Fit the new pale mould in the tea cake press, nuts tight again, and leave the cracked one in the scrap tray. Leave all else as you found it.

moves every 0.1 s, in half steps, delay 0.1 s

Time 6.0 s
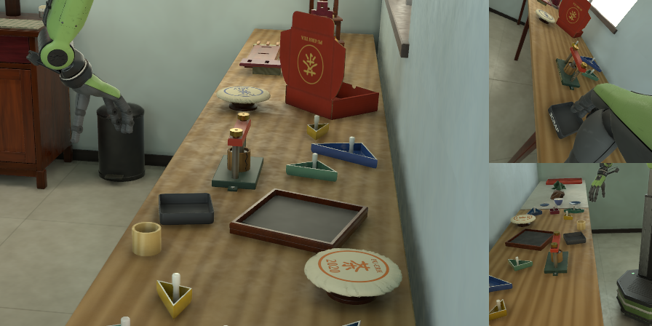C519 R426625659500600500567500574096t515488623i521606624m504606625r487607622e433512616

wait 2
Ri501500500r500489501
Ri502500500m501500500r500458494
Ri502500500m502500500r502437467
Rm502500500r503450448
Rr502479458
Rr501497480
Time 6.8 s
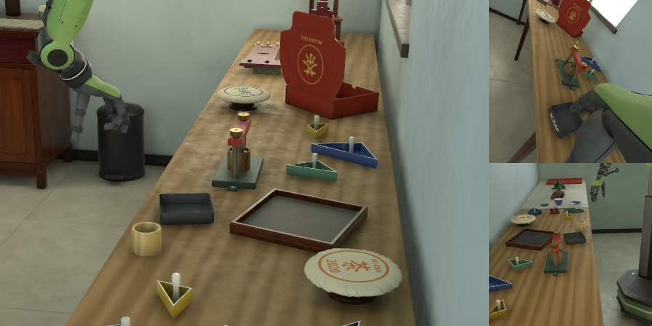C519 R426625659500600500567500574096t515488623i523605624m506606625r489543590e433512616

Rr500499493
Rt500501500i500498501m500499500r500500495
R501500488499494497500t500509501i500488501m500491500
R503502471497484493500t500511501i500486501m500488500
R503506456497480491500t500514501i501489500m500488500
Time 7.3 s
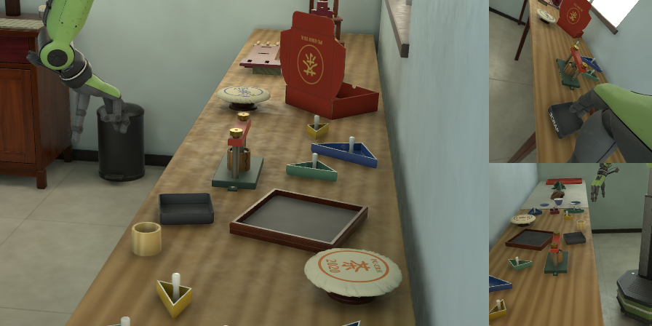C519 R427625658501600500566500575096t515491624i523601626m506604625r490540567e433513613

R506514448496484488500t500512500i501490500m500488500
R509520443495490482500t500512500i500489500m500488500
R510526439492494480500t500512500i500489500m500488500
R509530433487500479500t500505500i500496500m500495500
R510530425485508480500t500504500i500497500m500495500
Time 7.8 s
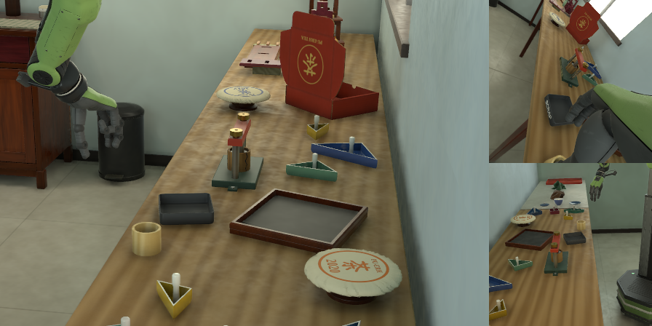C519 R429630644514599496556495583056t515511624i524581626m506583625r490540566e433531578

R509528422482516480500t500499500i500499500m500499500
R508524423481520482500t500509499i499494499m500495499r500500498
R508520431480522484500t500502500i500499500m500498500r500500499
R505520436477526487500t500510499i500495499m500495499
R501520441477530492500t500498500i500502500m500501500r500500501
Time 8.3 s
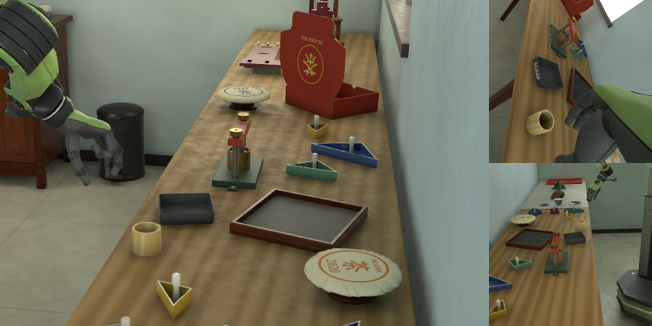C519 R432637623529593477567498574044t515518624i523576625m506577625r490540565e415559550

R496520449473530497500i500502500
R492520461471528504500
R492518473473526508500
R495510487483516508500
hold
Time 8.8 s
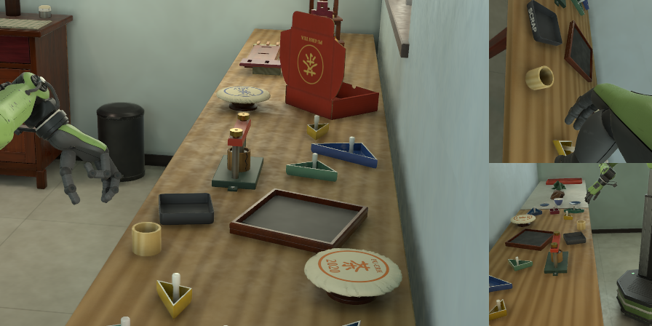C519 R431642609519583448584513552047t515516624i524578625m506578625r490540566e390594548

hold
hold
R500498500
R499488502e501486498
R499472502e501470498
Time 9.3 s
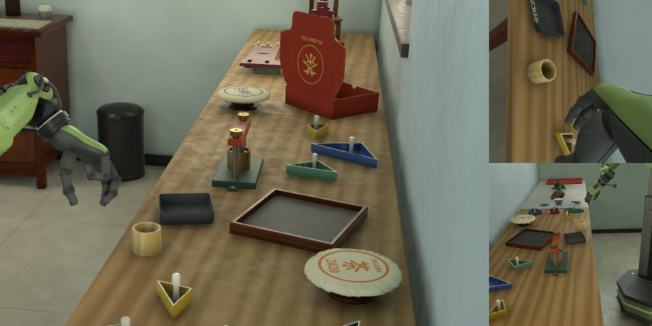C519 R430642608517582445585516550047t515516624i524578625m506578625r490540566e389597549

R500458500e503458499
R501448498e506452499
R500446500e506452499
R502452501e503454499
R502458501e501456498
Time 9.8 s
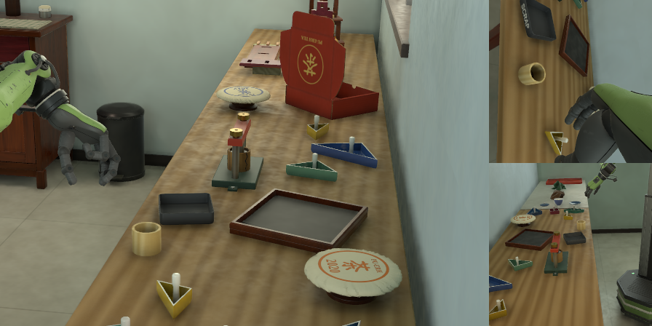C519 R430631609518582445585515550047t515516624i524578625m506578625r490540566e389586549

R501468498e497458498
R499484497e497474498
R500496500
hold
hold
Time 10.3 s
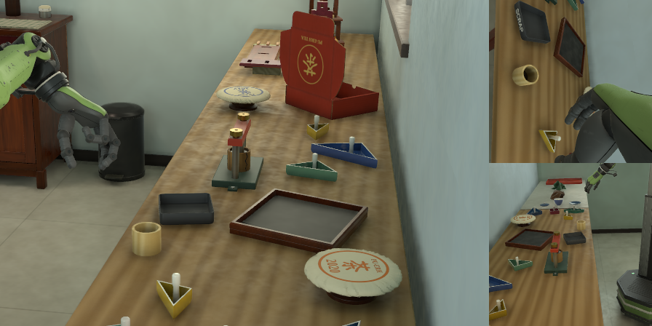C519 R431624608517582445585516550047t515516624i524578625m506578625r490540566e389578549

hold
B502500501
B508500505
B518500512
B529501520
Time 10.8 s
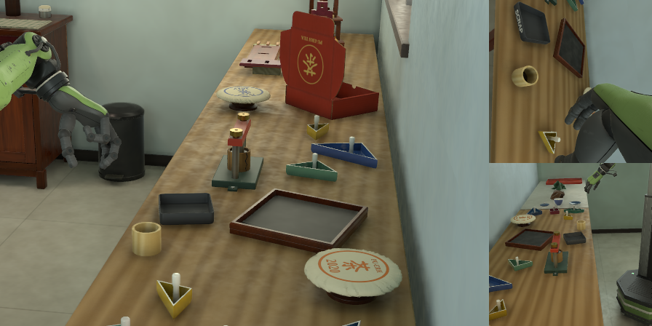C519 R431624610517582446585515551047t515516624i524578625m506578625r490540566e390579551

B539501527
B547501531
R501500506 B554502535
B559502540
B563502541
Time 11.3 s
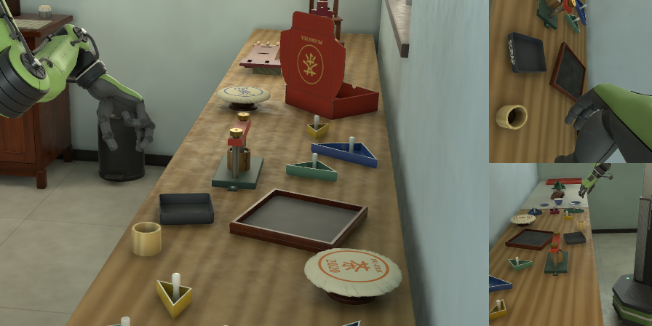C519 R447624640523582448579516559047t515516624i524578625m506578625r490540566e412579577

B566503543
B567503545
B565503542
B561502539
B556502537
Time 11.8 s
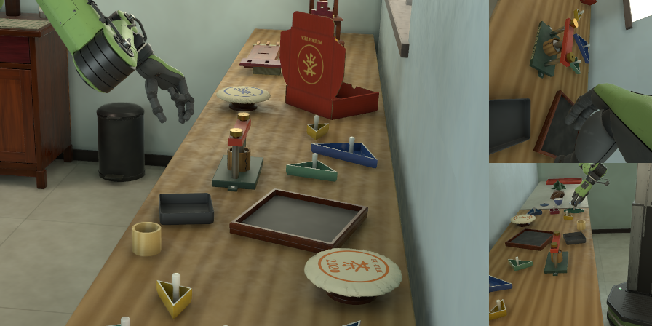C519 R464624691531582452568516572047t515516624i524578625m506578625r490540566e440579622

B550502534
B543502528
B534501521
B523501514
R497498493 B512501507
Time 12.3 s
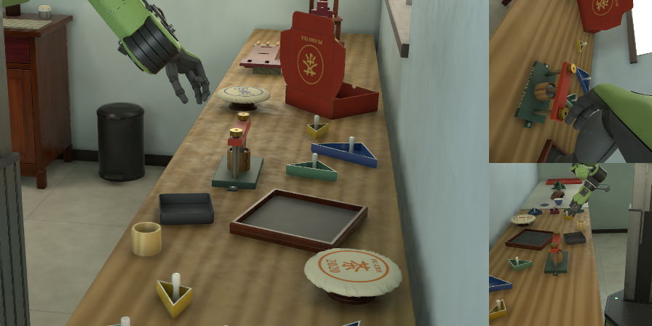C519 R472624730537582456559516579047t515516624i524578625m506578625r490540566e456579658

hold
hold
hold
hold
hold
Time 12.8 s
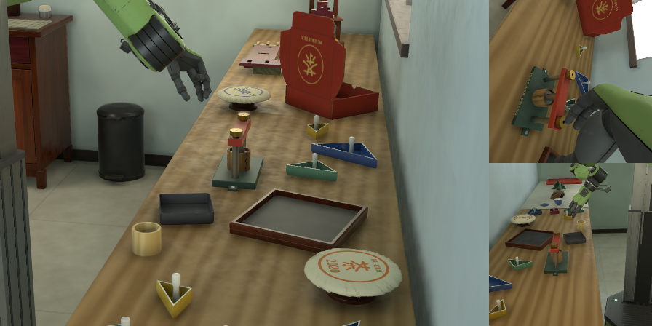C519 R472624732537582457558516580047t515516624i524578625m506578625r490540566e457579662

R517502504508520498500 B500500500
R534504504518540498500
R540506505522548496500
R542506506522548496500
R542508509523548494500
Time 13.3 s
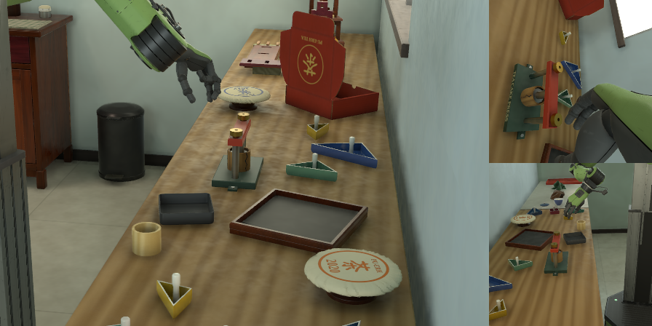C519 R477625733528586458576507565047t515516624i524578625m506578625r490540566e458580665

R540510508525548495500
R539510507526548493500
R540512505526546493500
R539514507526546493500
R537518506526546493500
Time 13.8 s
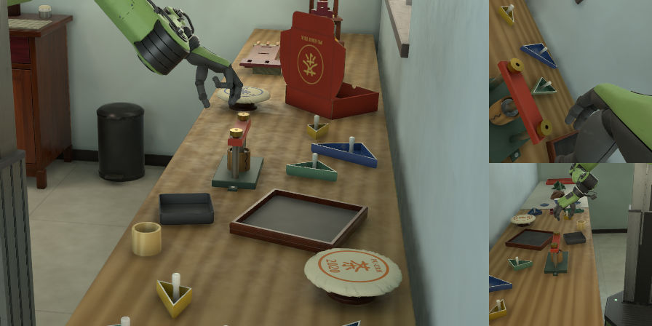C519 R488628736515594470597492524047t515516624i524578625m506578625r490540566e459583670

R535522505528544495500
R531524504528544495500
R528528502528546495500
R523530501525544495500
R514520500514526497500
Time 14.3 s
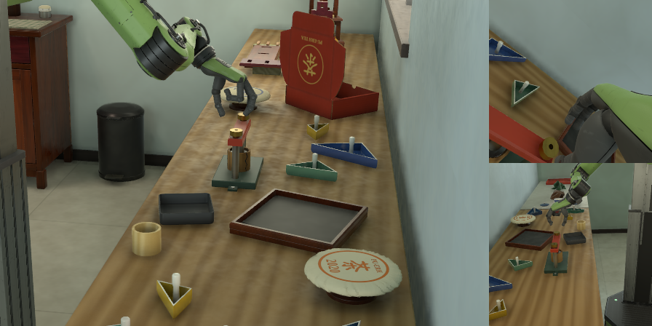C519 R497635738511599489597487477047t515516624i524578625m506578625r490540566e458587675

hold
hold
R498498499500500500500
R498500499502504501500
R496506499507518500500
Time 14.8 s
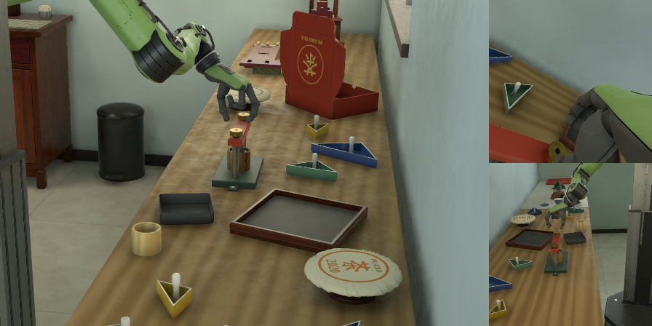C519 R499638738511599494593488465047t515516624i524578625m506578625r490540566e457588677

R493512500513534499500
R494514498517540497500
R494516498517542497500
R497516498515542496500
R497516498513542495500
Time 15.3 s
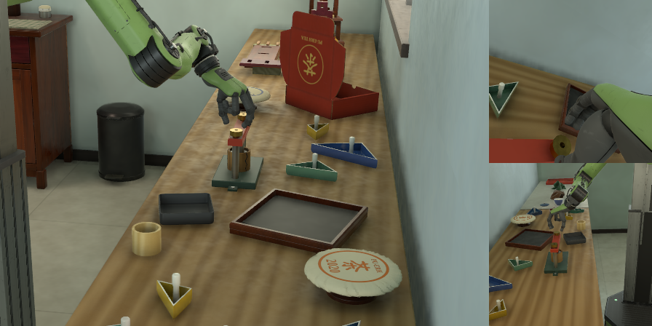C519 R498641739513599503578492438047t515516624i524578625m506578625r490540566e454592681

R497520498512540496500
R497524501509534497500t500504500i500496500m500496500
R500514500506520499500t500512500i500488500m500489500
R498504499m500489500
Rt500503500i500498500m500499500
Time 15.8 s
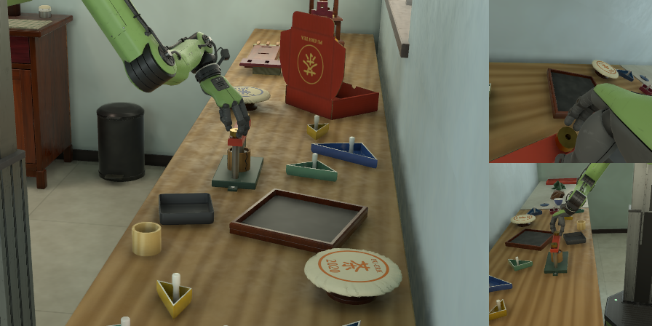C519 R497646739518598507554496416038t515521624i524573625m506574625r490540566e451596687

R500500500t501516496i499493498m500494498r500500498
Rt503530488i498485495m500487494r500500497
R500500500500496500500t505538482i498480493m499482492r500500497
R501498498499476502500t504533486i498482494m499486494r500500497
R502498497496456502500t503530488m500485495r500500497
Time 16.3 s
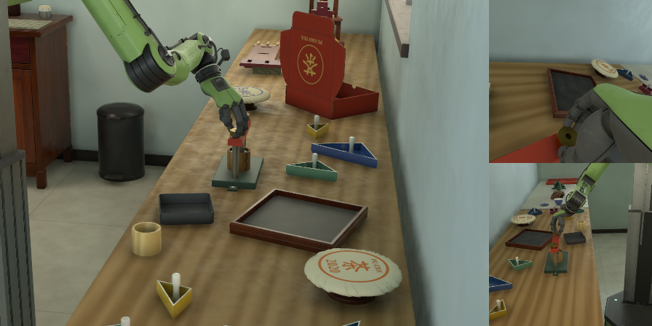C519 R497646739518598508555497417023t515529623i524568625m506567624r490540563e451596686

R502498497497446501500t504534485i497480494m500483494r500500497
R501498498497444498500t504535483i497480493m500483493r500501497
R503500499497444498500t504535484r500501497
R503500499498446496500t504531487i498482494m500486494r500501497
R503498499499444494500t503528489i498484495m500488495r500501498
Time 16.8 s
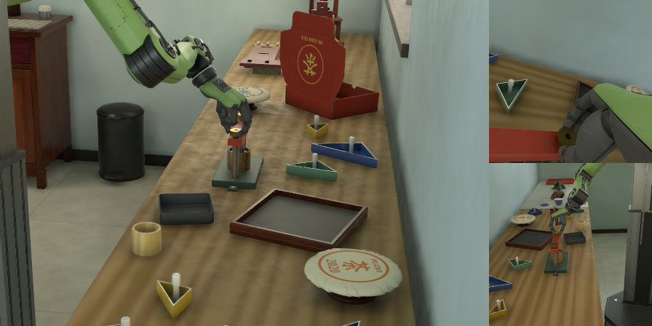C519 R497646738513599512587494451023t515529623i524568625m506566624r490541559e453589673

R502498501501448496500t503525491i498485496m500490496
R502498501499468497500t502523492i498486496r500501499
Rt502522492i498486496m500491496r500501499
R502498504500498500500t501518494i498488496m500493497r500501499
Rt501519494m500492497
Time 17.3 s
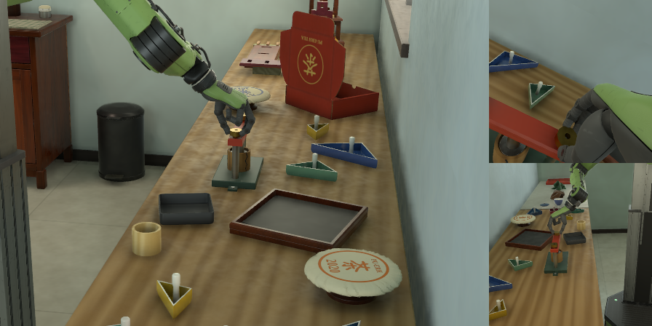C519 R497646738511598515598492484023t516529623i524568625m506566624r490543556e458580664

Rt501516495i499489497m500493497
Rt500506499i500496500m500497499
Rt500499500i500501500m500501500
Rt500498500i500502500m500502500
R503500502t500497500i500503500m500503500
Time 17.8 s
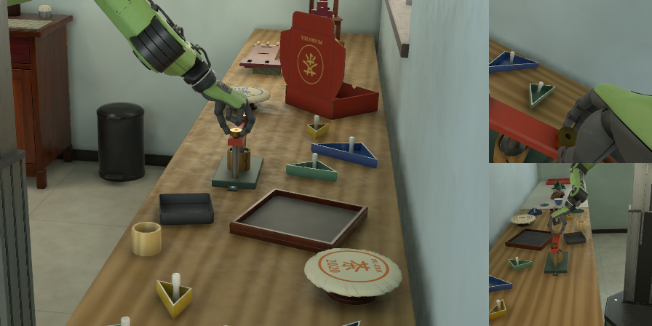C519 R497646738511598515598492484026t515528624i524569626m506568625r490543556e458580664

Rt501497500i500504500m500504500
R500500500500500500500t501491500i500505500m500507500r500498505
Rt500492501m500505501r500497506
Rt499495501r500498508
hold
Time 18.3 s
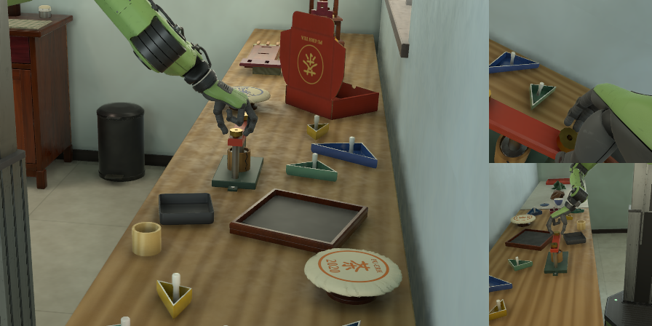C519 R497646738511598516598492484041t516519624i524575625m506575625r490541560e458580664

R500500500498502499500t500498500i500502500m500502500r500500504
R502500501490510501500
R502498504482520502500
R511492502478526504500i500501500
R519486496477526502500
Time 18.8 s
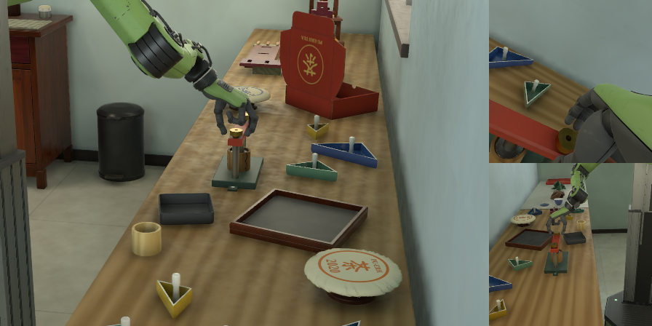C519 R498646738511599508597491477047t515516624i524577625m506578626r490540566e456585668

R518488481484516499500
R513494466492506494500
R522496464496502492500t499503500
R535496477497502493500t499507500
R542498502498502496500t501508500
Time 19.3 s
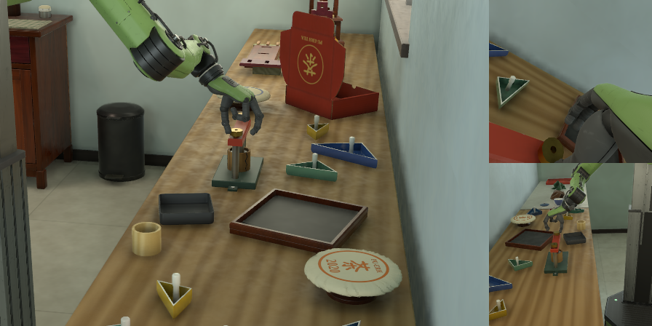C519 R502644732513599494593486466053t514510624i524578625m506578626r490540566e457586672

R538500526500502500500t503508500
R519500539502502504500t505506500
R499500545506500506500t507501500
R479500534506496506500t506496501
R464500517504496505500t504493501
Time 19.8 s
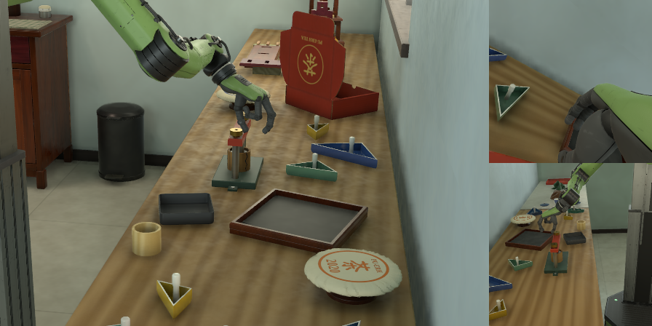C519 R509644738511599493593487464038t514524624i524578625m506578626r490540566e458588679

R459498496t501491501
R464500478500498500500t497491500
R481500463499498497500t494492500
R500500457497500493500t493495500
R521498466497502493500t493500500
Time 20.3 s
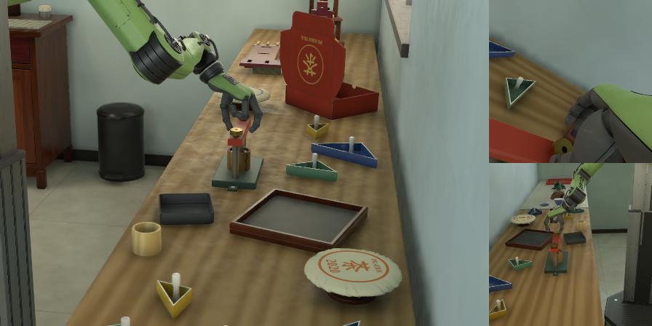C519 R501644736510599495593488466050t520512624i524578625m506578626r490540566e456588675

R535500480497502493500t495504500
R541500504498502496500t498506500
R536498525500504500500t502507500
R519498539502502504500t505507500
R500500546506498506500t510503501
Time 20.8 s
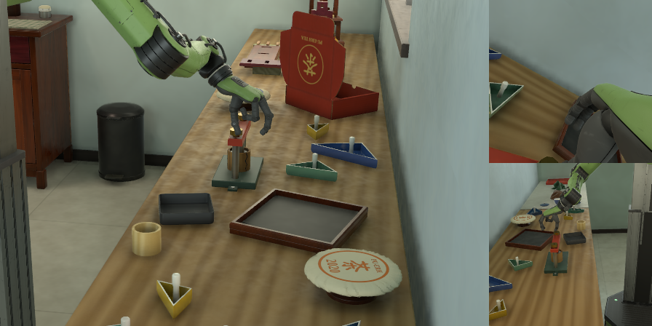C519 R508644733514599492592484464048t506515623i524578625m506578626r490540566e458586675

R479498539506496506500t510497501
R462500520504496505500t508492502
R458498498t503488502
R462498477t499489501
R480500462499500497500t496491500
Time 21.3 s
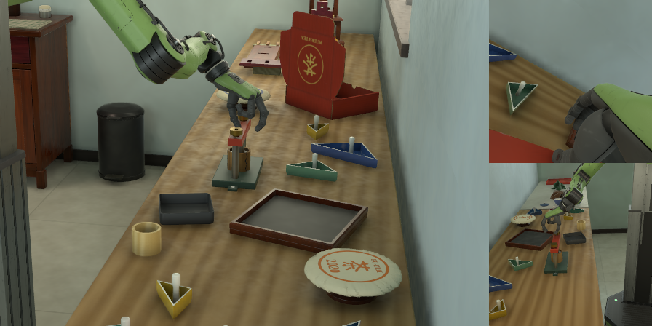C519 R503644740510599495594489466043t521520625i524578625m506578626r490540566e456589678

R501500460497500493500t494495500
R522500467496502492500t494500500
R537500481496502492500t495504500
R538500504498502496500t498508499
R536498525500504500500t501509500
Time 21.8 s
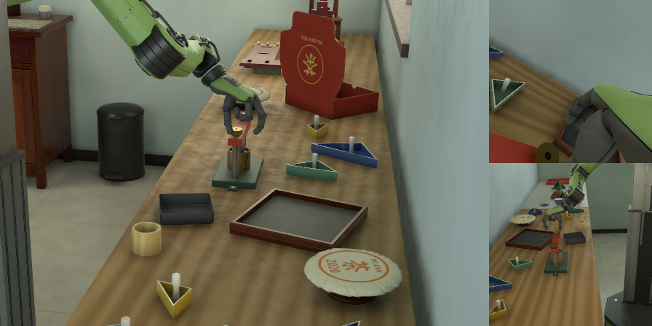C519 R505643731514599493593484466056t512507625i524578625m506578626r490540566e458585672

R521498541502502504500t506509500
R502500547506500506500t510505501
R479498541506498506500t511498501
R463500523504496505500t507492501
R458498498t503489501
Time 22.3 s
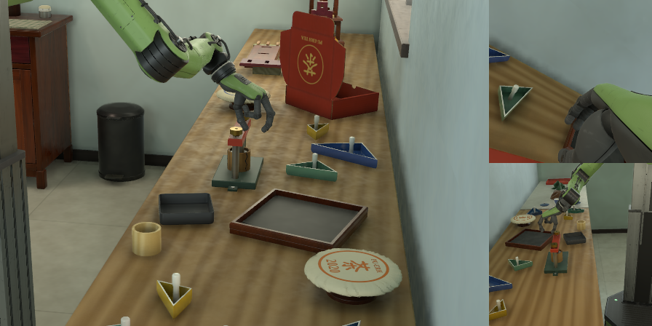C519 R508644739511599494593488465037t516526623i524578625m506578626r490540566e457589680

R464498475t499490501
R481500463498500496500t496492501
R501500460496500495500t494496500
R521500468496502492500t494501500
R537498481497502493500t495504500
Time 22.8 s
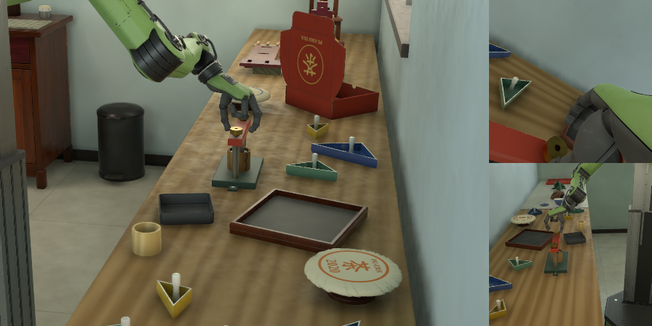C519 R501643734512599494593487466054t519509625i524578625m506578626r490540566e457587673

R541498504498502496500t498507500
R536498525500504500500t501508500
R521500541502502504500t505508500
R502500547506500506500t510504500
R480498540506498506500t511497501
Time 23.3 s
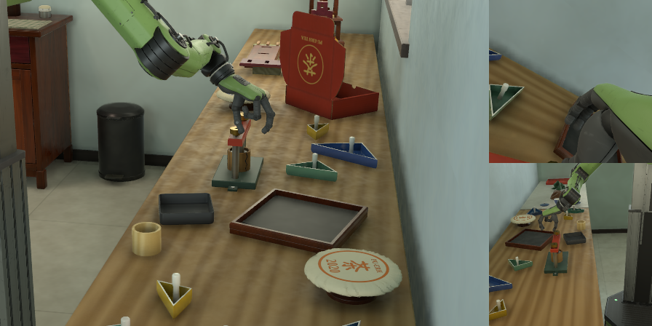C519 R509643734513599492592485464042t507521623i524578625m506578626r490540566e458587677

R464500524504496505500t508491502
R458498501t503487502
R462498477t499489501
R481498463498500496500t497491500
R502498461497500493500t495495500
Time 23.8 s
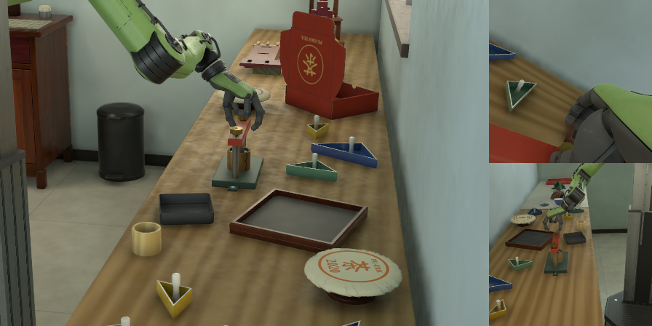C519 R501643738510599495593489466047t522516624i524578625m506578626r490540566e456589677

R521500468496502492500t494500500
R535500480497502493500t495504500
R541500504498504496500t497507500
R538498526500504500500t501509500
R521500541502502504500t505508500
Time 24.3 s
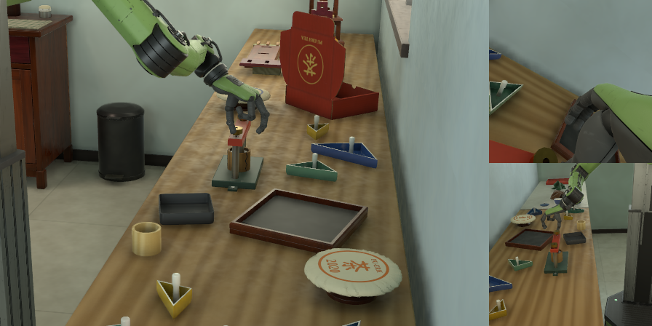C519 R506643731515599492592483465053t510510624i524578625m506578626r490540566e458585673

R502500547506498506500t509503501
R479500539506496506500t508496501
R464500521504496505500t505491502
R459498496t501490501
R465500481t499492501
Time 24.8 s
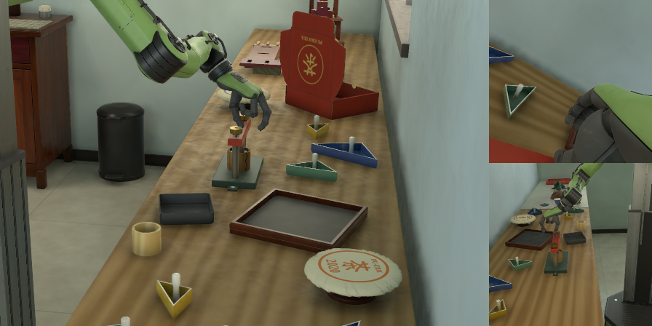C519 R505643740510599495593489466042t519520624i524578625m506578626r490540566e457589679

R470508487501498503500t497495500
R476516500501496506500t496498500
R484512509502498504500t497502500
Rt498503500
hold
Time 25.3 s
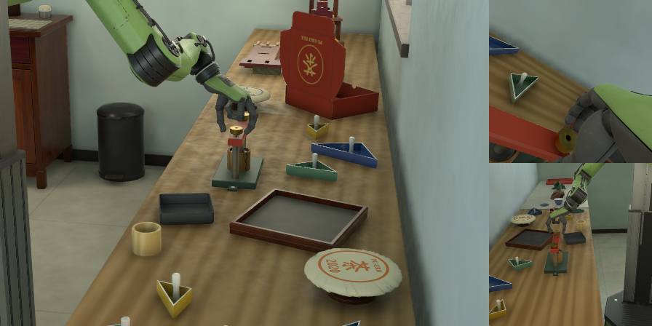C519 R498645738507600496594492467050t516513625i524578625m506578626r490540566e454590676

hold
R512492496498492496500
R522484493496486492500
R519488479496490492500
R515494467497496491500
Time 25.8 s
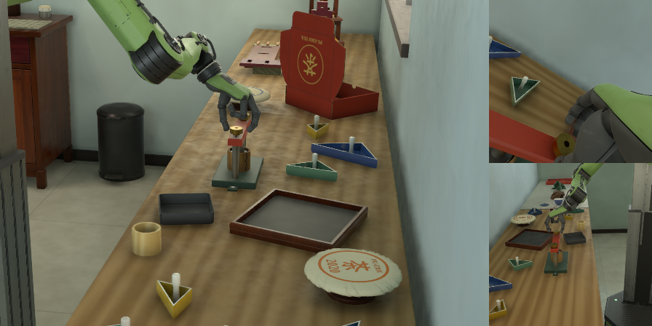C519 R500643738510599496596489472048t515515625i524578625m506578626r490540566e456588674

R525496471498500492500
R537498484497504493500t501505499
R539500507t503505499
R533502527500504500500
R514500541502502504500t505500500
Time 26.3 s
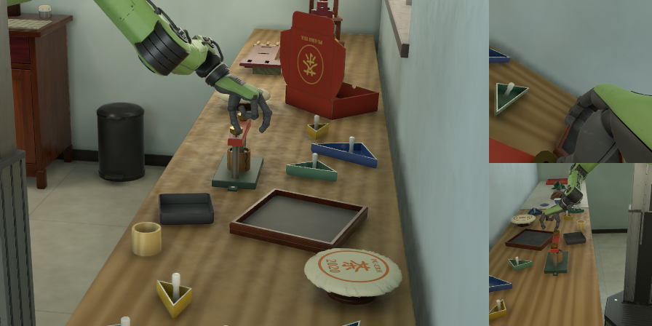C519 R508642732516598493595483473046t511517624i524578625m506578626r490540566e459583672

R494500542503500507500t505497501
R474500528503498507500t503495501
R461500512504496505500t500494501
R460500492t499495501
R464502478t498496501
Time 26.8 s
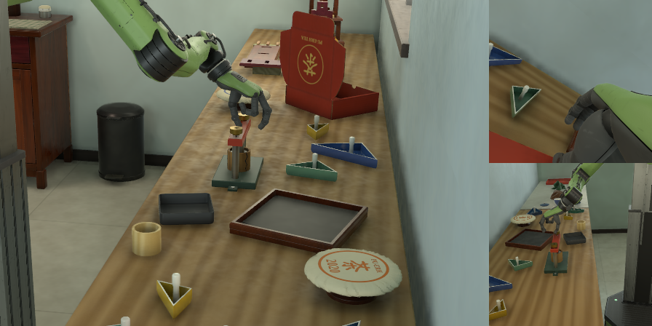C519 R505643741511599496596488473045t518517624i524578625m506578626r490540566e457588677

R470510484501496503500t497498500
R476516500501496506500t497501500
R485512504t498502500
Rt499502500
R499500502500498500500
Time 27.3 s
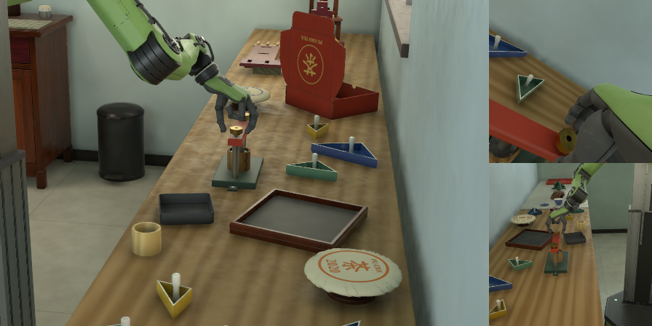C519 R498645738508600497597491475049t515514625i524578625m506578626r490540566e455588673

hold
R500500500500500500500
Rt500505500i500496500m500495500
Rt500513500i500488500m500488500
Ri500488500m500488500
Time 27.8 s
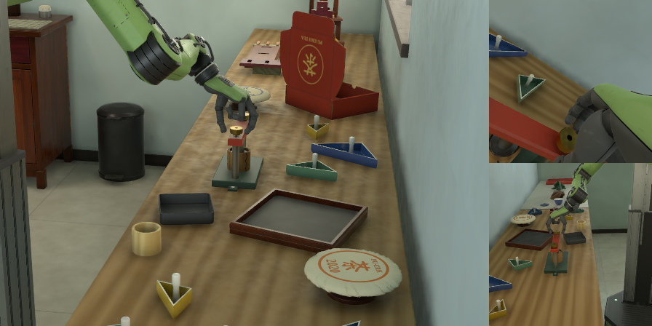C519 R498645738508600497597491476046t515516625i524577625m506577626r490540566e455588673

Rt501512497i499494499m500494498r500500499
Rt500501500i500497500m500499500r500500501
Rt501514496i499493498m500493497r500500499
Rt502526491i499486496m500486495r500500497
Rt502527491
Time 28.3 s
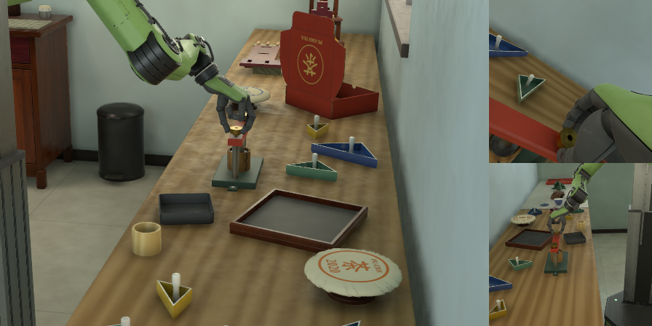C519 R498645738508600497597491476026t515526625i524566625m506567625r490540566e455588673

Rt502523493i498489497m500488496r500500497
Rt501520493i498491497m499489496r500500497
Rt501518495i498492498m499491497
Rt501515495i499494498m500492497r500501497
Rt501514497i499494499m500493498r500501497
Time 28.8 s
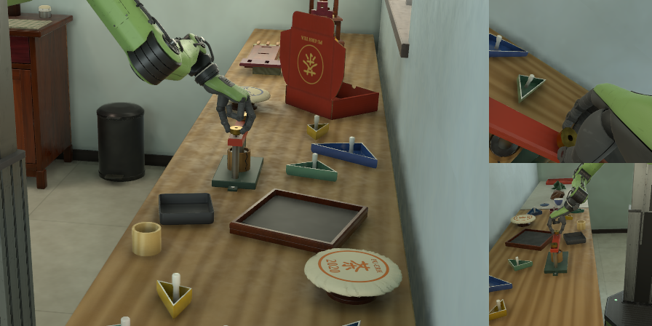C519 R498645739508600497597491476024t515527624i524565625m506566625r490540560e455588673

Rt501513497i499495499
Rt501512497r500501498
R497496501500502500500m500494498
R497494501500504500500t500510498r500501499
R499488502500508500500i500496499r500501499
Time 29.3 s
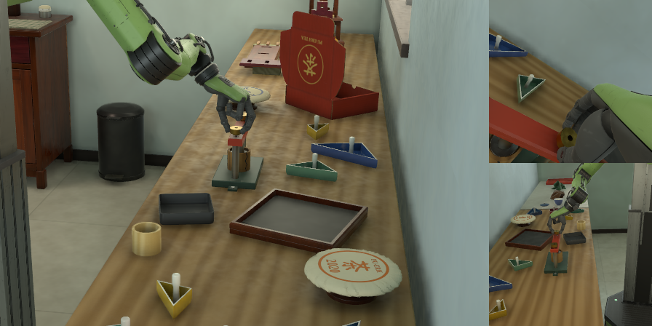C519 R498645739508600497597491475024t516527624i524566625m506567626r490542557e455589673

R499482502499512497500m500495498
R504476501498512496500t500510498
R517470497496512495500t500509498
R541474494494504491500
R569490486492492490500t501511497i499496499
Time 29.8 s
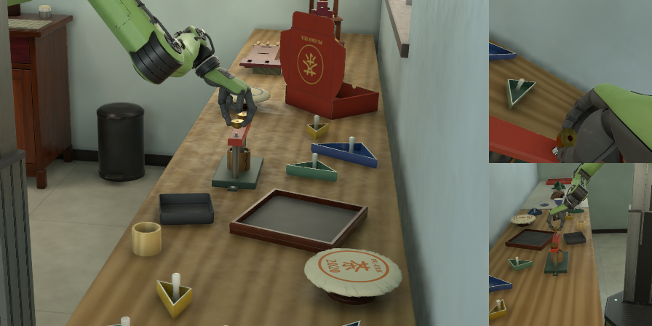C519 R499640738510599495593488466025t515526625i524566625m506567625r490543556e456588676

R583512484492484490500t501512497m500494498
R586532483494482494500i499495499
R579550483498480499500t501513497m500493498
R569564484501478503500i499494498
R558574486502478504500
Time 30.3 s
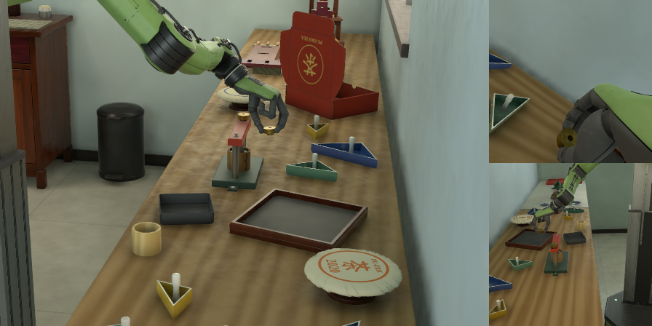C519 R520645734517598491596481479024t515527624i524566625m506567625r490543556e462583676

R546584490504478508500
R534590492506478509500t501512497i499495499
R526590493507478507500
R515568496504482505500
R504532498
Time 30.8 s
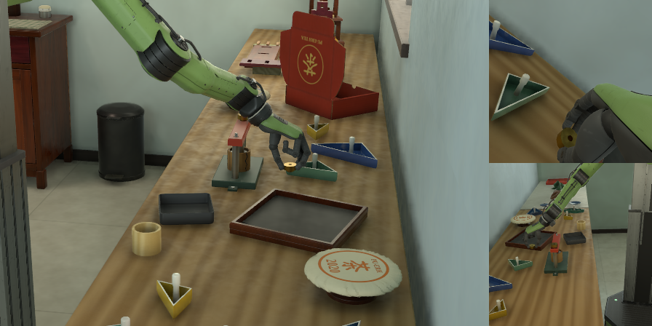C519 R532668732512599497599488499024t515527625i524566625m506567626r490543556e458589683

hold
hold
hold
Rt501511497i499495499m500494498
R500508500502496501500
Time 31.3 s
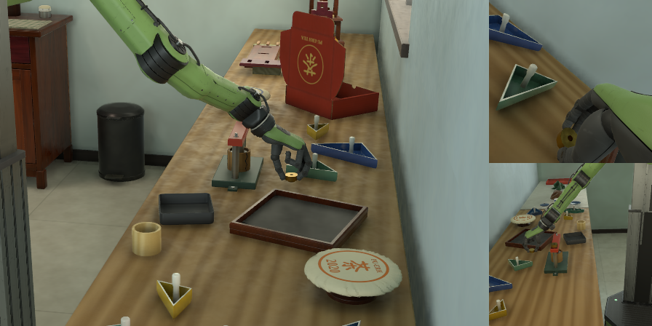C519 R533672732511599498599489502024t515527625i524566625m506567626r490543556e457591686

R500522500502488501500
R499528502502486501500
R499524502502492501500
R499514502t501506499i500497499m500497499
R500506500500498500500t500500501i500499500m500499500
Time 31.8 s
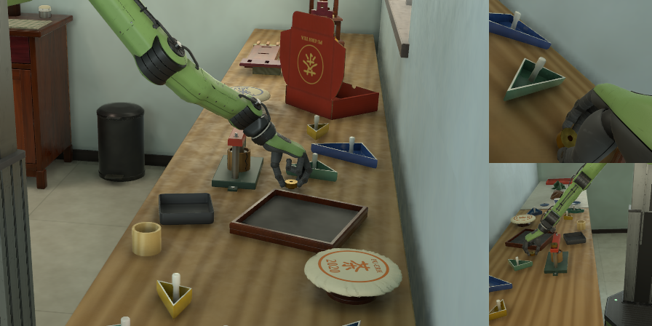C519 R533678732510599500599490510025t515527624i524566625m506567626r490543556e456592688

Rt500499500i500502500m500502500
Rt500498500i500503500m500503500
Rt500497499i500504500m500504500
Rt500493500i500508500m500507500r500499502
Rt500494500r500499505
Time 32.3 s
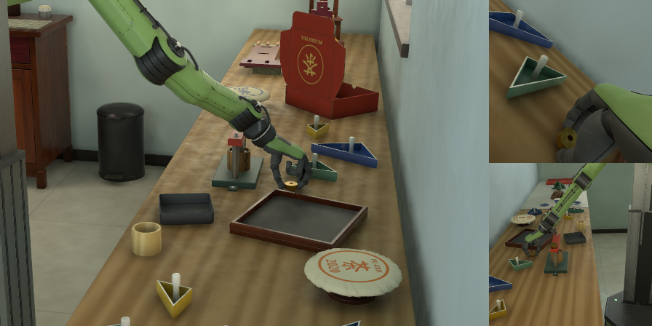C519 R533679732510599501599490511031t515524625i524569625m506570626r490543556e456593689

Rt500495500r500499505
Rr500499506
Rt500498500r500499505
Rt500498500r500499504
hold
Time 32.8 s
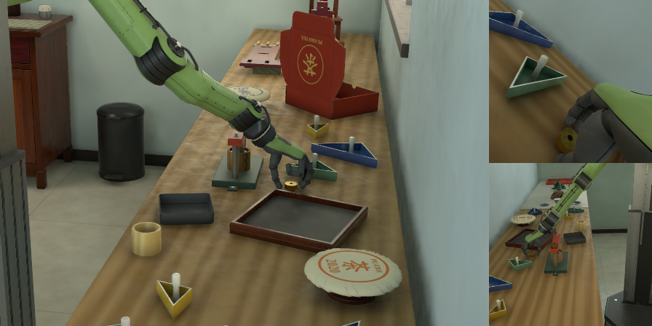C519 R533679732510599501599490511043t515518624i524576626m506576626r490541564e456593689

hold
R499470502499506497500t500496500i500502500m500502500
R496440507498512496500
R488424518495520497500t500499500
R476422532494530498500
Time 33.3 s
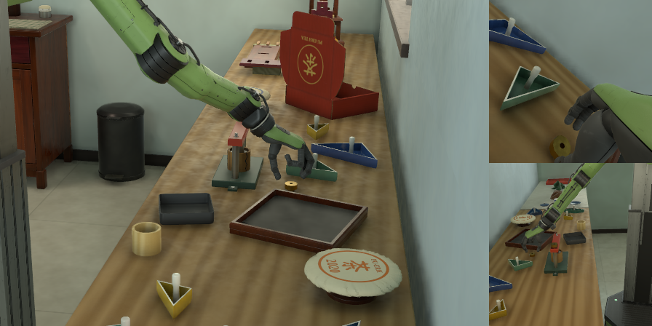C519 R533670733512599499599488505048t515515624i524577626m506577626r490540566e457590684

R469422546494534501500
R465426556495536504500t500501500
R459432561496536509500
R455436566498536513500
R452442571503536517500
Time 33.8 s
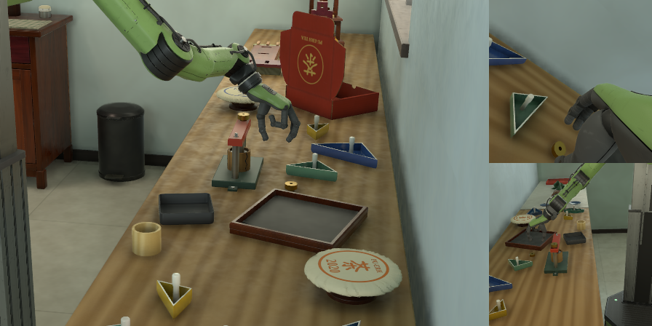C519 R523650746506599491596492473047t515516624i524577626m506577626r490540566e459590691

R448446574506536516500
R447454575509536516500
R447464575510534517500
R444478576512534518500
R447490571512530515500
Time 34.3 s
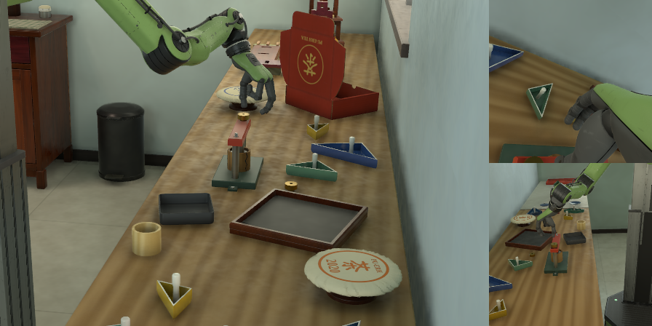C519 R508637767489599501581509442047t515516624i524577626m506577626r490540566e457593713

R468498544506518509500
R490500515
hold
hold
hold
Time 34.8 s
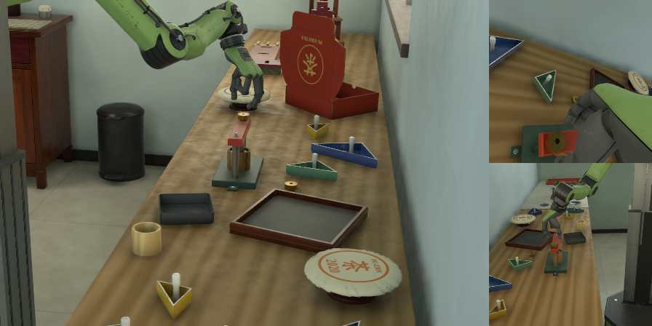C519 R502637775484598506573516434047t515516624i524577626m506577626r490540566e454592724

R500518500500520500500
R500536500499536502500
R500542500499534502500
R500538500500526500500t500504500i500495500m500495499
R501522498500516500500t500512500i500488500m500487499
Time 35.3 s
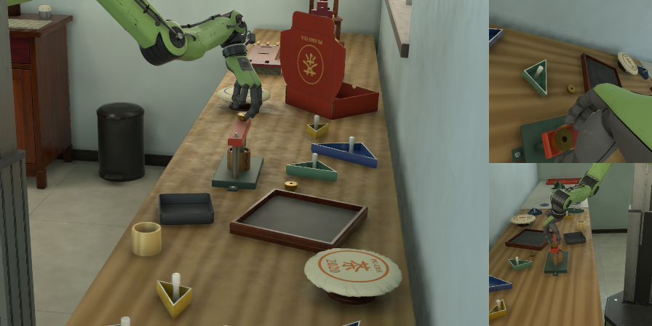C519 R502644775484598509557517420047t515516624i524577626m506577626r490540566e453591728

Rt500512500i500488500
Rt500509500i500494500m500495500
Rt500499500
Rt501516495i498490497m499492497r500500499
R499500502500496500500t503532488i497482494m499484493r500500497
R499500502503476499500t504536484i497480493m499482492
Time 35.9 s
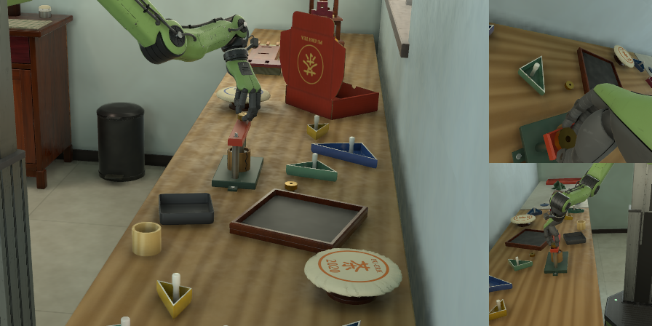C519 R502646774485598510553517417026t515526624i524567626m506567625r490540565e453591730

R500500500503456499500t503533487i497481494m500484493r500500497
R500500500503446499500t503532487m500483493r500500497
R500500500501446498500t502529489
R499500502499446497500t502525491i498485495m500487495r500501497
R499500502498446496500t501520494i499488496m500490496
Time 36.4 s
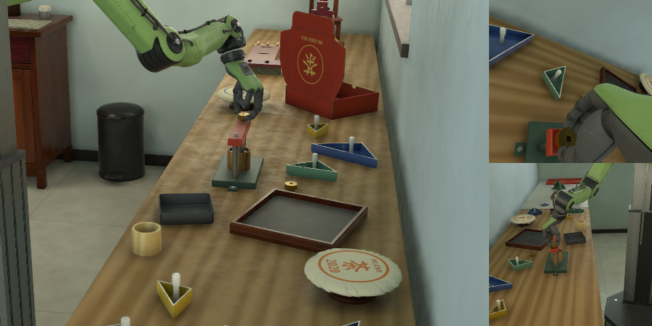C519 R502646775482598506580518443023t515528624i523566626m506566625r490540561e452594722

R497500501497444493500t501515496i499490497m500492497r500501497
R496500502497448493500t500512497i499492498m500493498
R499500502498470496500t500511497i499493498m500494498r500501498
R499500502499490497500t500512497i499492498m500493498
Rt500516496i498490498m499491497r500501499
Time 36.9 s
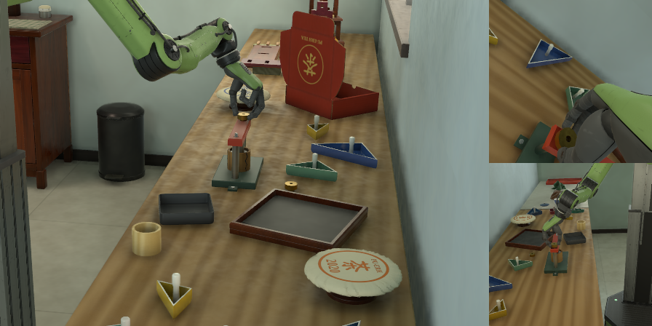C519 R502646775486599496598513484025t515526624i524566626m507566625r490542557e451597713

Rt501519495i498488497m499489496
Rt501515496i498491498m500491497
Rt501505499i500497499m500497499
R497502501500498500500t500499500i500501500m501501500
R497502501504480493500t500498500i500502500m500502500
R497502501507462486500t500497500i500503500m500503500
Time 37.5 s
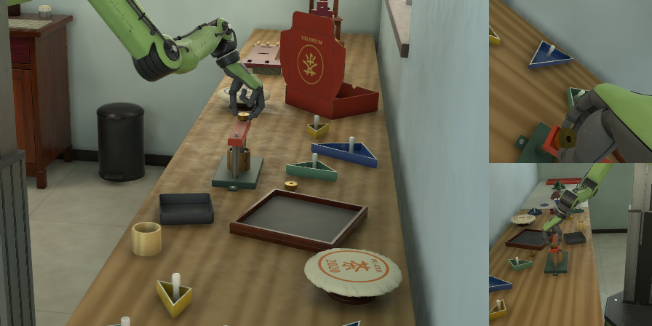C519 R502646775487599496598513485026t515526624i525567626m506567626r490543556e451597713

R507498500507458483500t500496500i500504500m500504500
R520494499505464482500t500491500i500510500m500509500r500498504
R526494486503484485500t500491500r500498506
R531498475501502491500i499506499r500498506
R537500484499508497500t500499500r500499506
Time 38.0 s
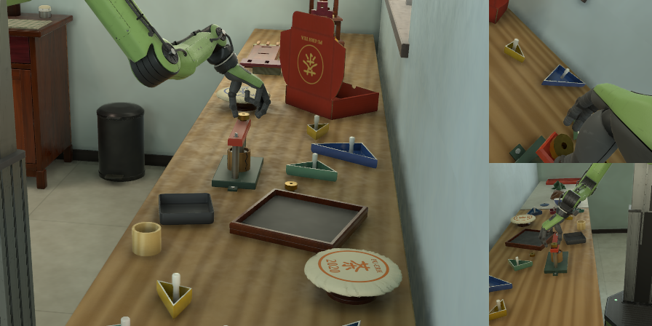C519 R506645774502600499599498515048t515513624i524576626m507576626r490541559e452597701

R540500501498508499500t500503500
R535498523500502500500t502505500
R521498541502494501500t505507500r500500501
R498498547503490502500t509507500
R475498544503490502500t514503501
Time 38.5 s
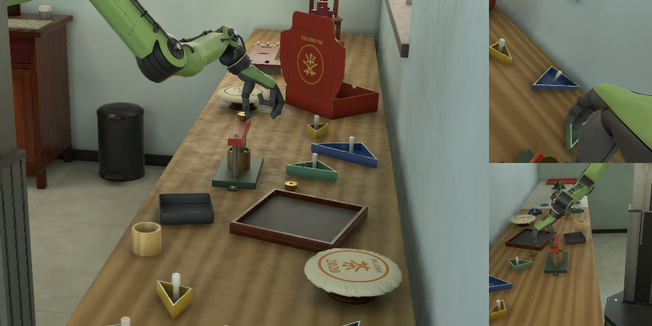C519 R515645775503600498599497513049t505514623i523578625m506578626r490540565e455595706

R460498524502492504500t513495501
R455498499t507493501i500499500
R466498475t503493501
R482500462501506498500t497498500
R504500459499510497500t495500500
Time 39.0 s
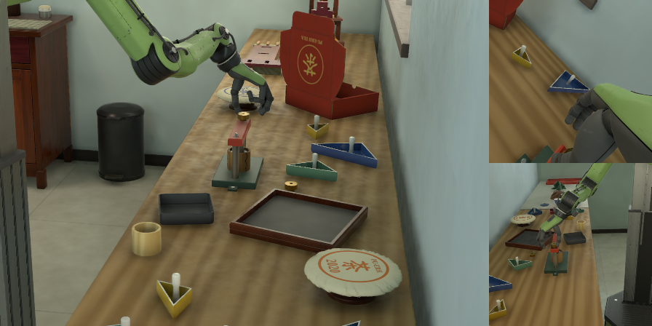C519 R506645779502600500598499519047t521516624i523578625m506578626r490540566e452597705

R522500464497512498500t493502500
R537500481497510498500t493505500
R545500501499506497500t495507500
R536498525500500500500t499508500
R520498542501496503500
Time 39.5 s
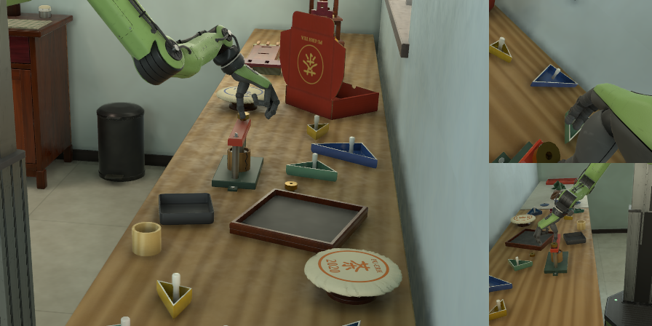C519 R512645771504600498599496511050t511513624i523578625m506578626r490540566e455595701

R496498545502490504500t505504500
R476498539503488502500t507500500
R462498520503490502500t507496501
R458498498t504493501
R465500477499500502500t501491501
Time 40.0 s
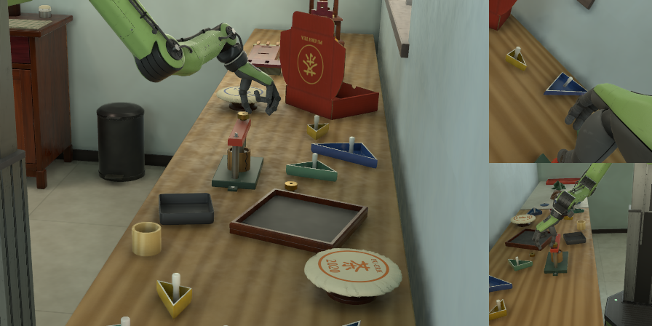C519 R510645781502600500598498519038t516524623i523578625m506578626r490540566e453596708

R478500461498506499500t498491501
R500502457497510498500t495492500
R523502462498512496500t494496500
R538502480498510496500t494500500
R543500500498506499500t496504500
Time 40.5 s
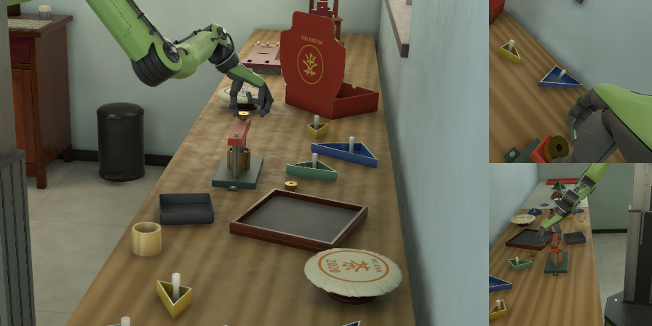C519 R507644772503600499599497513054t517509624i523578625m506578626r490540566e453596700

R534498525500500500500t498507500
R521498541502494501500t502508500
R499498545503490502500t507508500
R478498543503490502500t513504501
R462498525502492504500t514496502
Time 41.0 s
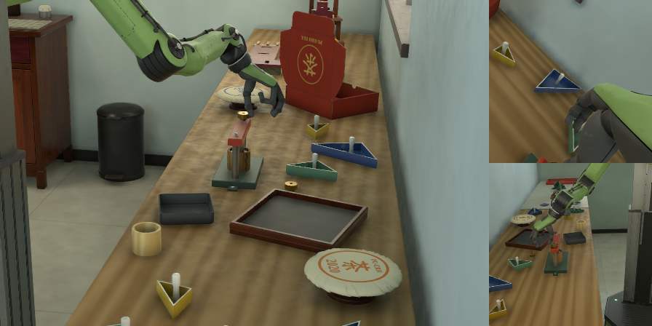C519 R514645777503600499599497515041t505522623i523578625m506578626r490540566e455595707

R456498501501494503500t509492502
R464498475500500500500t504491501
R482500459501506498500t501493500
R505500457499510497500t497497500
R523500465498512496500t494500500
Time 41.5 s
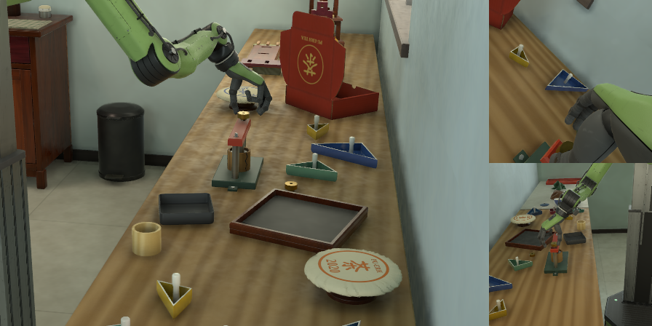C519 R505644776502600500598498517048t522515625i523578625m506578626r490540566e452597702

R536500483497510498500t493504500
R542500502498508499500t495507499
R536498525500500500500t498508499
R521498543502494501500t502508499
R498498547503490502500t505506500
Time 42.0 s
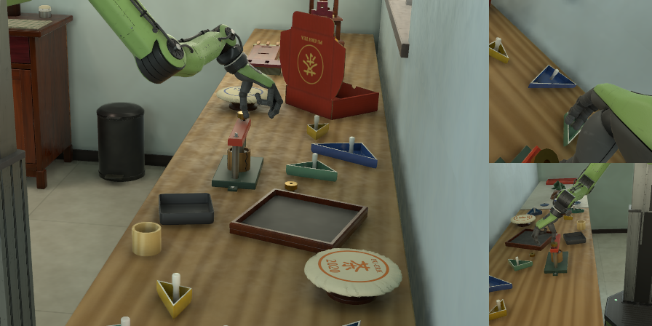C519 R514644773504600498599497511049t509514624i523578625m506578626r490540566e455595703

R476498542503488502500t508501501
R461498522501490503500t507496502
R457498500501494503500t505492502
R465500477500500500500t502490501
R480500462500506500500t498491501
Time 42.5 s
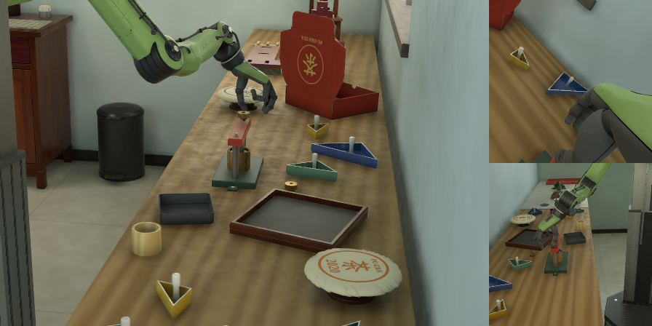C519 R508644780501600500598499519040t519523624i523578625m506578626r490540566e452597707

R502500458499510497500t496493500
R523500462498512496500t494497500
R538500480497510498500t494501500
R544500503498506499500t495504500
R533500527500500500500t498506500
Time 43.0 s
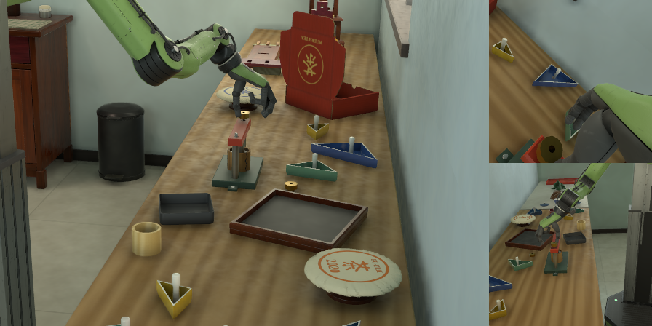C519 R510644771504600498599497511054t515509625i523578625m506578626r490540566e454596700

R518498541502494501500t502508500
R498498547503490502500t507507500
R478498543503488502500t512504501
R462498525503492502500t513496501
R454498500502496501500t507493501
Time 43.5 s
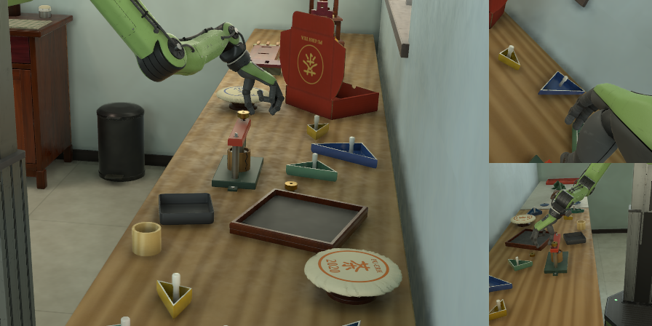C519 R513644780502600499599498517039t513523624i523578625m506578626r490540566e454596709

R465498477500500500500t503493500
R479500464498504499500t500495500
R480506472500502500500t497498500
R476512489500496500500t495500500
R483508500t496501500
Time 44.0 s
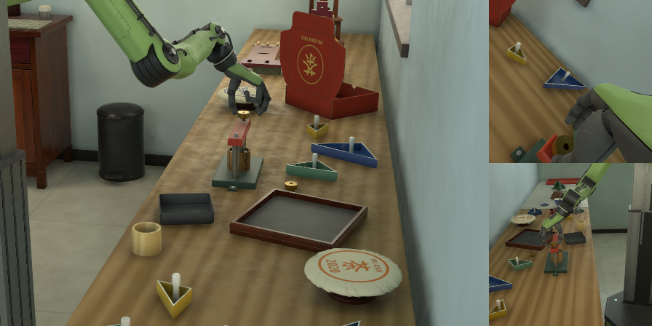C519 R504644775502600500598498517048t519515624i523578625m506578626r490540566e452597701

Rt498501500
R499500502500500500500
hold
Rt500504500i500496500m500495499
Rt500512500i500488500m500487499
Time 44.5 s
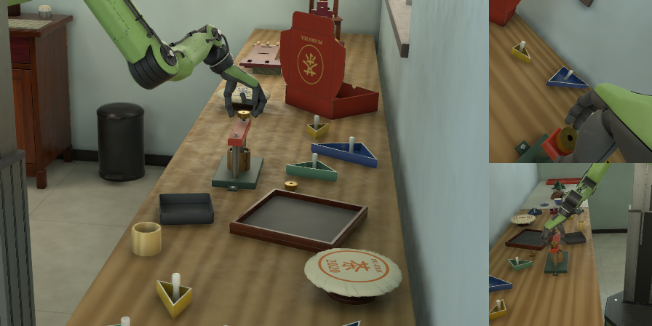C519 R502645775501600500598499519047t515516624i523578625m506578626r490540566e451598700

Rm500488500
Rt500504500i500498500m500498500
Rt501517495i499493498m499493497r500500498
Rt503533487i498485495m499485493r500500497
Rt505542479i498479492m499479490r500500497
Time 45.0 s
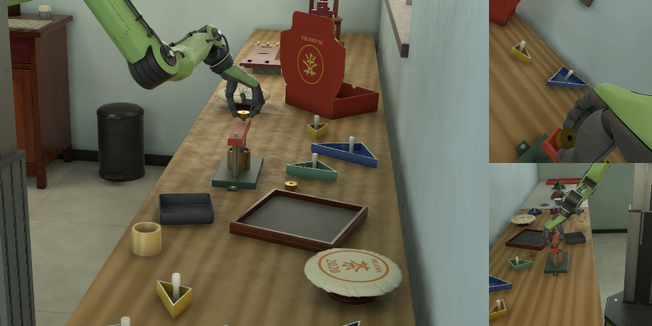C519 R502645775501600500598499519026t515527624i523568625m506568625r490540565e451598700

Rt505539480r500500497
Rt504539481i497479493m499478491r500500497
Rt504536483i497481493m499479491
Rt502531487i497484495m500483493r500501497
Rt501525491i498488497m501487495
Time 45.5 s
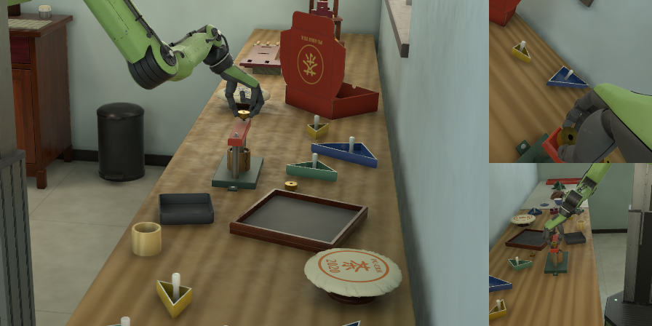C519 R502645775501600500598499519022t516529623i524565625m504566625r490540560e451598700

R500496500500502500500t500517495i498492498m501491497r500501497
R500492500t499510498i499495499m501494498r500501497
R499486502500504500500t499508498i499496499m501495498
R496478502500504500500t499507498i499497499m500496498r500501499
R487466505498500499500i499498499r500502499
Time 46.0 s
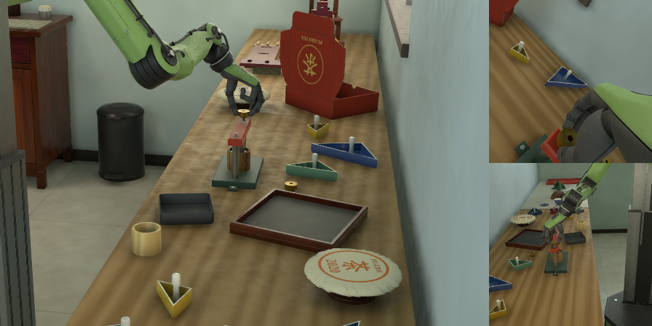C519 R502644775501600500598499517024t515527624i524566625m506567625r490542556e451598700

R472458513499492497500t500511497i499496499m500494498r500501500
R446480526502478501500t501518495i499493498m500490497r500500501
R425516536502466504500t503527490i499489496m500485494
R428554536503462507500t503530488i499488496m499483493
R441582530502462504500t502528489m499482493
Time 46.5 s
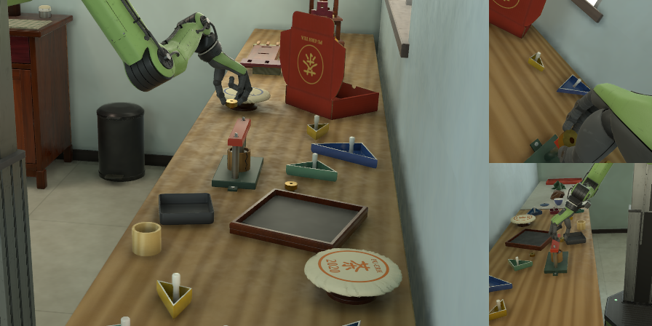C519 R491639780501600501595499532021t515529624i523563624m507568625r490543556e447600700

R456598523502462501500t502526490i499491498
R467604516500464500500t501524491i499493498m499483493r500500499
R476606510499466497500t501520493i499495499m500486495
R483598508499468494500t500516495i499497499m500488496
R491560503501480496500t500512497i499499500m500490497
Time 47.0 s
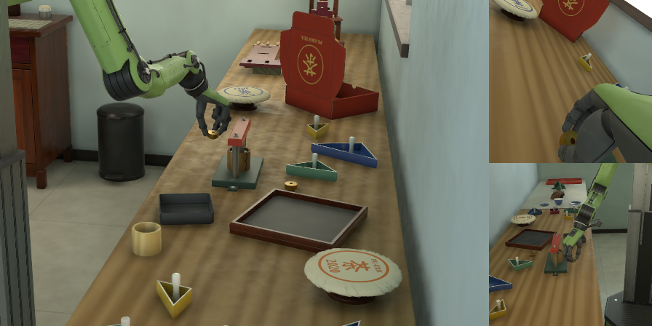C519 R480665786500600500578500562020t515530623i524562624m506568625r490543556e435607701

R497518501501494498500t499509498i500499500m500491497
R501502498t499508498i499500500m500492497
Rt499507498i500501500
R499500502500498500500m500491496
R496512507497484493500t500510498i500498500m500489496
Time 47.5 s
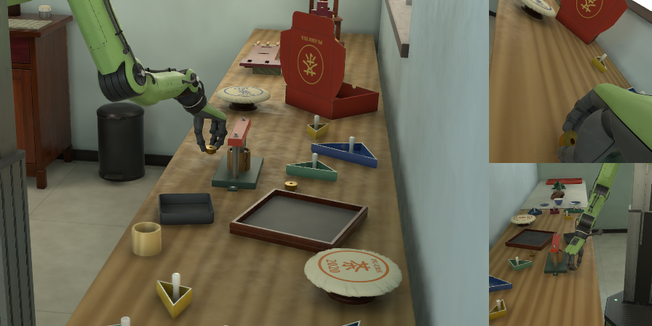C519 R479673786502600500573499569022t515529624i523563625m506568626r490543555e433607702

R493524510495472487500t500514496i499494498
R494526508497478491500t501518495i499493498m499488495
R496520502498492496500t500513497i500496499m499491497
R498510499t500504499i500499500m500497499
R498504499500500500500t500499500i500502500m501501500
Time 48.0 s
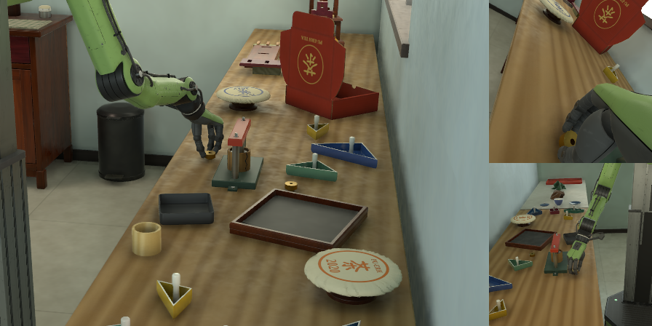C519 R478678788508600498561496579021t515528624i523562624m506567625r490543555e431608705

Rt500497500i500503500m501502500
Rt500496500i500504500m500503500
Rt500496500i500505500m500504500
R500500500t500493500i500509501m499506500r500498505
Ri500508501r500497506
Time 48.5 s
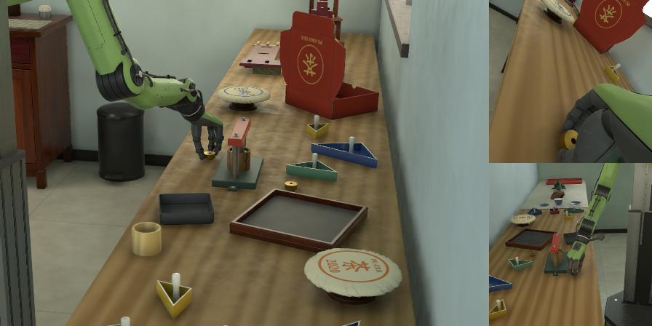C519 R478679787508600498561496579030t515524624i523567624m507571625r490543555e431608705

Rr500498507
Ri500503500r500500506
hold
hold
Rr500500501
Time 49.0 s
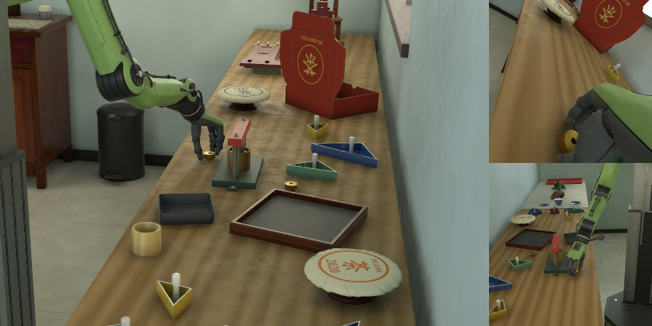C519 R478679787508600498561496579042t515518624i523575625m506576625r490540565e431608705

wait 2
R501472498500504500500t500495500i500504500m500504500
R504442498502510501500
R507420493506524506500
R510410485509536511500
R515408478509542511500
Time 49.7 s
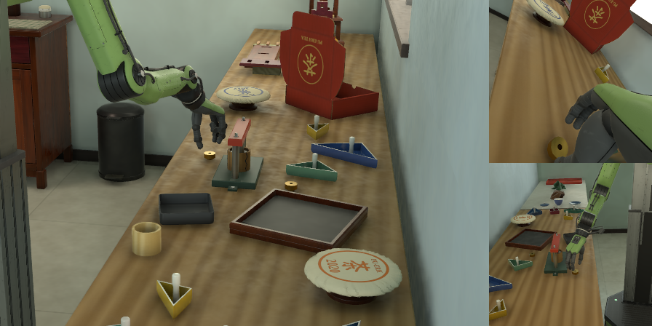C519 R479668787506600500568496573051t515514624i523579625m506580626r490540566e434607701

R519412472510544509500
R526416465510544507500
R529422457508544503500
R536432447507546500500
R541448439508546498500
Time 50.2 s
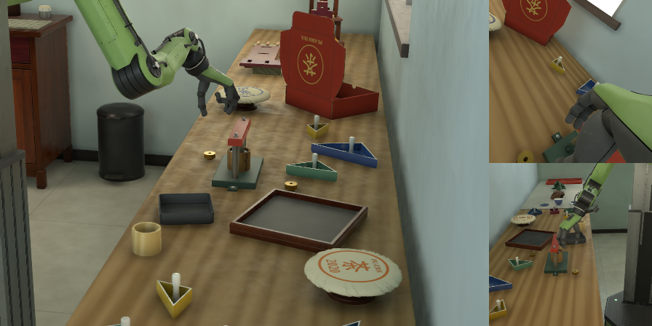C519 R485644778501600509592496539051t515514624i523579625m506580626r490540566e444602692

R549470431508546496500
R551492428507546497500
R545522434507546500500
R537542445508542503500
R524532468506524502500
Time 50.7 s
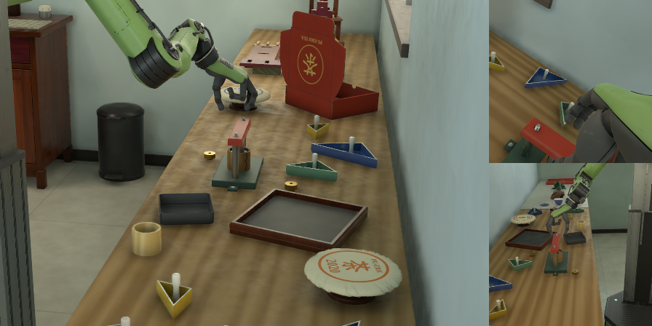C519 R497639760507599514600493495051t515514624i523579625m506580626r490540566e454592681

R508510488502508501500
R501500498
R499498502500500500500
R499502502
R500520500501496503500
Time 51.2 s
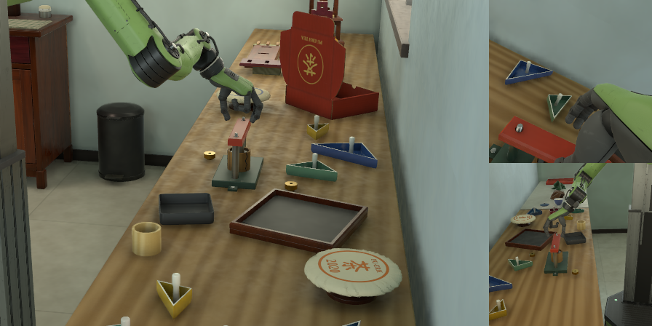C519 R500643756508598516599495484051t515514624i523579625m506580626r490540566e454592680

R500540500499494504500
R500540500499494504500
R502528501501494503500
R500514500
hold
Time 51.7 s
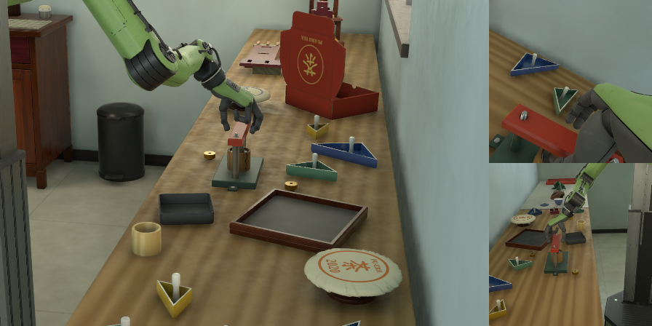C519 R500650757504599516599498488051t515514624i523579625m506580626r490540566e452594680

R500500500
Rt500505500i500496500m500495500
Rt500513500i500488500m500488500
Rm500488500
Rt501511498i500495499m500495498r500500499
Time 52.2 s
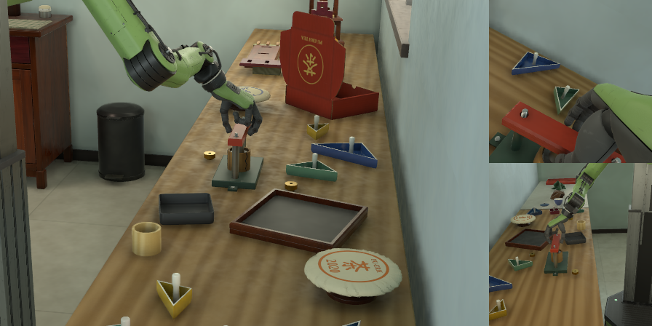C519 R500651756504599516599498489036t515521624i523572625m506572626r490540566e452594680

Rt503527492i499489497m500489495r500500497
Rt505543481i498480493m499481491
Rt505544479i498477492m499478490r500500497
Rt506545478i497475492m499476490r500500497
hold
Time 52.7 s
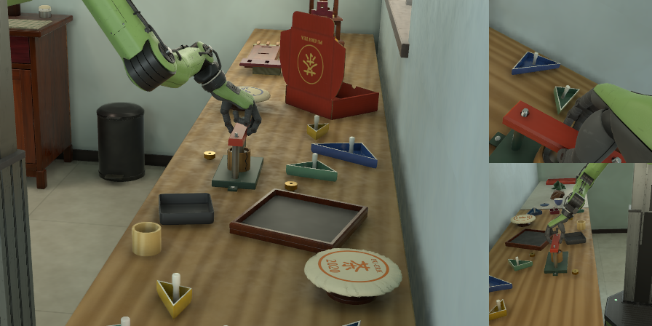C519 R500651756504599516599498489030t515525624i524570625m507570625r490540562e451594680

Rt505542481i497477493m498478491r500500497
Rt504537485i498481494m498481493
Rt503530489i499485496m499485495r500501497
R500494500t503523493i499489497m500489496
R500490500501500498500t502519495i499490498m500490497r500501498
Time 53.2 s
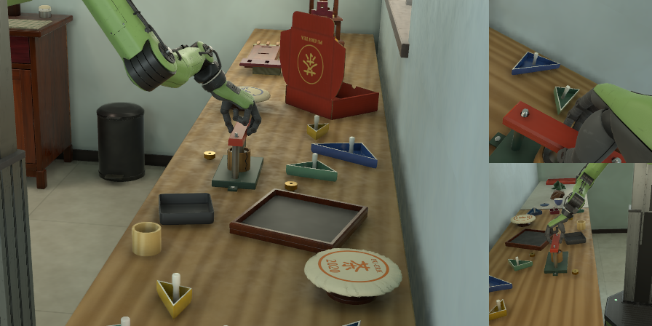C519 R500651756504599516599498489031t515525624i524570625m506570625r490541558e451594680

R499482502t502517496i499491498m500491497r500501499
R497476501499500497500r500501499
R498470499498500496500t502523493i499489497m499489496r500501499
R499464502499500494500t503528490i499486496m499487495
R494454508499496494500t503531489i498485496m499485495
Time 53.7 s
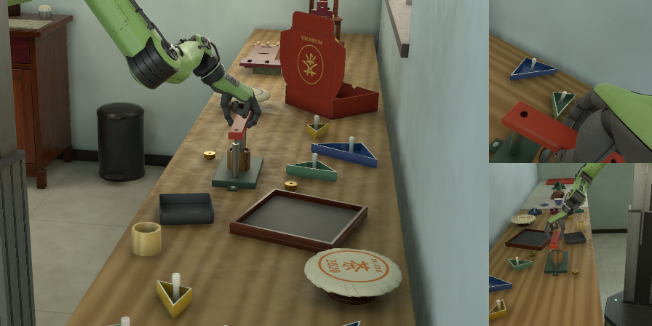C519 R500645756507598516599495488031t515524624i524570625m506570625r490543556e453592679

R490450522499492494500t504533488i498484496m499484495
R480456547501482498500t504533488i498484495m499484494
R470464574502474501500t503532488
R465478587502472504500t503530489i499485495m500485494
R465494592504472505500t503529490i499486496m500486495
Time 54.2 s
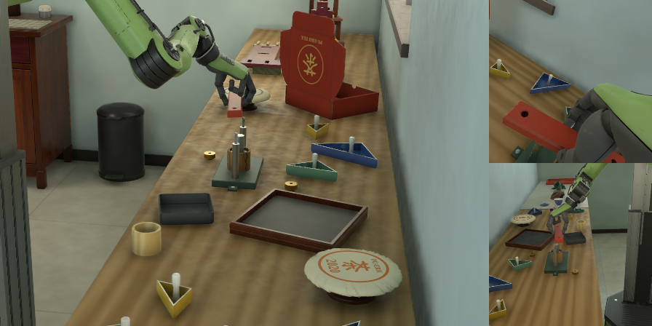C519 R495634769506598518600493504031t515524624i523570625m506570625r490543556e454593684

R465512592506470506500t503528491m500487495
R466526590504470505500t503527491i498487497
R467540584503472507500
R469550578502472504500t503526492
R472562570501472503500m499488496
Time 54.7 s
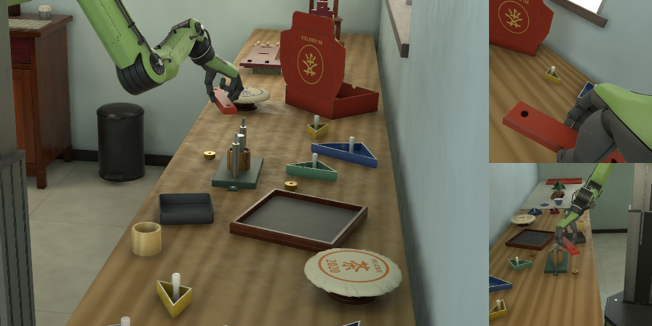C519 R486641793495598520595498530031t515524624i523570625m506570625r490543556e443603703

R475572563499474502500
R480580551498474499500
R484586542499476497500t502525492i499487497
R486590532498478496500
R490586522496480495500
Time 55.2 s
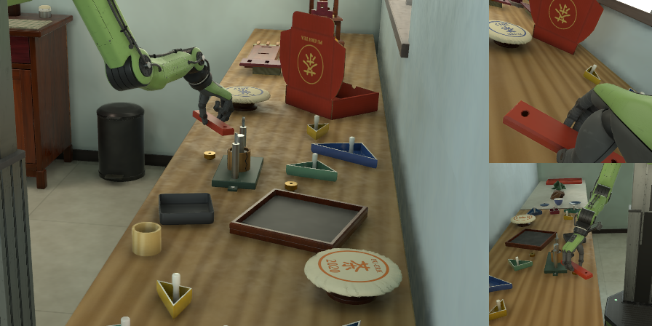C519 R480663808491598517585499553031t515524624i523570625m506570625r490543556e435605718

R495554511498488496500
hold
R501498496
R499498494500500500500
R499502497
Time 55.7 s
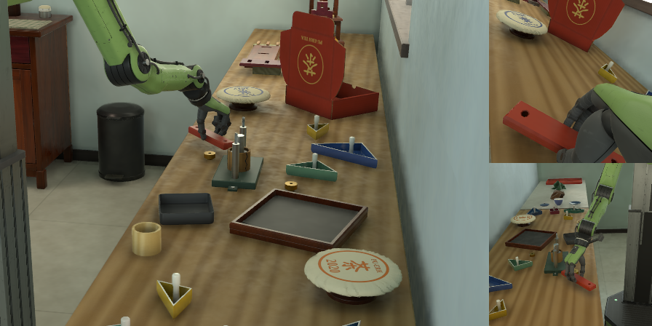C519 R479673810492599515580498559031t515524624i523570625m506570625r490543556e433605725

R500516500
R500528500
R498528499502498501500
R498520499t501520495i499490498m500491497
Rt500507499i500497499m500497499
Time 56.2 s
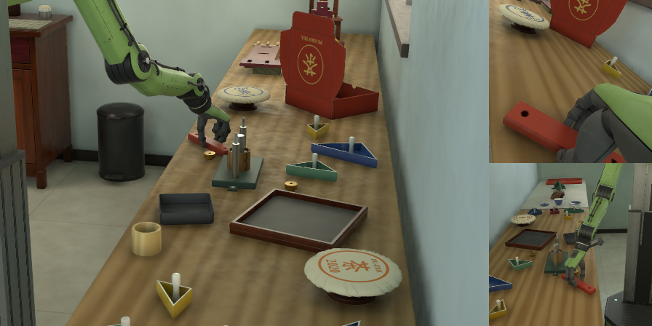C519 R479678810491598515580498560031t515524624i523570625m506570625r490543556e433604727

R501502498500500500500t500499500i500501500m500501500
Rt500498500i500502500m500502500
Rt500497500i500503500m500503500
Rt500497500i500504500m500504500
Rt500494500i500506500m500506500r500498504
Ri500504500m500504500r500497506
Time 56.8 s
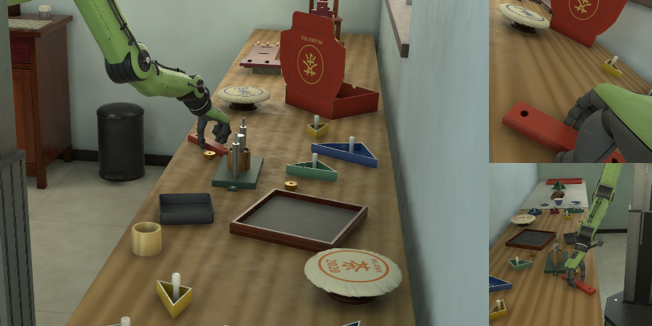C519 R480679810491598515580498560039t515520624i523574625m506574625r490543556e433604727

Rt500497500r500498508
hold
Rr500500504
hold
hold
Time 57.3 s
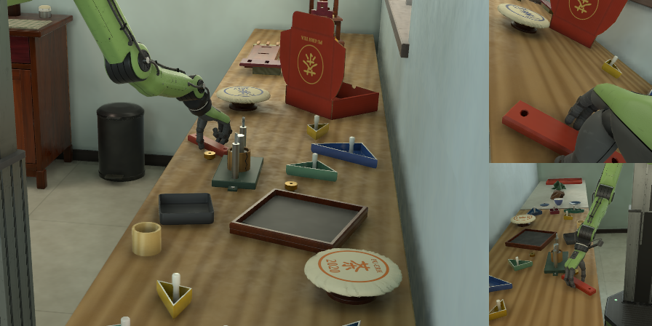C519 R480679810491598515580498560047t515516624i523578625m506578626r490540565e433604727

R501470498500502500500t500504500i500498500m500498500
R503438495500506500500t501517497i500492499m500492498r500501499
R506418484501512503500t500505500i500498500m500497500r500500501
R508412474501518503500t501517497i499491499m500491498r500500499
R512412465501520503500t500493501i500501500m500502501r500500501
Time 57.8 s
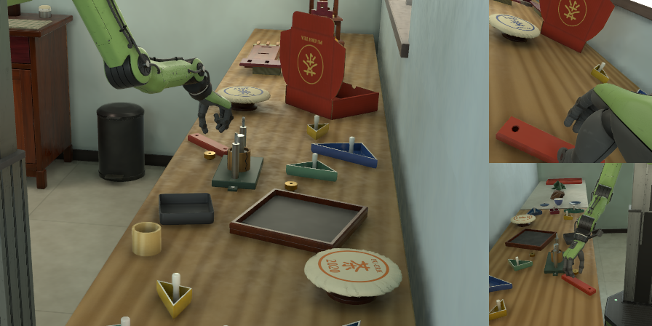C519 R481665808492598516584498554033t515525624i523573625m506573625r490540566e434605721

R516416455499522502500
R521424444497524501500
R524432436496526499500
R526444426495526497500
R529456421493526496500
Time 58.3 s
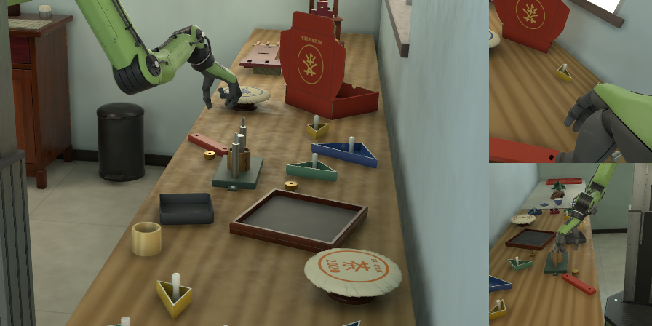C519 R486644793495599516594499534039t515520624i523574625m506574625r490540566e441604707

R531468415492526494500
R533480411492528494500
R533496411492528494500
R535510413492526494500
R533530419492526497500
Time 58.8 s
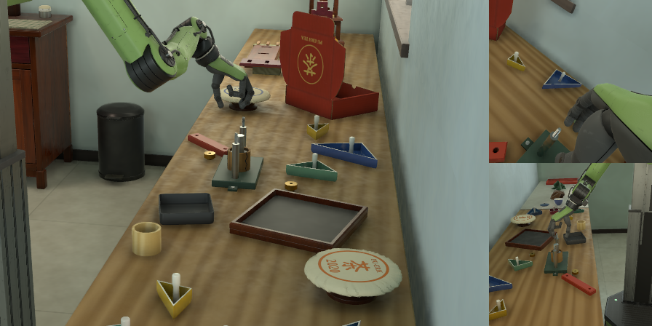C519 R495638769504599510599495509039t515520624i523574625m506574625r490540566e451597690

R527542431494524501500
R515528460497514501500
hold
R500500500
hold
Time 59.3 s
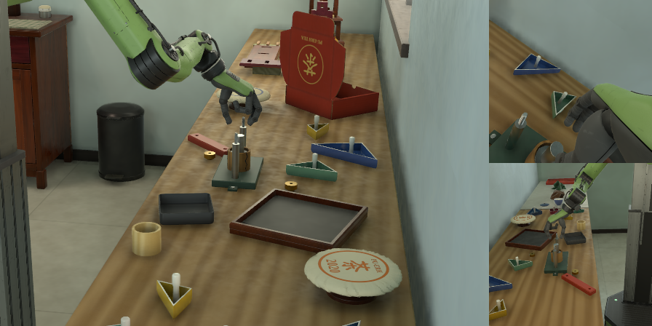C519 R500645756505600506600495495039t515520624i523574625m506574625r490540566e453593682

R500506500
R500536500499496504500
R500566500500490507500
R502566501503490507500
R500550500502494504500
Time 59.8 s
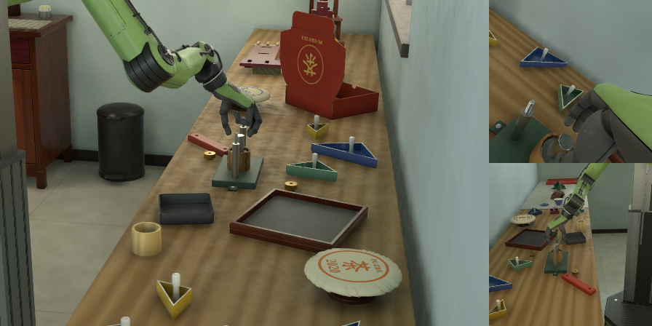C519 R500654757502600506600498500039t515520624i523574625m506574625r490540566e451595683

R500526500501496503500
hold
hold
Rt500504500i500497500m500496500
Rt500512500i500489500m500488500
Rt500512500m500488500
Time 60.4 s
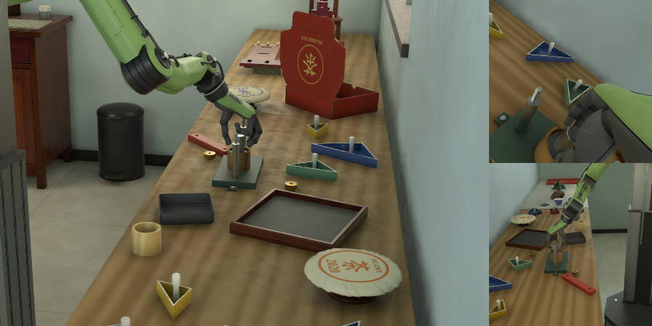C519 R500659757500600507600500502038t515520624i523573625m506573625r490540566e449597684

Rt500506500i500494500m500494499
Rt499500500i500496500
Rt501516495i499493498m500491496r500500499
Rt504533486i498485494m499483492r500500497
Rt504534484i498485494m499482492
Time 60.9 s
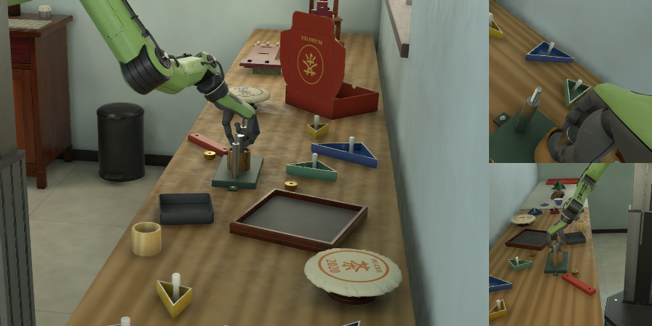C519 R500659757500600507600500502017t515530624i523562625m506563625r490540566e449597684

Rt503528489i498487496m500485494r500500497
Rt503526490i498488496r500500497
Rt502524491m500486495
Rt502522492i498490497m500488495r500500497
Rt501518494i498492497m500490496
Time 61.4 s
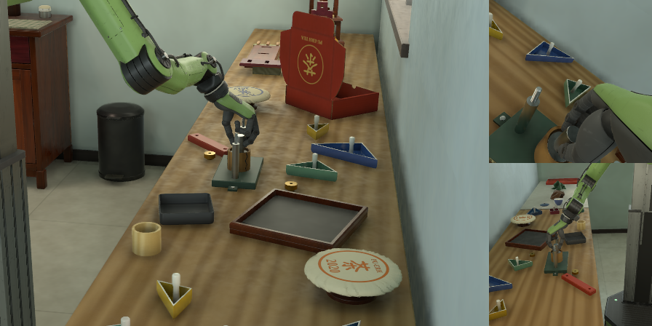C519 R500659757500600507600500502016t516531624i524562625m505562625r490541561e449597684

Rt501515495i498494498m500492497r500501497
R498496499500502500500t500513496i499495498m500493497r500501497
R500490500500504500500
R499482502500508500500t500514496i499494498m500492497r500501498
R498474503501510498500t501519494i498492498m500490496
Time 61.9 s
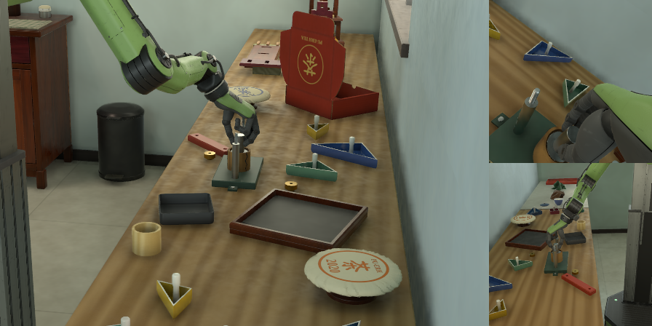C519 R500658756500600507600500500017t516531624i524562625m506563625r490542557e449597684

R496470502501512498500t501522492i498490497m500488495r500501499
R497464501500514500500t501523491i498489496
R499462502500516500500t501522492i498490496
R502462501498516499500t501521493
R509456497498518496500
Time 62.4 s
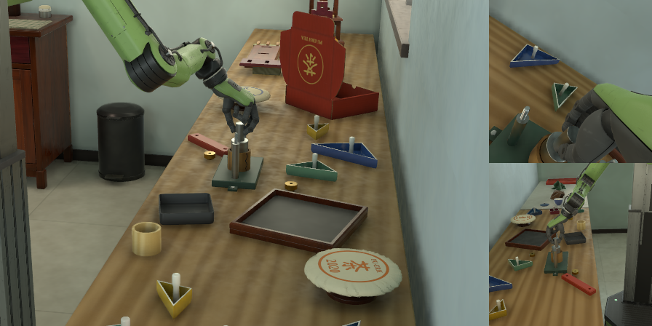C519 R500650757502600507599499487016t515531624i524562625m507563626r490543555e451596685

R523454491497520493500
R554468481497520491500t501520493i499491497m499489495
R582492471494520491500i499492497
R588526470496518495500t501519493
R578554473500518500500
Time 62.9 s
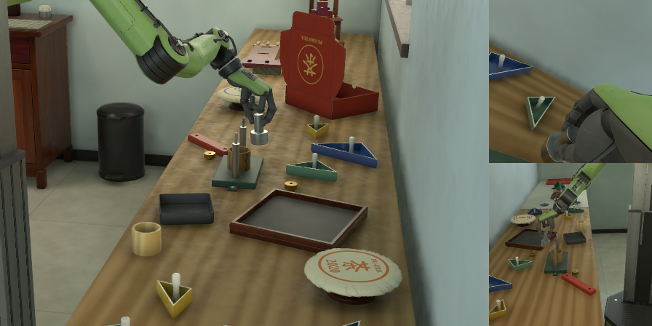C519 R514644752509600502595492469016t515531624i524562625m506562625r490543555e457592689

R559576477504516505500t501520492i498491497
R537582484507514507500t502522492i498490497m500488495
R516552491507508504500t502523492
Rt502524491i498489496m500487494
R498496499
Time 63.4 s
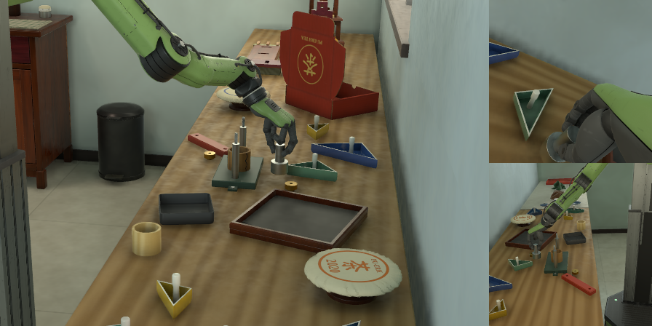C519 R526662748505600505591498458016t516532624i524562625m506563626r490543555e457593698

R498496499500500500500t502522492i498490497
Rt501521492m499488495
hold
R497500501500498500500t501520493i498491497m500489495
R498512499499490502500t501519493
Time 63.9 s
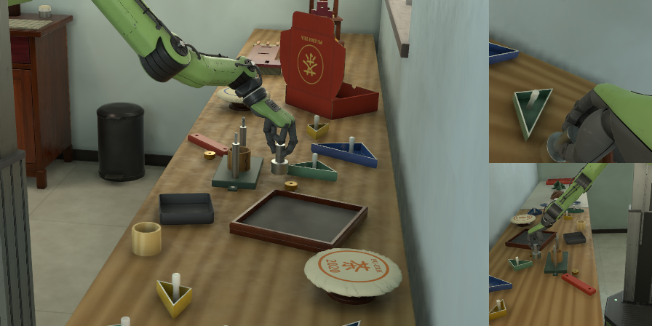C519 R526662748505600505591498458016t515532624i524562625m505563626r490543555e457593698

R498526499498480503500t501518494
R500524500499484502500i499491497
R499518502502492501500t501514496i499493498m500492497
R499508502t500505499i500498500m500497499
R497502501t500499500i499501500m500501500
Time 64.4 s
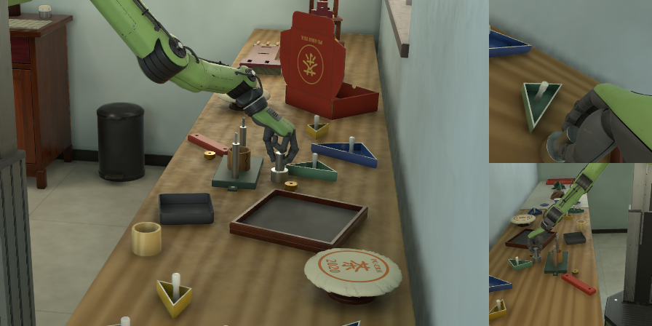C519 R526667747503600505595499468017t515531624i524562625m506563626r490543555e456594699

Rt500498500i499503500m500502500
Rt500497500i499503500m500503500
Rt500496500i500504500m500504500
Rt500494500i500507500m500507500r500498505
Ri501505500r500497506
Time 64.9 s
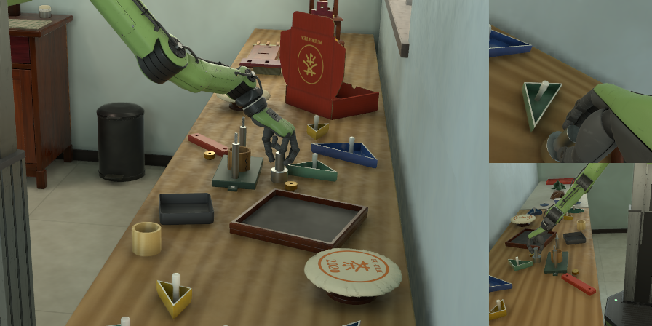C519 R526668747503600505595499468026t515526624i523567625m506567626r490543556e456594699

Rr500498507
Rr500500506
Rt500499500
hold
Rr500500501
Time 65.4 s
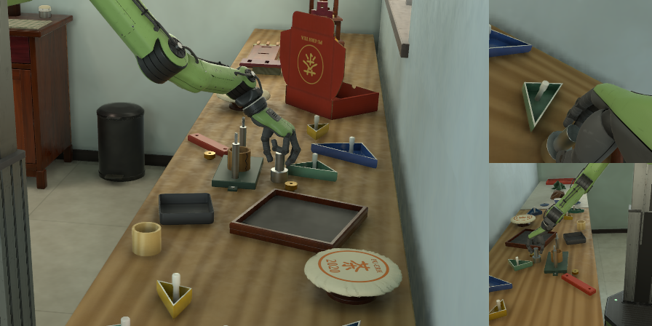C519 R526668747503600505595499468035t515522624i524571625m506572626r490540566e456594699

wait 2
R499472502497504498500
R493444503496506495500t500496500i500504500m500504499
R472442510497492493500t500487500i500513500m500512499
R444454518498476496500t500480500i500520500m500519500
R426470525501464498500t500484500
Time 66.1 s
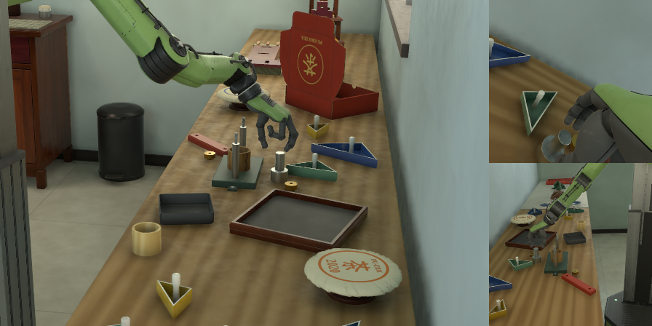C519 R522658749506600503596495471051t515514624i524580626m506580625r490540566e457593694

R415486530504458501500
R414502531505456503500
R422514530504458505500
R451512520502474504500
R481506507
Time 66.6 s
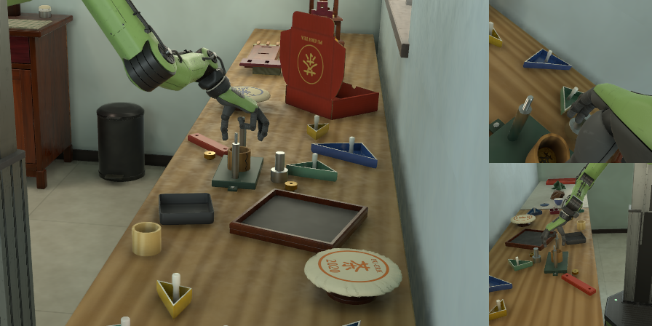C519 R501656756503600508600496508076t515501624i524592625m506592626r490540566e451594681

hold
hold
hold
hold
R501528503501496503500
R502554504501492506500
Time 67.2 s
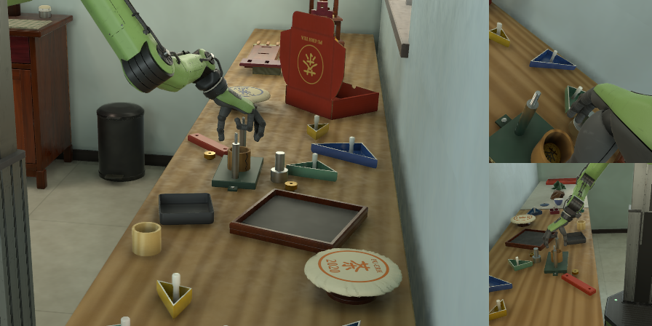C519 R500656756503600508600497509076t515501624i524592625m506592626r490540566e450595680

R501554503501494506500
R500538500501496503500
R500520500
R500506500500498500500
hold
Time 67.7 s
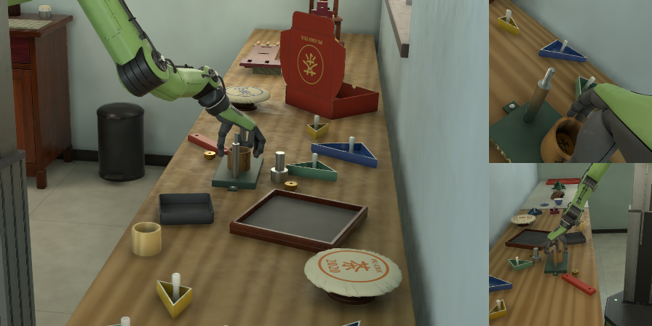C519 R500667757499600508599500514076t515501624i524592625m506592625r490540566e447598684

Rt500505500i500496500m500496500
Rt500512500i500488500m500488500
Rt500504500i500499500m500496500
Rt500513500i499494500m500494499r500500499
Rt500502500m500496500r500500501
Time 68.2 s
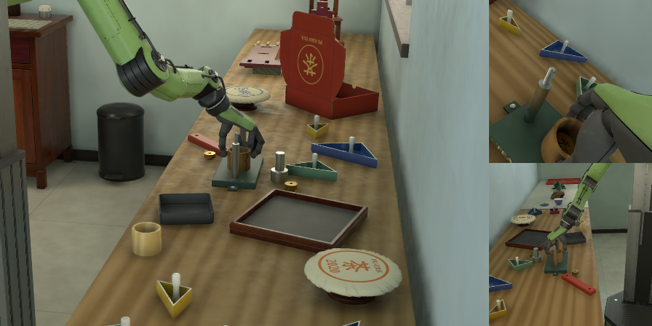C519 R500667757499600508599500515060t515509624i524585626m506584626r490540566e447598684

Rt500503500i500496500r500500501
Rt500506500i500498500m500496500
Rt502527496i499489499m500489498r500500497
Rt503541488i498481497m499482495
Rt502536490i499483497r500500497
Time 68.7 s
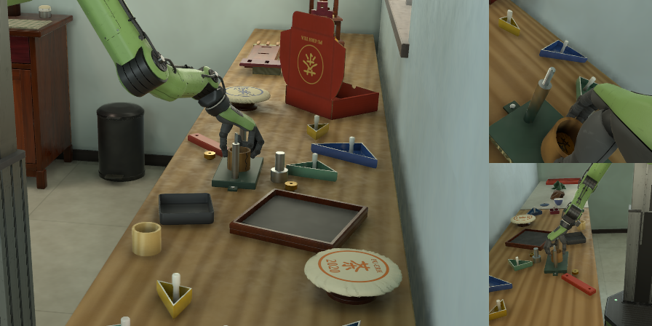C519 R500667757499600508599500515053t515514625i524581626m506582626r490540566e447598684

Rt501528493i499487498m500486496r500500497
Rt500519496i500492499m500490497r500500497
Rt500513498i500495499m500493498r500500497
R500498500t500507499i500498500m500496499r500500497
R500494500t500505500i500499500m500497500
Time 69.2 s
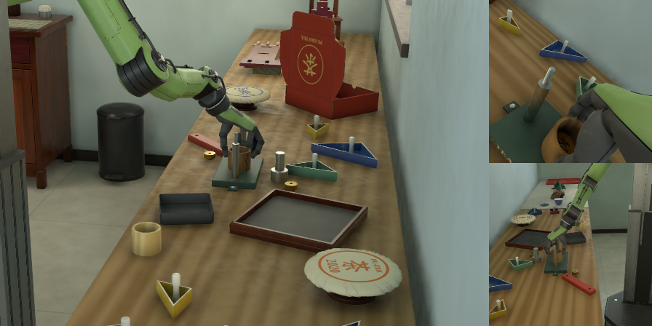C519 R500667757499600508599500515053t515514624i524581625m506583625r490540560e447598684

R500488500501502498500t500503500i499500500m501497500r500501498
R500480500501504498500t500505500i499498500
R500470500499504497500t501510499i499496500m500494499r500502499
R499454502503504495500t501516498i500493500m500492499
R499436502510502492500t501517498m500491499r500501499
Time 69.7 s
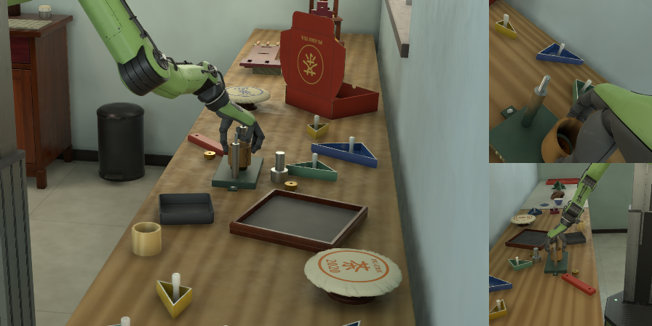C519 R500663757500600509599499512054t515513624i523582625m507583625r490542557e448597682

R498416503519498489500t501518497i500491499m500489498
R498402506528496487500t501516498i499492499m500490498
R498398513529494489500t501514498i499493499m500491498r500500499
R498398521530492491500t501512499i499494500m500492499
R499400531529492493500t501511499i499495500m500493499
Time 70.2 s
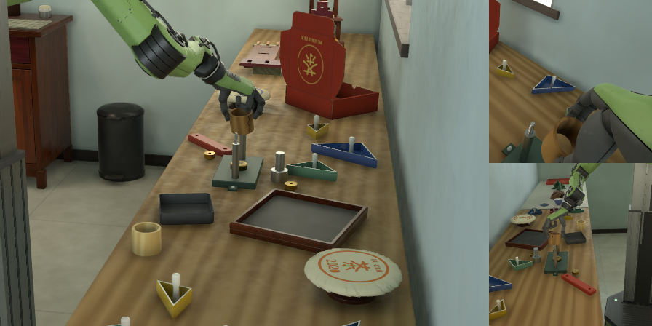C519 R500639759510596528598486513053t515514624i524581625m507582625r490543556e459583670

R499406540527494496500t501510499i500496500
R502416554529492500500m500494499
R503432567534488504500t500510499
R507470579538484509500
R510506579538484511500
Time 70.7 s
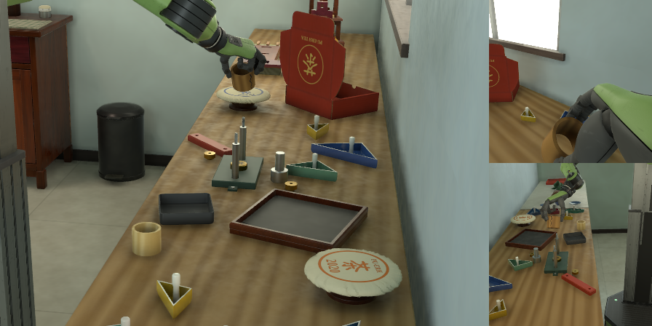C519 R500615773508583555597480516053t515513624i524581626m507582625r490543556e473564670

R506512552526488508500
R501504520
hold
hold
hold
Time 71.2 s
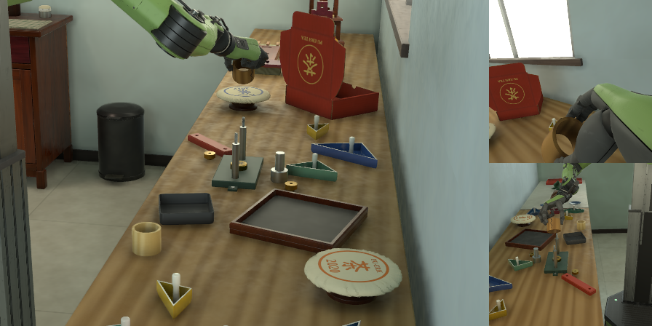C519 R501616785498572569596483521053t515513624i524581626m507582625r490543556e467575673

B495500500
B486500499
B476500499
B467500498
B459500498
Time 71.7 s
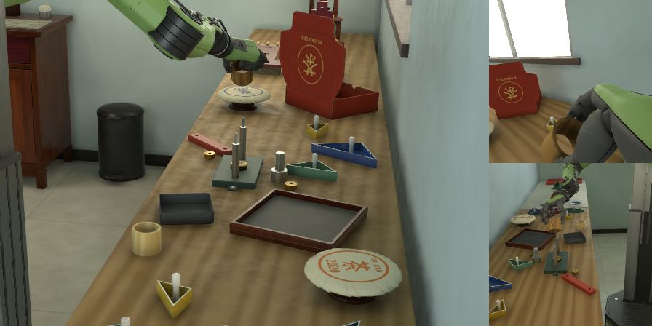C519 R500616780498572569596483521053t515513624i524581626m507582625r490543556e465575668

B451500498
B445500497
B440500497
B436500497
B433500497
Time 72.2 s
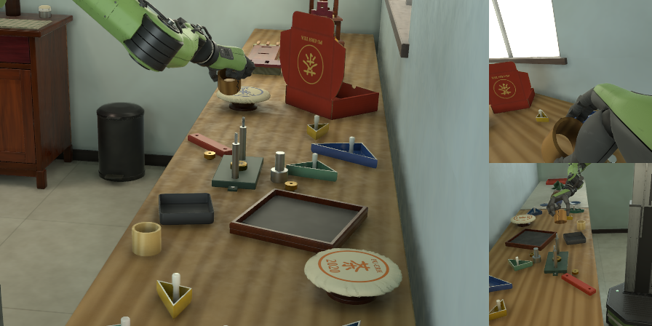C519 R491616752499572569596483520053t515513624i524581626m507582625r490543556e456575641

B432500497
B433500497
B435500497
B438500497
B443500497
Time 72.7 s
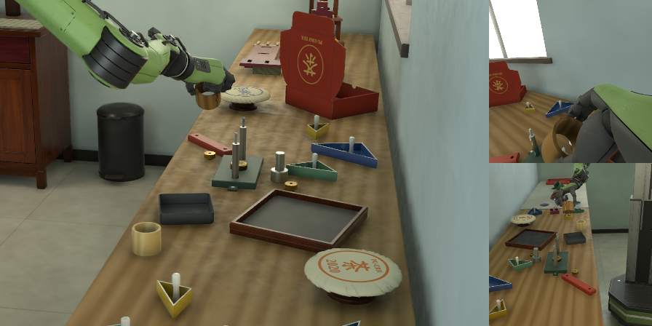C519 R479615715499572569597483519053t515513624i524581626m507582625r490543556e443575605

B449500497
B456500498
Rt501510499i499496500 B465500498
B473500499
B482500499
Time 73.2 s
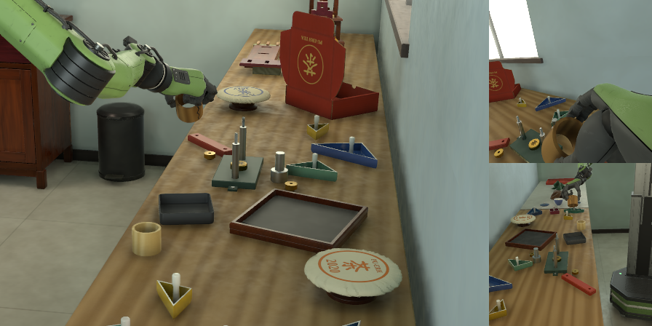C519 R471615689500572569597482518054t515513624i524581626m507582625r490543556e434575579

hold
Rt501511499
hold
hold
hold
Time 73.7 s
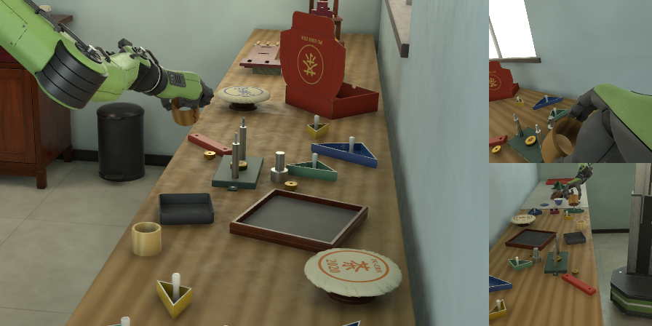C519 R470616685500572569597483518054t516513624i524581626m507582625r490543556e432575575

hold
hold
hold
R501522506492502494500
R502546508484504492500
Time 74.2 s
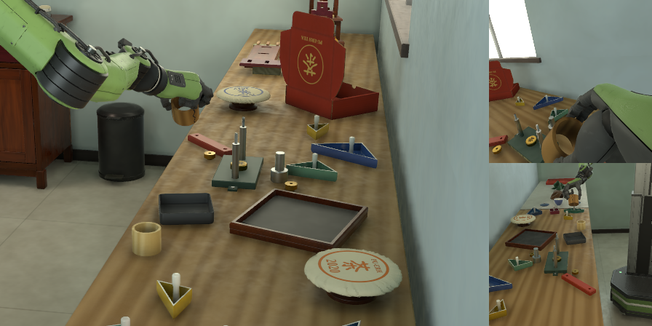C519 R469616685500572569597483518054t516513624i524581626m507582625r490543556e432575575

R499560512475504490500
R500566514467504492500
R500570514460504495500
R501570513457502500500
R502572511456500504500
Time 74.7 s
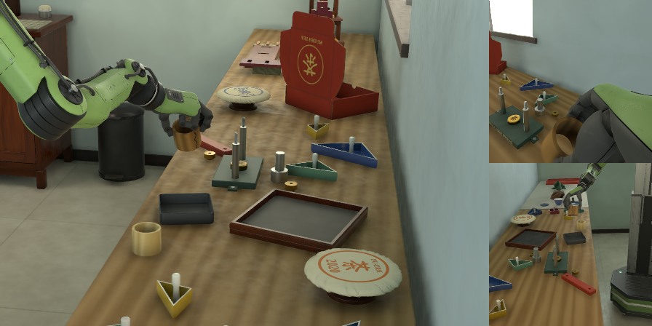C519 R470632687508587548596480519054t516513624i524581626m507582625r490543556e420593588

R502572511457496507500
R502572508457494510500
R502568508462492510500
R501542506478494507500
hold
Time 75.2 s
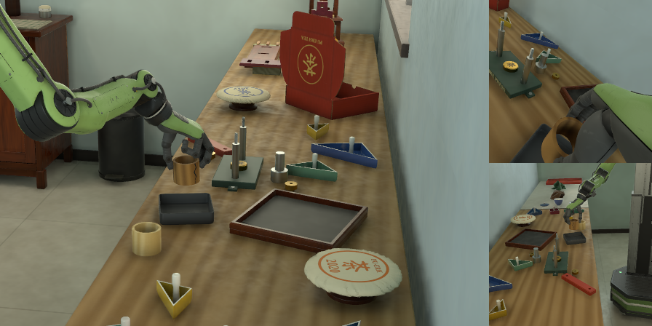C519 R470653689500599510596497528054t516513624i524581626m507582625r490543556e413600610

hold
hold
hold
hold
R501532496502498501500t499511499
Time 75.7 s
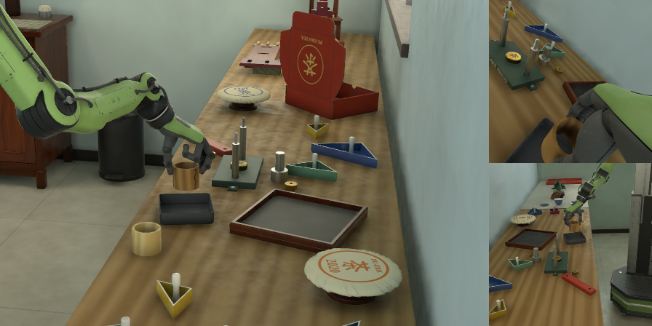C519 R470655689499600508596499529054t516513624i524581626m507582625r490543556e413600611

R502562489504496501500
R501564491504494501500
R499552497502494501500
R500538500502496501500
R500524500500496500500t501508499i500497499m500495499
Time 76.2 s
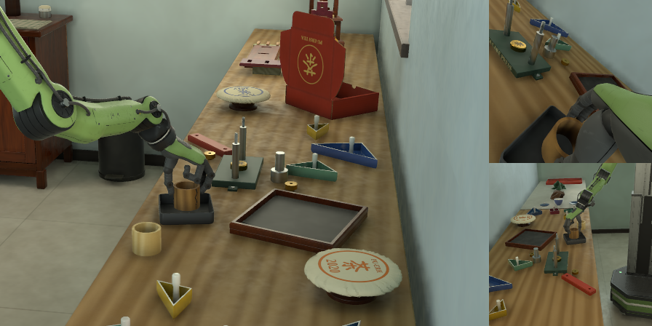C519 R470668687498599510594499533054t515513624i524581626m507582625r490543556e410602613

R500512500500498500500t500503500i500499500m500498500
Rt500499500i500501500m500501500
Rt500498500i500502500m500502500
Rt500497500i500503500m500503500
Rt500496500i500505500m500504500
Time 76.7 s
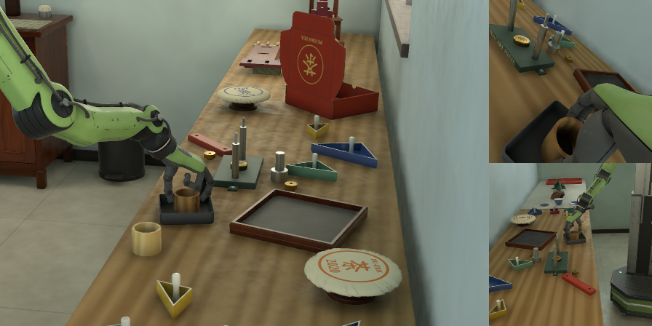C519 R470671687497599510594499534057t515511624i524583625m507584625r490543556e410602614

Rt500493500i500506500m500506500r500498504
Rm500504500r500497506
Rr500498507
Rr500500506
hold
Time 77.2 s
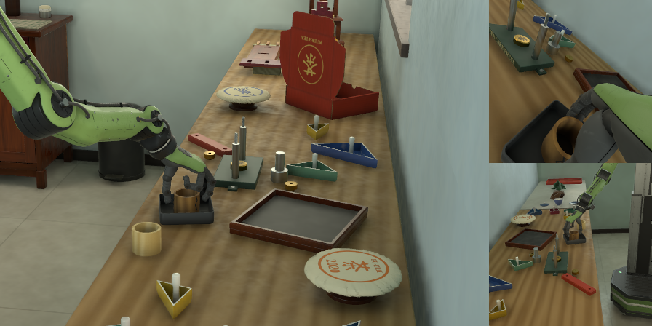C519 R470671687497599510594499534070t515504624i524589625m507590625r490540563e410602614

hold
R500472500501502498500t500498500i500503500m500502500r500500501
R497446493499504497500
R487450462499504494500
R473468429500500493500
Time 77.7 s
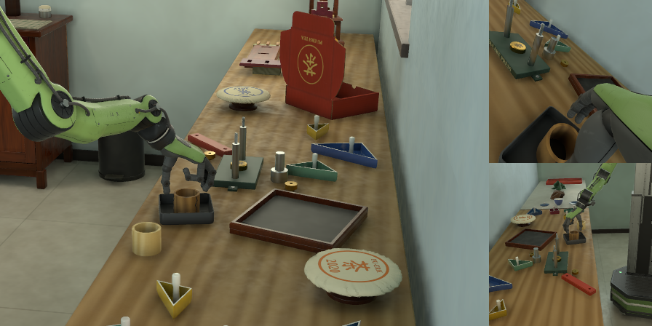C519 R470664686499599510595497532074t515502624i524592626m507591625r490540566e411602611

R466480412502498494500
R465484409501496496500
R466490412501496496500
R466494412501496498500
R466498412499494502500
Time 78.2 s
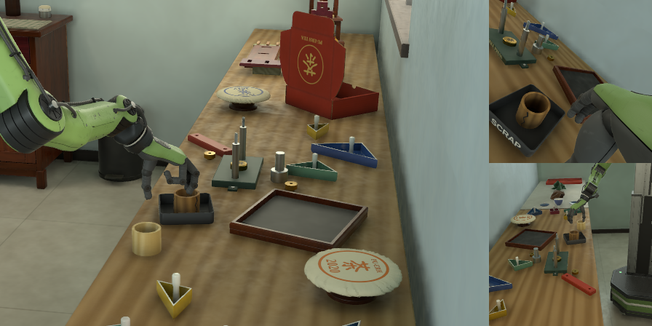C519 R462659662504599511593492535075t515502624i524592626m507591625r490540566e412597582

R466502412498494503500
R467510413498496506500
R472516421497496508500
R482512452497498505500
hold
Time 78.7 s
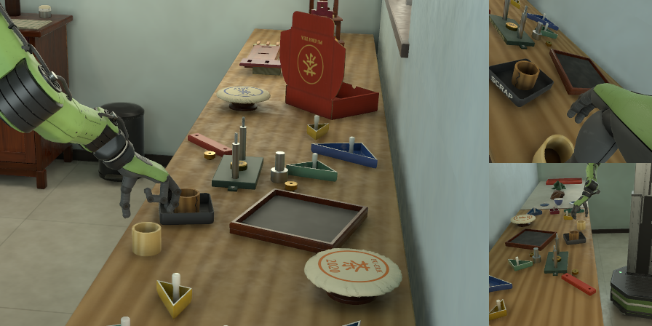C519 R454660639499600509592497539075t515502624i524592626m507591625r490540566e417581561

hold
hold
R501530503499500502500
R499556504
R499554504499500504500
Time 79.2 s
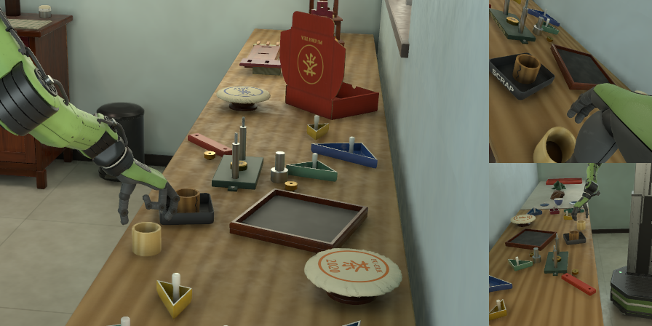C519 R453665639498600508592499539075t515502624i524592625m507591625r490540566e415582560

R501538503
R500520500
hold
hold
Rt500504500i500496500m500496500
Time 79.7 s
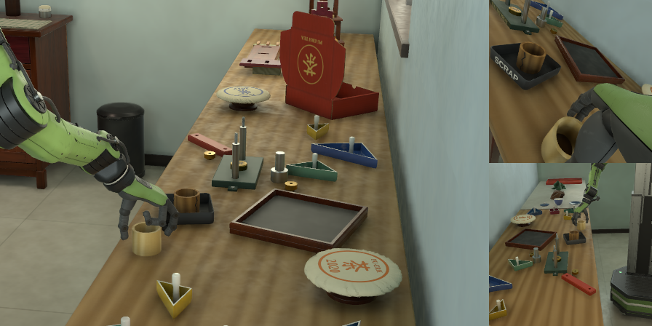C519 R453672639496600508592500539075t515502624i524592625m507591625r490540566e410589564

Rt500511500i500489500m500489500
Rt500507500i500494500m500493500
Rt501513500i499495500m499494499r500500499
Rt500501500i500497500m500497500r500500501
Rt500509499i500494500m500494499r500499500
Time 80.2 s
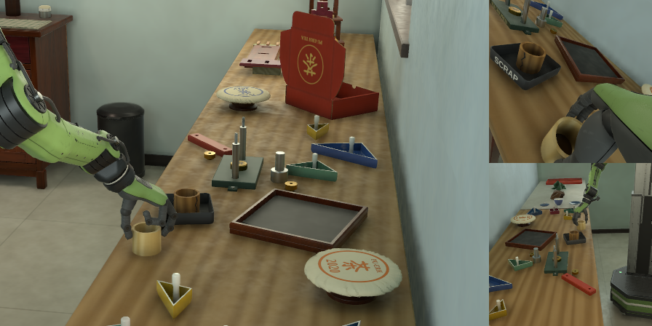C519 R453672639496600508592500539056t515513625i523584626m506583625r490540565e410589564

Rt501527495i499485499m500485497r500500498
Rt504544486i498479496m499478493r500500497
Rt503538490i498483497m499481495r500500497
Rt502532492m500482496r500500497
Rt501524495i499487498m500486497r500500497
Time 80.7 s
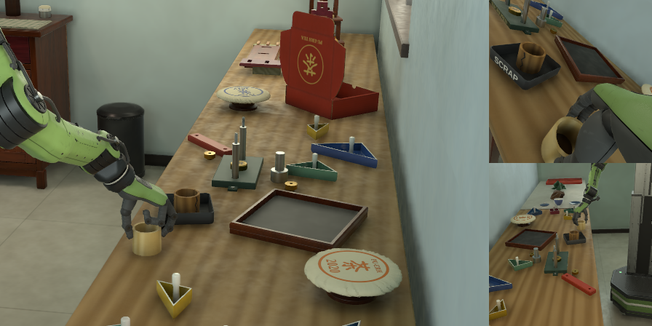C519 R453672639496600508592500539052t515514624i524581625m506581625r490540563e410589564

Rt501517497i499491499m501490498r500500497
Rt500513499i499494500m500492499r500501497
R500494500498500499500t500508500i499496500m500494500r500501497
R500472500497500498500t500507500i500497500m500495500
R499446502494496494500t500506500i500498500m501496500r500501499
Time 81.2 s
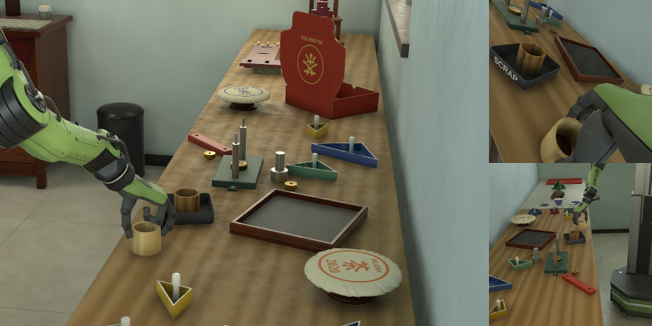C519 R453671639497600507592500539054t515512625i524581626m506581626r490541558e410589564

R496430502482486488500t500508499m501496499r500501501
R492422502471478483500t501513499i499496500m500494499r500501500
R488420504467474480500t501515498i499494499m500493498
R486424503466474482500t501515498i499493499m500492498r500501499
R484424502466474482500r500501499
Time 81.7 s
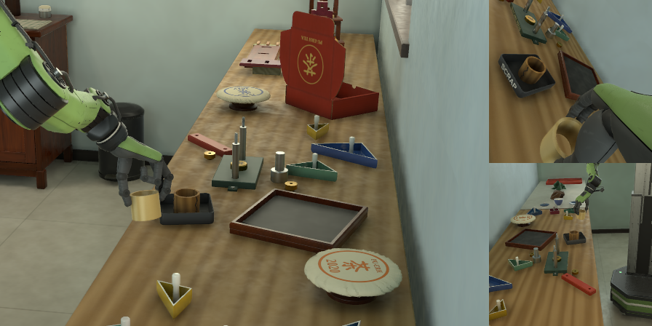C519 R452651639512598487584497554054t515512624i524581626m506581626r490542557e419580561

R483424503466474482500t501513499i499494500
R482424502465472484500t500512499m500493499r500500499
R477424499467472485500t500511499i499495500
R469428496467470488500m500494499
R465438495471470490500
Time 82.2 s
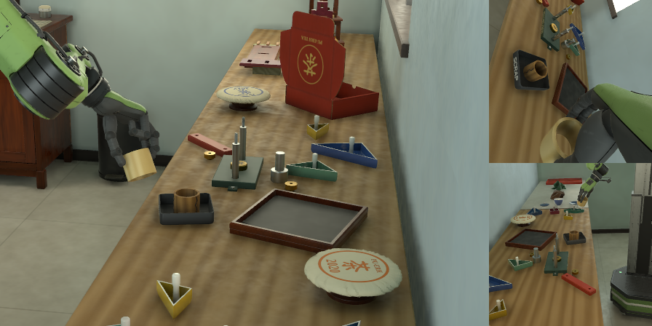C519 R448629638534587463567506574054t515512624i524581626m506581626r490543556e424576564

R478464497483482496500
R493488500494494498500
R500500500
hold
hold
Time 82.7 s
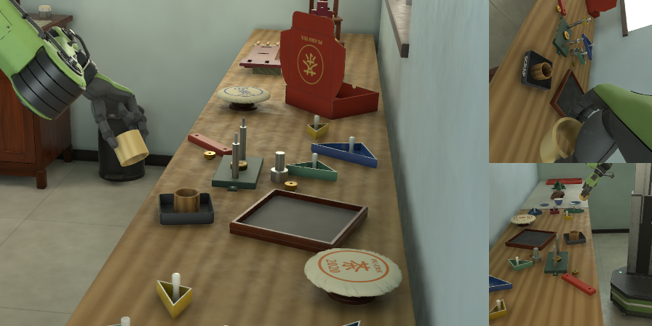C519 R444622637541581458558512580054t515512624i524581626m506581626r490543556e425576565

B505500500
B514500501
B524500501
B534500502
B542500503
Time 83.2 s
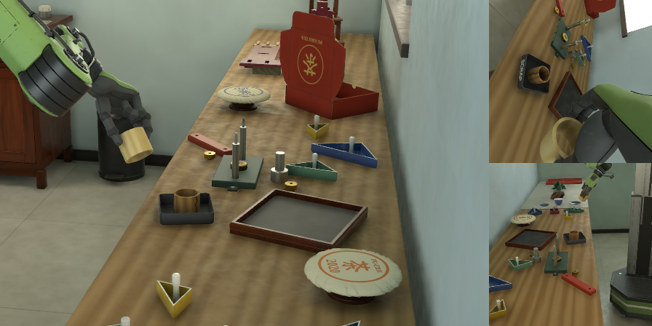C519 R446622644541581458558512580054t515512624i524581626m506581626r490543556e427576570

B549500503
B556500503
B561500503
B564500504
B567500504
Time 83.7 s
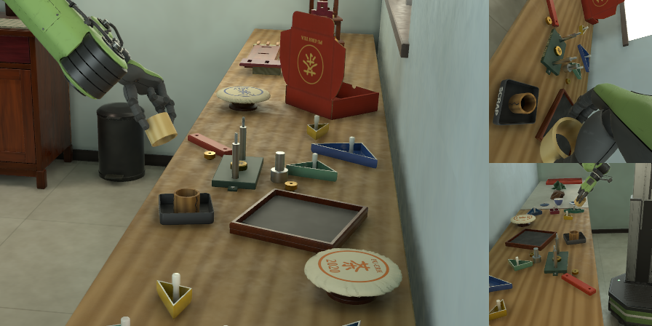C519 R457622673541581459558512581054t515512624i524581626m506581626r490543556e437576598

B568500504
B567500504
B564500503
B561500503
B556500503
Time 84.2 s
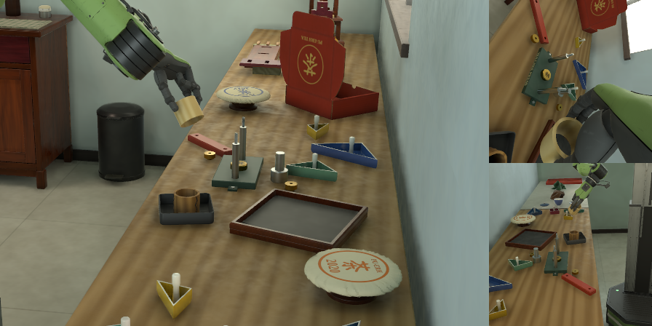C519 R469623710542581459557512582054t515512624i524581626m506581626r490543556e450577634

B549500503
B542500502
B534500502
B524500501
B514500501
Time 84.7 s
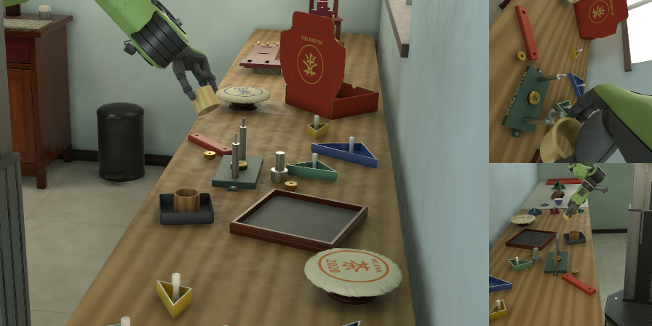C519 R476623733542581459556512582054t515512624i524581626m506581626r490543556e459577659

B506500500
hold
hold
hold
hold
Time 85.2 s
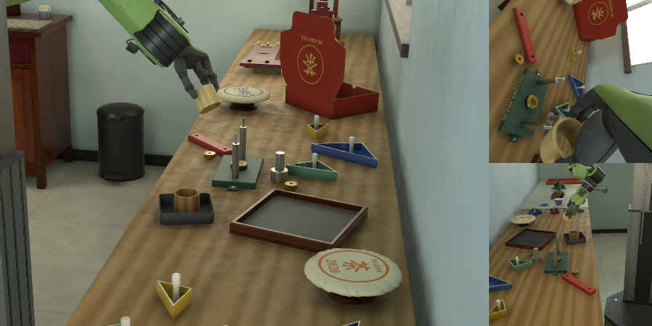C519 R477622735542581460556512582054t515512624i524581626m506581626r490543556e460577663

R504498505501502498500
R519484518509514497500
R538476533521526495500
R552492547527536499500
R562516554529540503500
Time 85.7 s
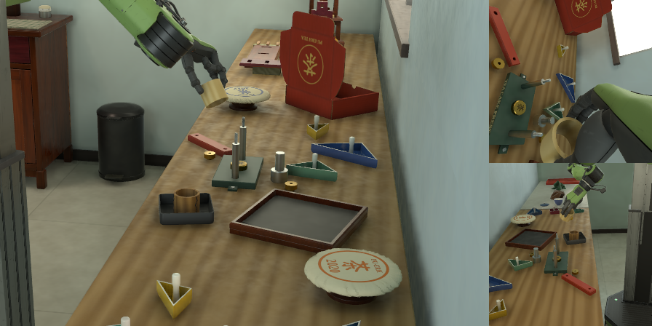C519 R482620740539584463567502575054t515512624i523581626m506581626r490543556e461578666

R560540550533540508500
R551558542535538512500
R541572532537536513500
R533578522536536515500
R526584515536536515500
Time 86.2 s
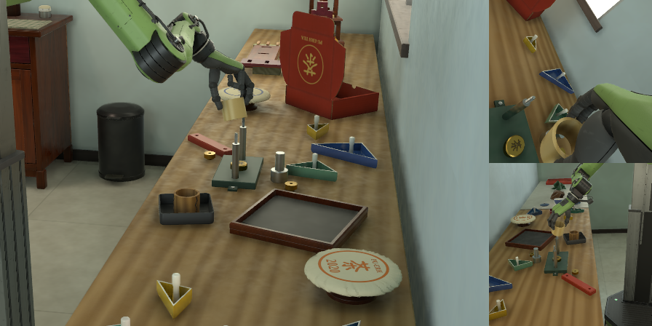C519 R496635753518596481590492544054t515512624i523581626m506581626r490543556e457588677

R522590510536536515500
R517592507535536516500
R512586503530532516500
R507552500519520508500
hold
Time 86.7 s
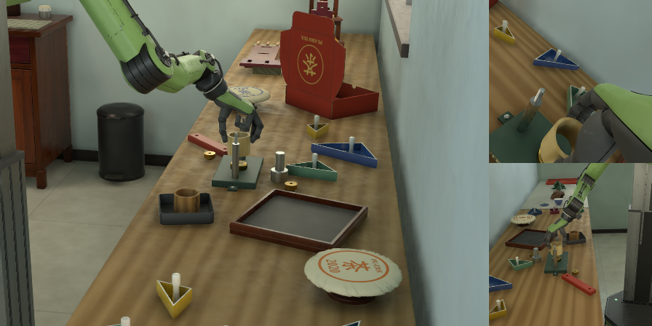C519 R500659757501600507599498511054t515512624i523581626m506581626r490543556e449596681

hold
hold
R498500499500500500500
hold
R500506500
R502516501499496502500
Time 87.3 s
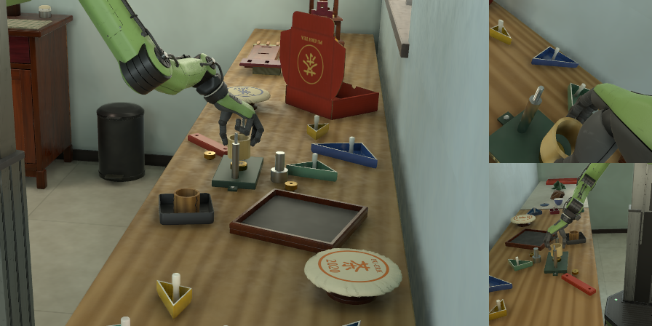C519 R500659757501600509600498510054t515512624i523581626m506581626r490543556e449596681

R502522501
R502518501499496502500
R500512500500494500500
R500510500500494500500
R498512499500496500500
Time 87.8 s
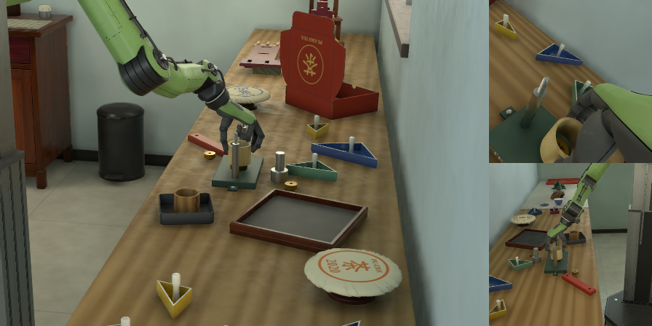C519 R500664757500600508599499514054t515512624i523581626m506581626r490543556e448597682

R499514502500494500500
R500514500500494500500t499511499
R500512500500496500500
R500508500
hold
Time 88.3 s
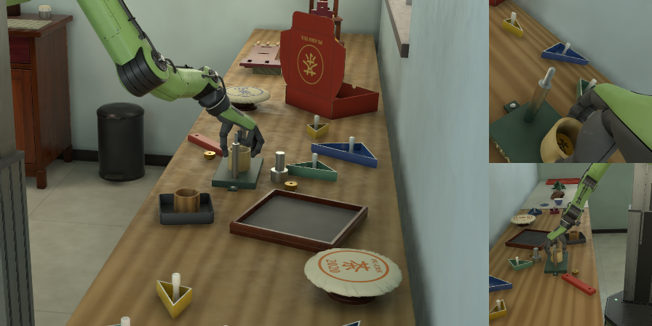C519 R500667757500600508598499518054t514512624i523581626m506581626r490543556e447598683

hold
Rt500508499i500496499m500495499
Rt500503500i500499500m500498500
Rt500499500i500501500m500501500
Rt500498500i500503500m500502500
Rt500497500i500504500m500504500
Rt500496500i500504500m500504500
Rt501494500i500506500m500507500r500498504
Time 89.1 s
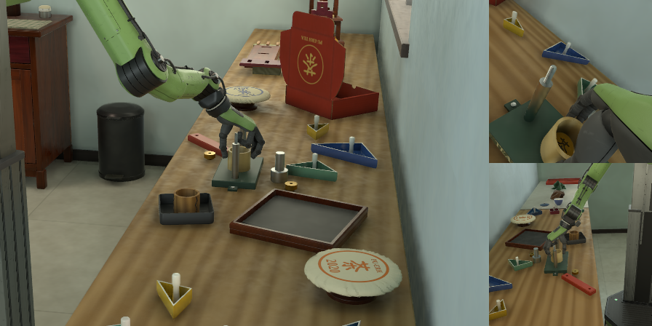C519 R500668757499600508598499518059t514509624i524584626m506583626r490543556e447598683

Rm500505500r500497506
Rr500498507
Rt500499500r500499506
Rr500500504
hold
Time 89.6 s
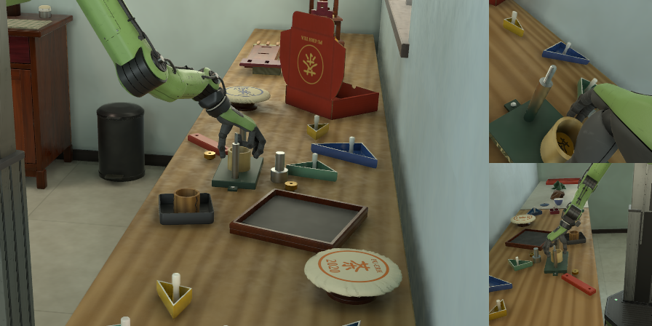C519 R500668757499600508598499518071t515504624i524589626m506590626r490540564e447598683

hold
R501470498499504497500t500509500i500492500m500492500
R507440497499514494500t500513500i500489500m500488500
R531438490499530494500t500512500i500489500m500488500
R557454480498544496500t500504500i500498500m500498499
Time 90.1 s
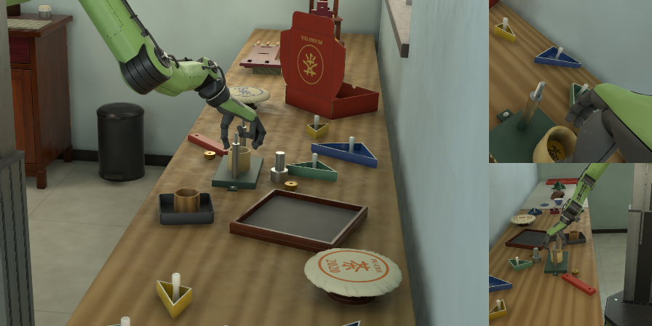C519 R502660756502600508599497511053t515513624i524581626m506581626r490540566e449596681

R572466476496550495500t501519497i499491499m500491498r500500498
R577474475497552498500t500503500i500496500m500496500r500500501
R578486473498552499500t500501500i500498500m500499500r500500501
R574496473500548500500t500494501i500501500m500501501
R547498481500530500500
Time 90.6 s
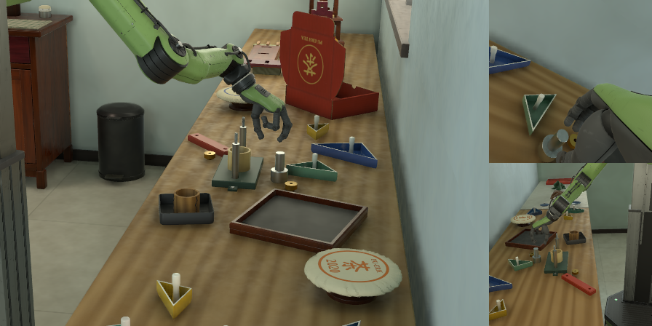C519 R522653749507600503593494464039t515521624i524574625m506575625r490540566e457593692

hold
hold
hold
hold
R500500500500500500500
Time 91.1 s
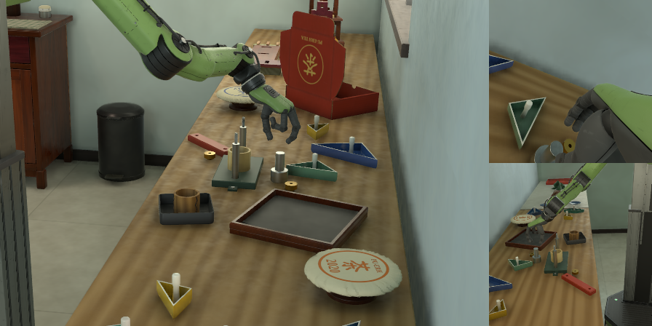C519 R526653748508600502590494456040t515519624i523574625m506574625r490540566e459591696

R502520501502498501500
R503554499504492505500
R501570498504488508500
R500560500504490505500
R500538500503494502500
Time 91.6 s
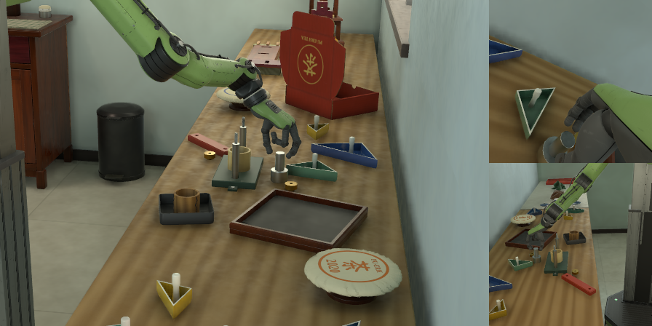C519 R526664748503600505592499461040t515519624i523574625m506574625r490540566e457593699

hold
hold
hold
R500500500500500500500t500509500i500492500m500491500
Rt500512500i500489500m500488500
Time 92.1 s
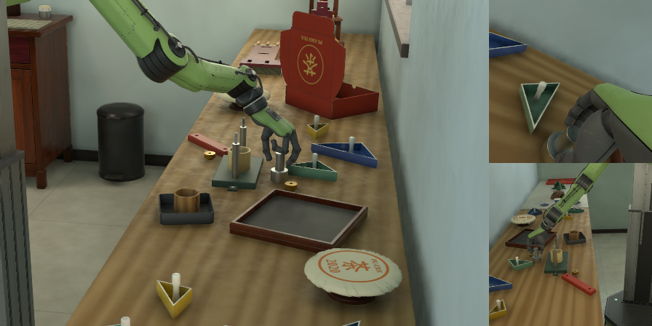C519 R526667748503600506593500463040t515520624i523574625m506574625r490540566e456594700

Rt500511500i500488500m500489500
Rt501511498i500495499m500495498r500500499
Rt502524491i499490496m499488494r500500497
Rt504536482i498484493m499483490
Rt504533484m499483492r500500497
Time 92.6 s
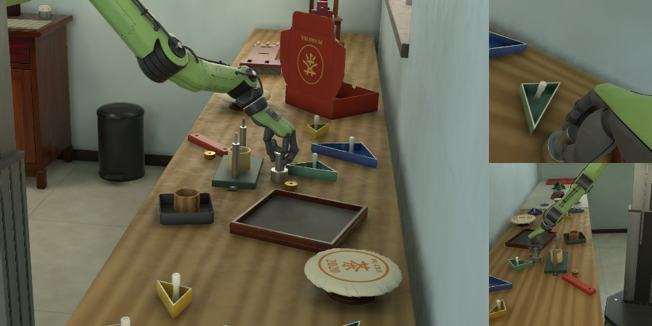C519 R526668748502600506593500463016t516532624i524563625m506564625r490540564e456594700

Rt504534484i497482494m499481492r500500497
Rt503533485i497483494r500500497
Rt503530486i497484494m500482492r500500497
Rt502527488i497487495m500485493r500501497
R497482501499500497500t501522492i497490497m500489495
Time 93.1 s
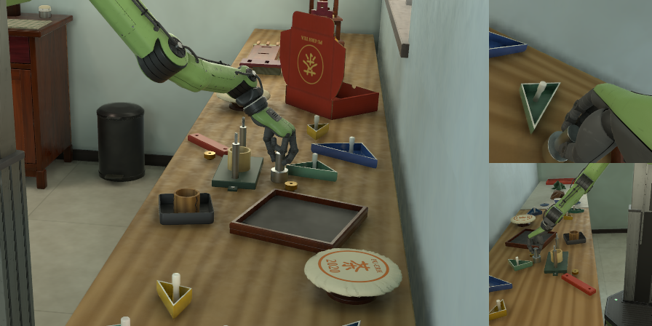C519 R526668748503600506593500463015t516533624i524562625m506563625r490540560e456594700

R493450503496498495500t501519493i498491497m500490496r500501498
R482424509494492491500t501520493m500489495r500501498
R461408515494482491500t501519493
R438414521496474492500i498491497m500489495r500501499
R419434527498472496500
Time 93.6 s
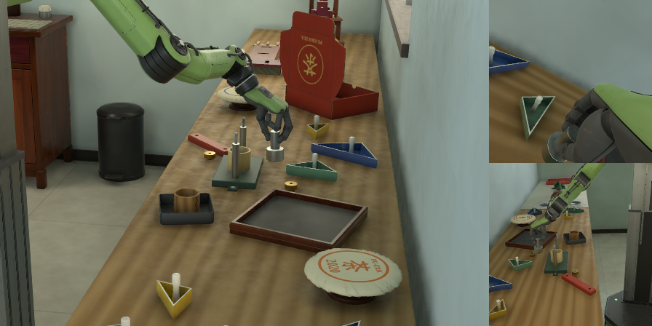C519 R521651749509600503596492472016t515532624i524563625m505563625r490542556e457592691

R411464532501472503500t501521492i498490497m500488495r500501499
R413492533502472508500t501522491i498489496
R432506526503478509500t501523491
R464506514m500487494
hold
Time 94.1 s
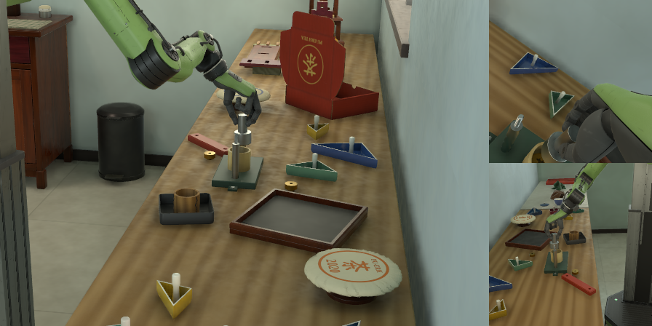C519 R501645756505600505600495494016t515532624i524563625m505563625r490543555e453593683

hold
hold
hold
hold
R497496501
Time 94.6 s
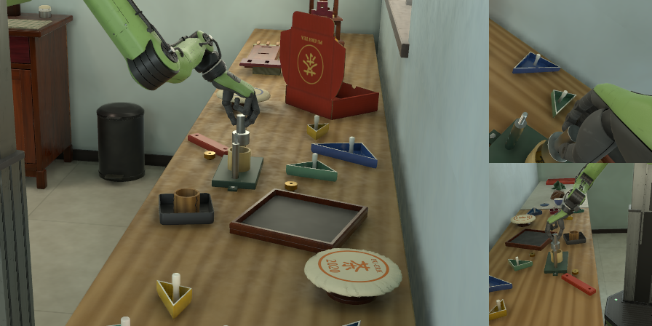C519 R500646757505600506600496494016t515532624i524563625m505563625r490543555e453594683

hold
R497496501
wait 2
R497508501502508504500
R497518501503514507500
R497516501
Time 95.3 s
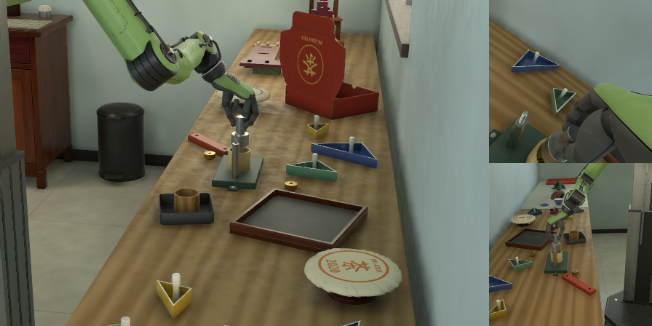C519 R500647757503600506599498490016t515532624i524563625m505563625r490543555e452594684

R498510499502500501500
R498508499500496500500
R498508499500494500500
R497514501500492500500
R497520501500488500500
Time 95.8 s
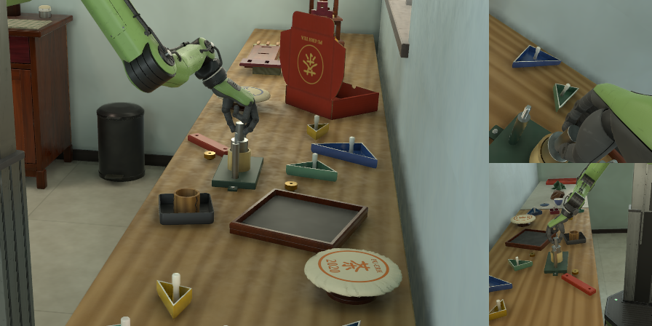C519 R500651757502600507600499491016t515532624i524563625m505563625r490543555e451596684

R497526501500486500500
R500526500500486500500
R500524500500488500500
R498518499500490500500
R497508501
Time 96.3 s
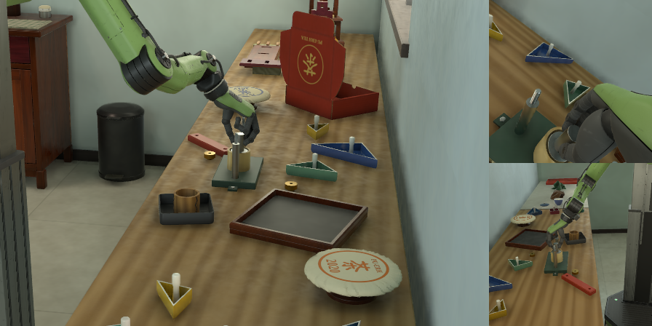C519 R500659757500600507600500503016t515532624i524563625m505563625r490543555e449597683

R497500501
hold
hold
R498502499t500518494i498491497m500490496
Rt500506498i499497499m500497499
R497502501500500500500t500499500i500501500m500501500
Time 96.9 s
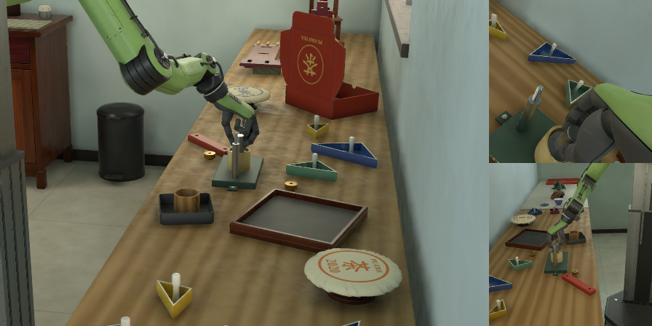C519 R500659757500600507600500505016t515532624i523562625m505563625r490543555e449597683

Rt500498500i500502500m500502500
Rt500497500i500503500m500503500
R500500500t500496500i500504500m500504500
Rt500493500i500507500m501507500r500498504
Ri500505500m501505500r500499505
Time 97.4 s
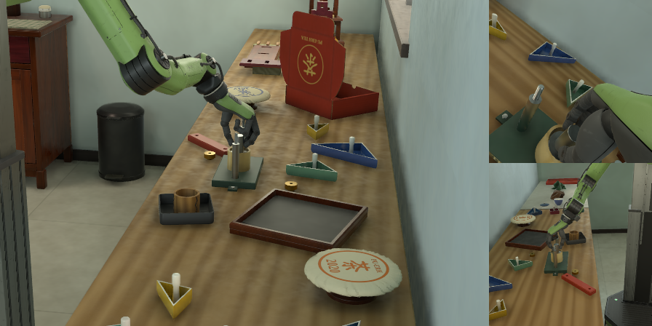C519 R500660757500600507600500505024t515528624i523566625m505567625r490543555e448597683

Rr500500506
Rr500499506
hold
Rr500498503
Rr500499502
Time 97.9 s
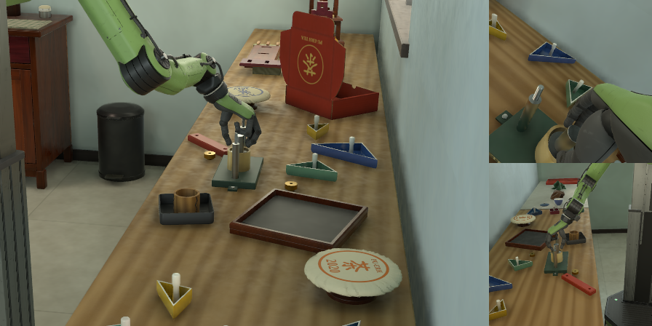C519 R500660757500600507600500505034t515523624i523571625m506572625r490541564e448597683

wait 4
R500500500
hold
R502500501
hold
R500500500
R498496499
R498468499499504497500
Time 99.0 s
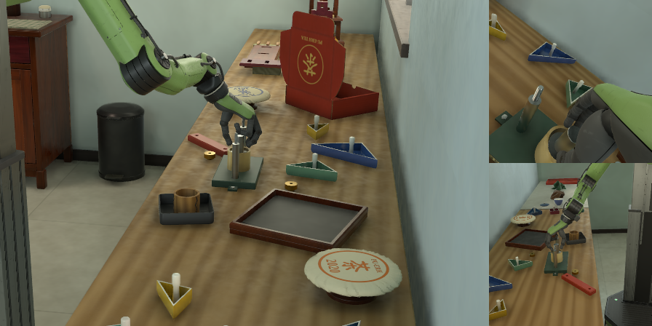C519 R500660757500600507600500505034t515522624i523571625m506572625r490540566e449597683

R498438503499506494500t500494501i500505501m500505500
R490424522500498493500t500491501i500509501m500508500
R481422545502486494500
R473436569505480496500
R469458585506476502500
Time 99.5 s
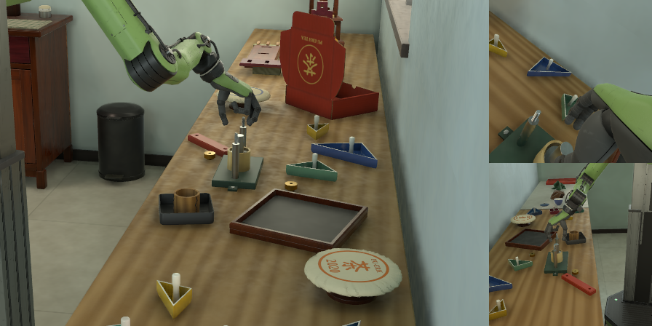C519 R498644761505600508600495507049t515515625i523579626m506579625r490540566e452595683

R465480595507474504500
R464498596508474506500
R463516594507474507500
R466532590507476507500
R469548585506476506500
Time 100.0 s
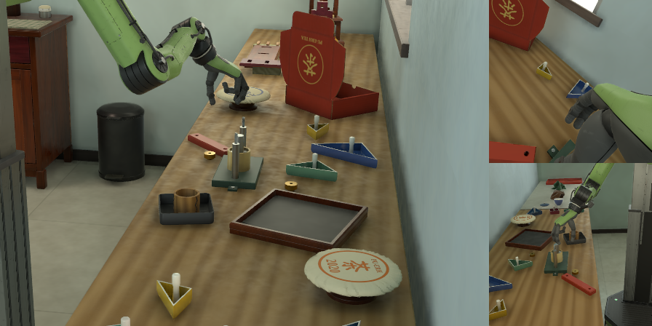C519 R488640786499599514595497530051t515514625i523580626m506580625r490540566e445602700

R472560578505476503500
R475574565503478502500
R479584553502478501500
R483592539501480498500
R489590527501484498500
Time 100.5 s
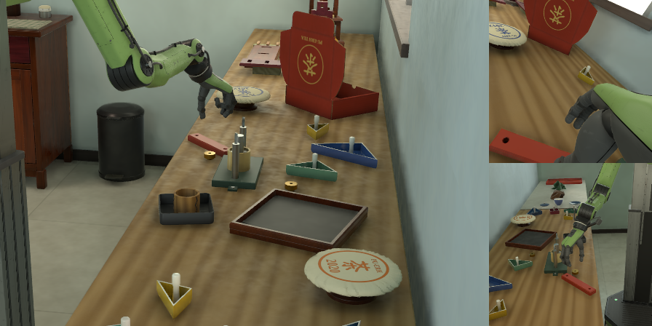C519 R481657807491598516586500551051t515514625i523580626m506580625r490540566e435605718

R495556514501490498500
R499518502
hold
hold
hold
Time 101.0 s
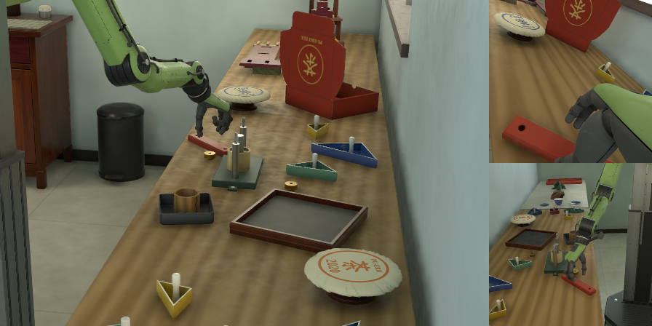C519 R479670810491598516582498558051t515514625i523580626m506580625r490540566e433604724

hold
R502500501
R503500499
hold
R500500500
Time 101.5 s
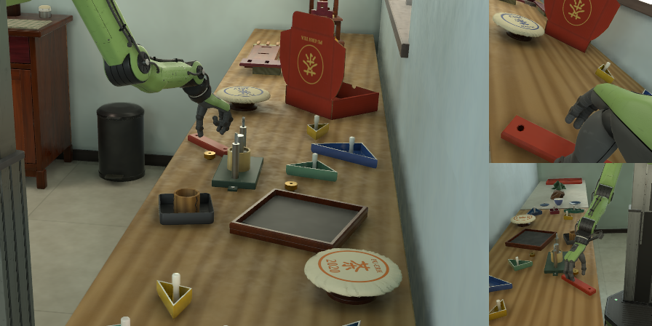C519 R480670810491598516582498558051t515514625i523580626m506580625r490540566e433604724

hold
hold
R500522500500498500500
R500540500500496500500
R500540500
R501528503500498500500
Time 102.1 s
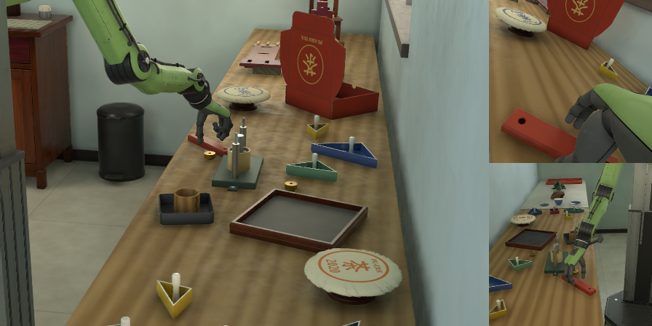C519 R480675810491598515581498559051t515514625i523580626m506580625r490540566e433604726

R500516500
hold
hold
Rt500507500i500495500m500496500
Rt500513500i500488500m500488500
Rt500509500i500488500m500488500
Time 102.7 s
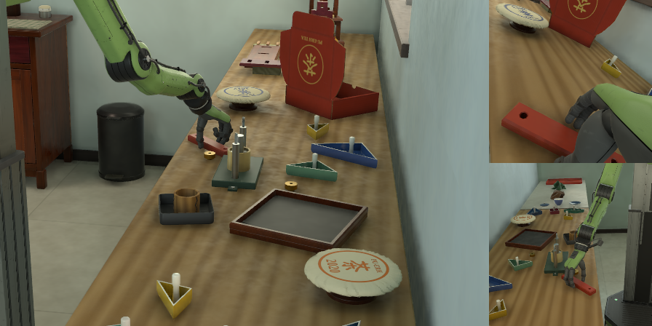C519 R480678810491598515580498559049t515515625i523579626m506579625r490540566e433603728

Rt500506500m500495500
Rt501508498i500495499m500497499
Rt502525493i499488496m500490496r500501498
Rt504537486i498481494m500484493r500500497
Rt503535487i498482494r500500497
Rt503532488i498483495m499485494r500500497
Rt503530489m499486495r500500497
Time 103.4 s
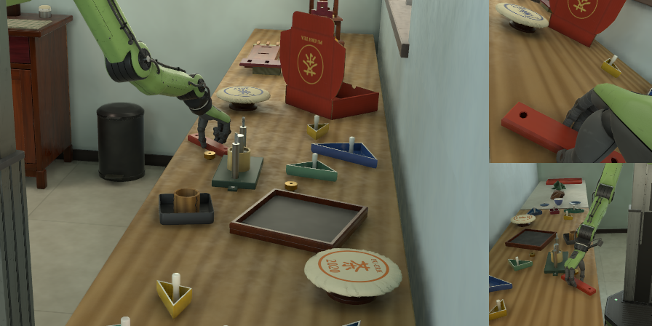C519 R480679810491598515581498559031t515524624i524569626m507570625r490540563e433603728

Rt503528491i498485496m499487496r500500497
Rt503525492i498486496m499488496r500500497
Rt503524493i498487496m499489496r500501497
Rt502522494i498488497m499490497
R497498501t502521494i498489497m500491497r500501498
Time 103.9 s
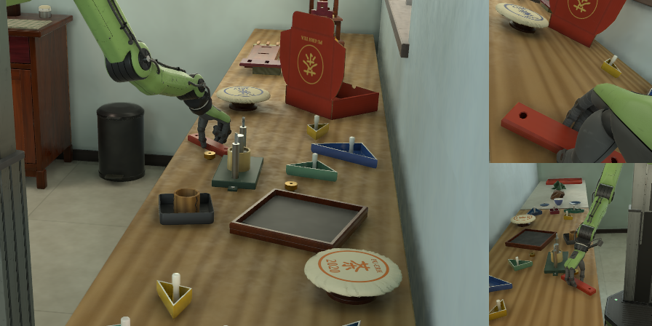C519 R480678810491598515580498559031t515524624i524569626m506570625r490541558e433603728

Rt502520494r500501498
Rt503521494
Rt503524493i499487497m499489496r500501499
Rt503528491i499485496m499487495
R501480498500502500500t503529490i498484495
R501450496502506501500
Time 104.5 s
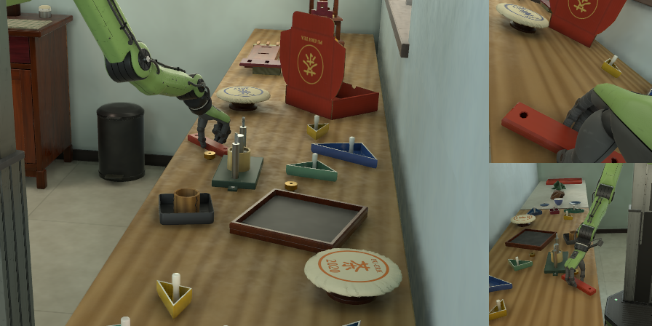C519 R479678810491598515580498559031t515524624i524570626m506570625r490543556e433603728

R505424489503512502500
R507408478504520505500
R511402466504522505500
R514406458503524502500
R517414449502526501500t503527491i499485496
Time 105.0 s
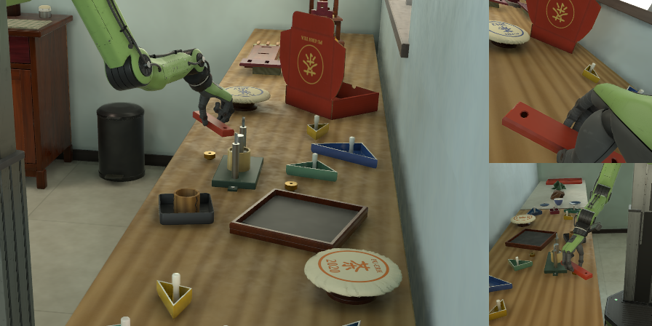C519 R481658806491598519588499548031t515524624i523570625m506570625r490543556e435605716

R521420440500526500500
R525432430499526497500
R528442422499528494500
R530454416499528494500t503526492i498486496m500488496
R530468412497528493500
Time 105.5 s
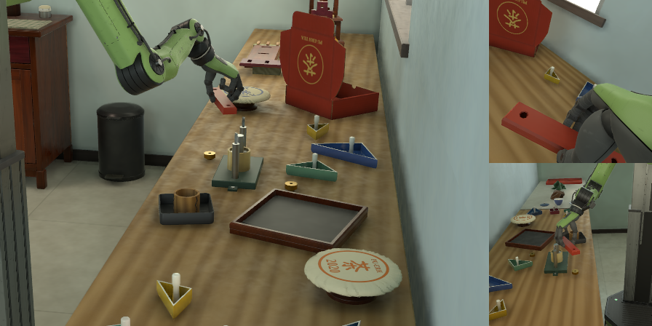C519 R488638788497598522597497524031t515524624i524569625m506570625r490543556e445602700

R533484409494530494500t503525492
R534498407494530494500
R532518413496528495500
R528536422497526501500
R520536446499520502500
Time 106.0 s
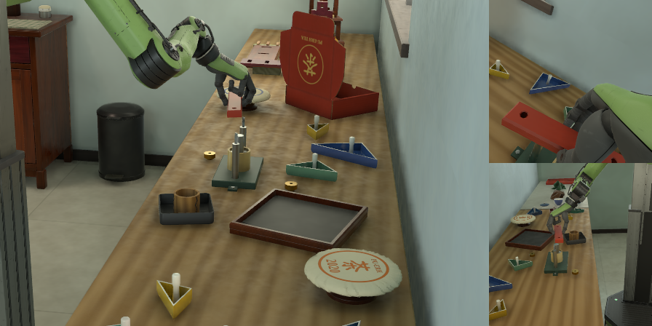C519 R497636764508598518600492497031t515524624i523569625m506570625r490543556e454592682

R508516477
hold
R499498502
hold
R498502499499500502500
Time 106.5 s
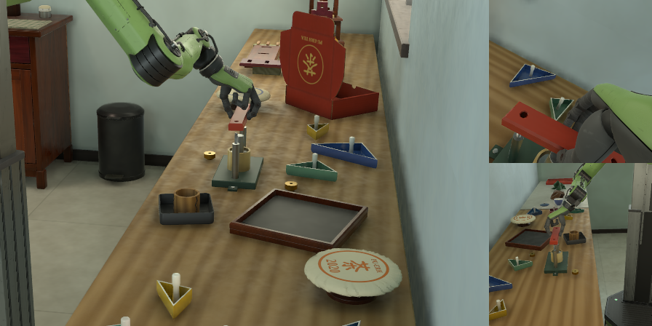C519 R500641757509598517599493489031t515524624i523569625m506570625r490543556e455591678

R498508499
R500510500
R500508500499502502500
R497506501
R497508501502500501500
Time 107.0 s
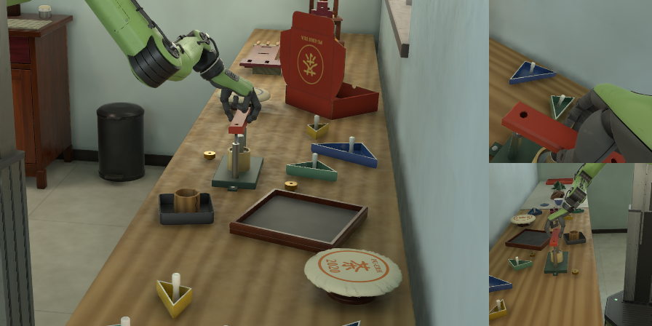C519 R500643756508598516599494488031t515524624i523569625m506570625r490543556e454592679

R500512500
R498516499501500503500
R497518501
R499518502501500503500
R500516500
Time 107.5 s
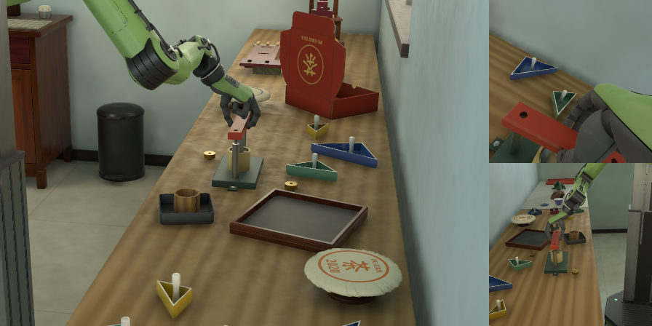C519 R500647756506598517599496488031t515524624i523569625m506570625r490543556e452593679

R500514500501500503500
R498512499
hold
hold
Rt502520495i499489498m500491497
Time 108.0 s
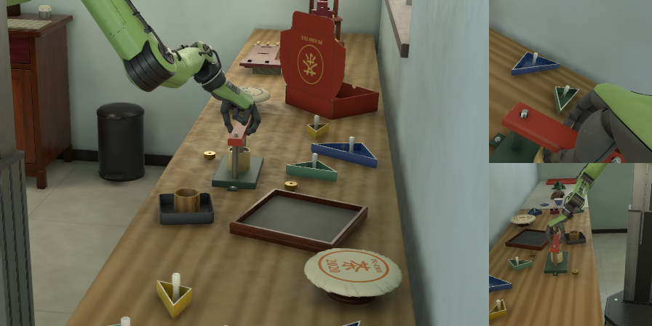C519 R500651756504598517599498488031t515524624i523569625m506570625r490543556e451594680

R500500500t500507499i500496499m500497499
Rt500499500i500501500m500501500
Rt500498500i500502500m500502500
Rt500497500i500503500m500503500
Rt500496500i500504500m500504500
Rt500494500i500506500m500506500r500498504
Rt500496500m500504500r500497506
Rr500498508
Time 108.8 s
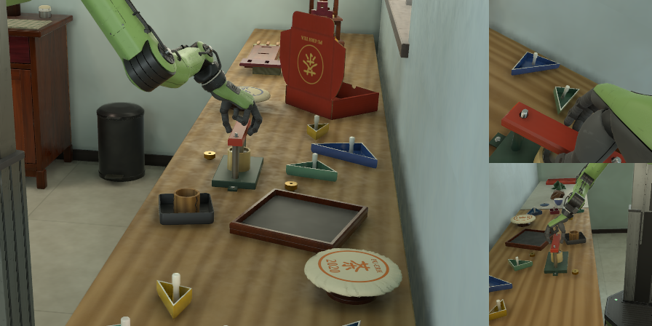C519 R500651756504598517599498488043t515518624i524575626m506575625r490542556e451594680

hold
Rr500500504
hold
hold
R499472502499500497500
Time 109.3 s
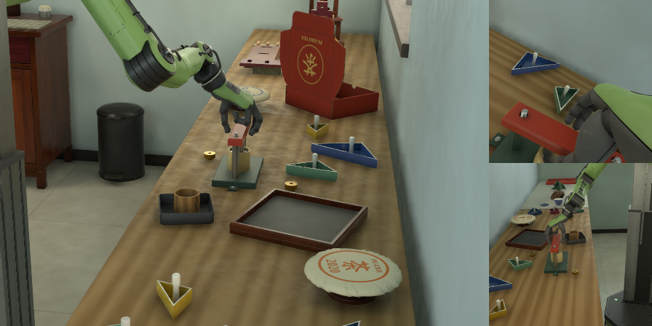C519 R500651756504598517599498488047t515516624i524578626m506577625r490540565e451594680

R494442506497498493500
R483428522494486491500
R472430541491472492500
R460452560492462497500
R451480573493460503500
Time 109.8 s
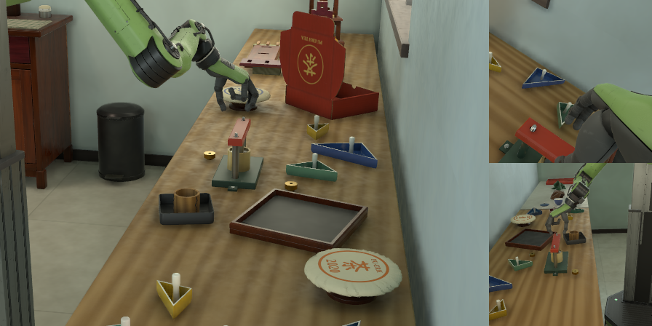C519 R496636763508599513600492503047t515516624i524578626m506577625r490540566e454592681

R451512573494460506500
R454542568496460507500
R461564558495460504500
R469576546493462503500
R474586535493462500500
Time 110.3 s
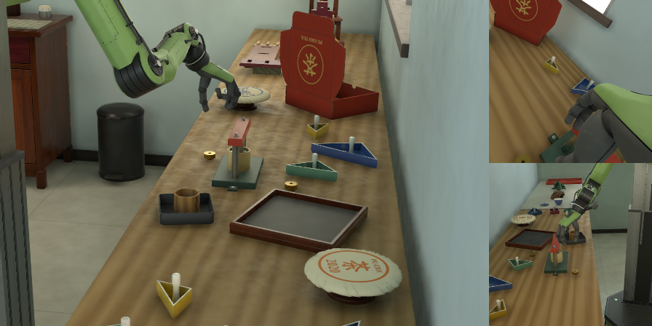C519 R484645780499600508592497540047t515516624i524578626m506577625r490540566e444602693

R478592529492462497500
R485592522492464494500
R488584514493468493500
R494552506496482495500
R499516502498494499500
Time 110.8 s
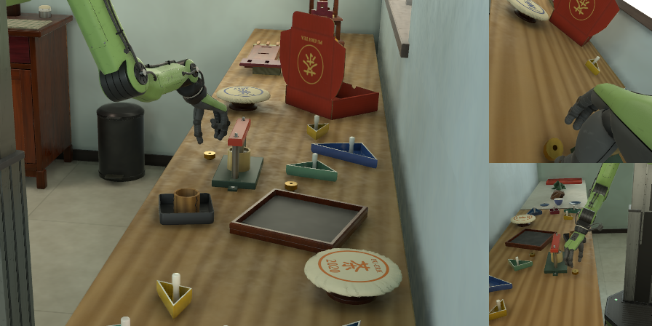C519 R479668786502600501574498567047t515516624i524578626m506577625r490540566e434607701

R500500500
hold
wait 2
R501502498
hold
hold
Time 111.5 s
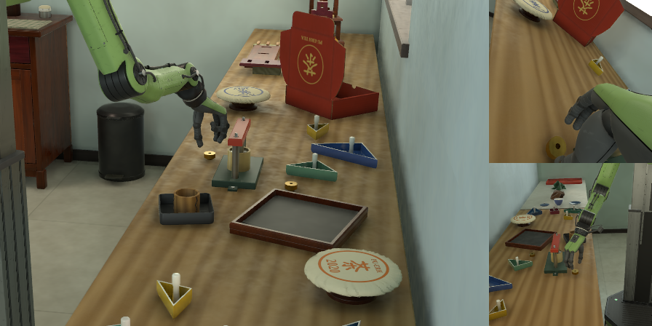C519 R479669786502600500573498568047t515516624i524578626m506577625r490540566e434607702

hold
R502524501
R502546501500498500500
R502544501500496500500
R502532501
R500516500
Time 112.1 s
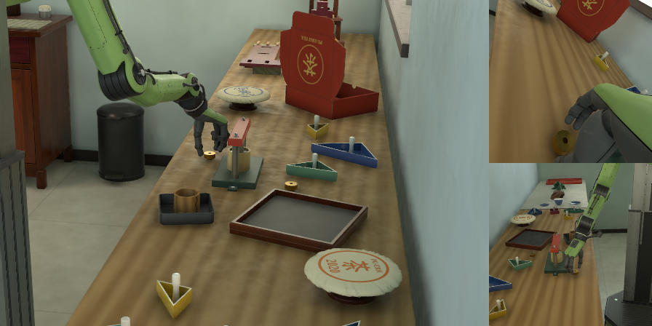C519 R480676786501600500572499569047t515516624i524578626m506577625r490540566e433607704

R498504499500500500500
hold
R500500500t500505500i500495500m500496500
Rt500512500i500487500m500488500
Rt500512500
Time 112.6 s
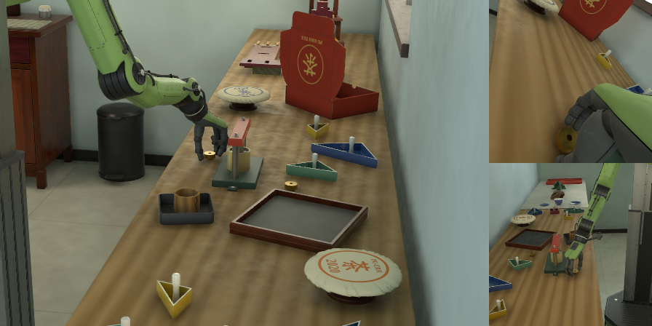C519 R480679786501600500572499569042t515518625i524575626m506575625r490540566e432607705

Rt501512498i499494499m500495499
Rt503527491i498487496m499488495r500501498
Rt504531488i498484495m499486494r500500497
Rt503531487i498482493m499484493r500500497
Rt503530488i498482494r500500497
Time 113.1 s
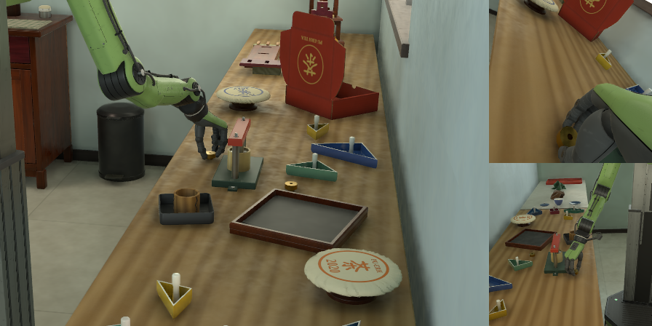C519 R480679786501600500572499569023t515529624i524568626m506567625r490540563e432607705

Rt503527489i497483494m500486494r500500497
Rt503525490i497485495m500488495r500500497
Rt502521492i498487496m501489496r500501497
R499494502t502518494i498488497m501491497r500501497
R499470502502506501500i498489497
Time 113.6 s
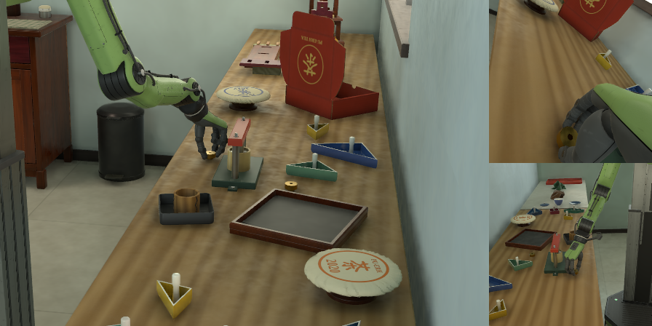C519 R480679786501600500572499569023t514528623i524567625m506566624r490541559e432607705

R499442502501512503500t502518495m500492497r500501498
R499420502501518506500t502517495
R499406502501524506500t502518495r500501499
R506404499501526506500t502519494r500501499
R513406495501528503500t503523492i498487496m499490496
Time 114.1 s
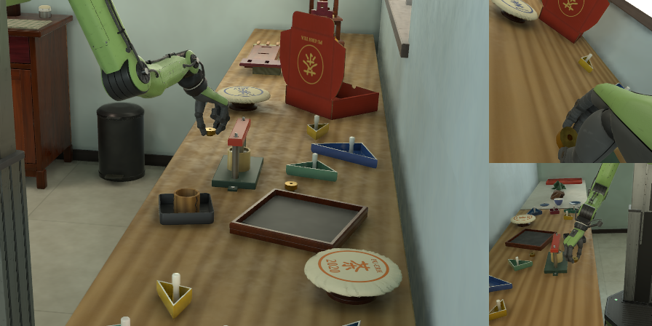C519 R480659787498600502582501557024t514528624i524567625m506567624r490542556e435606702

R527410489500530500500t503524492i498486496m499489496
R538418482498530499500t503527490i498484495m500487495
R555434472496532495500
R569456462494532494500
R574484458496530495500t503526491m499488496
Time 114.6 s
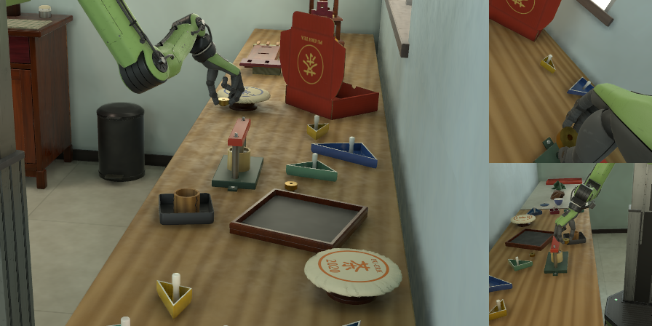C519 R490638781500600501595500531023t514528624i524566625m506566624r490543555e445601702

R570506460496528495500t503524492i498486496m499489496
R544508474498516496500t503522493i498487496
Rt503520494i498488497m500491497
R499498497500500500500t503518495i498489497m501492497
Rt503517495i498490497
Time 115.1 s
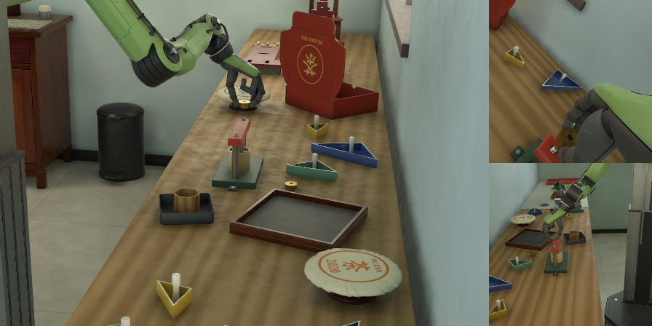C519 R502638775502600499599498515024t514528624i524566625m505566625r490543555e452597700

R498500499500500500500t502516496m500493498
R500500500
R500508500502502501500t502518495
R500522500506504502500
R498526499506504502500
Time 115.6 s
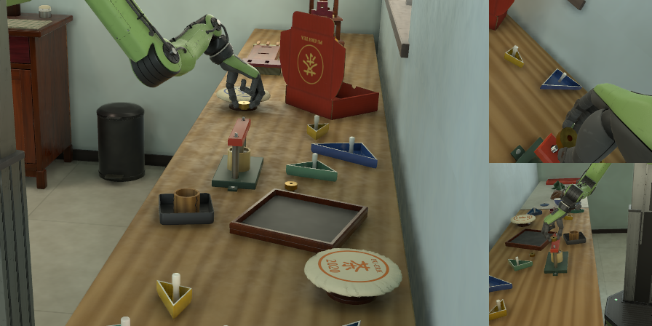C519 R502640775502600500599498514024t514527624i524566625m506566625r490543555e452597700

R498522499503500502500
R500514500
R500510500500496500500
R500506500
R500504500
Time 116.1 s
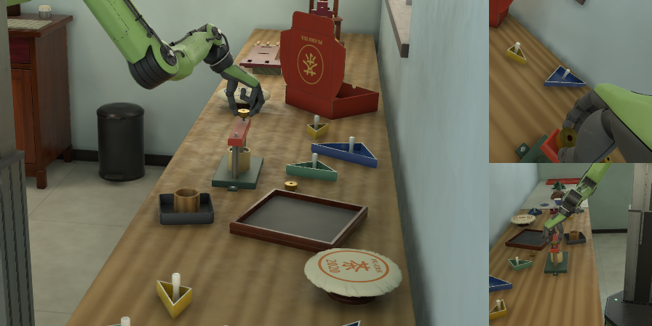C519 R502645775501600502599499515024t514527624i524566625m506566625r490543555e451598699

R500502500
R499502502500498500500
R499502502
hold
R500500500
hold
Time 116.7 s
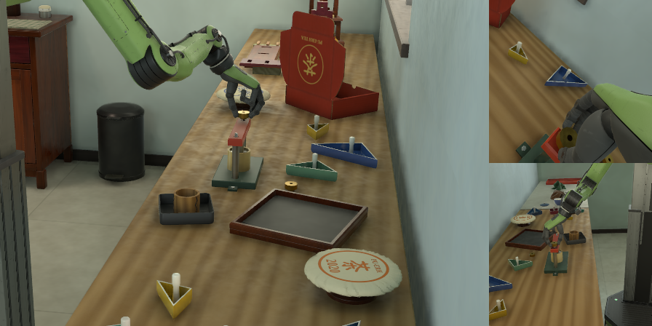C519 R502645775501600502599499516025t514526624i524567625m506566625r490543555e451598699

hold
Rt501510498i499495499m500496499
Rt499500500i500499500m500499500
Rt500499500i500501500m500502500
Rt500498500i500503500m500503500
Rt500497500i500504500m500504500
Rt500492500i500508500m500508500r500499503
Rt501491500i500508500m500509500r500498506
Rt501494500r500498508
hold
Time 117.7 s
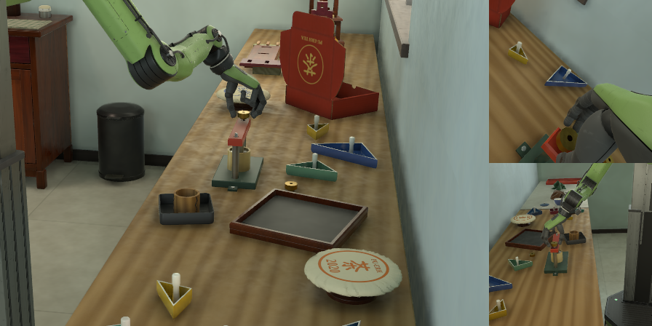C519 R502646775501600502599499516042t514518624i524575626m506575625r490542558e451598699

Rm501501500r500499504
hold
Rr500500502
hold
hold
R511494502497500498500
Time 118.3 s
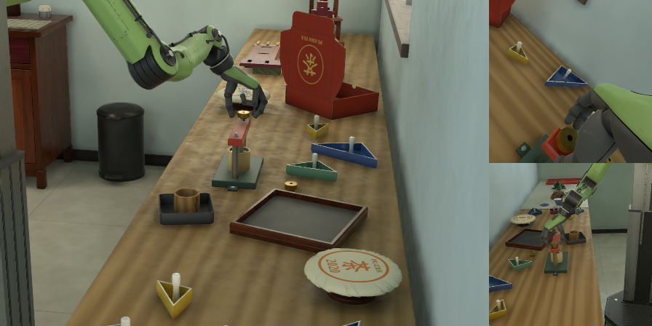C519 R502646775501600502599499516047t515516624i524577626m507578625r490540566e451598699

R523488508494498498500
R522490525496496499500
R518498534499494502500
R529498529
R539498514501502498500t501506500
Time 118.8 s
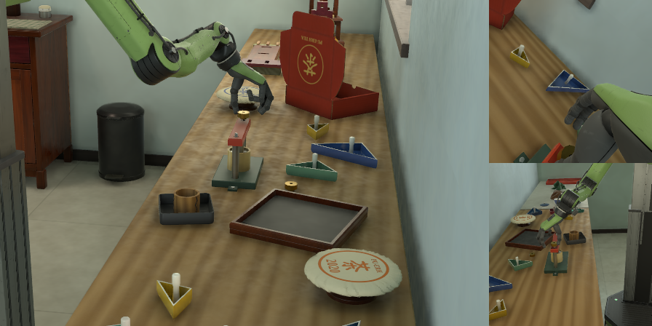C519 R507644780501600500598499519052t515511625i524577626m507578625r490540566e452597706

R541500489499508497500t499508500
R534500467498512496500t498507499
R512500453498512496500t495505499
R491502453498508496500
R472502467t495497500
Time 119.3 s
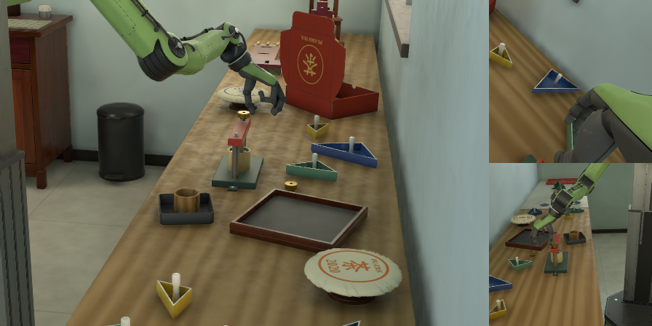C519 R514644774503600499599497511041t517522624i524577626m507578625r490540566e455595706

R460500488500496500500t497494501
R459500514501490503500t499493501
R468502534502488504500t501492501
R486500546502490504500t504494501
R506500548501492503500t506498501
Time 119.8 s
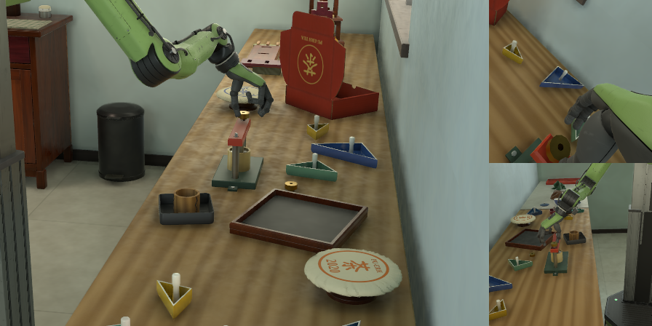C519 R506644775502600499599498517049t510514624i524577626m507578625r490540566e452597701

R527500535502498501500t506502500
R542500514501504498500t504505500
R542500487499508497500t502506500
R532498466498512496500t499506500
R514500454498512496500t496506499
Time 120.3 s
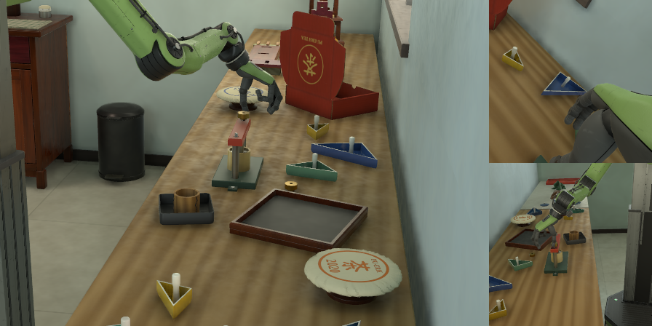C519 R513644779502600500599498515049t522514625i524577626m507578625r490540566e454595709

R492500451498508496500t492502499
R470500465498502499500t493498500
R458502486500496500500t494494501
R458502513501490503500t497493501
R465502534502488504500t500492501
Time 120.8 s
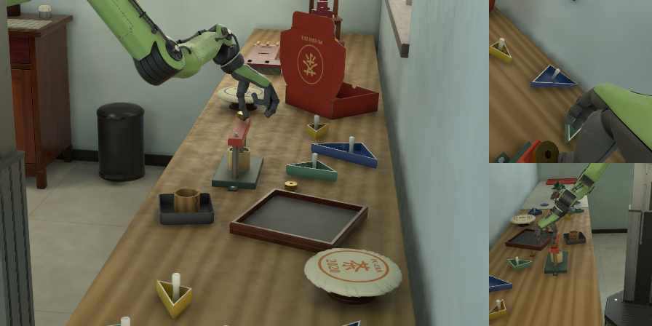C519 R509644771503600499599497512042t511521624i524577626m507578625r490540566e454596700

R484502545502488504500t503494500
R506500548501490503500t506498500
R528500533502498501500t507502500
R540500515501504498500t505506500
R539500488499508497500t503507500
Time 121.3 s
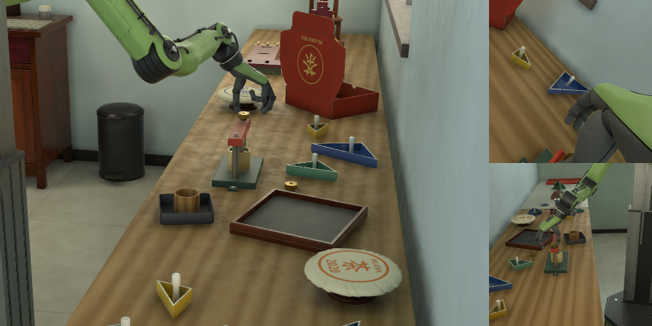C519 R509645781501600500598499519054t516509624i524577626m507578625r490540566e452597707

R532498466498512496500t500508500
R514500454498512496500t497506500
R492502451498508496500t492503500
R470500465498502499500t493499500
R458502484499496502500t494494501
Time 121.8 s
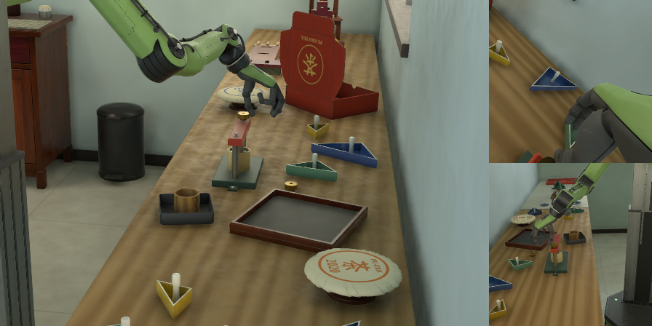C519 R514645772504600499599496510039t517523624i524577626m507578625r490540566e455595703

R458500513501490503500t497492501
R464502531502488504500t499491501
R479500527t503493500
R493500514502496501500t506497500
R499500504t506500500
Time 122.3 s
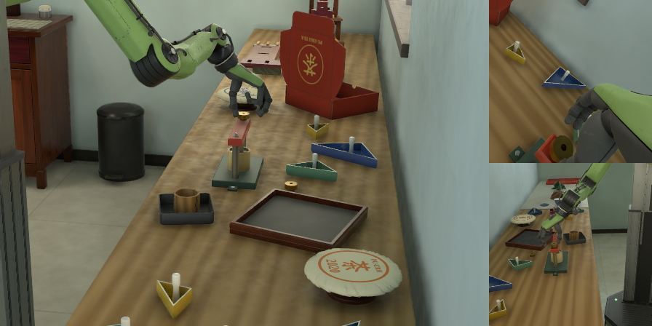C519 R505645775502600499599498517050t511512624i524577626m507578625r490540566e452597701

R500500500500500500500t505502500
R499500497
Rt502503500
R501500503t501503500
R507500519500498500500t500504500
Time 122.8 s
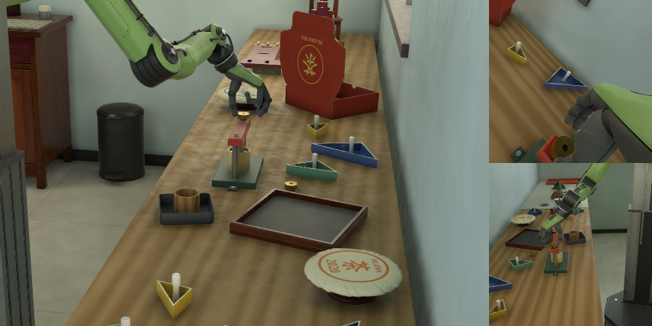C519 R505645775502600500598498518050t516513624i524577626m507578625r490540566e452597701

R514500533501494503500
R526500530500498500500t500505500
R538502516500502500500t500506500
R539502492499508497500t499507500
R533500472499510497500t498506500
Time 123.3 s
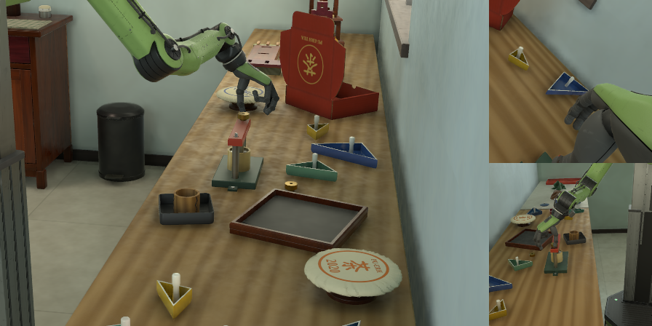C519 R511645781501600500598499518048t518515625i524577626m507578625r490540566e453596709

R516500458498510496500t496503500
R498500453498510496500t495501500
R479498464t496498500
R465500481500498500500t497495500
R459500504501492503500t499493500
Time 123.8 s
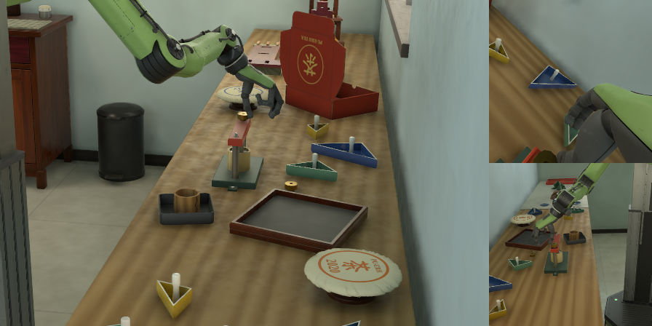C519 R512645771504600499599496510040t514523624i524577626m507578625r490540566e455595702

R462502520501490503500t501492500
R477502538502488504500t503493500
R495500547502490504500t505496500
R514500543t506500500
R531500528t505503500
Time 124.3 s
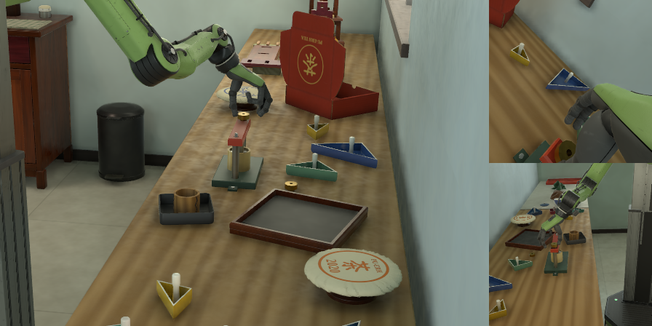C519 R506645778501600500598499519053t513510624i524577626m507578625r490540566e451597704

R540500505499504497500t503505500
R540500484499508497500t501506500
R528498466498512496500t499507500
R511500455498512496500t496506500
R490500454t493502501
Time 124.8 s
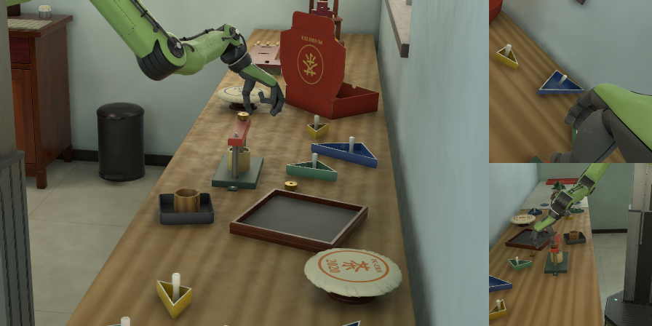C519 R515645777503600499599498513045t521518624i524577626m507578625r490540566e454595708

R474500463498504499500t494498501
R481500468498504499500t494494501
R490500476499504497500t497493500
R477500492500498500500t500496500
R460502509499494504500
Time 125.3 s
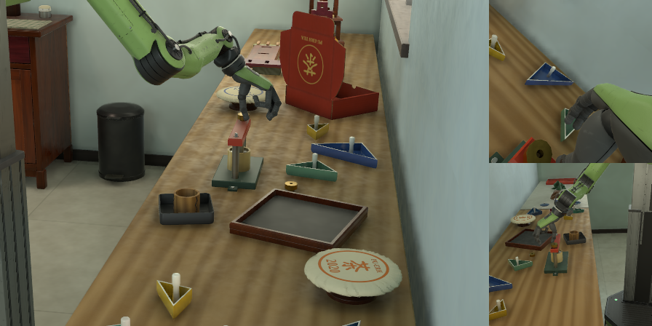C519 R511645768505600498600496509046t513517625i524577626m507578625r490540566e455595698

R458504530493506514500t502499500
R467506543486518524500t501505500i500495500m500496500
R481502535489514519500t501513500i500488500m500488500
Ri500488500m500488500
Rt501505499i499497499m500498499
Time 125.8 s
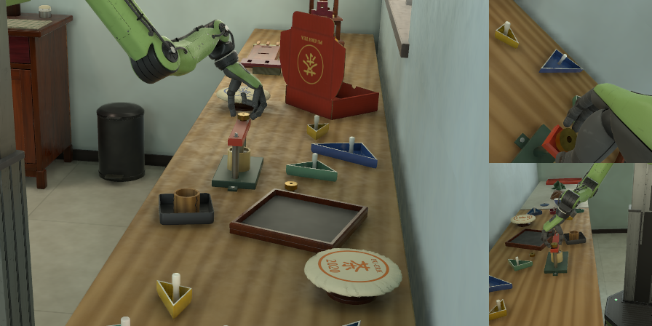C519 R502646775491599492600510502031t515524625i524569626m507570625r490540566e451597709

Rt502519494i498492497m499492496r500500498
R499500497t503536485i497484494m499484493r500500497
R499500502500504500500t504543478i497478492m499480491r500500497
R502500501502524504500t504539480m499483493r500500497
R503500499504544508500t503533486i498481494m499485495r500500497
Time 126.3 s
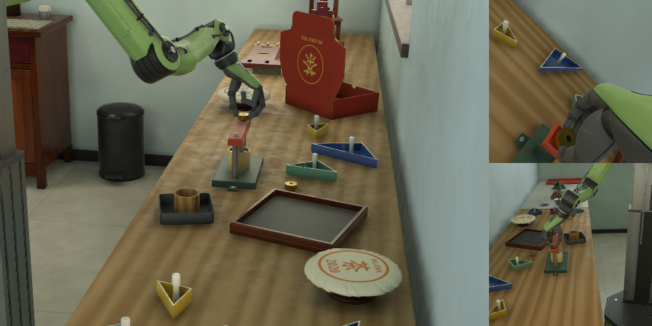C519 R502646775490599493599510499023t516529624i523567625m506567624r490540563e451597710

R504500498504554508500t503531487i499482495m500486495r500500497
R502500497504556508500t504532487r500500497
R501502498503556507500t505531487i498484495r500501497
R499502497501556506500t507526491i497487496m500488496r500501497
R498506496499556504500t506515495i498491497m500491497
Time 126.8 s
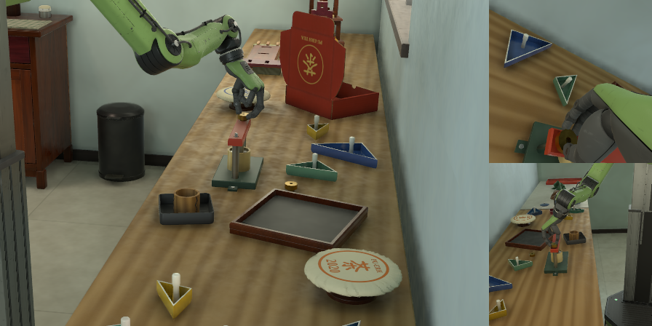C519 R503645775482598504586517451016t510535622i524564625m506566624r490541558e452595719

R497506498499552502500t506511497i498493498m499493498r500501498
R495504497499532502500t507508498i499495498m499495498
Rt508506499i499496499m499495498r500502499
Rt508505499i499497499m500496498
Ri498496499
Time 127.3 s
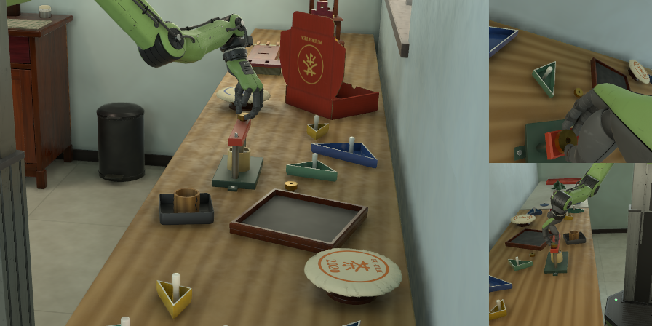C519 R503645775483598509567518428016t508534622i524564625m506566624r490543555e453592726

Rt506505499i499496499m500496499
Rt502502500i500498500m500499500
Rt500499500i501500500m500501500
Rt500497500i500502500m500502500
R497506501500500500500t500496500i500503500m500503500
Rt500494501i499504500m500504500
Rt503484503i499509500m500507501r500498504
Rt505480503i499507500m500505500r500499505
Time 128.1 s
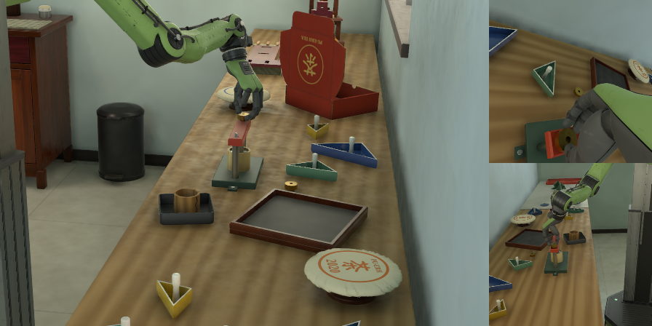C519 R503645775483598509567518428022t509534621i524569625m506571625r490543555e453592726

Rt507478503m500503500r500499505
Rt504492501m500501500r500499506
Rt501501500
Rt500505500r500499504
Rr500499502
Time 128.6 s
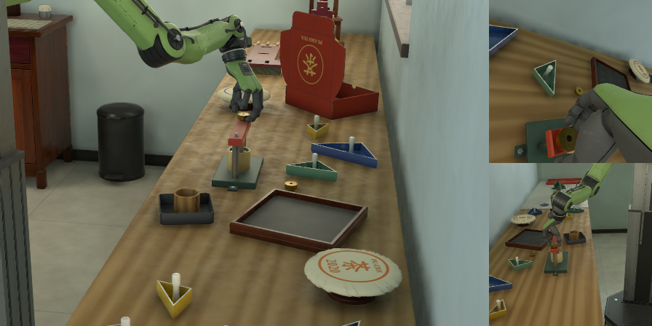C519 R502646775483598509567518428046t515515624i524575625m507576625r490541564e453592726

hold
hold
R504474493498498499500t500498500i500503500m500502500
R512452482495492497500
R530462455491482492500i500502500
R546484432489472488500
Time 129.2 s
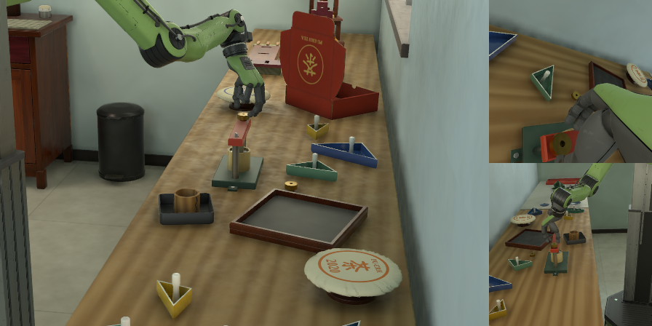C519 R504641773484599507569516430046t515517624i524577625m507577625r490540566e454592724

R554502423487468484500
R555512422487468484500
R554524423487468484500
R552534426490466483500
R548546429494466484500
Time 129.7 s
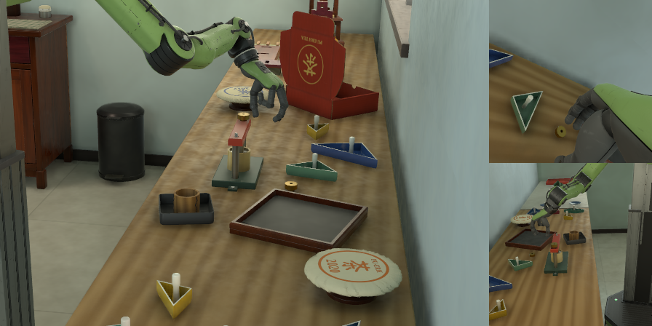C519 R519642752498600492588498452047t515516624i524578625m507578625r490540566e460591704

R544556431497466486500
R539568439501466491500
R532576449505464496500
R526580462508466498500
R519576472509470501500
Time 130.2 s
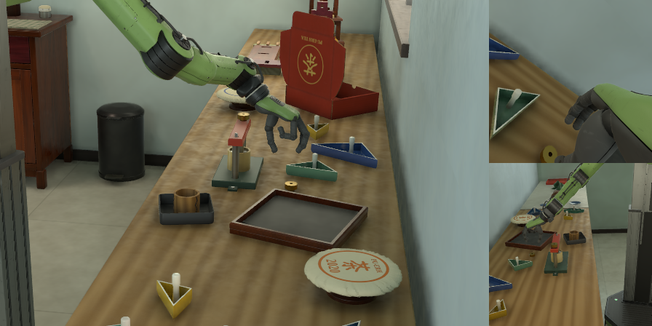C519 R531659735512599492598487483047t515516624i524578625m507578625r490540566e460589686

R508548484506480502500
hold
hold
hold
hold
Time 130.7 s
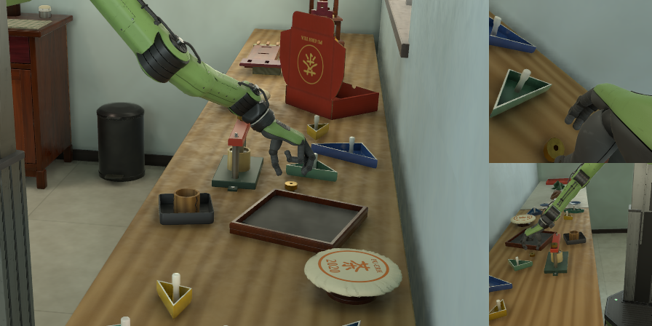C519 R533669731512599498599488498047t515516624i524578625m507578625r490540566e458590684

hold
R502524501501498503500
R502546501501494506500
R499546502501494506500
R499530502
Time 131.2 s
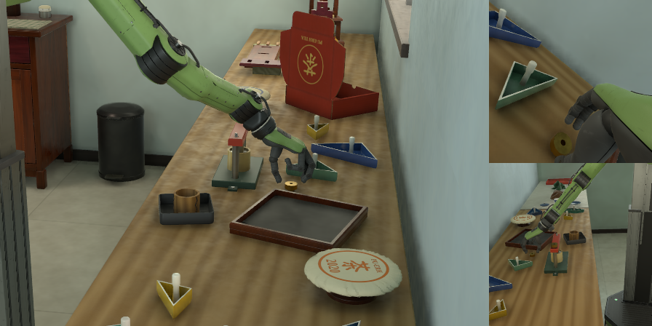C519 R533676731509600499600491500047t515516624i524578625m507578625r490540566e457592688

R500516500501498503500
hold
R500500500500500500500
Rt500504500i500496500m500496500
Rt500512500i500488500m500488500
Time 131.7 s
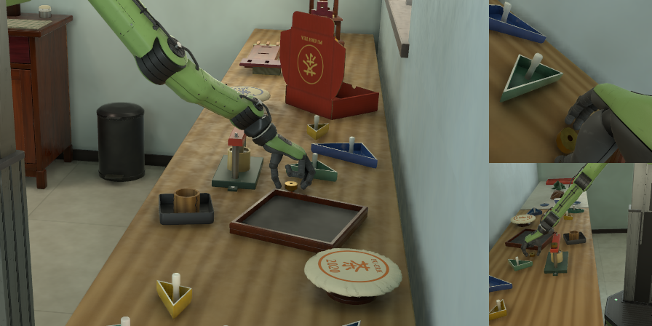C519 R533679732508600499600492502047t515516624i524578625m507577625r490540566e456593692

Rt500512500
Rt500505500i500498500m500498500
Rt502519495i499492498m499492497r500500498
Rt504535485i498484494m499483492r500500497
Rt505543478i497477492m499477490r500500497
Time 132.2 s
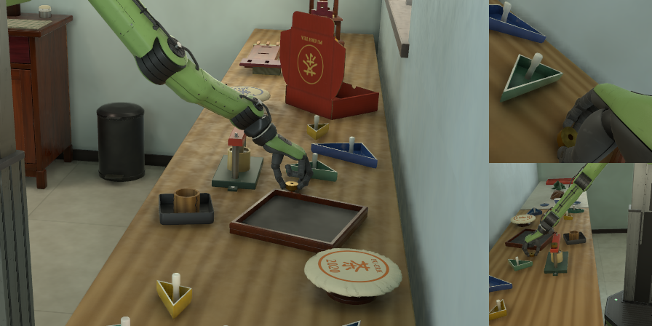C519 R533679732508600499600492501024t516529624i524567625m506568625r490540565e456593692

Rt504539480i497479492m499479490r500500497
Rt503536483i497480493r500500497
Rt502529488i498484495m500482493r500500497
Rt501521492i499488497m501487496r500500497
R500492500t500515495i499492498m501491497r500501497
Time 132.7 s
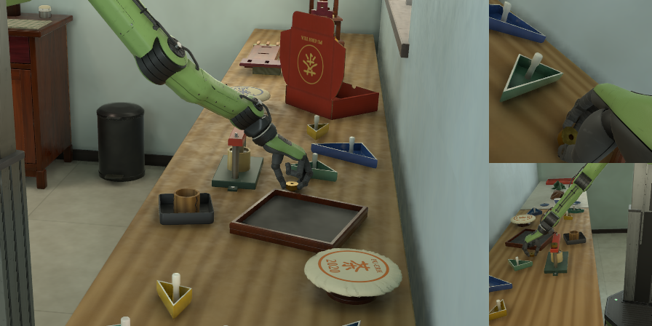C519 R533679732508600499600492501022t516530624i524566625m506568625r490540560e456593692

R497468501499506497500t499512497i499494499m499492498r500501497
R492438502499512494500t499511498
R483414503496514492500t500511497i499495499r500501499
R474406507494518491500t501513496
R464406510494520491500t501514496r499502499
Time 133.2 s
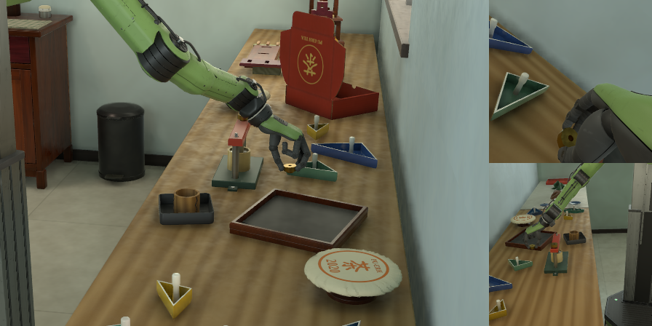C519 R531664732513599496599487493024t515528624i524566625m506567625r490542556e458589683

R456410511496518492500t501516495i499494498m500492497
R445416514497518493500t501518494i499492498m500490496
R433424513498518496500t501519494
R421440517500518500500t502521493i499490497m500488495
R413458518504516505500
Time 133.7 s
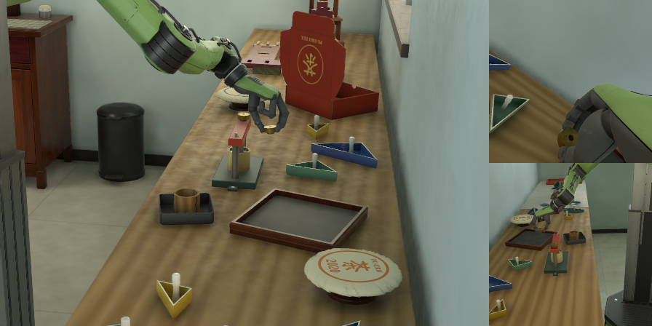C519 R516641735518598491595480476023t515528624i524566625m506567625r489543555e462583675

R411484517508514510500m500488496
R419504516508514513500
R452508511
R482504505502502504500t501520494i498491498m500489496
hold
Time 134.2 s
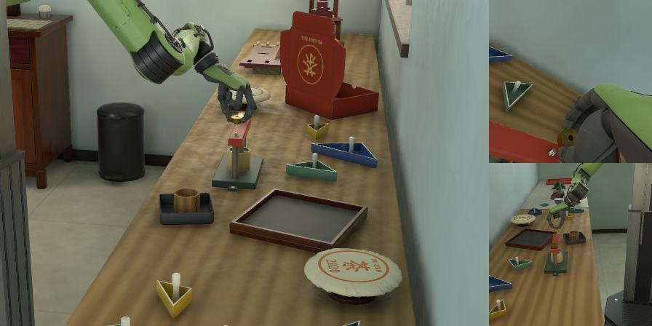C519 R498638738511599495593488465023t515528624i524565625m506567625r489543555e456589676

Rt501518494i498492498
Rt501517495i499493498m500490497
Rt501515496i499494498m500491497
hold
Rt501514496m500492497
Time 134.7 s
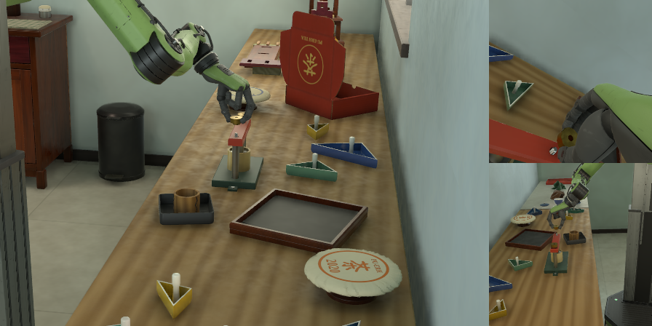C519 R498638738510599495593489465023t515528624i524565625m507567625r489543555e456589676

hold
hold
R498512503501512503500t501515496
R499526504503522507500
R501526503t501516496m499491497
R500518500501498503500
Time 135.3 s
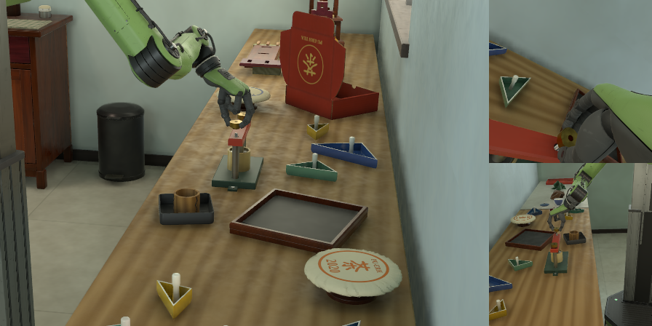C519 R498642739507600495590492456024t515528624i524565625m507567625r489543555e454591679

R498512499
R498508499500494500500t501515496
R500504500
R500504500500496500500
R499504502
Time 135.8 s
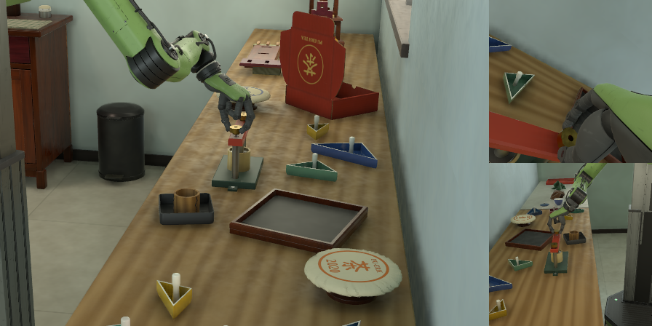C519 R498645739506600496591493460023t515528624i524565625m506567625r489543555e453592679

R499504502500498500500t501514496m500492497
Ri499494499
hold
Rt501515496i499493498m500491497
hold
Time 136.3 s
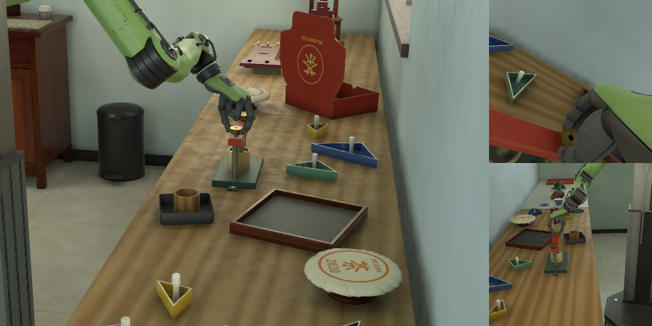C519 R498645739506600496592493461023t515528624i524566625m506568625r489543555e453592679

Rt501511497i499495498m500493497
Rt500504499i500498500m500498499
Rt500499500i500501500m500501500
Rt500498500i500502500m500502500
Rt500497500i500503500m500503500
Rt500496500i500504500m500504500
Rt500490500i500509500m500509500r500498504
Rm500506500r501497506
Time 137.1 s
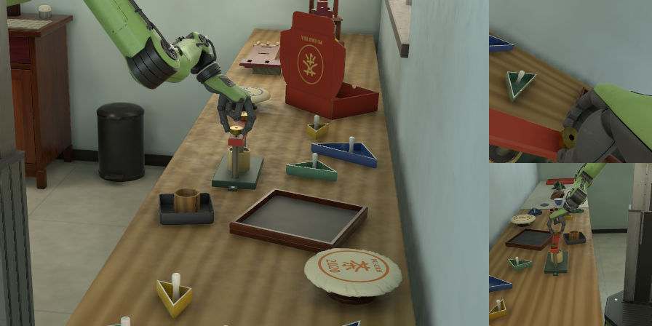C519 R498646739506600496592493461033t515524624i524571625m506573626r489543556e453592679

Rr501498507
Rr500499506
R500500500r500500504
hold
Rr500500501
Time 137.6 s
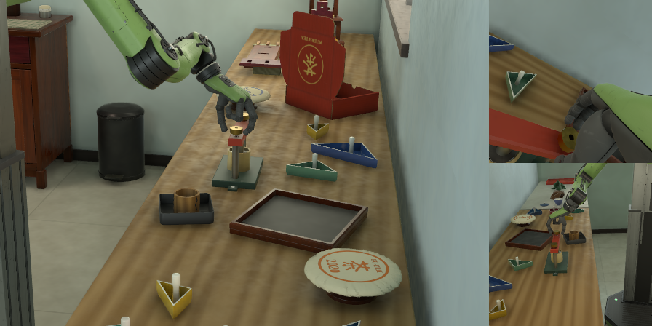C519 R498646739506600496592493461046t515516624i524577625m506578626r490540565e453592679

Rr500500501
hold
R501498498500498500500
R511490495499494494500
R521484495497490493500
R527488506
R531496518501498498500
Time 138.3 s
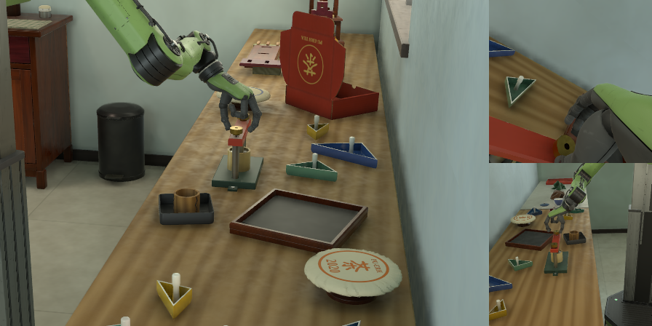C519 R501643738509599495594490466048t515514624i524577625m506578626r490540566e455590677

R537500510499502497500
R540500491498504496500t501505500
R529498471497504493500t500506500
R512498457496502492500t498506500
R490500454496500495500
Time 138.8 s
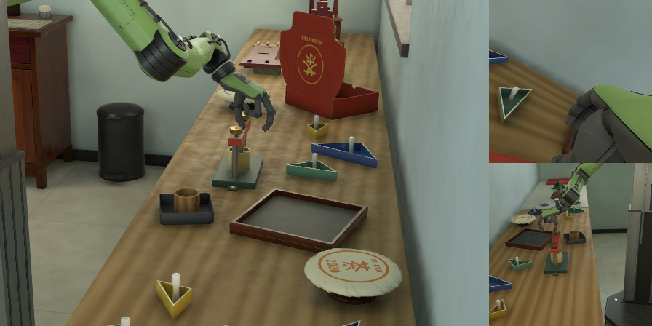C519 R509643737513599494592486464047t521516624i524577625m506578626r490540566e458588679

R471500464498498496500t492501500
R460500485502496501500t493496500
R458502508503496507500t495493500
R468502529502496508500t498491501
R485504543504498508500t501490501
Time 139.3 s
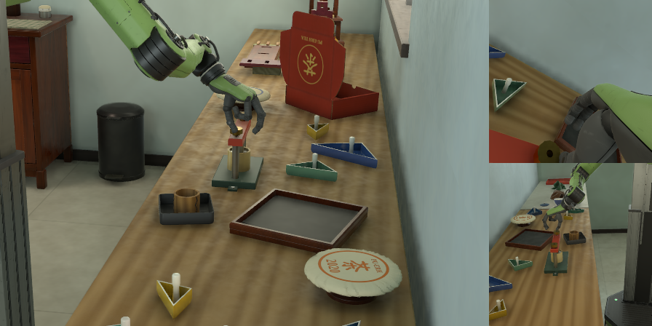C519 R502643733512599494593486466041t510522623i524577625m506578626r490540566e457586672

R508502542504500505500t505492501
R526502532t507497501
R537500513498502499500t507501500
R539500492498506496500t505504500
R527498470497504493500t502506500
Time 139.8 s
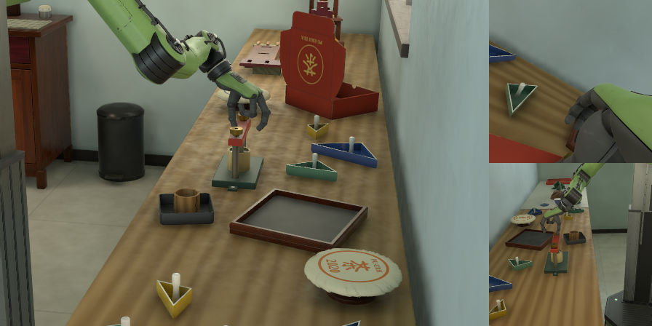C519 R507643740510599495593489466053t516510625i524577625m506578626r490540566e456590680

R511498459496502492500t500506500
R489498456497500493500t496506500
R470500463499496497500t491503500
R458502484501494503500t490497500
R455502506501496506500t491492500
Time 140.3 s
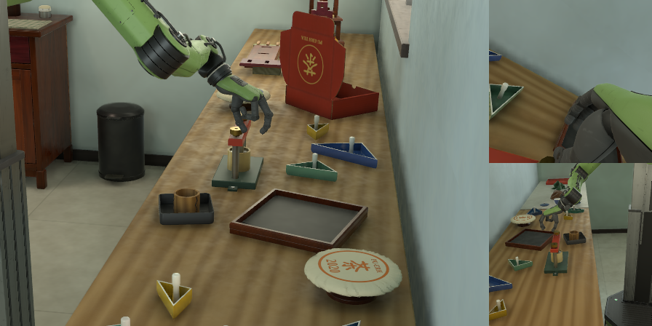C519 R506643731515599493592484465038t518525624i524577625m506578626r490540566e458585673

R467502531503498507500t496489500
R484504545504498508500t499489501
R507502543t503491501
R526502532501500503500t506496501
R537500513498502499500t506501500
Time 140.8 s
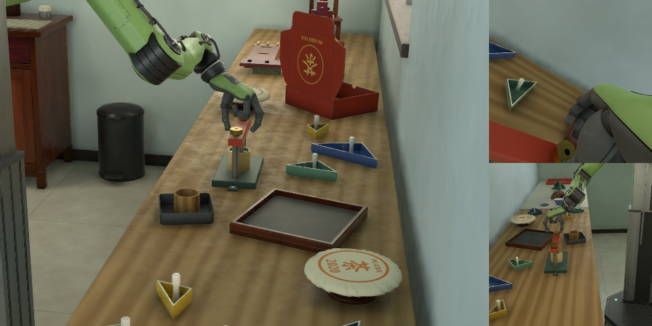C519 R503644739509599496594490466053t510510624i524577625m506578626r490540566e455590677

R537500491498504496500t505504500
R527498470497504493500t503506500
R512498457496502492500t500507500
R489498456497500493500t496507500
R470500463499496497500t491505500
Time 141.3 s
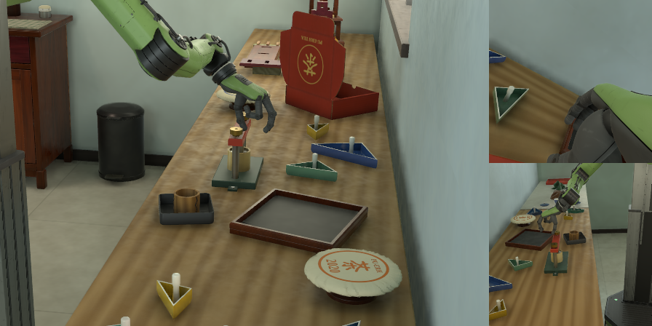C519 R510643735514599493592485464046t524517624i524577625m506578626r490540566e458587678

R457502481501494503500t489498500
R454502503501496506500t490492501
R467502531503498507500t494488501
R483502544504498508500t498489501
R493502532t503491501
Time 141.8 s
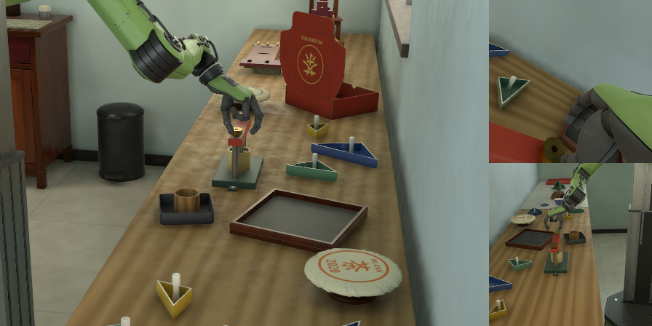C519 R501644735511599495593488466045t507517624i524577625m506578626r490540566e456587673

Rt506496501
Rt505500500
R498500499500500500500t503503500
R501500503t502504500
R513500513
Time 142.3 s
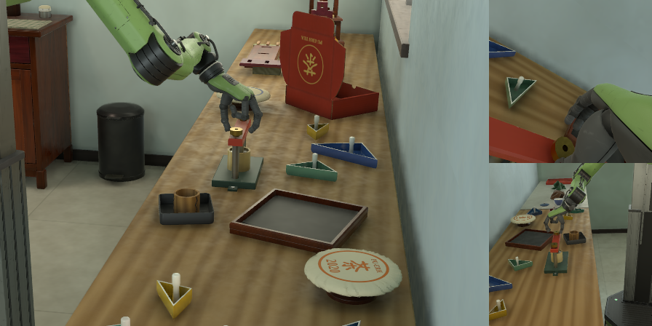C519 R501644738509599496594490467049t514513625i524577625m506578626r490540566e455589676

R527500521
R537500510498502499500t502504500
R540500491496504495500t501505499
R529498471496504492500t500506499
R512496457496504492500t498506499
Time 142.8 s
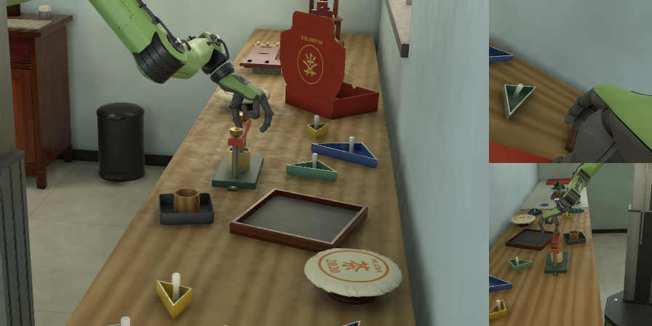C519 R509644739511599494593488465049t518514624i524577625m506578626r490540566e457589680

R489498456497500493500
R470500465499496497500t493501500
R460500485501496503500t494496501
R457502507501496506500t495492501
R468502529504496508500t498491501
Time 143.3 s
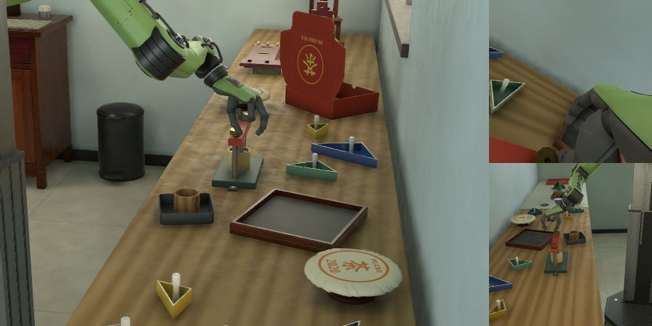C519 R504644732513599493593485466039t513524623i524577625m506578626r490540566e457586672

R483502539504498508500t501490501
R494502530t505492501
Rt506497501
Rt504500500
R498500499t502503500
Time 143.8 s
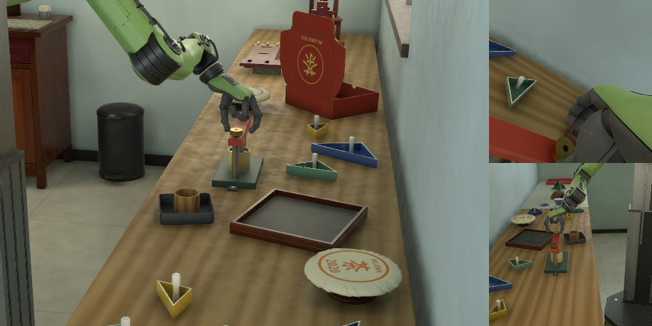C519 R501644738509599496594490467050t514512625i524577625m506578626r490540566e455589676

hold
Rt500503500
hold
hold
R508500506t500503500
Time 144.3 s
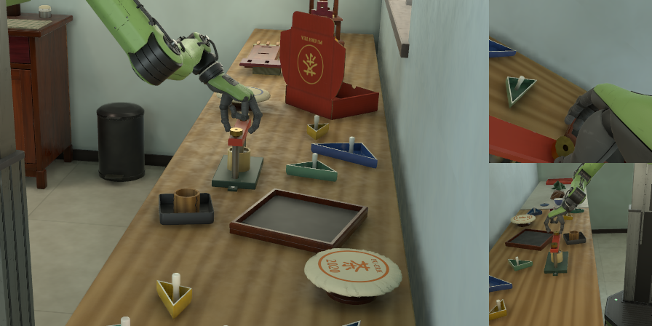C519 R500644738509600496594490467048t515514625i524577625m506578626r490540566e455589676

R519500518
R531500518500502500500
R540500505498504496500t501506499
R536500486496504495500
R524498468496504492500t499506499
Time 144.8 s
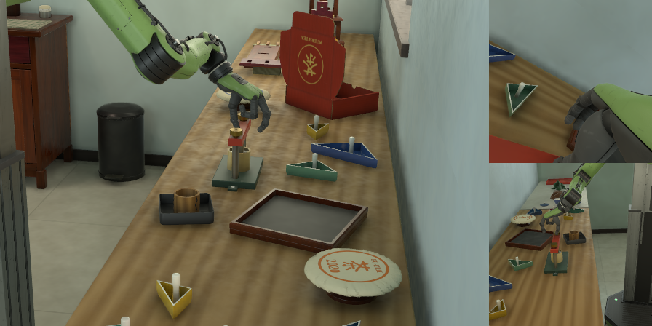C519 R507644740510599495593489465048t516514625i524577625m506578626r490540566e456590680

R506496458497502493500t498504499
R487498458497498493500
R471500468499496497500t495499500
R461500486501496503500t495495501
R463500509501496506500t496492501
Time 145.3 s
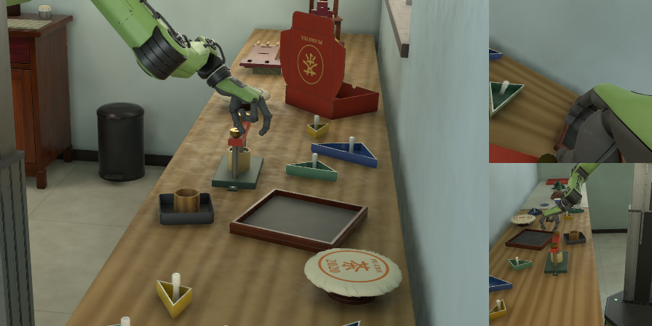C519 R506644731514599493592484465039t515524623i524577625m506578626r490540566e458586673

R469502528503498507500t498491502
R484504538504498508500t501491501
R504502544t504493501
R523502535501500503500t506497501
R535500519500502500500t506500501
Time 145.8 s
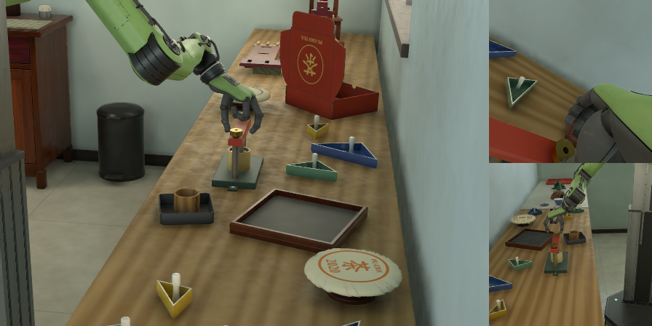C519 R502644739509600496594490467052t511511624i524577625m506578626r490540566e455590676

R537500499498504496500t505504500
R532498478497504493500t503505500
R527498477497504493500t500506499
R526498486498504496500t497506499
R512500508500502500500t496504499
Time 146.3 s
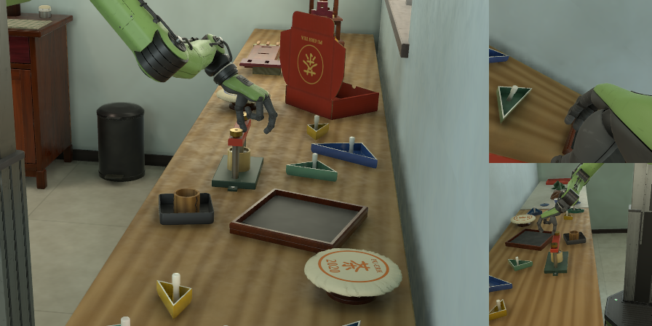C519 R511645737512599494592486464048t518515625i524577625m506578626r490540566e458588679

R488500533503496507500t498501500
R464502539504492508500t499499500
R448500523506492506500
R451502501506484502500
R468502486513468495500
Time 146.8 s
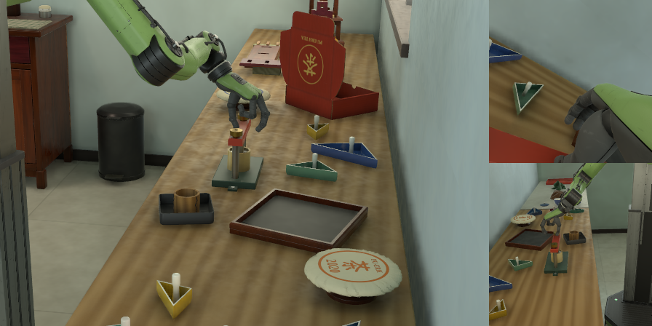C519 R504645744508600498595492469047t515516624i524577625m506578626r490540566e455591682

R482504480518458491500
R485504480522454493500
R485506483522452500500
R487510484519452508500
R488508489512464511500t500508500i500492500m500491500
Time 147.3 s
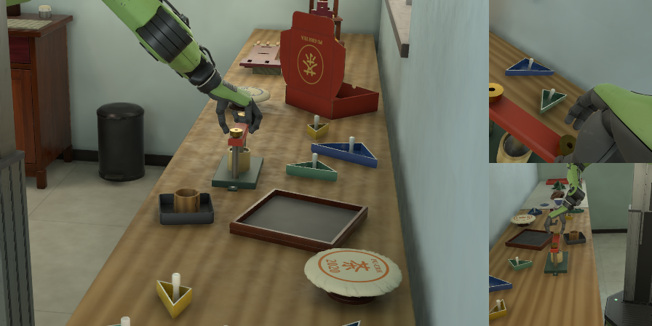C519 R499646739509598519599490507047t515516624i524577625m506578626r490540566e461574662

R493504496506482506500t500512500i500488500m500488500
Rt500511500i500489500m500489500
Rt500503500i500495500
Rt500498500i499500500m500499499
Rt501516496i498492498m500491496r500500499
Rt503532487i498484494m499483492r500500497
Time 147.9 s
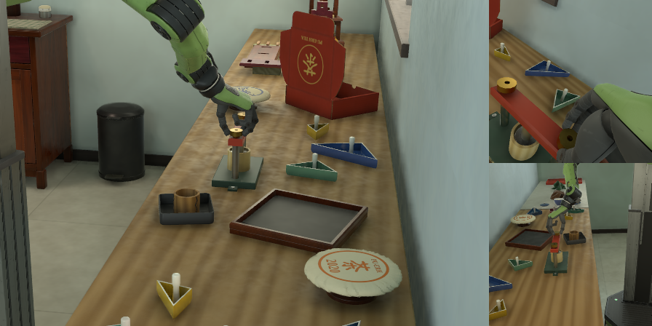C519 R498647738502597523598493520027t515525624i524566625m506567626r490540566e467563659

Rt504539482i498480492m499479490
R498498499498514499500t503531487i498485494m499483492r500500497
R498498499494536494500t501524492i498488497m499485495r500500497
R497498501492550497500t501521493i498490497m499487495
R497498501493556500500t501520494m500488496r500500497
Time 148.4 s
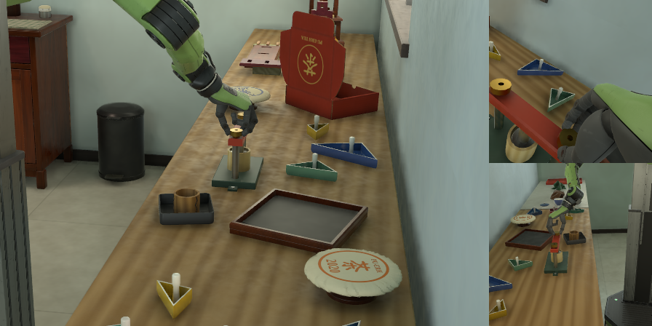C519 R498647738507598521599492507022t516528624i524564625m506566625r490541562e463570659

R498498499495556504500t503517495i498491497m500488495
R498498499497556505500t504514496i498492498m499489496r500501497
R498500496499556504500t506512497i498494498m499489496
R498498496502556504500t507511498r500501498
R495498497501544503500t508514497i498493498m499486495r500501498
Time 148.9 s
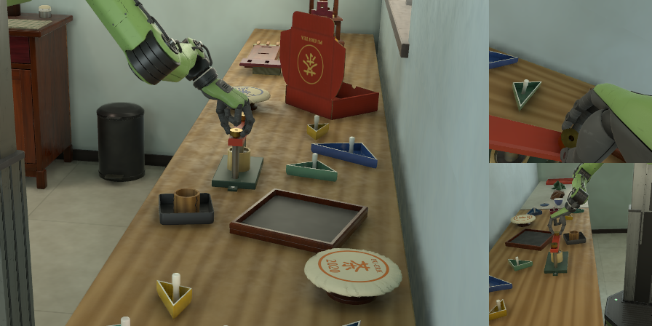C519 R498647739512598512590494457023t512528623i524564625m507568626r490541558e453589672

R493500496499522502500t508517496i498492498m499484494
R494500494500508500500r500501499
Rt507516496m498486495
Rt507514496i498493498
Rt504507498i499497499m499493498
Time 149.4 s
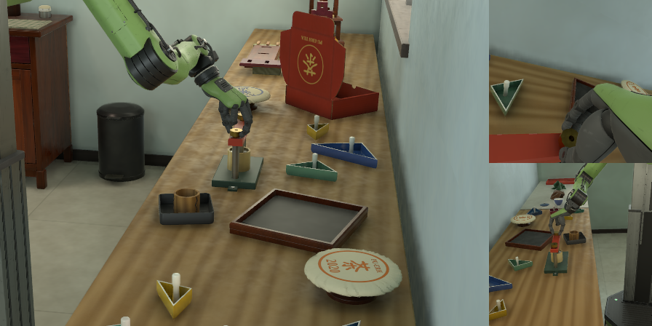C519 R498646739513599511580496441023t513528624i524563625m507569626r490543556e452592677

Rt499500500i500499500m501500500
Rt500499500i500501500m501501500
Rt500497500i500503500m500502500
Rt500496500i499503500m500503500
Rt501492500i499508499m500506499r500499503
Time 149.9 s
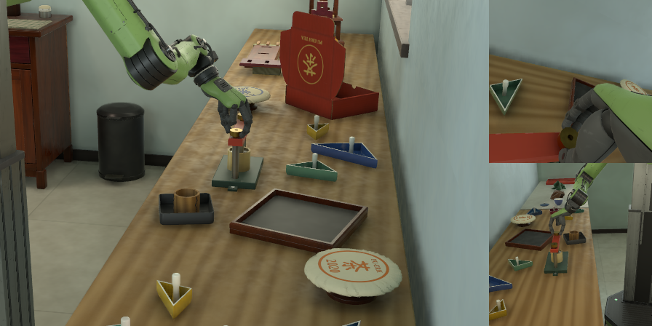C519 R498646739513599510580496440029t513526624i525568626m508572627r490543556e452592677

Ri499509499m499505498r500498506
Ri499508500m499503499r500497507
Rt501498500i499503500r500499506
Ri500499500m500499500r500500504
Rr500500503
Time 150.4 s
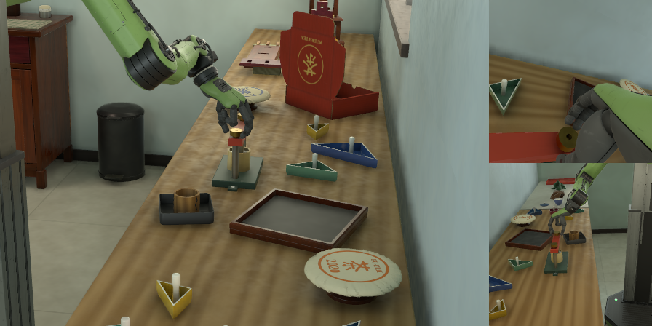C519 R497647738513599510580496440043t514519624i523577625m507577626r490540564e452593677

hold
hold
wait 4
R500474500498496496500t501491501i500509501m499509500
R499452502494490494500t501486501i500514501m499514500
R494452501488476497500i500512500
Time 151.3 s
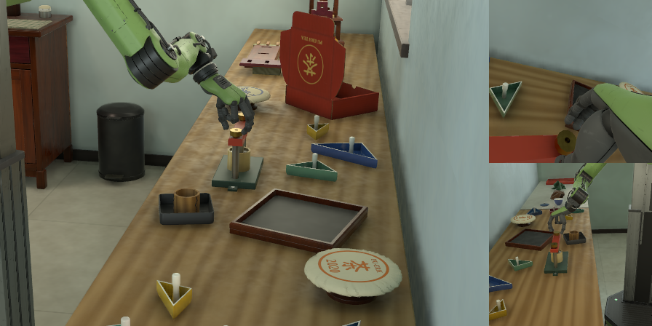C519 R498643739515598510581493442052t515514625i524581626m506581626r490540566e453592677

R489462502484462499500
R484468502481456499500
R482470502481454499500
R481472504481454499500
R478474504481454499500
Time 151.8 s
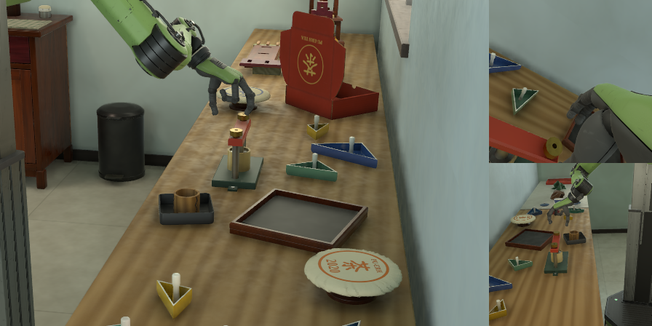C519 R494633739515599499596486477070t515504625i524590625m506590625r490540566e458584671

R474476502481454499500
R473478501481454499500
R472478503482454498500
R469480503482454498500
R469482503482456498500
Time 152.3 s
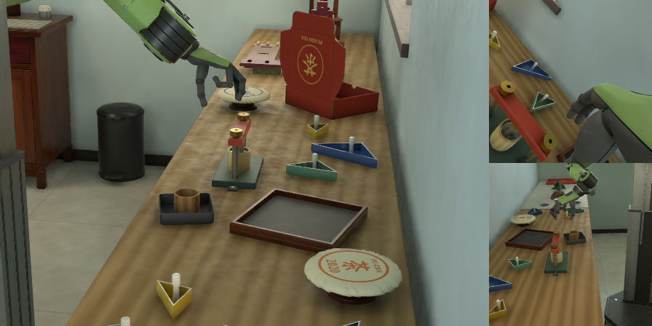C519 R487626739520597489596484524070t515504625i524590625m506590625r490540566e463575665

R467484502482456498500
R466488501482454498500
R464492503481454499500
R464498503481454499500
R467502499483458500500
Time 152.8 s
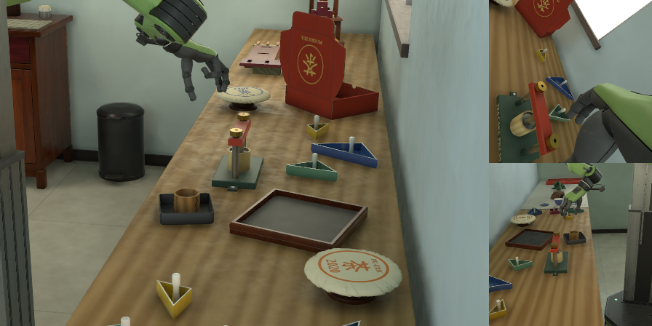C519 R478622739528594482576489564070t515504625i524590625m506590625r490540566e468564662

R478504500490474501500
hold
hold
hold
R498500499500500500500
hold
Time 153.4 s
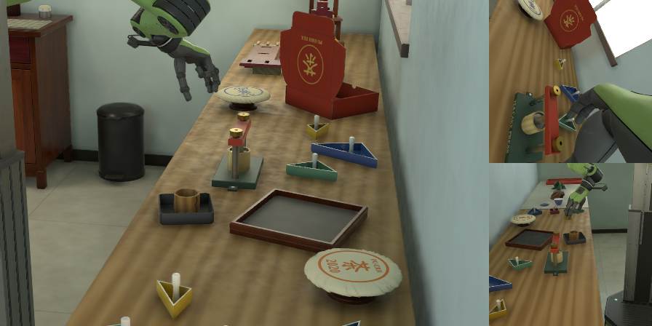C519 R475623739531593481564494576070t515504625i524590625m506590625r490540566e470560661

R500500500
hold
hold
hold
hold
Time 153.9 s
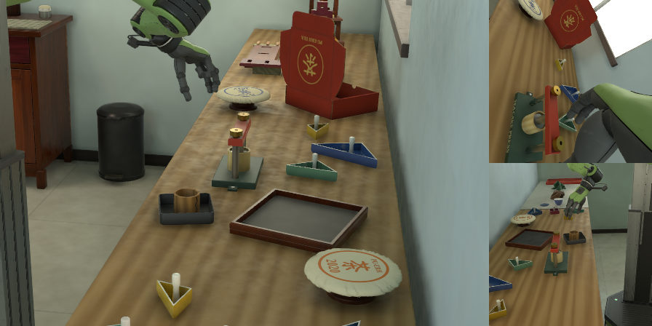C519 R475623739531593481564494576070t515504625i524590625m506590625r490540566e470560661

hold
hold
hold
hold
hold
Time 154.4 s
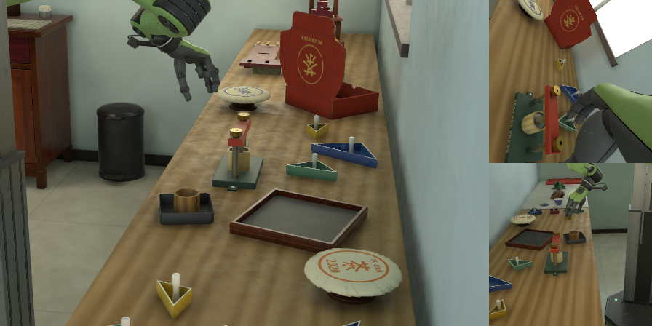C519 R475623739531593481564494576070t515504625i524590625m506590625r490540566e470560661

done
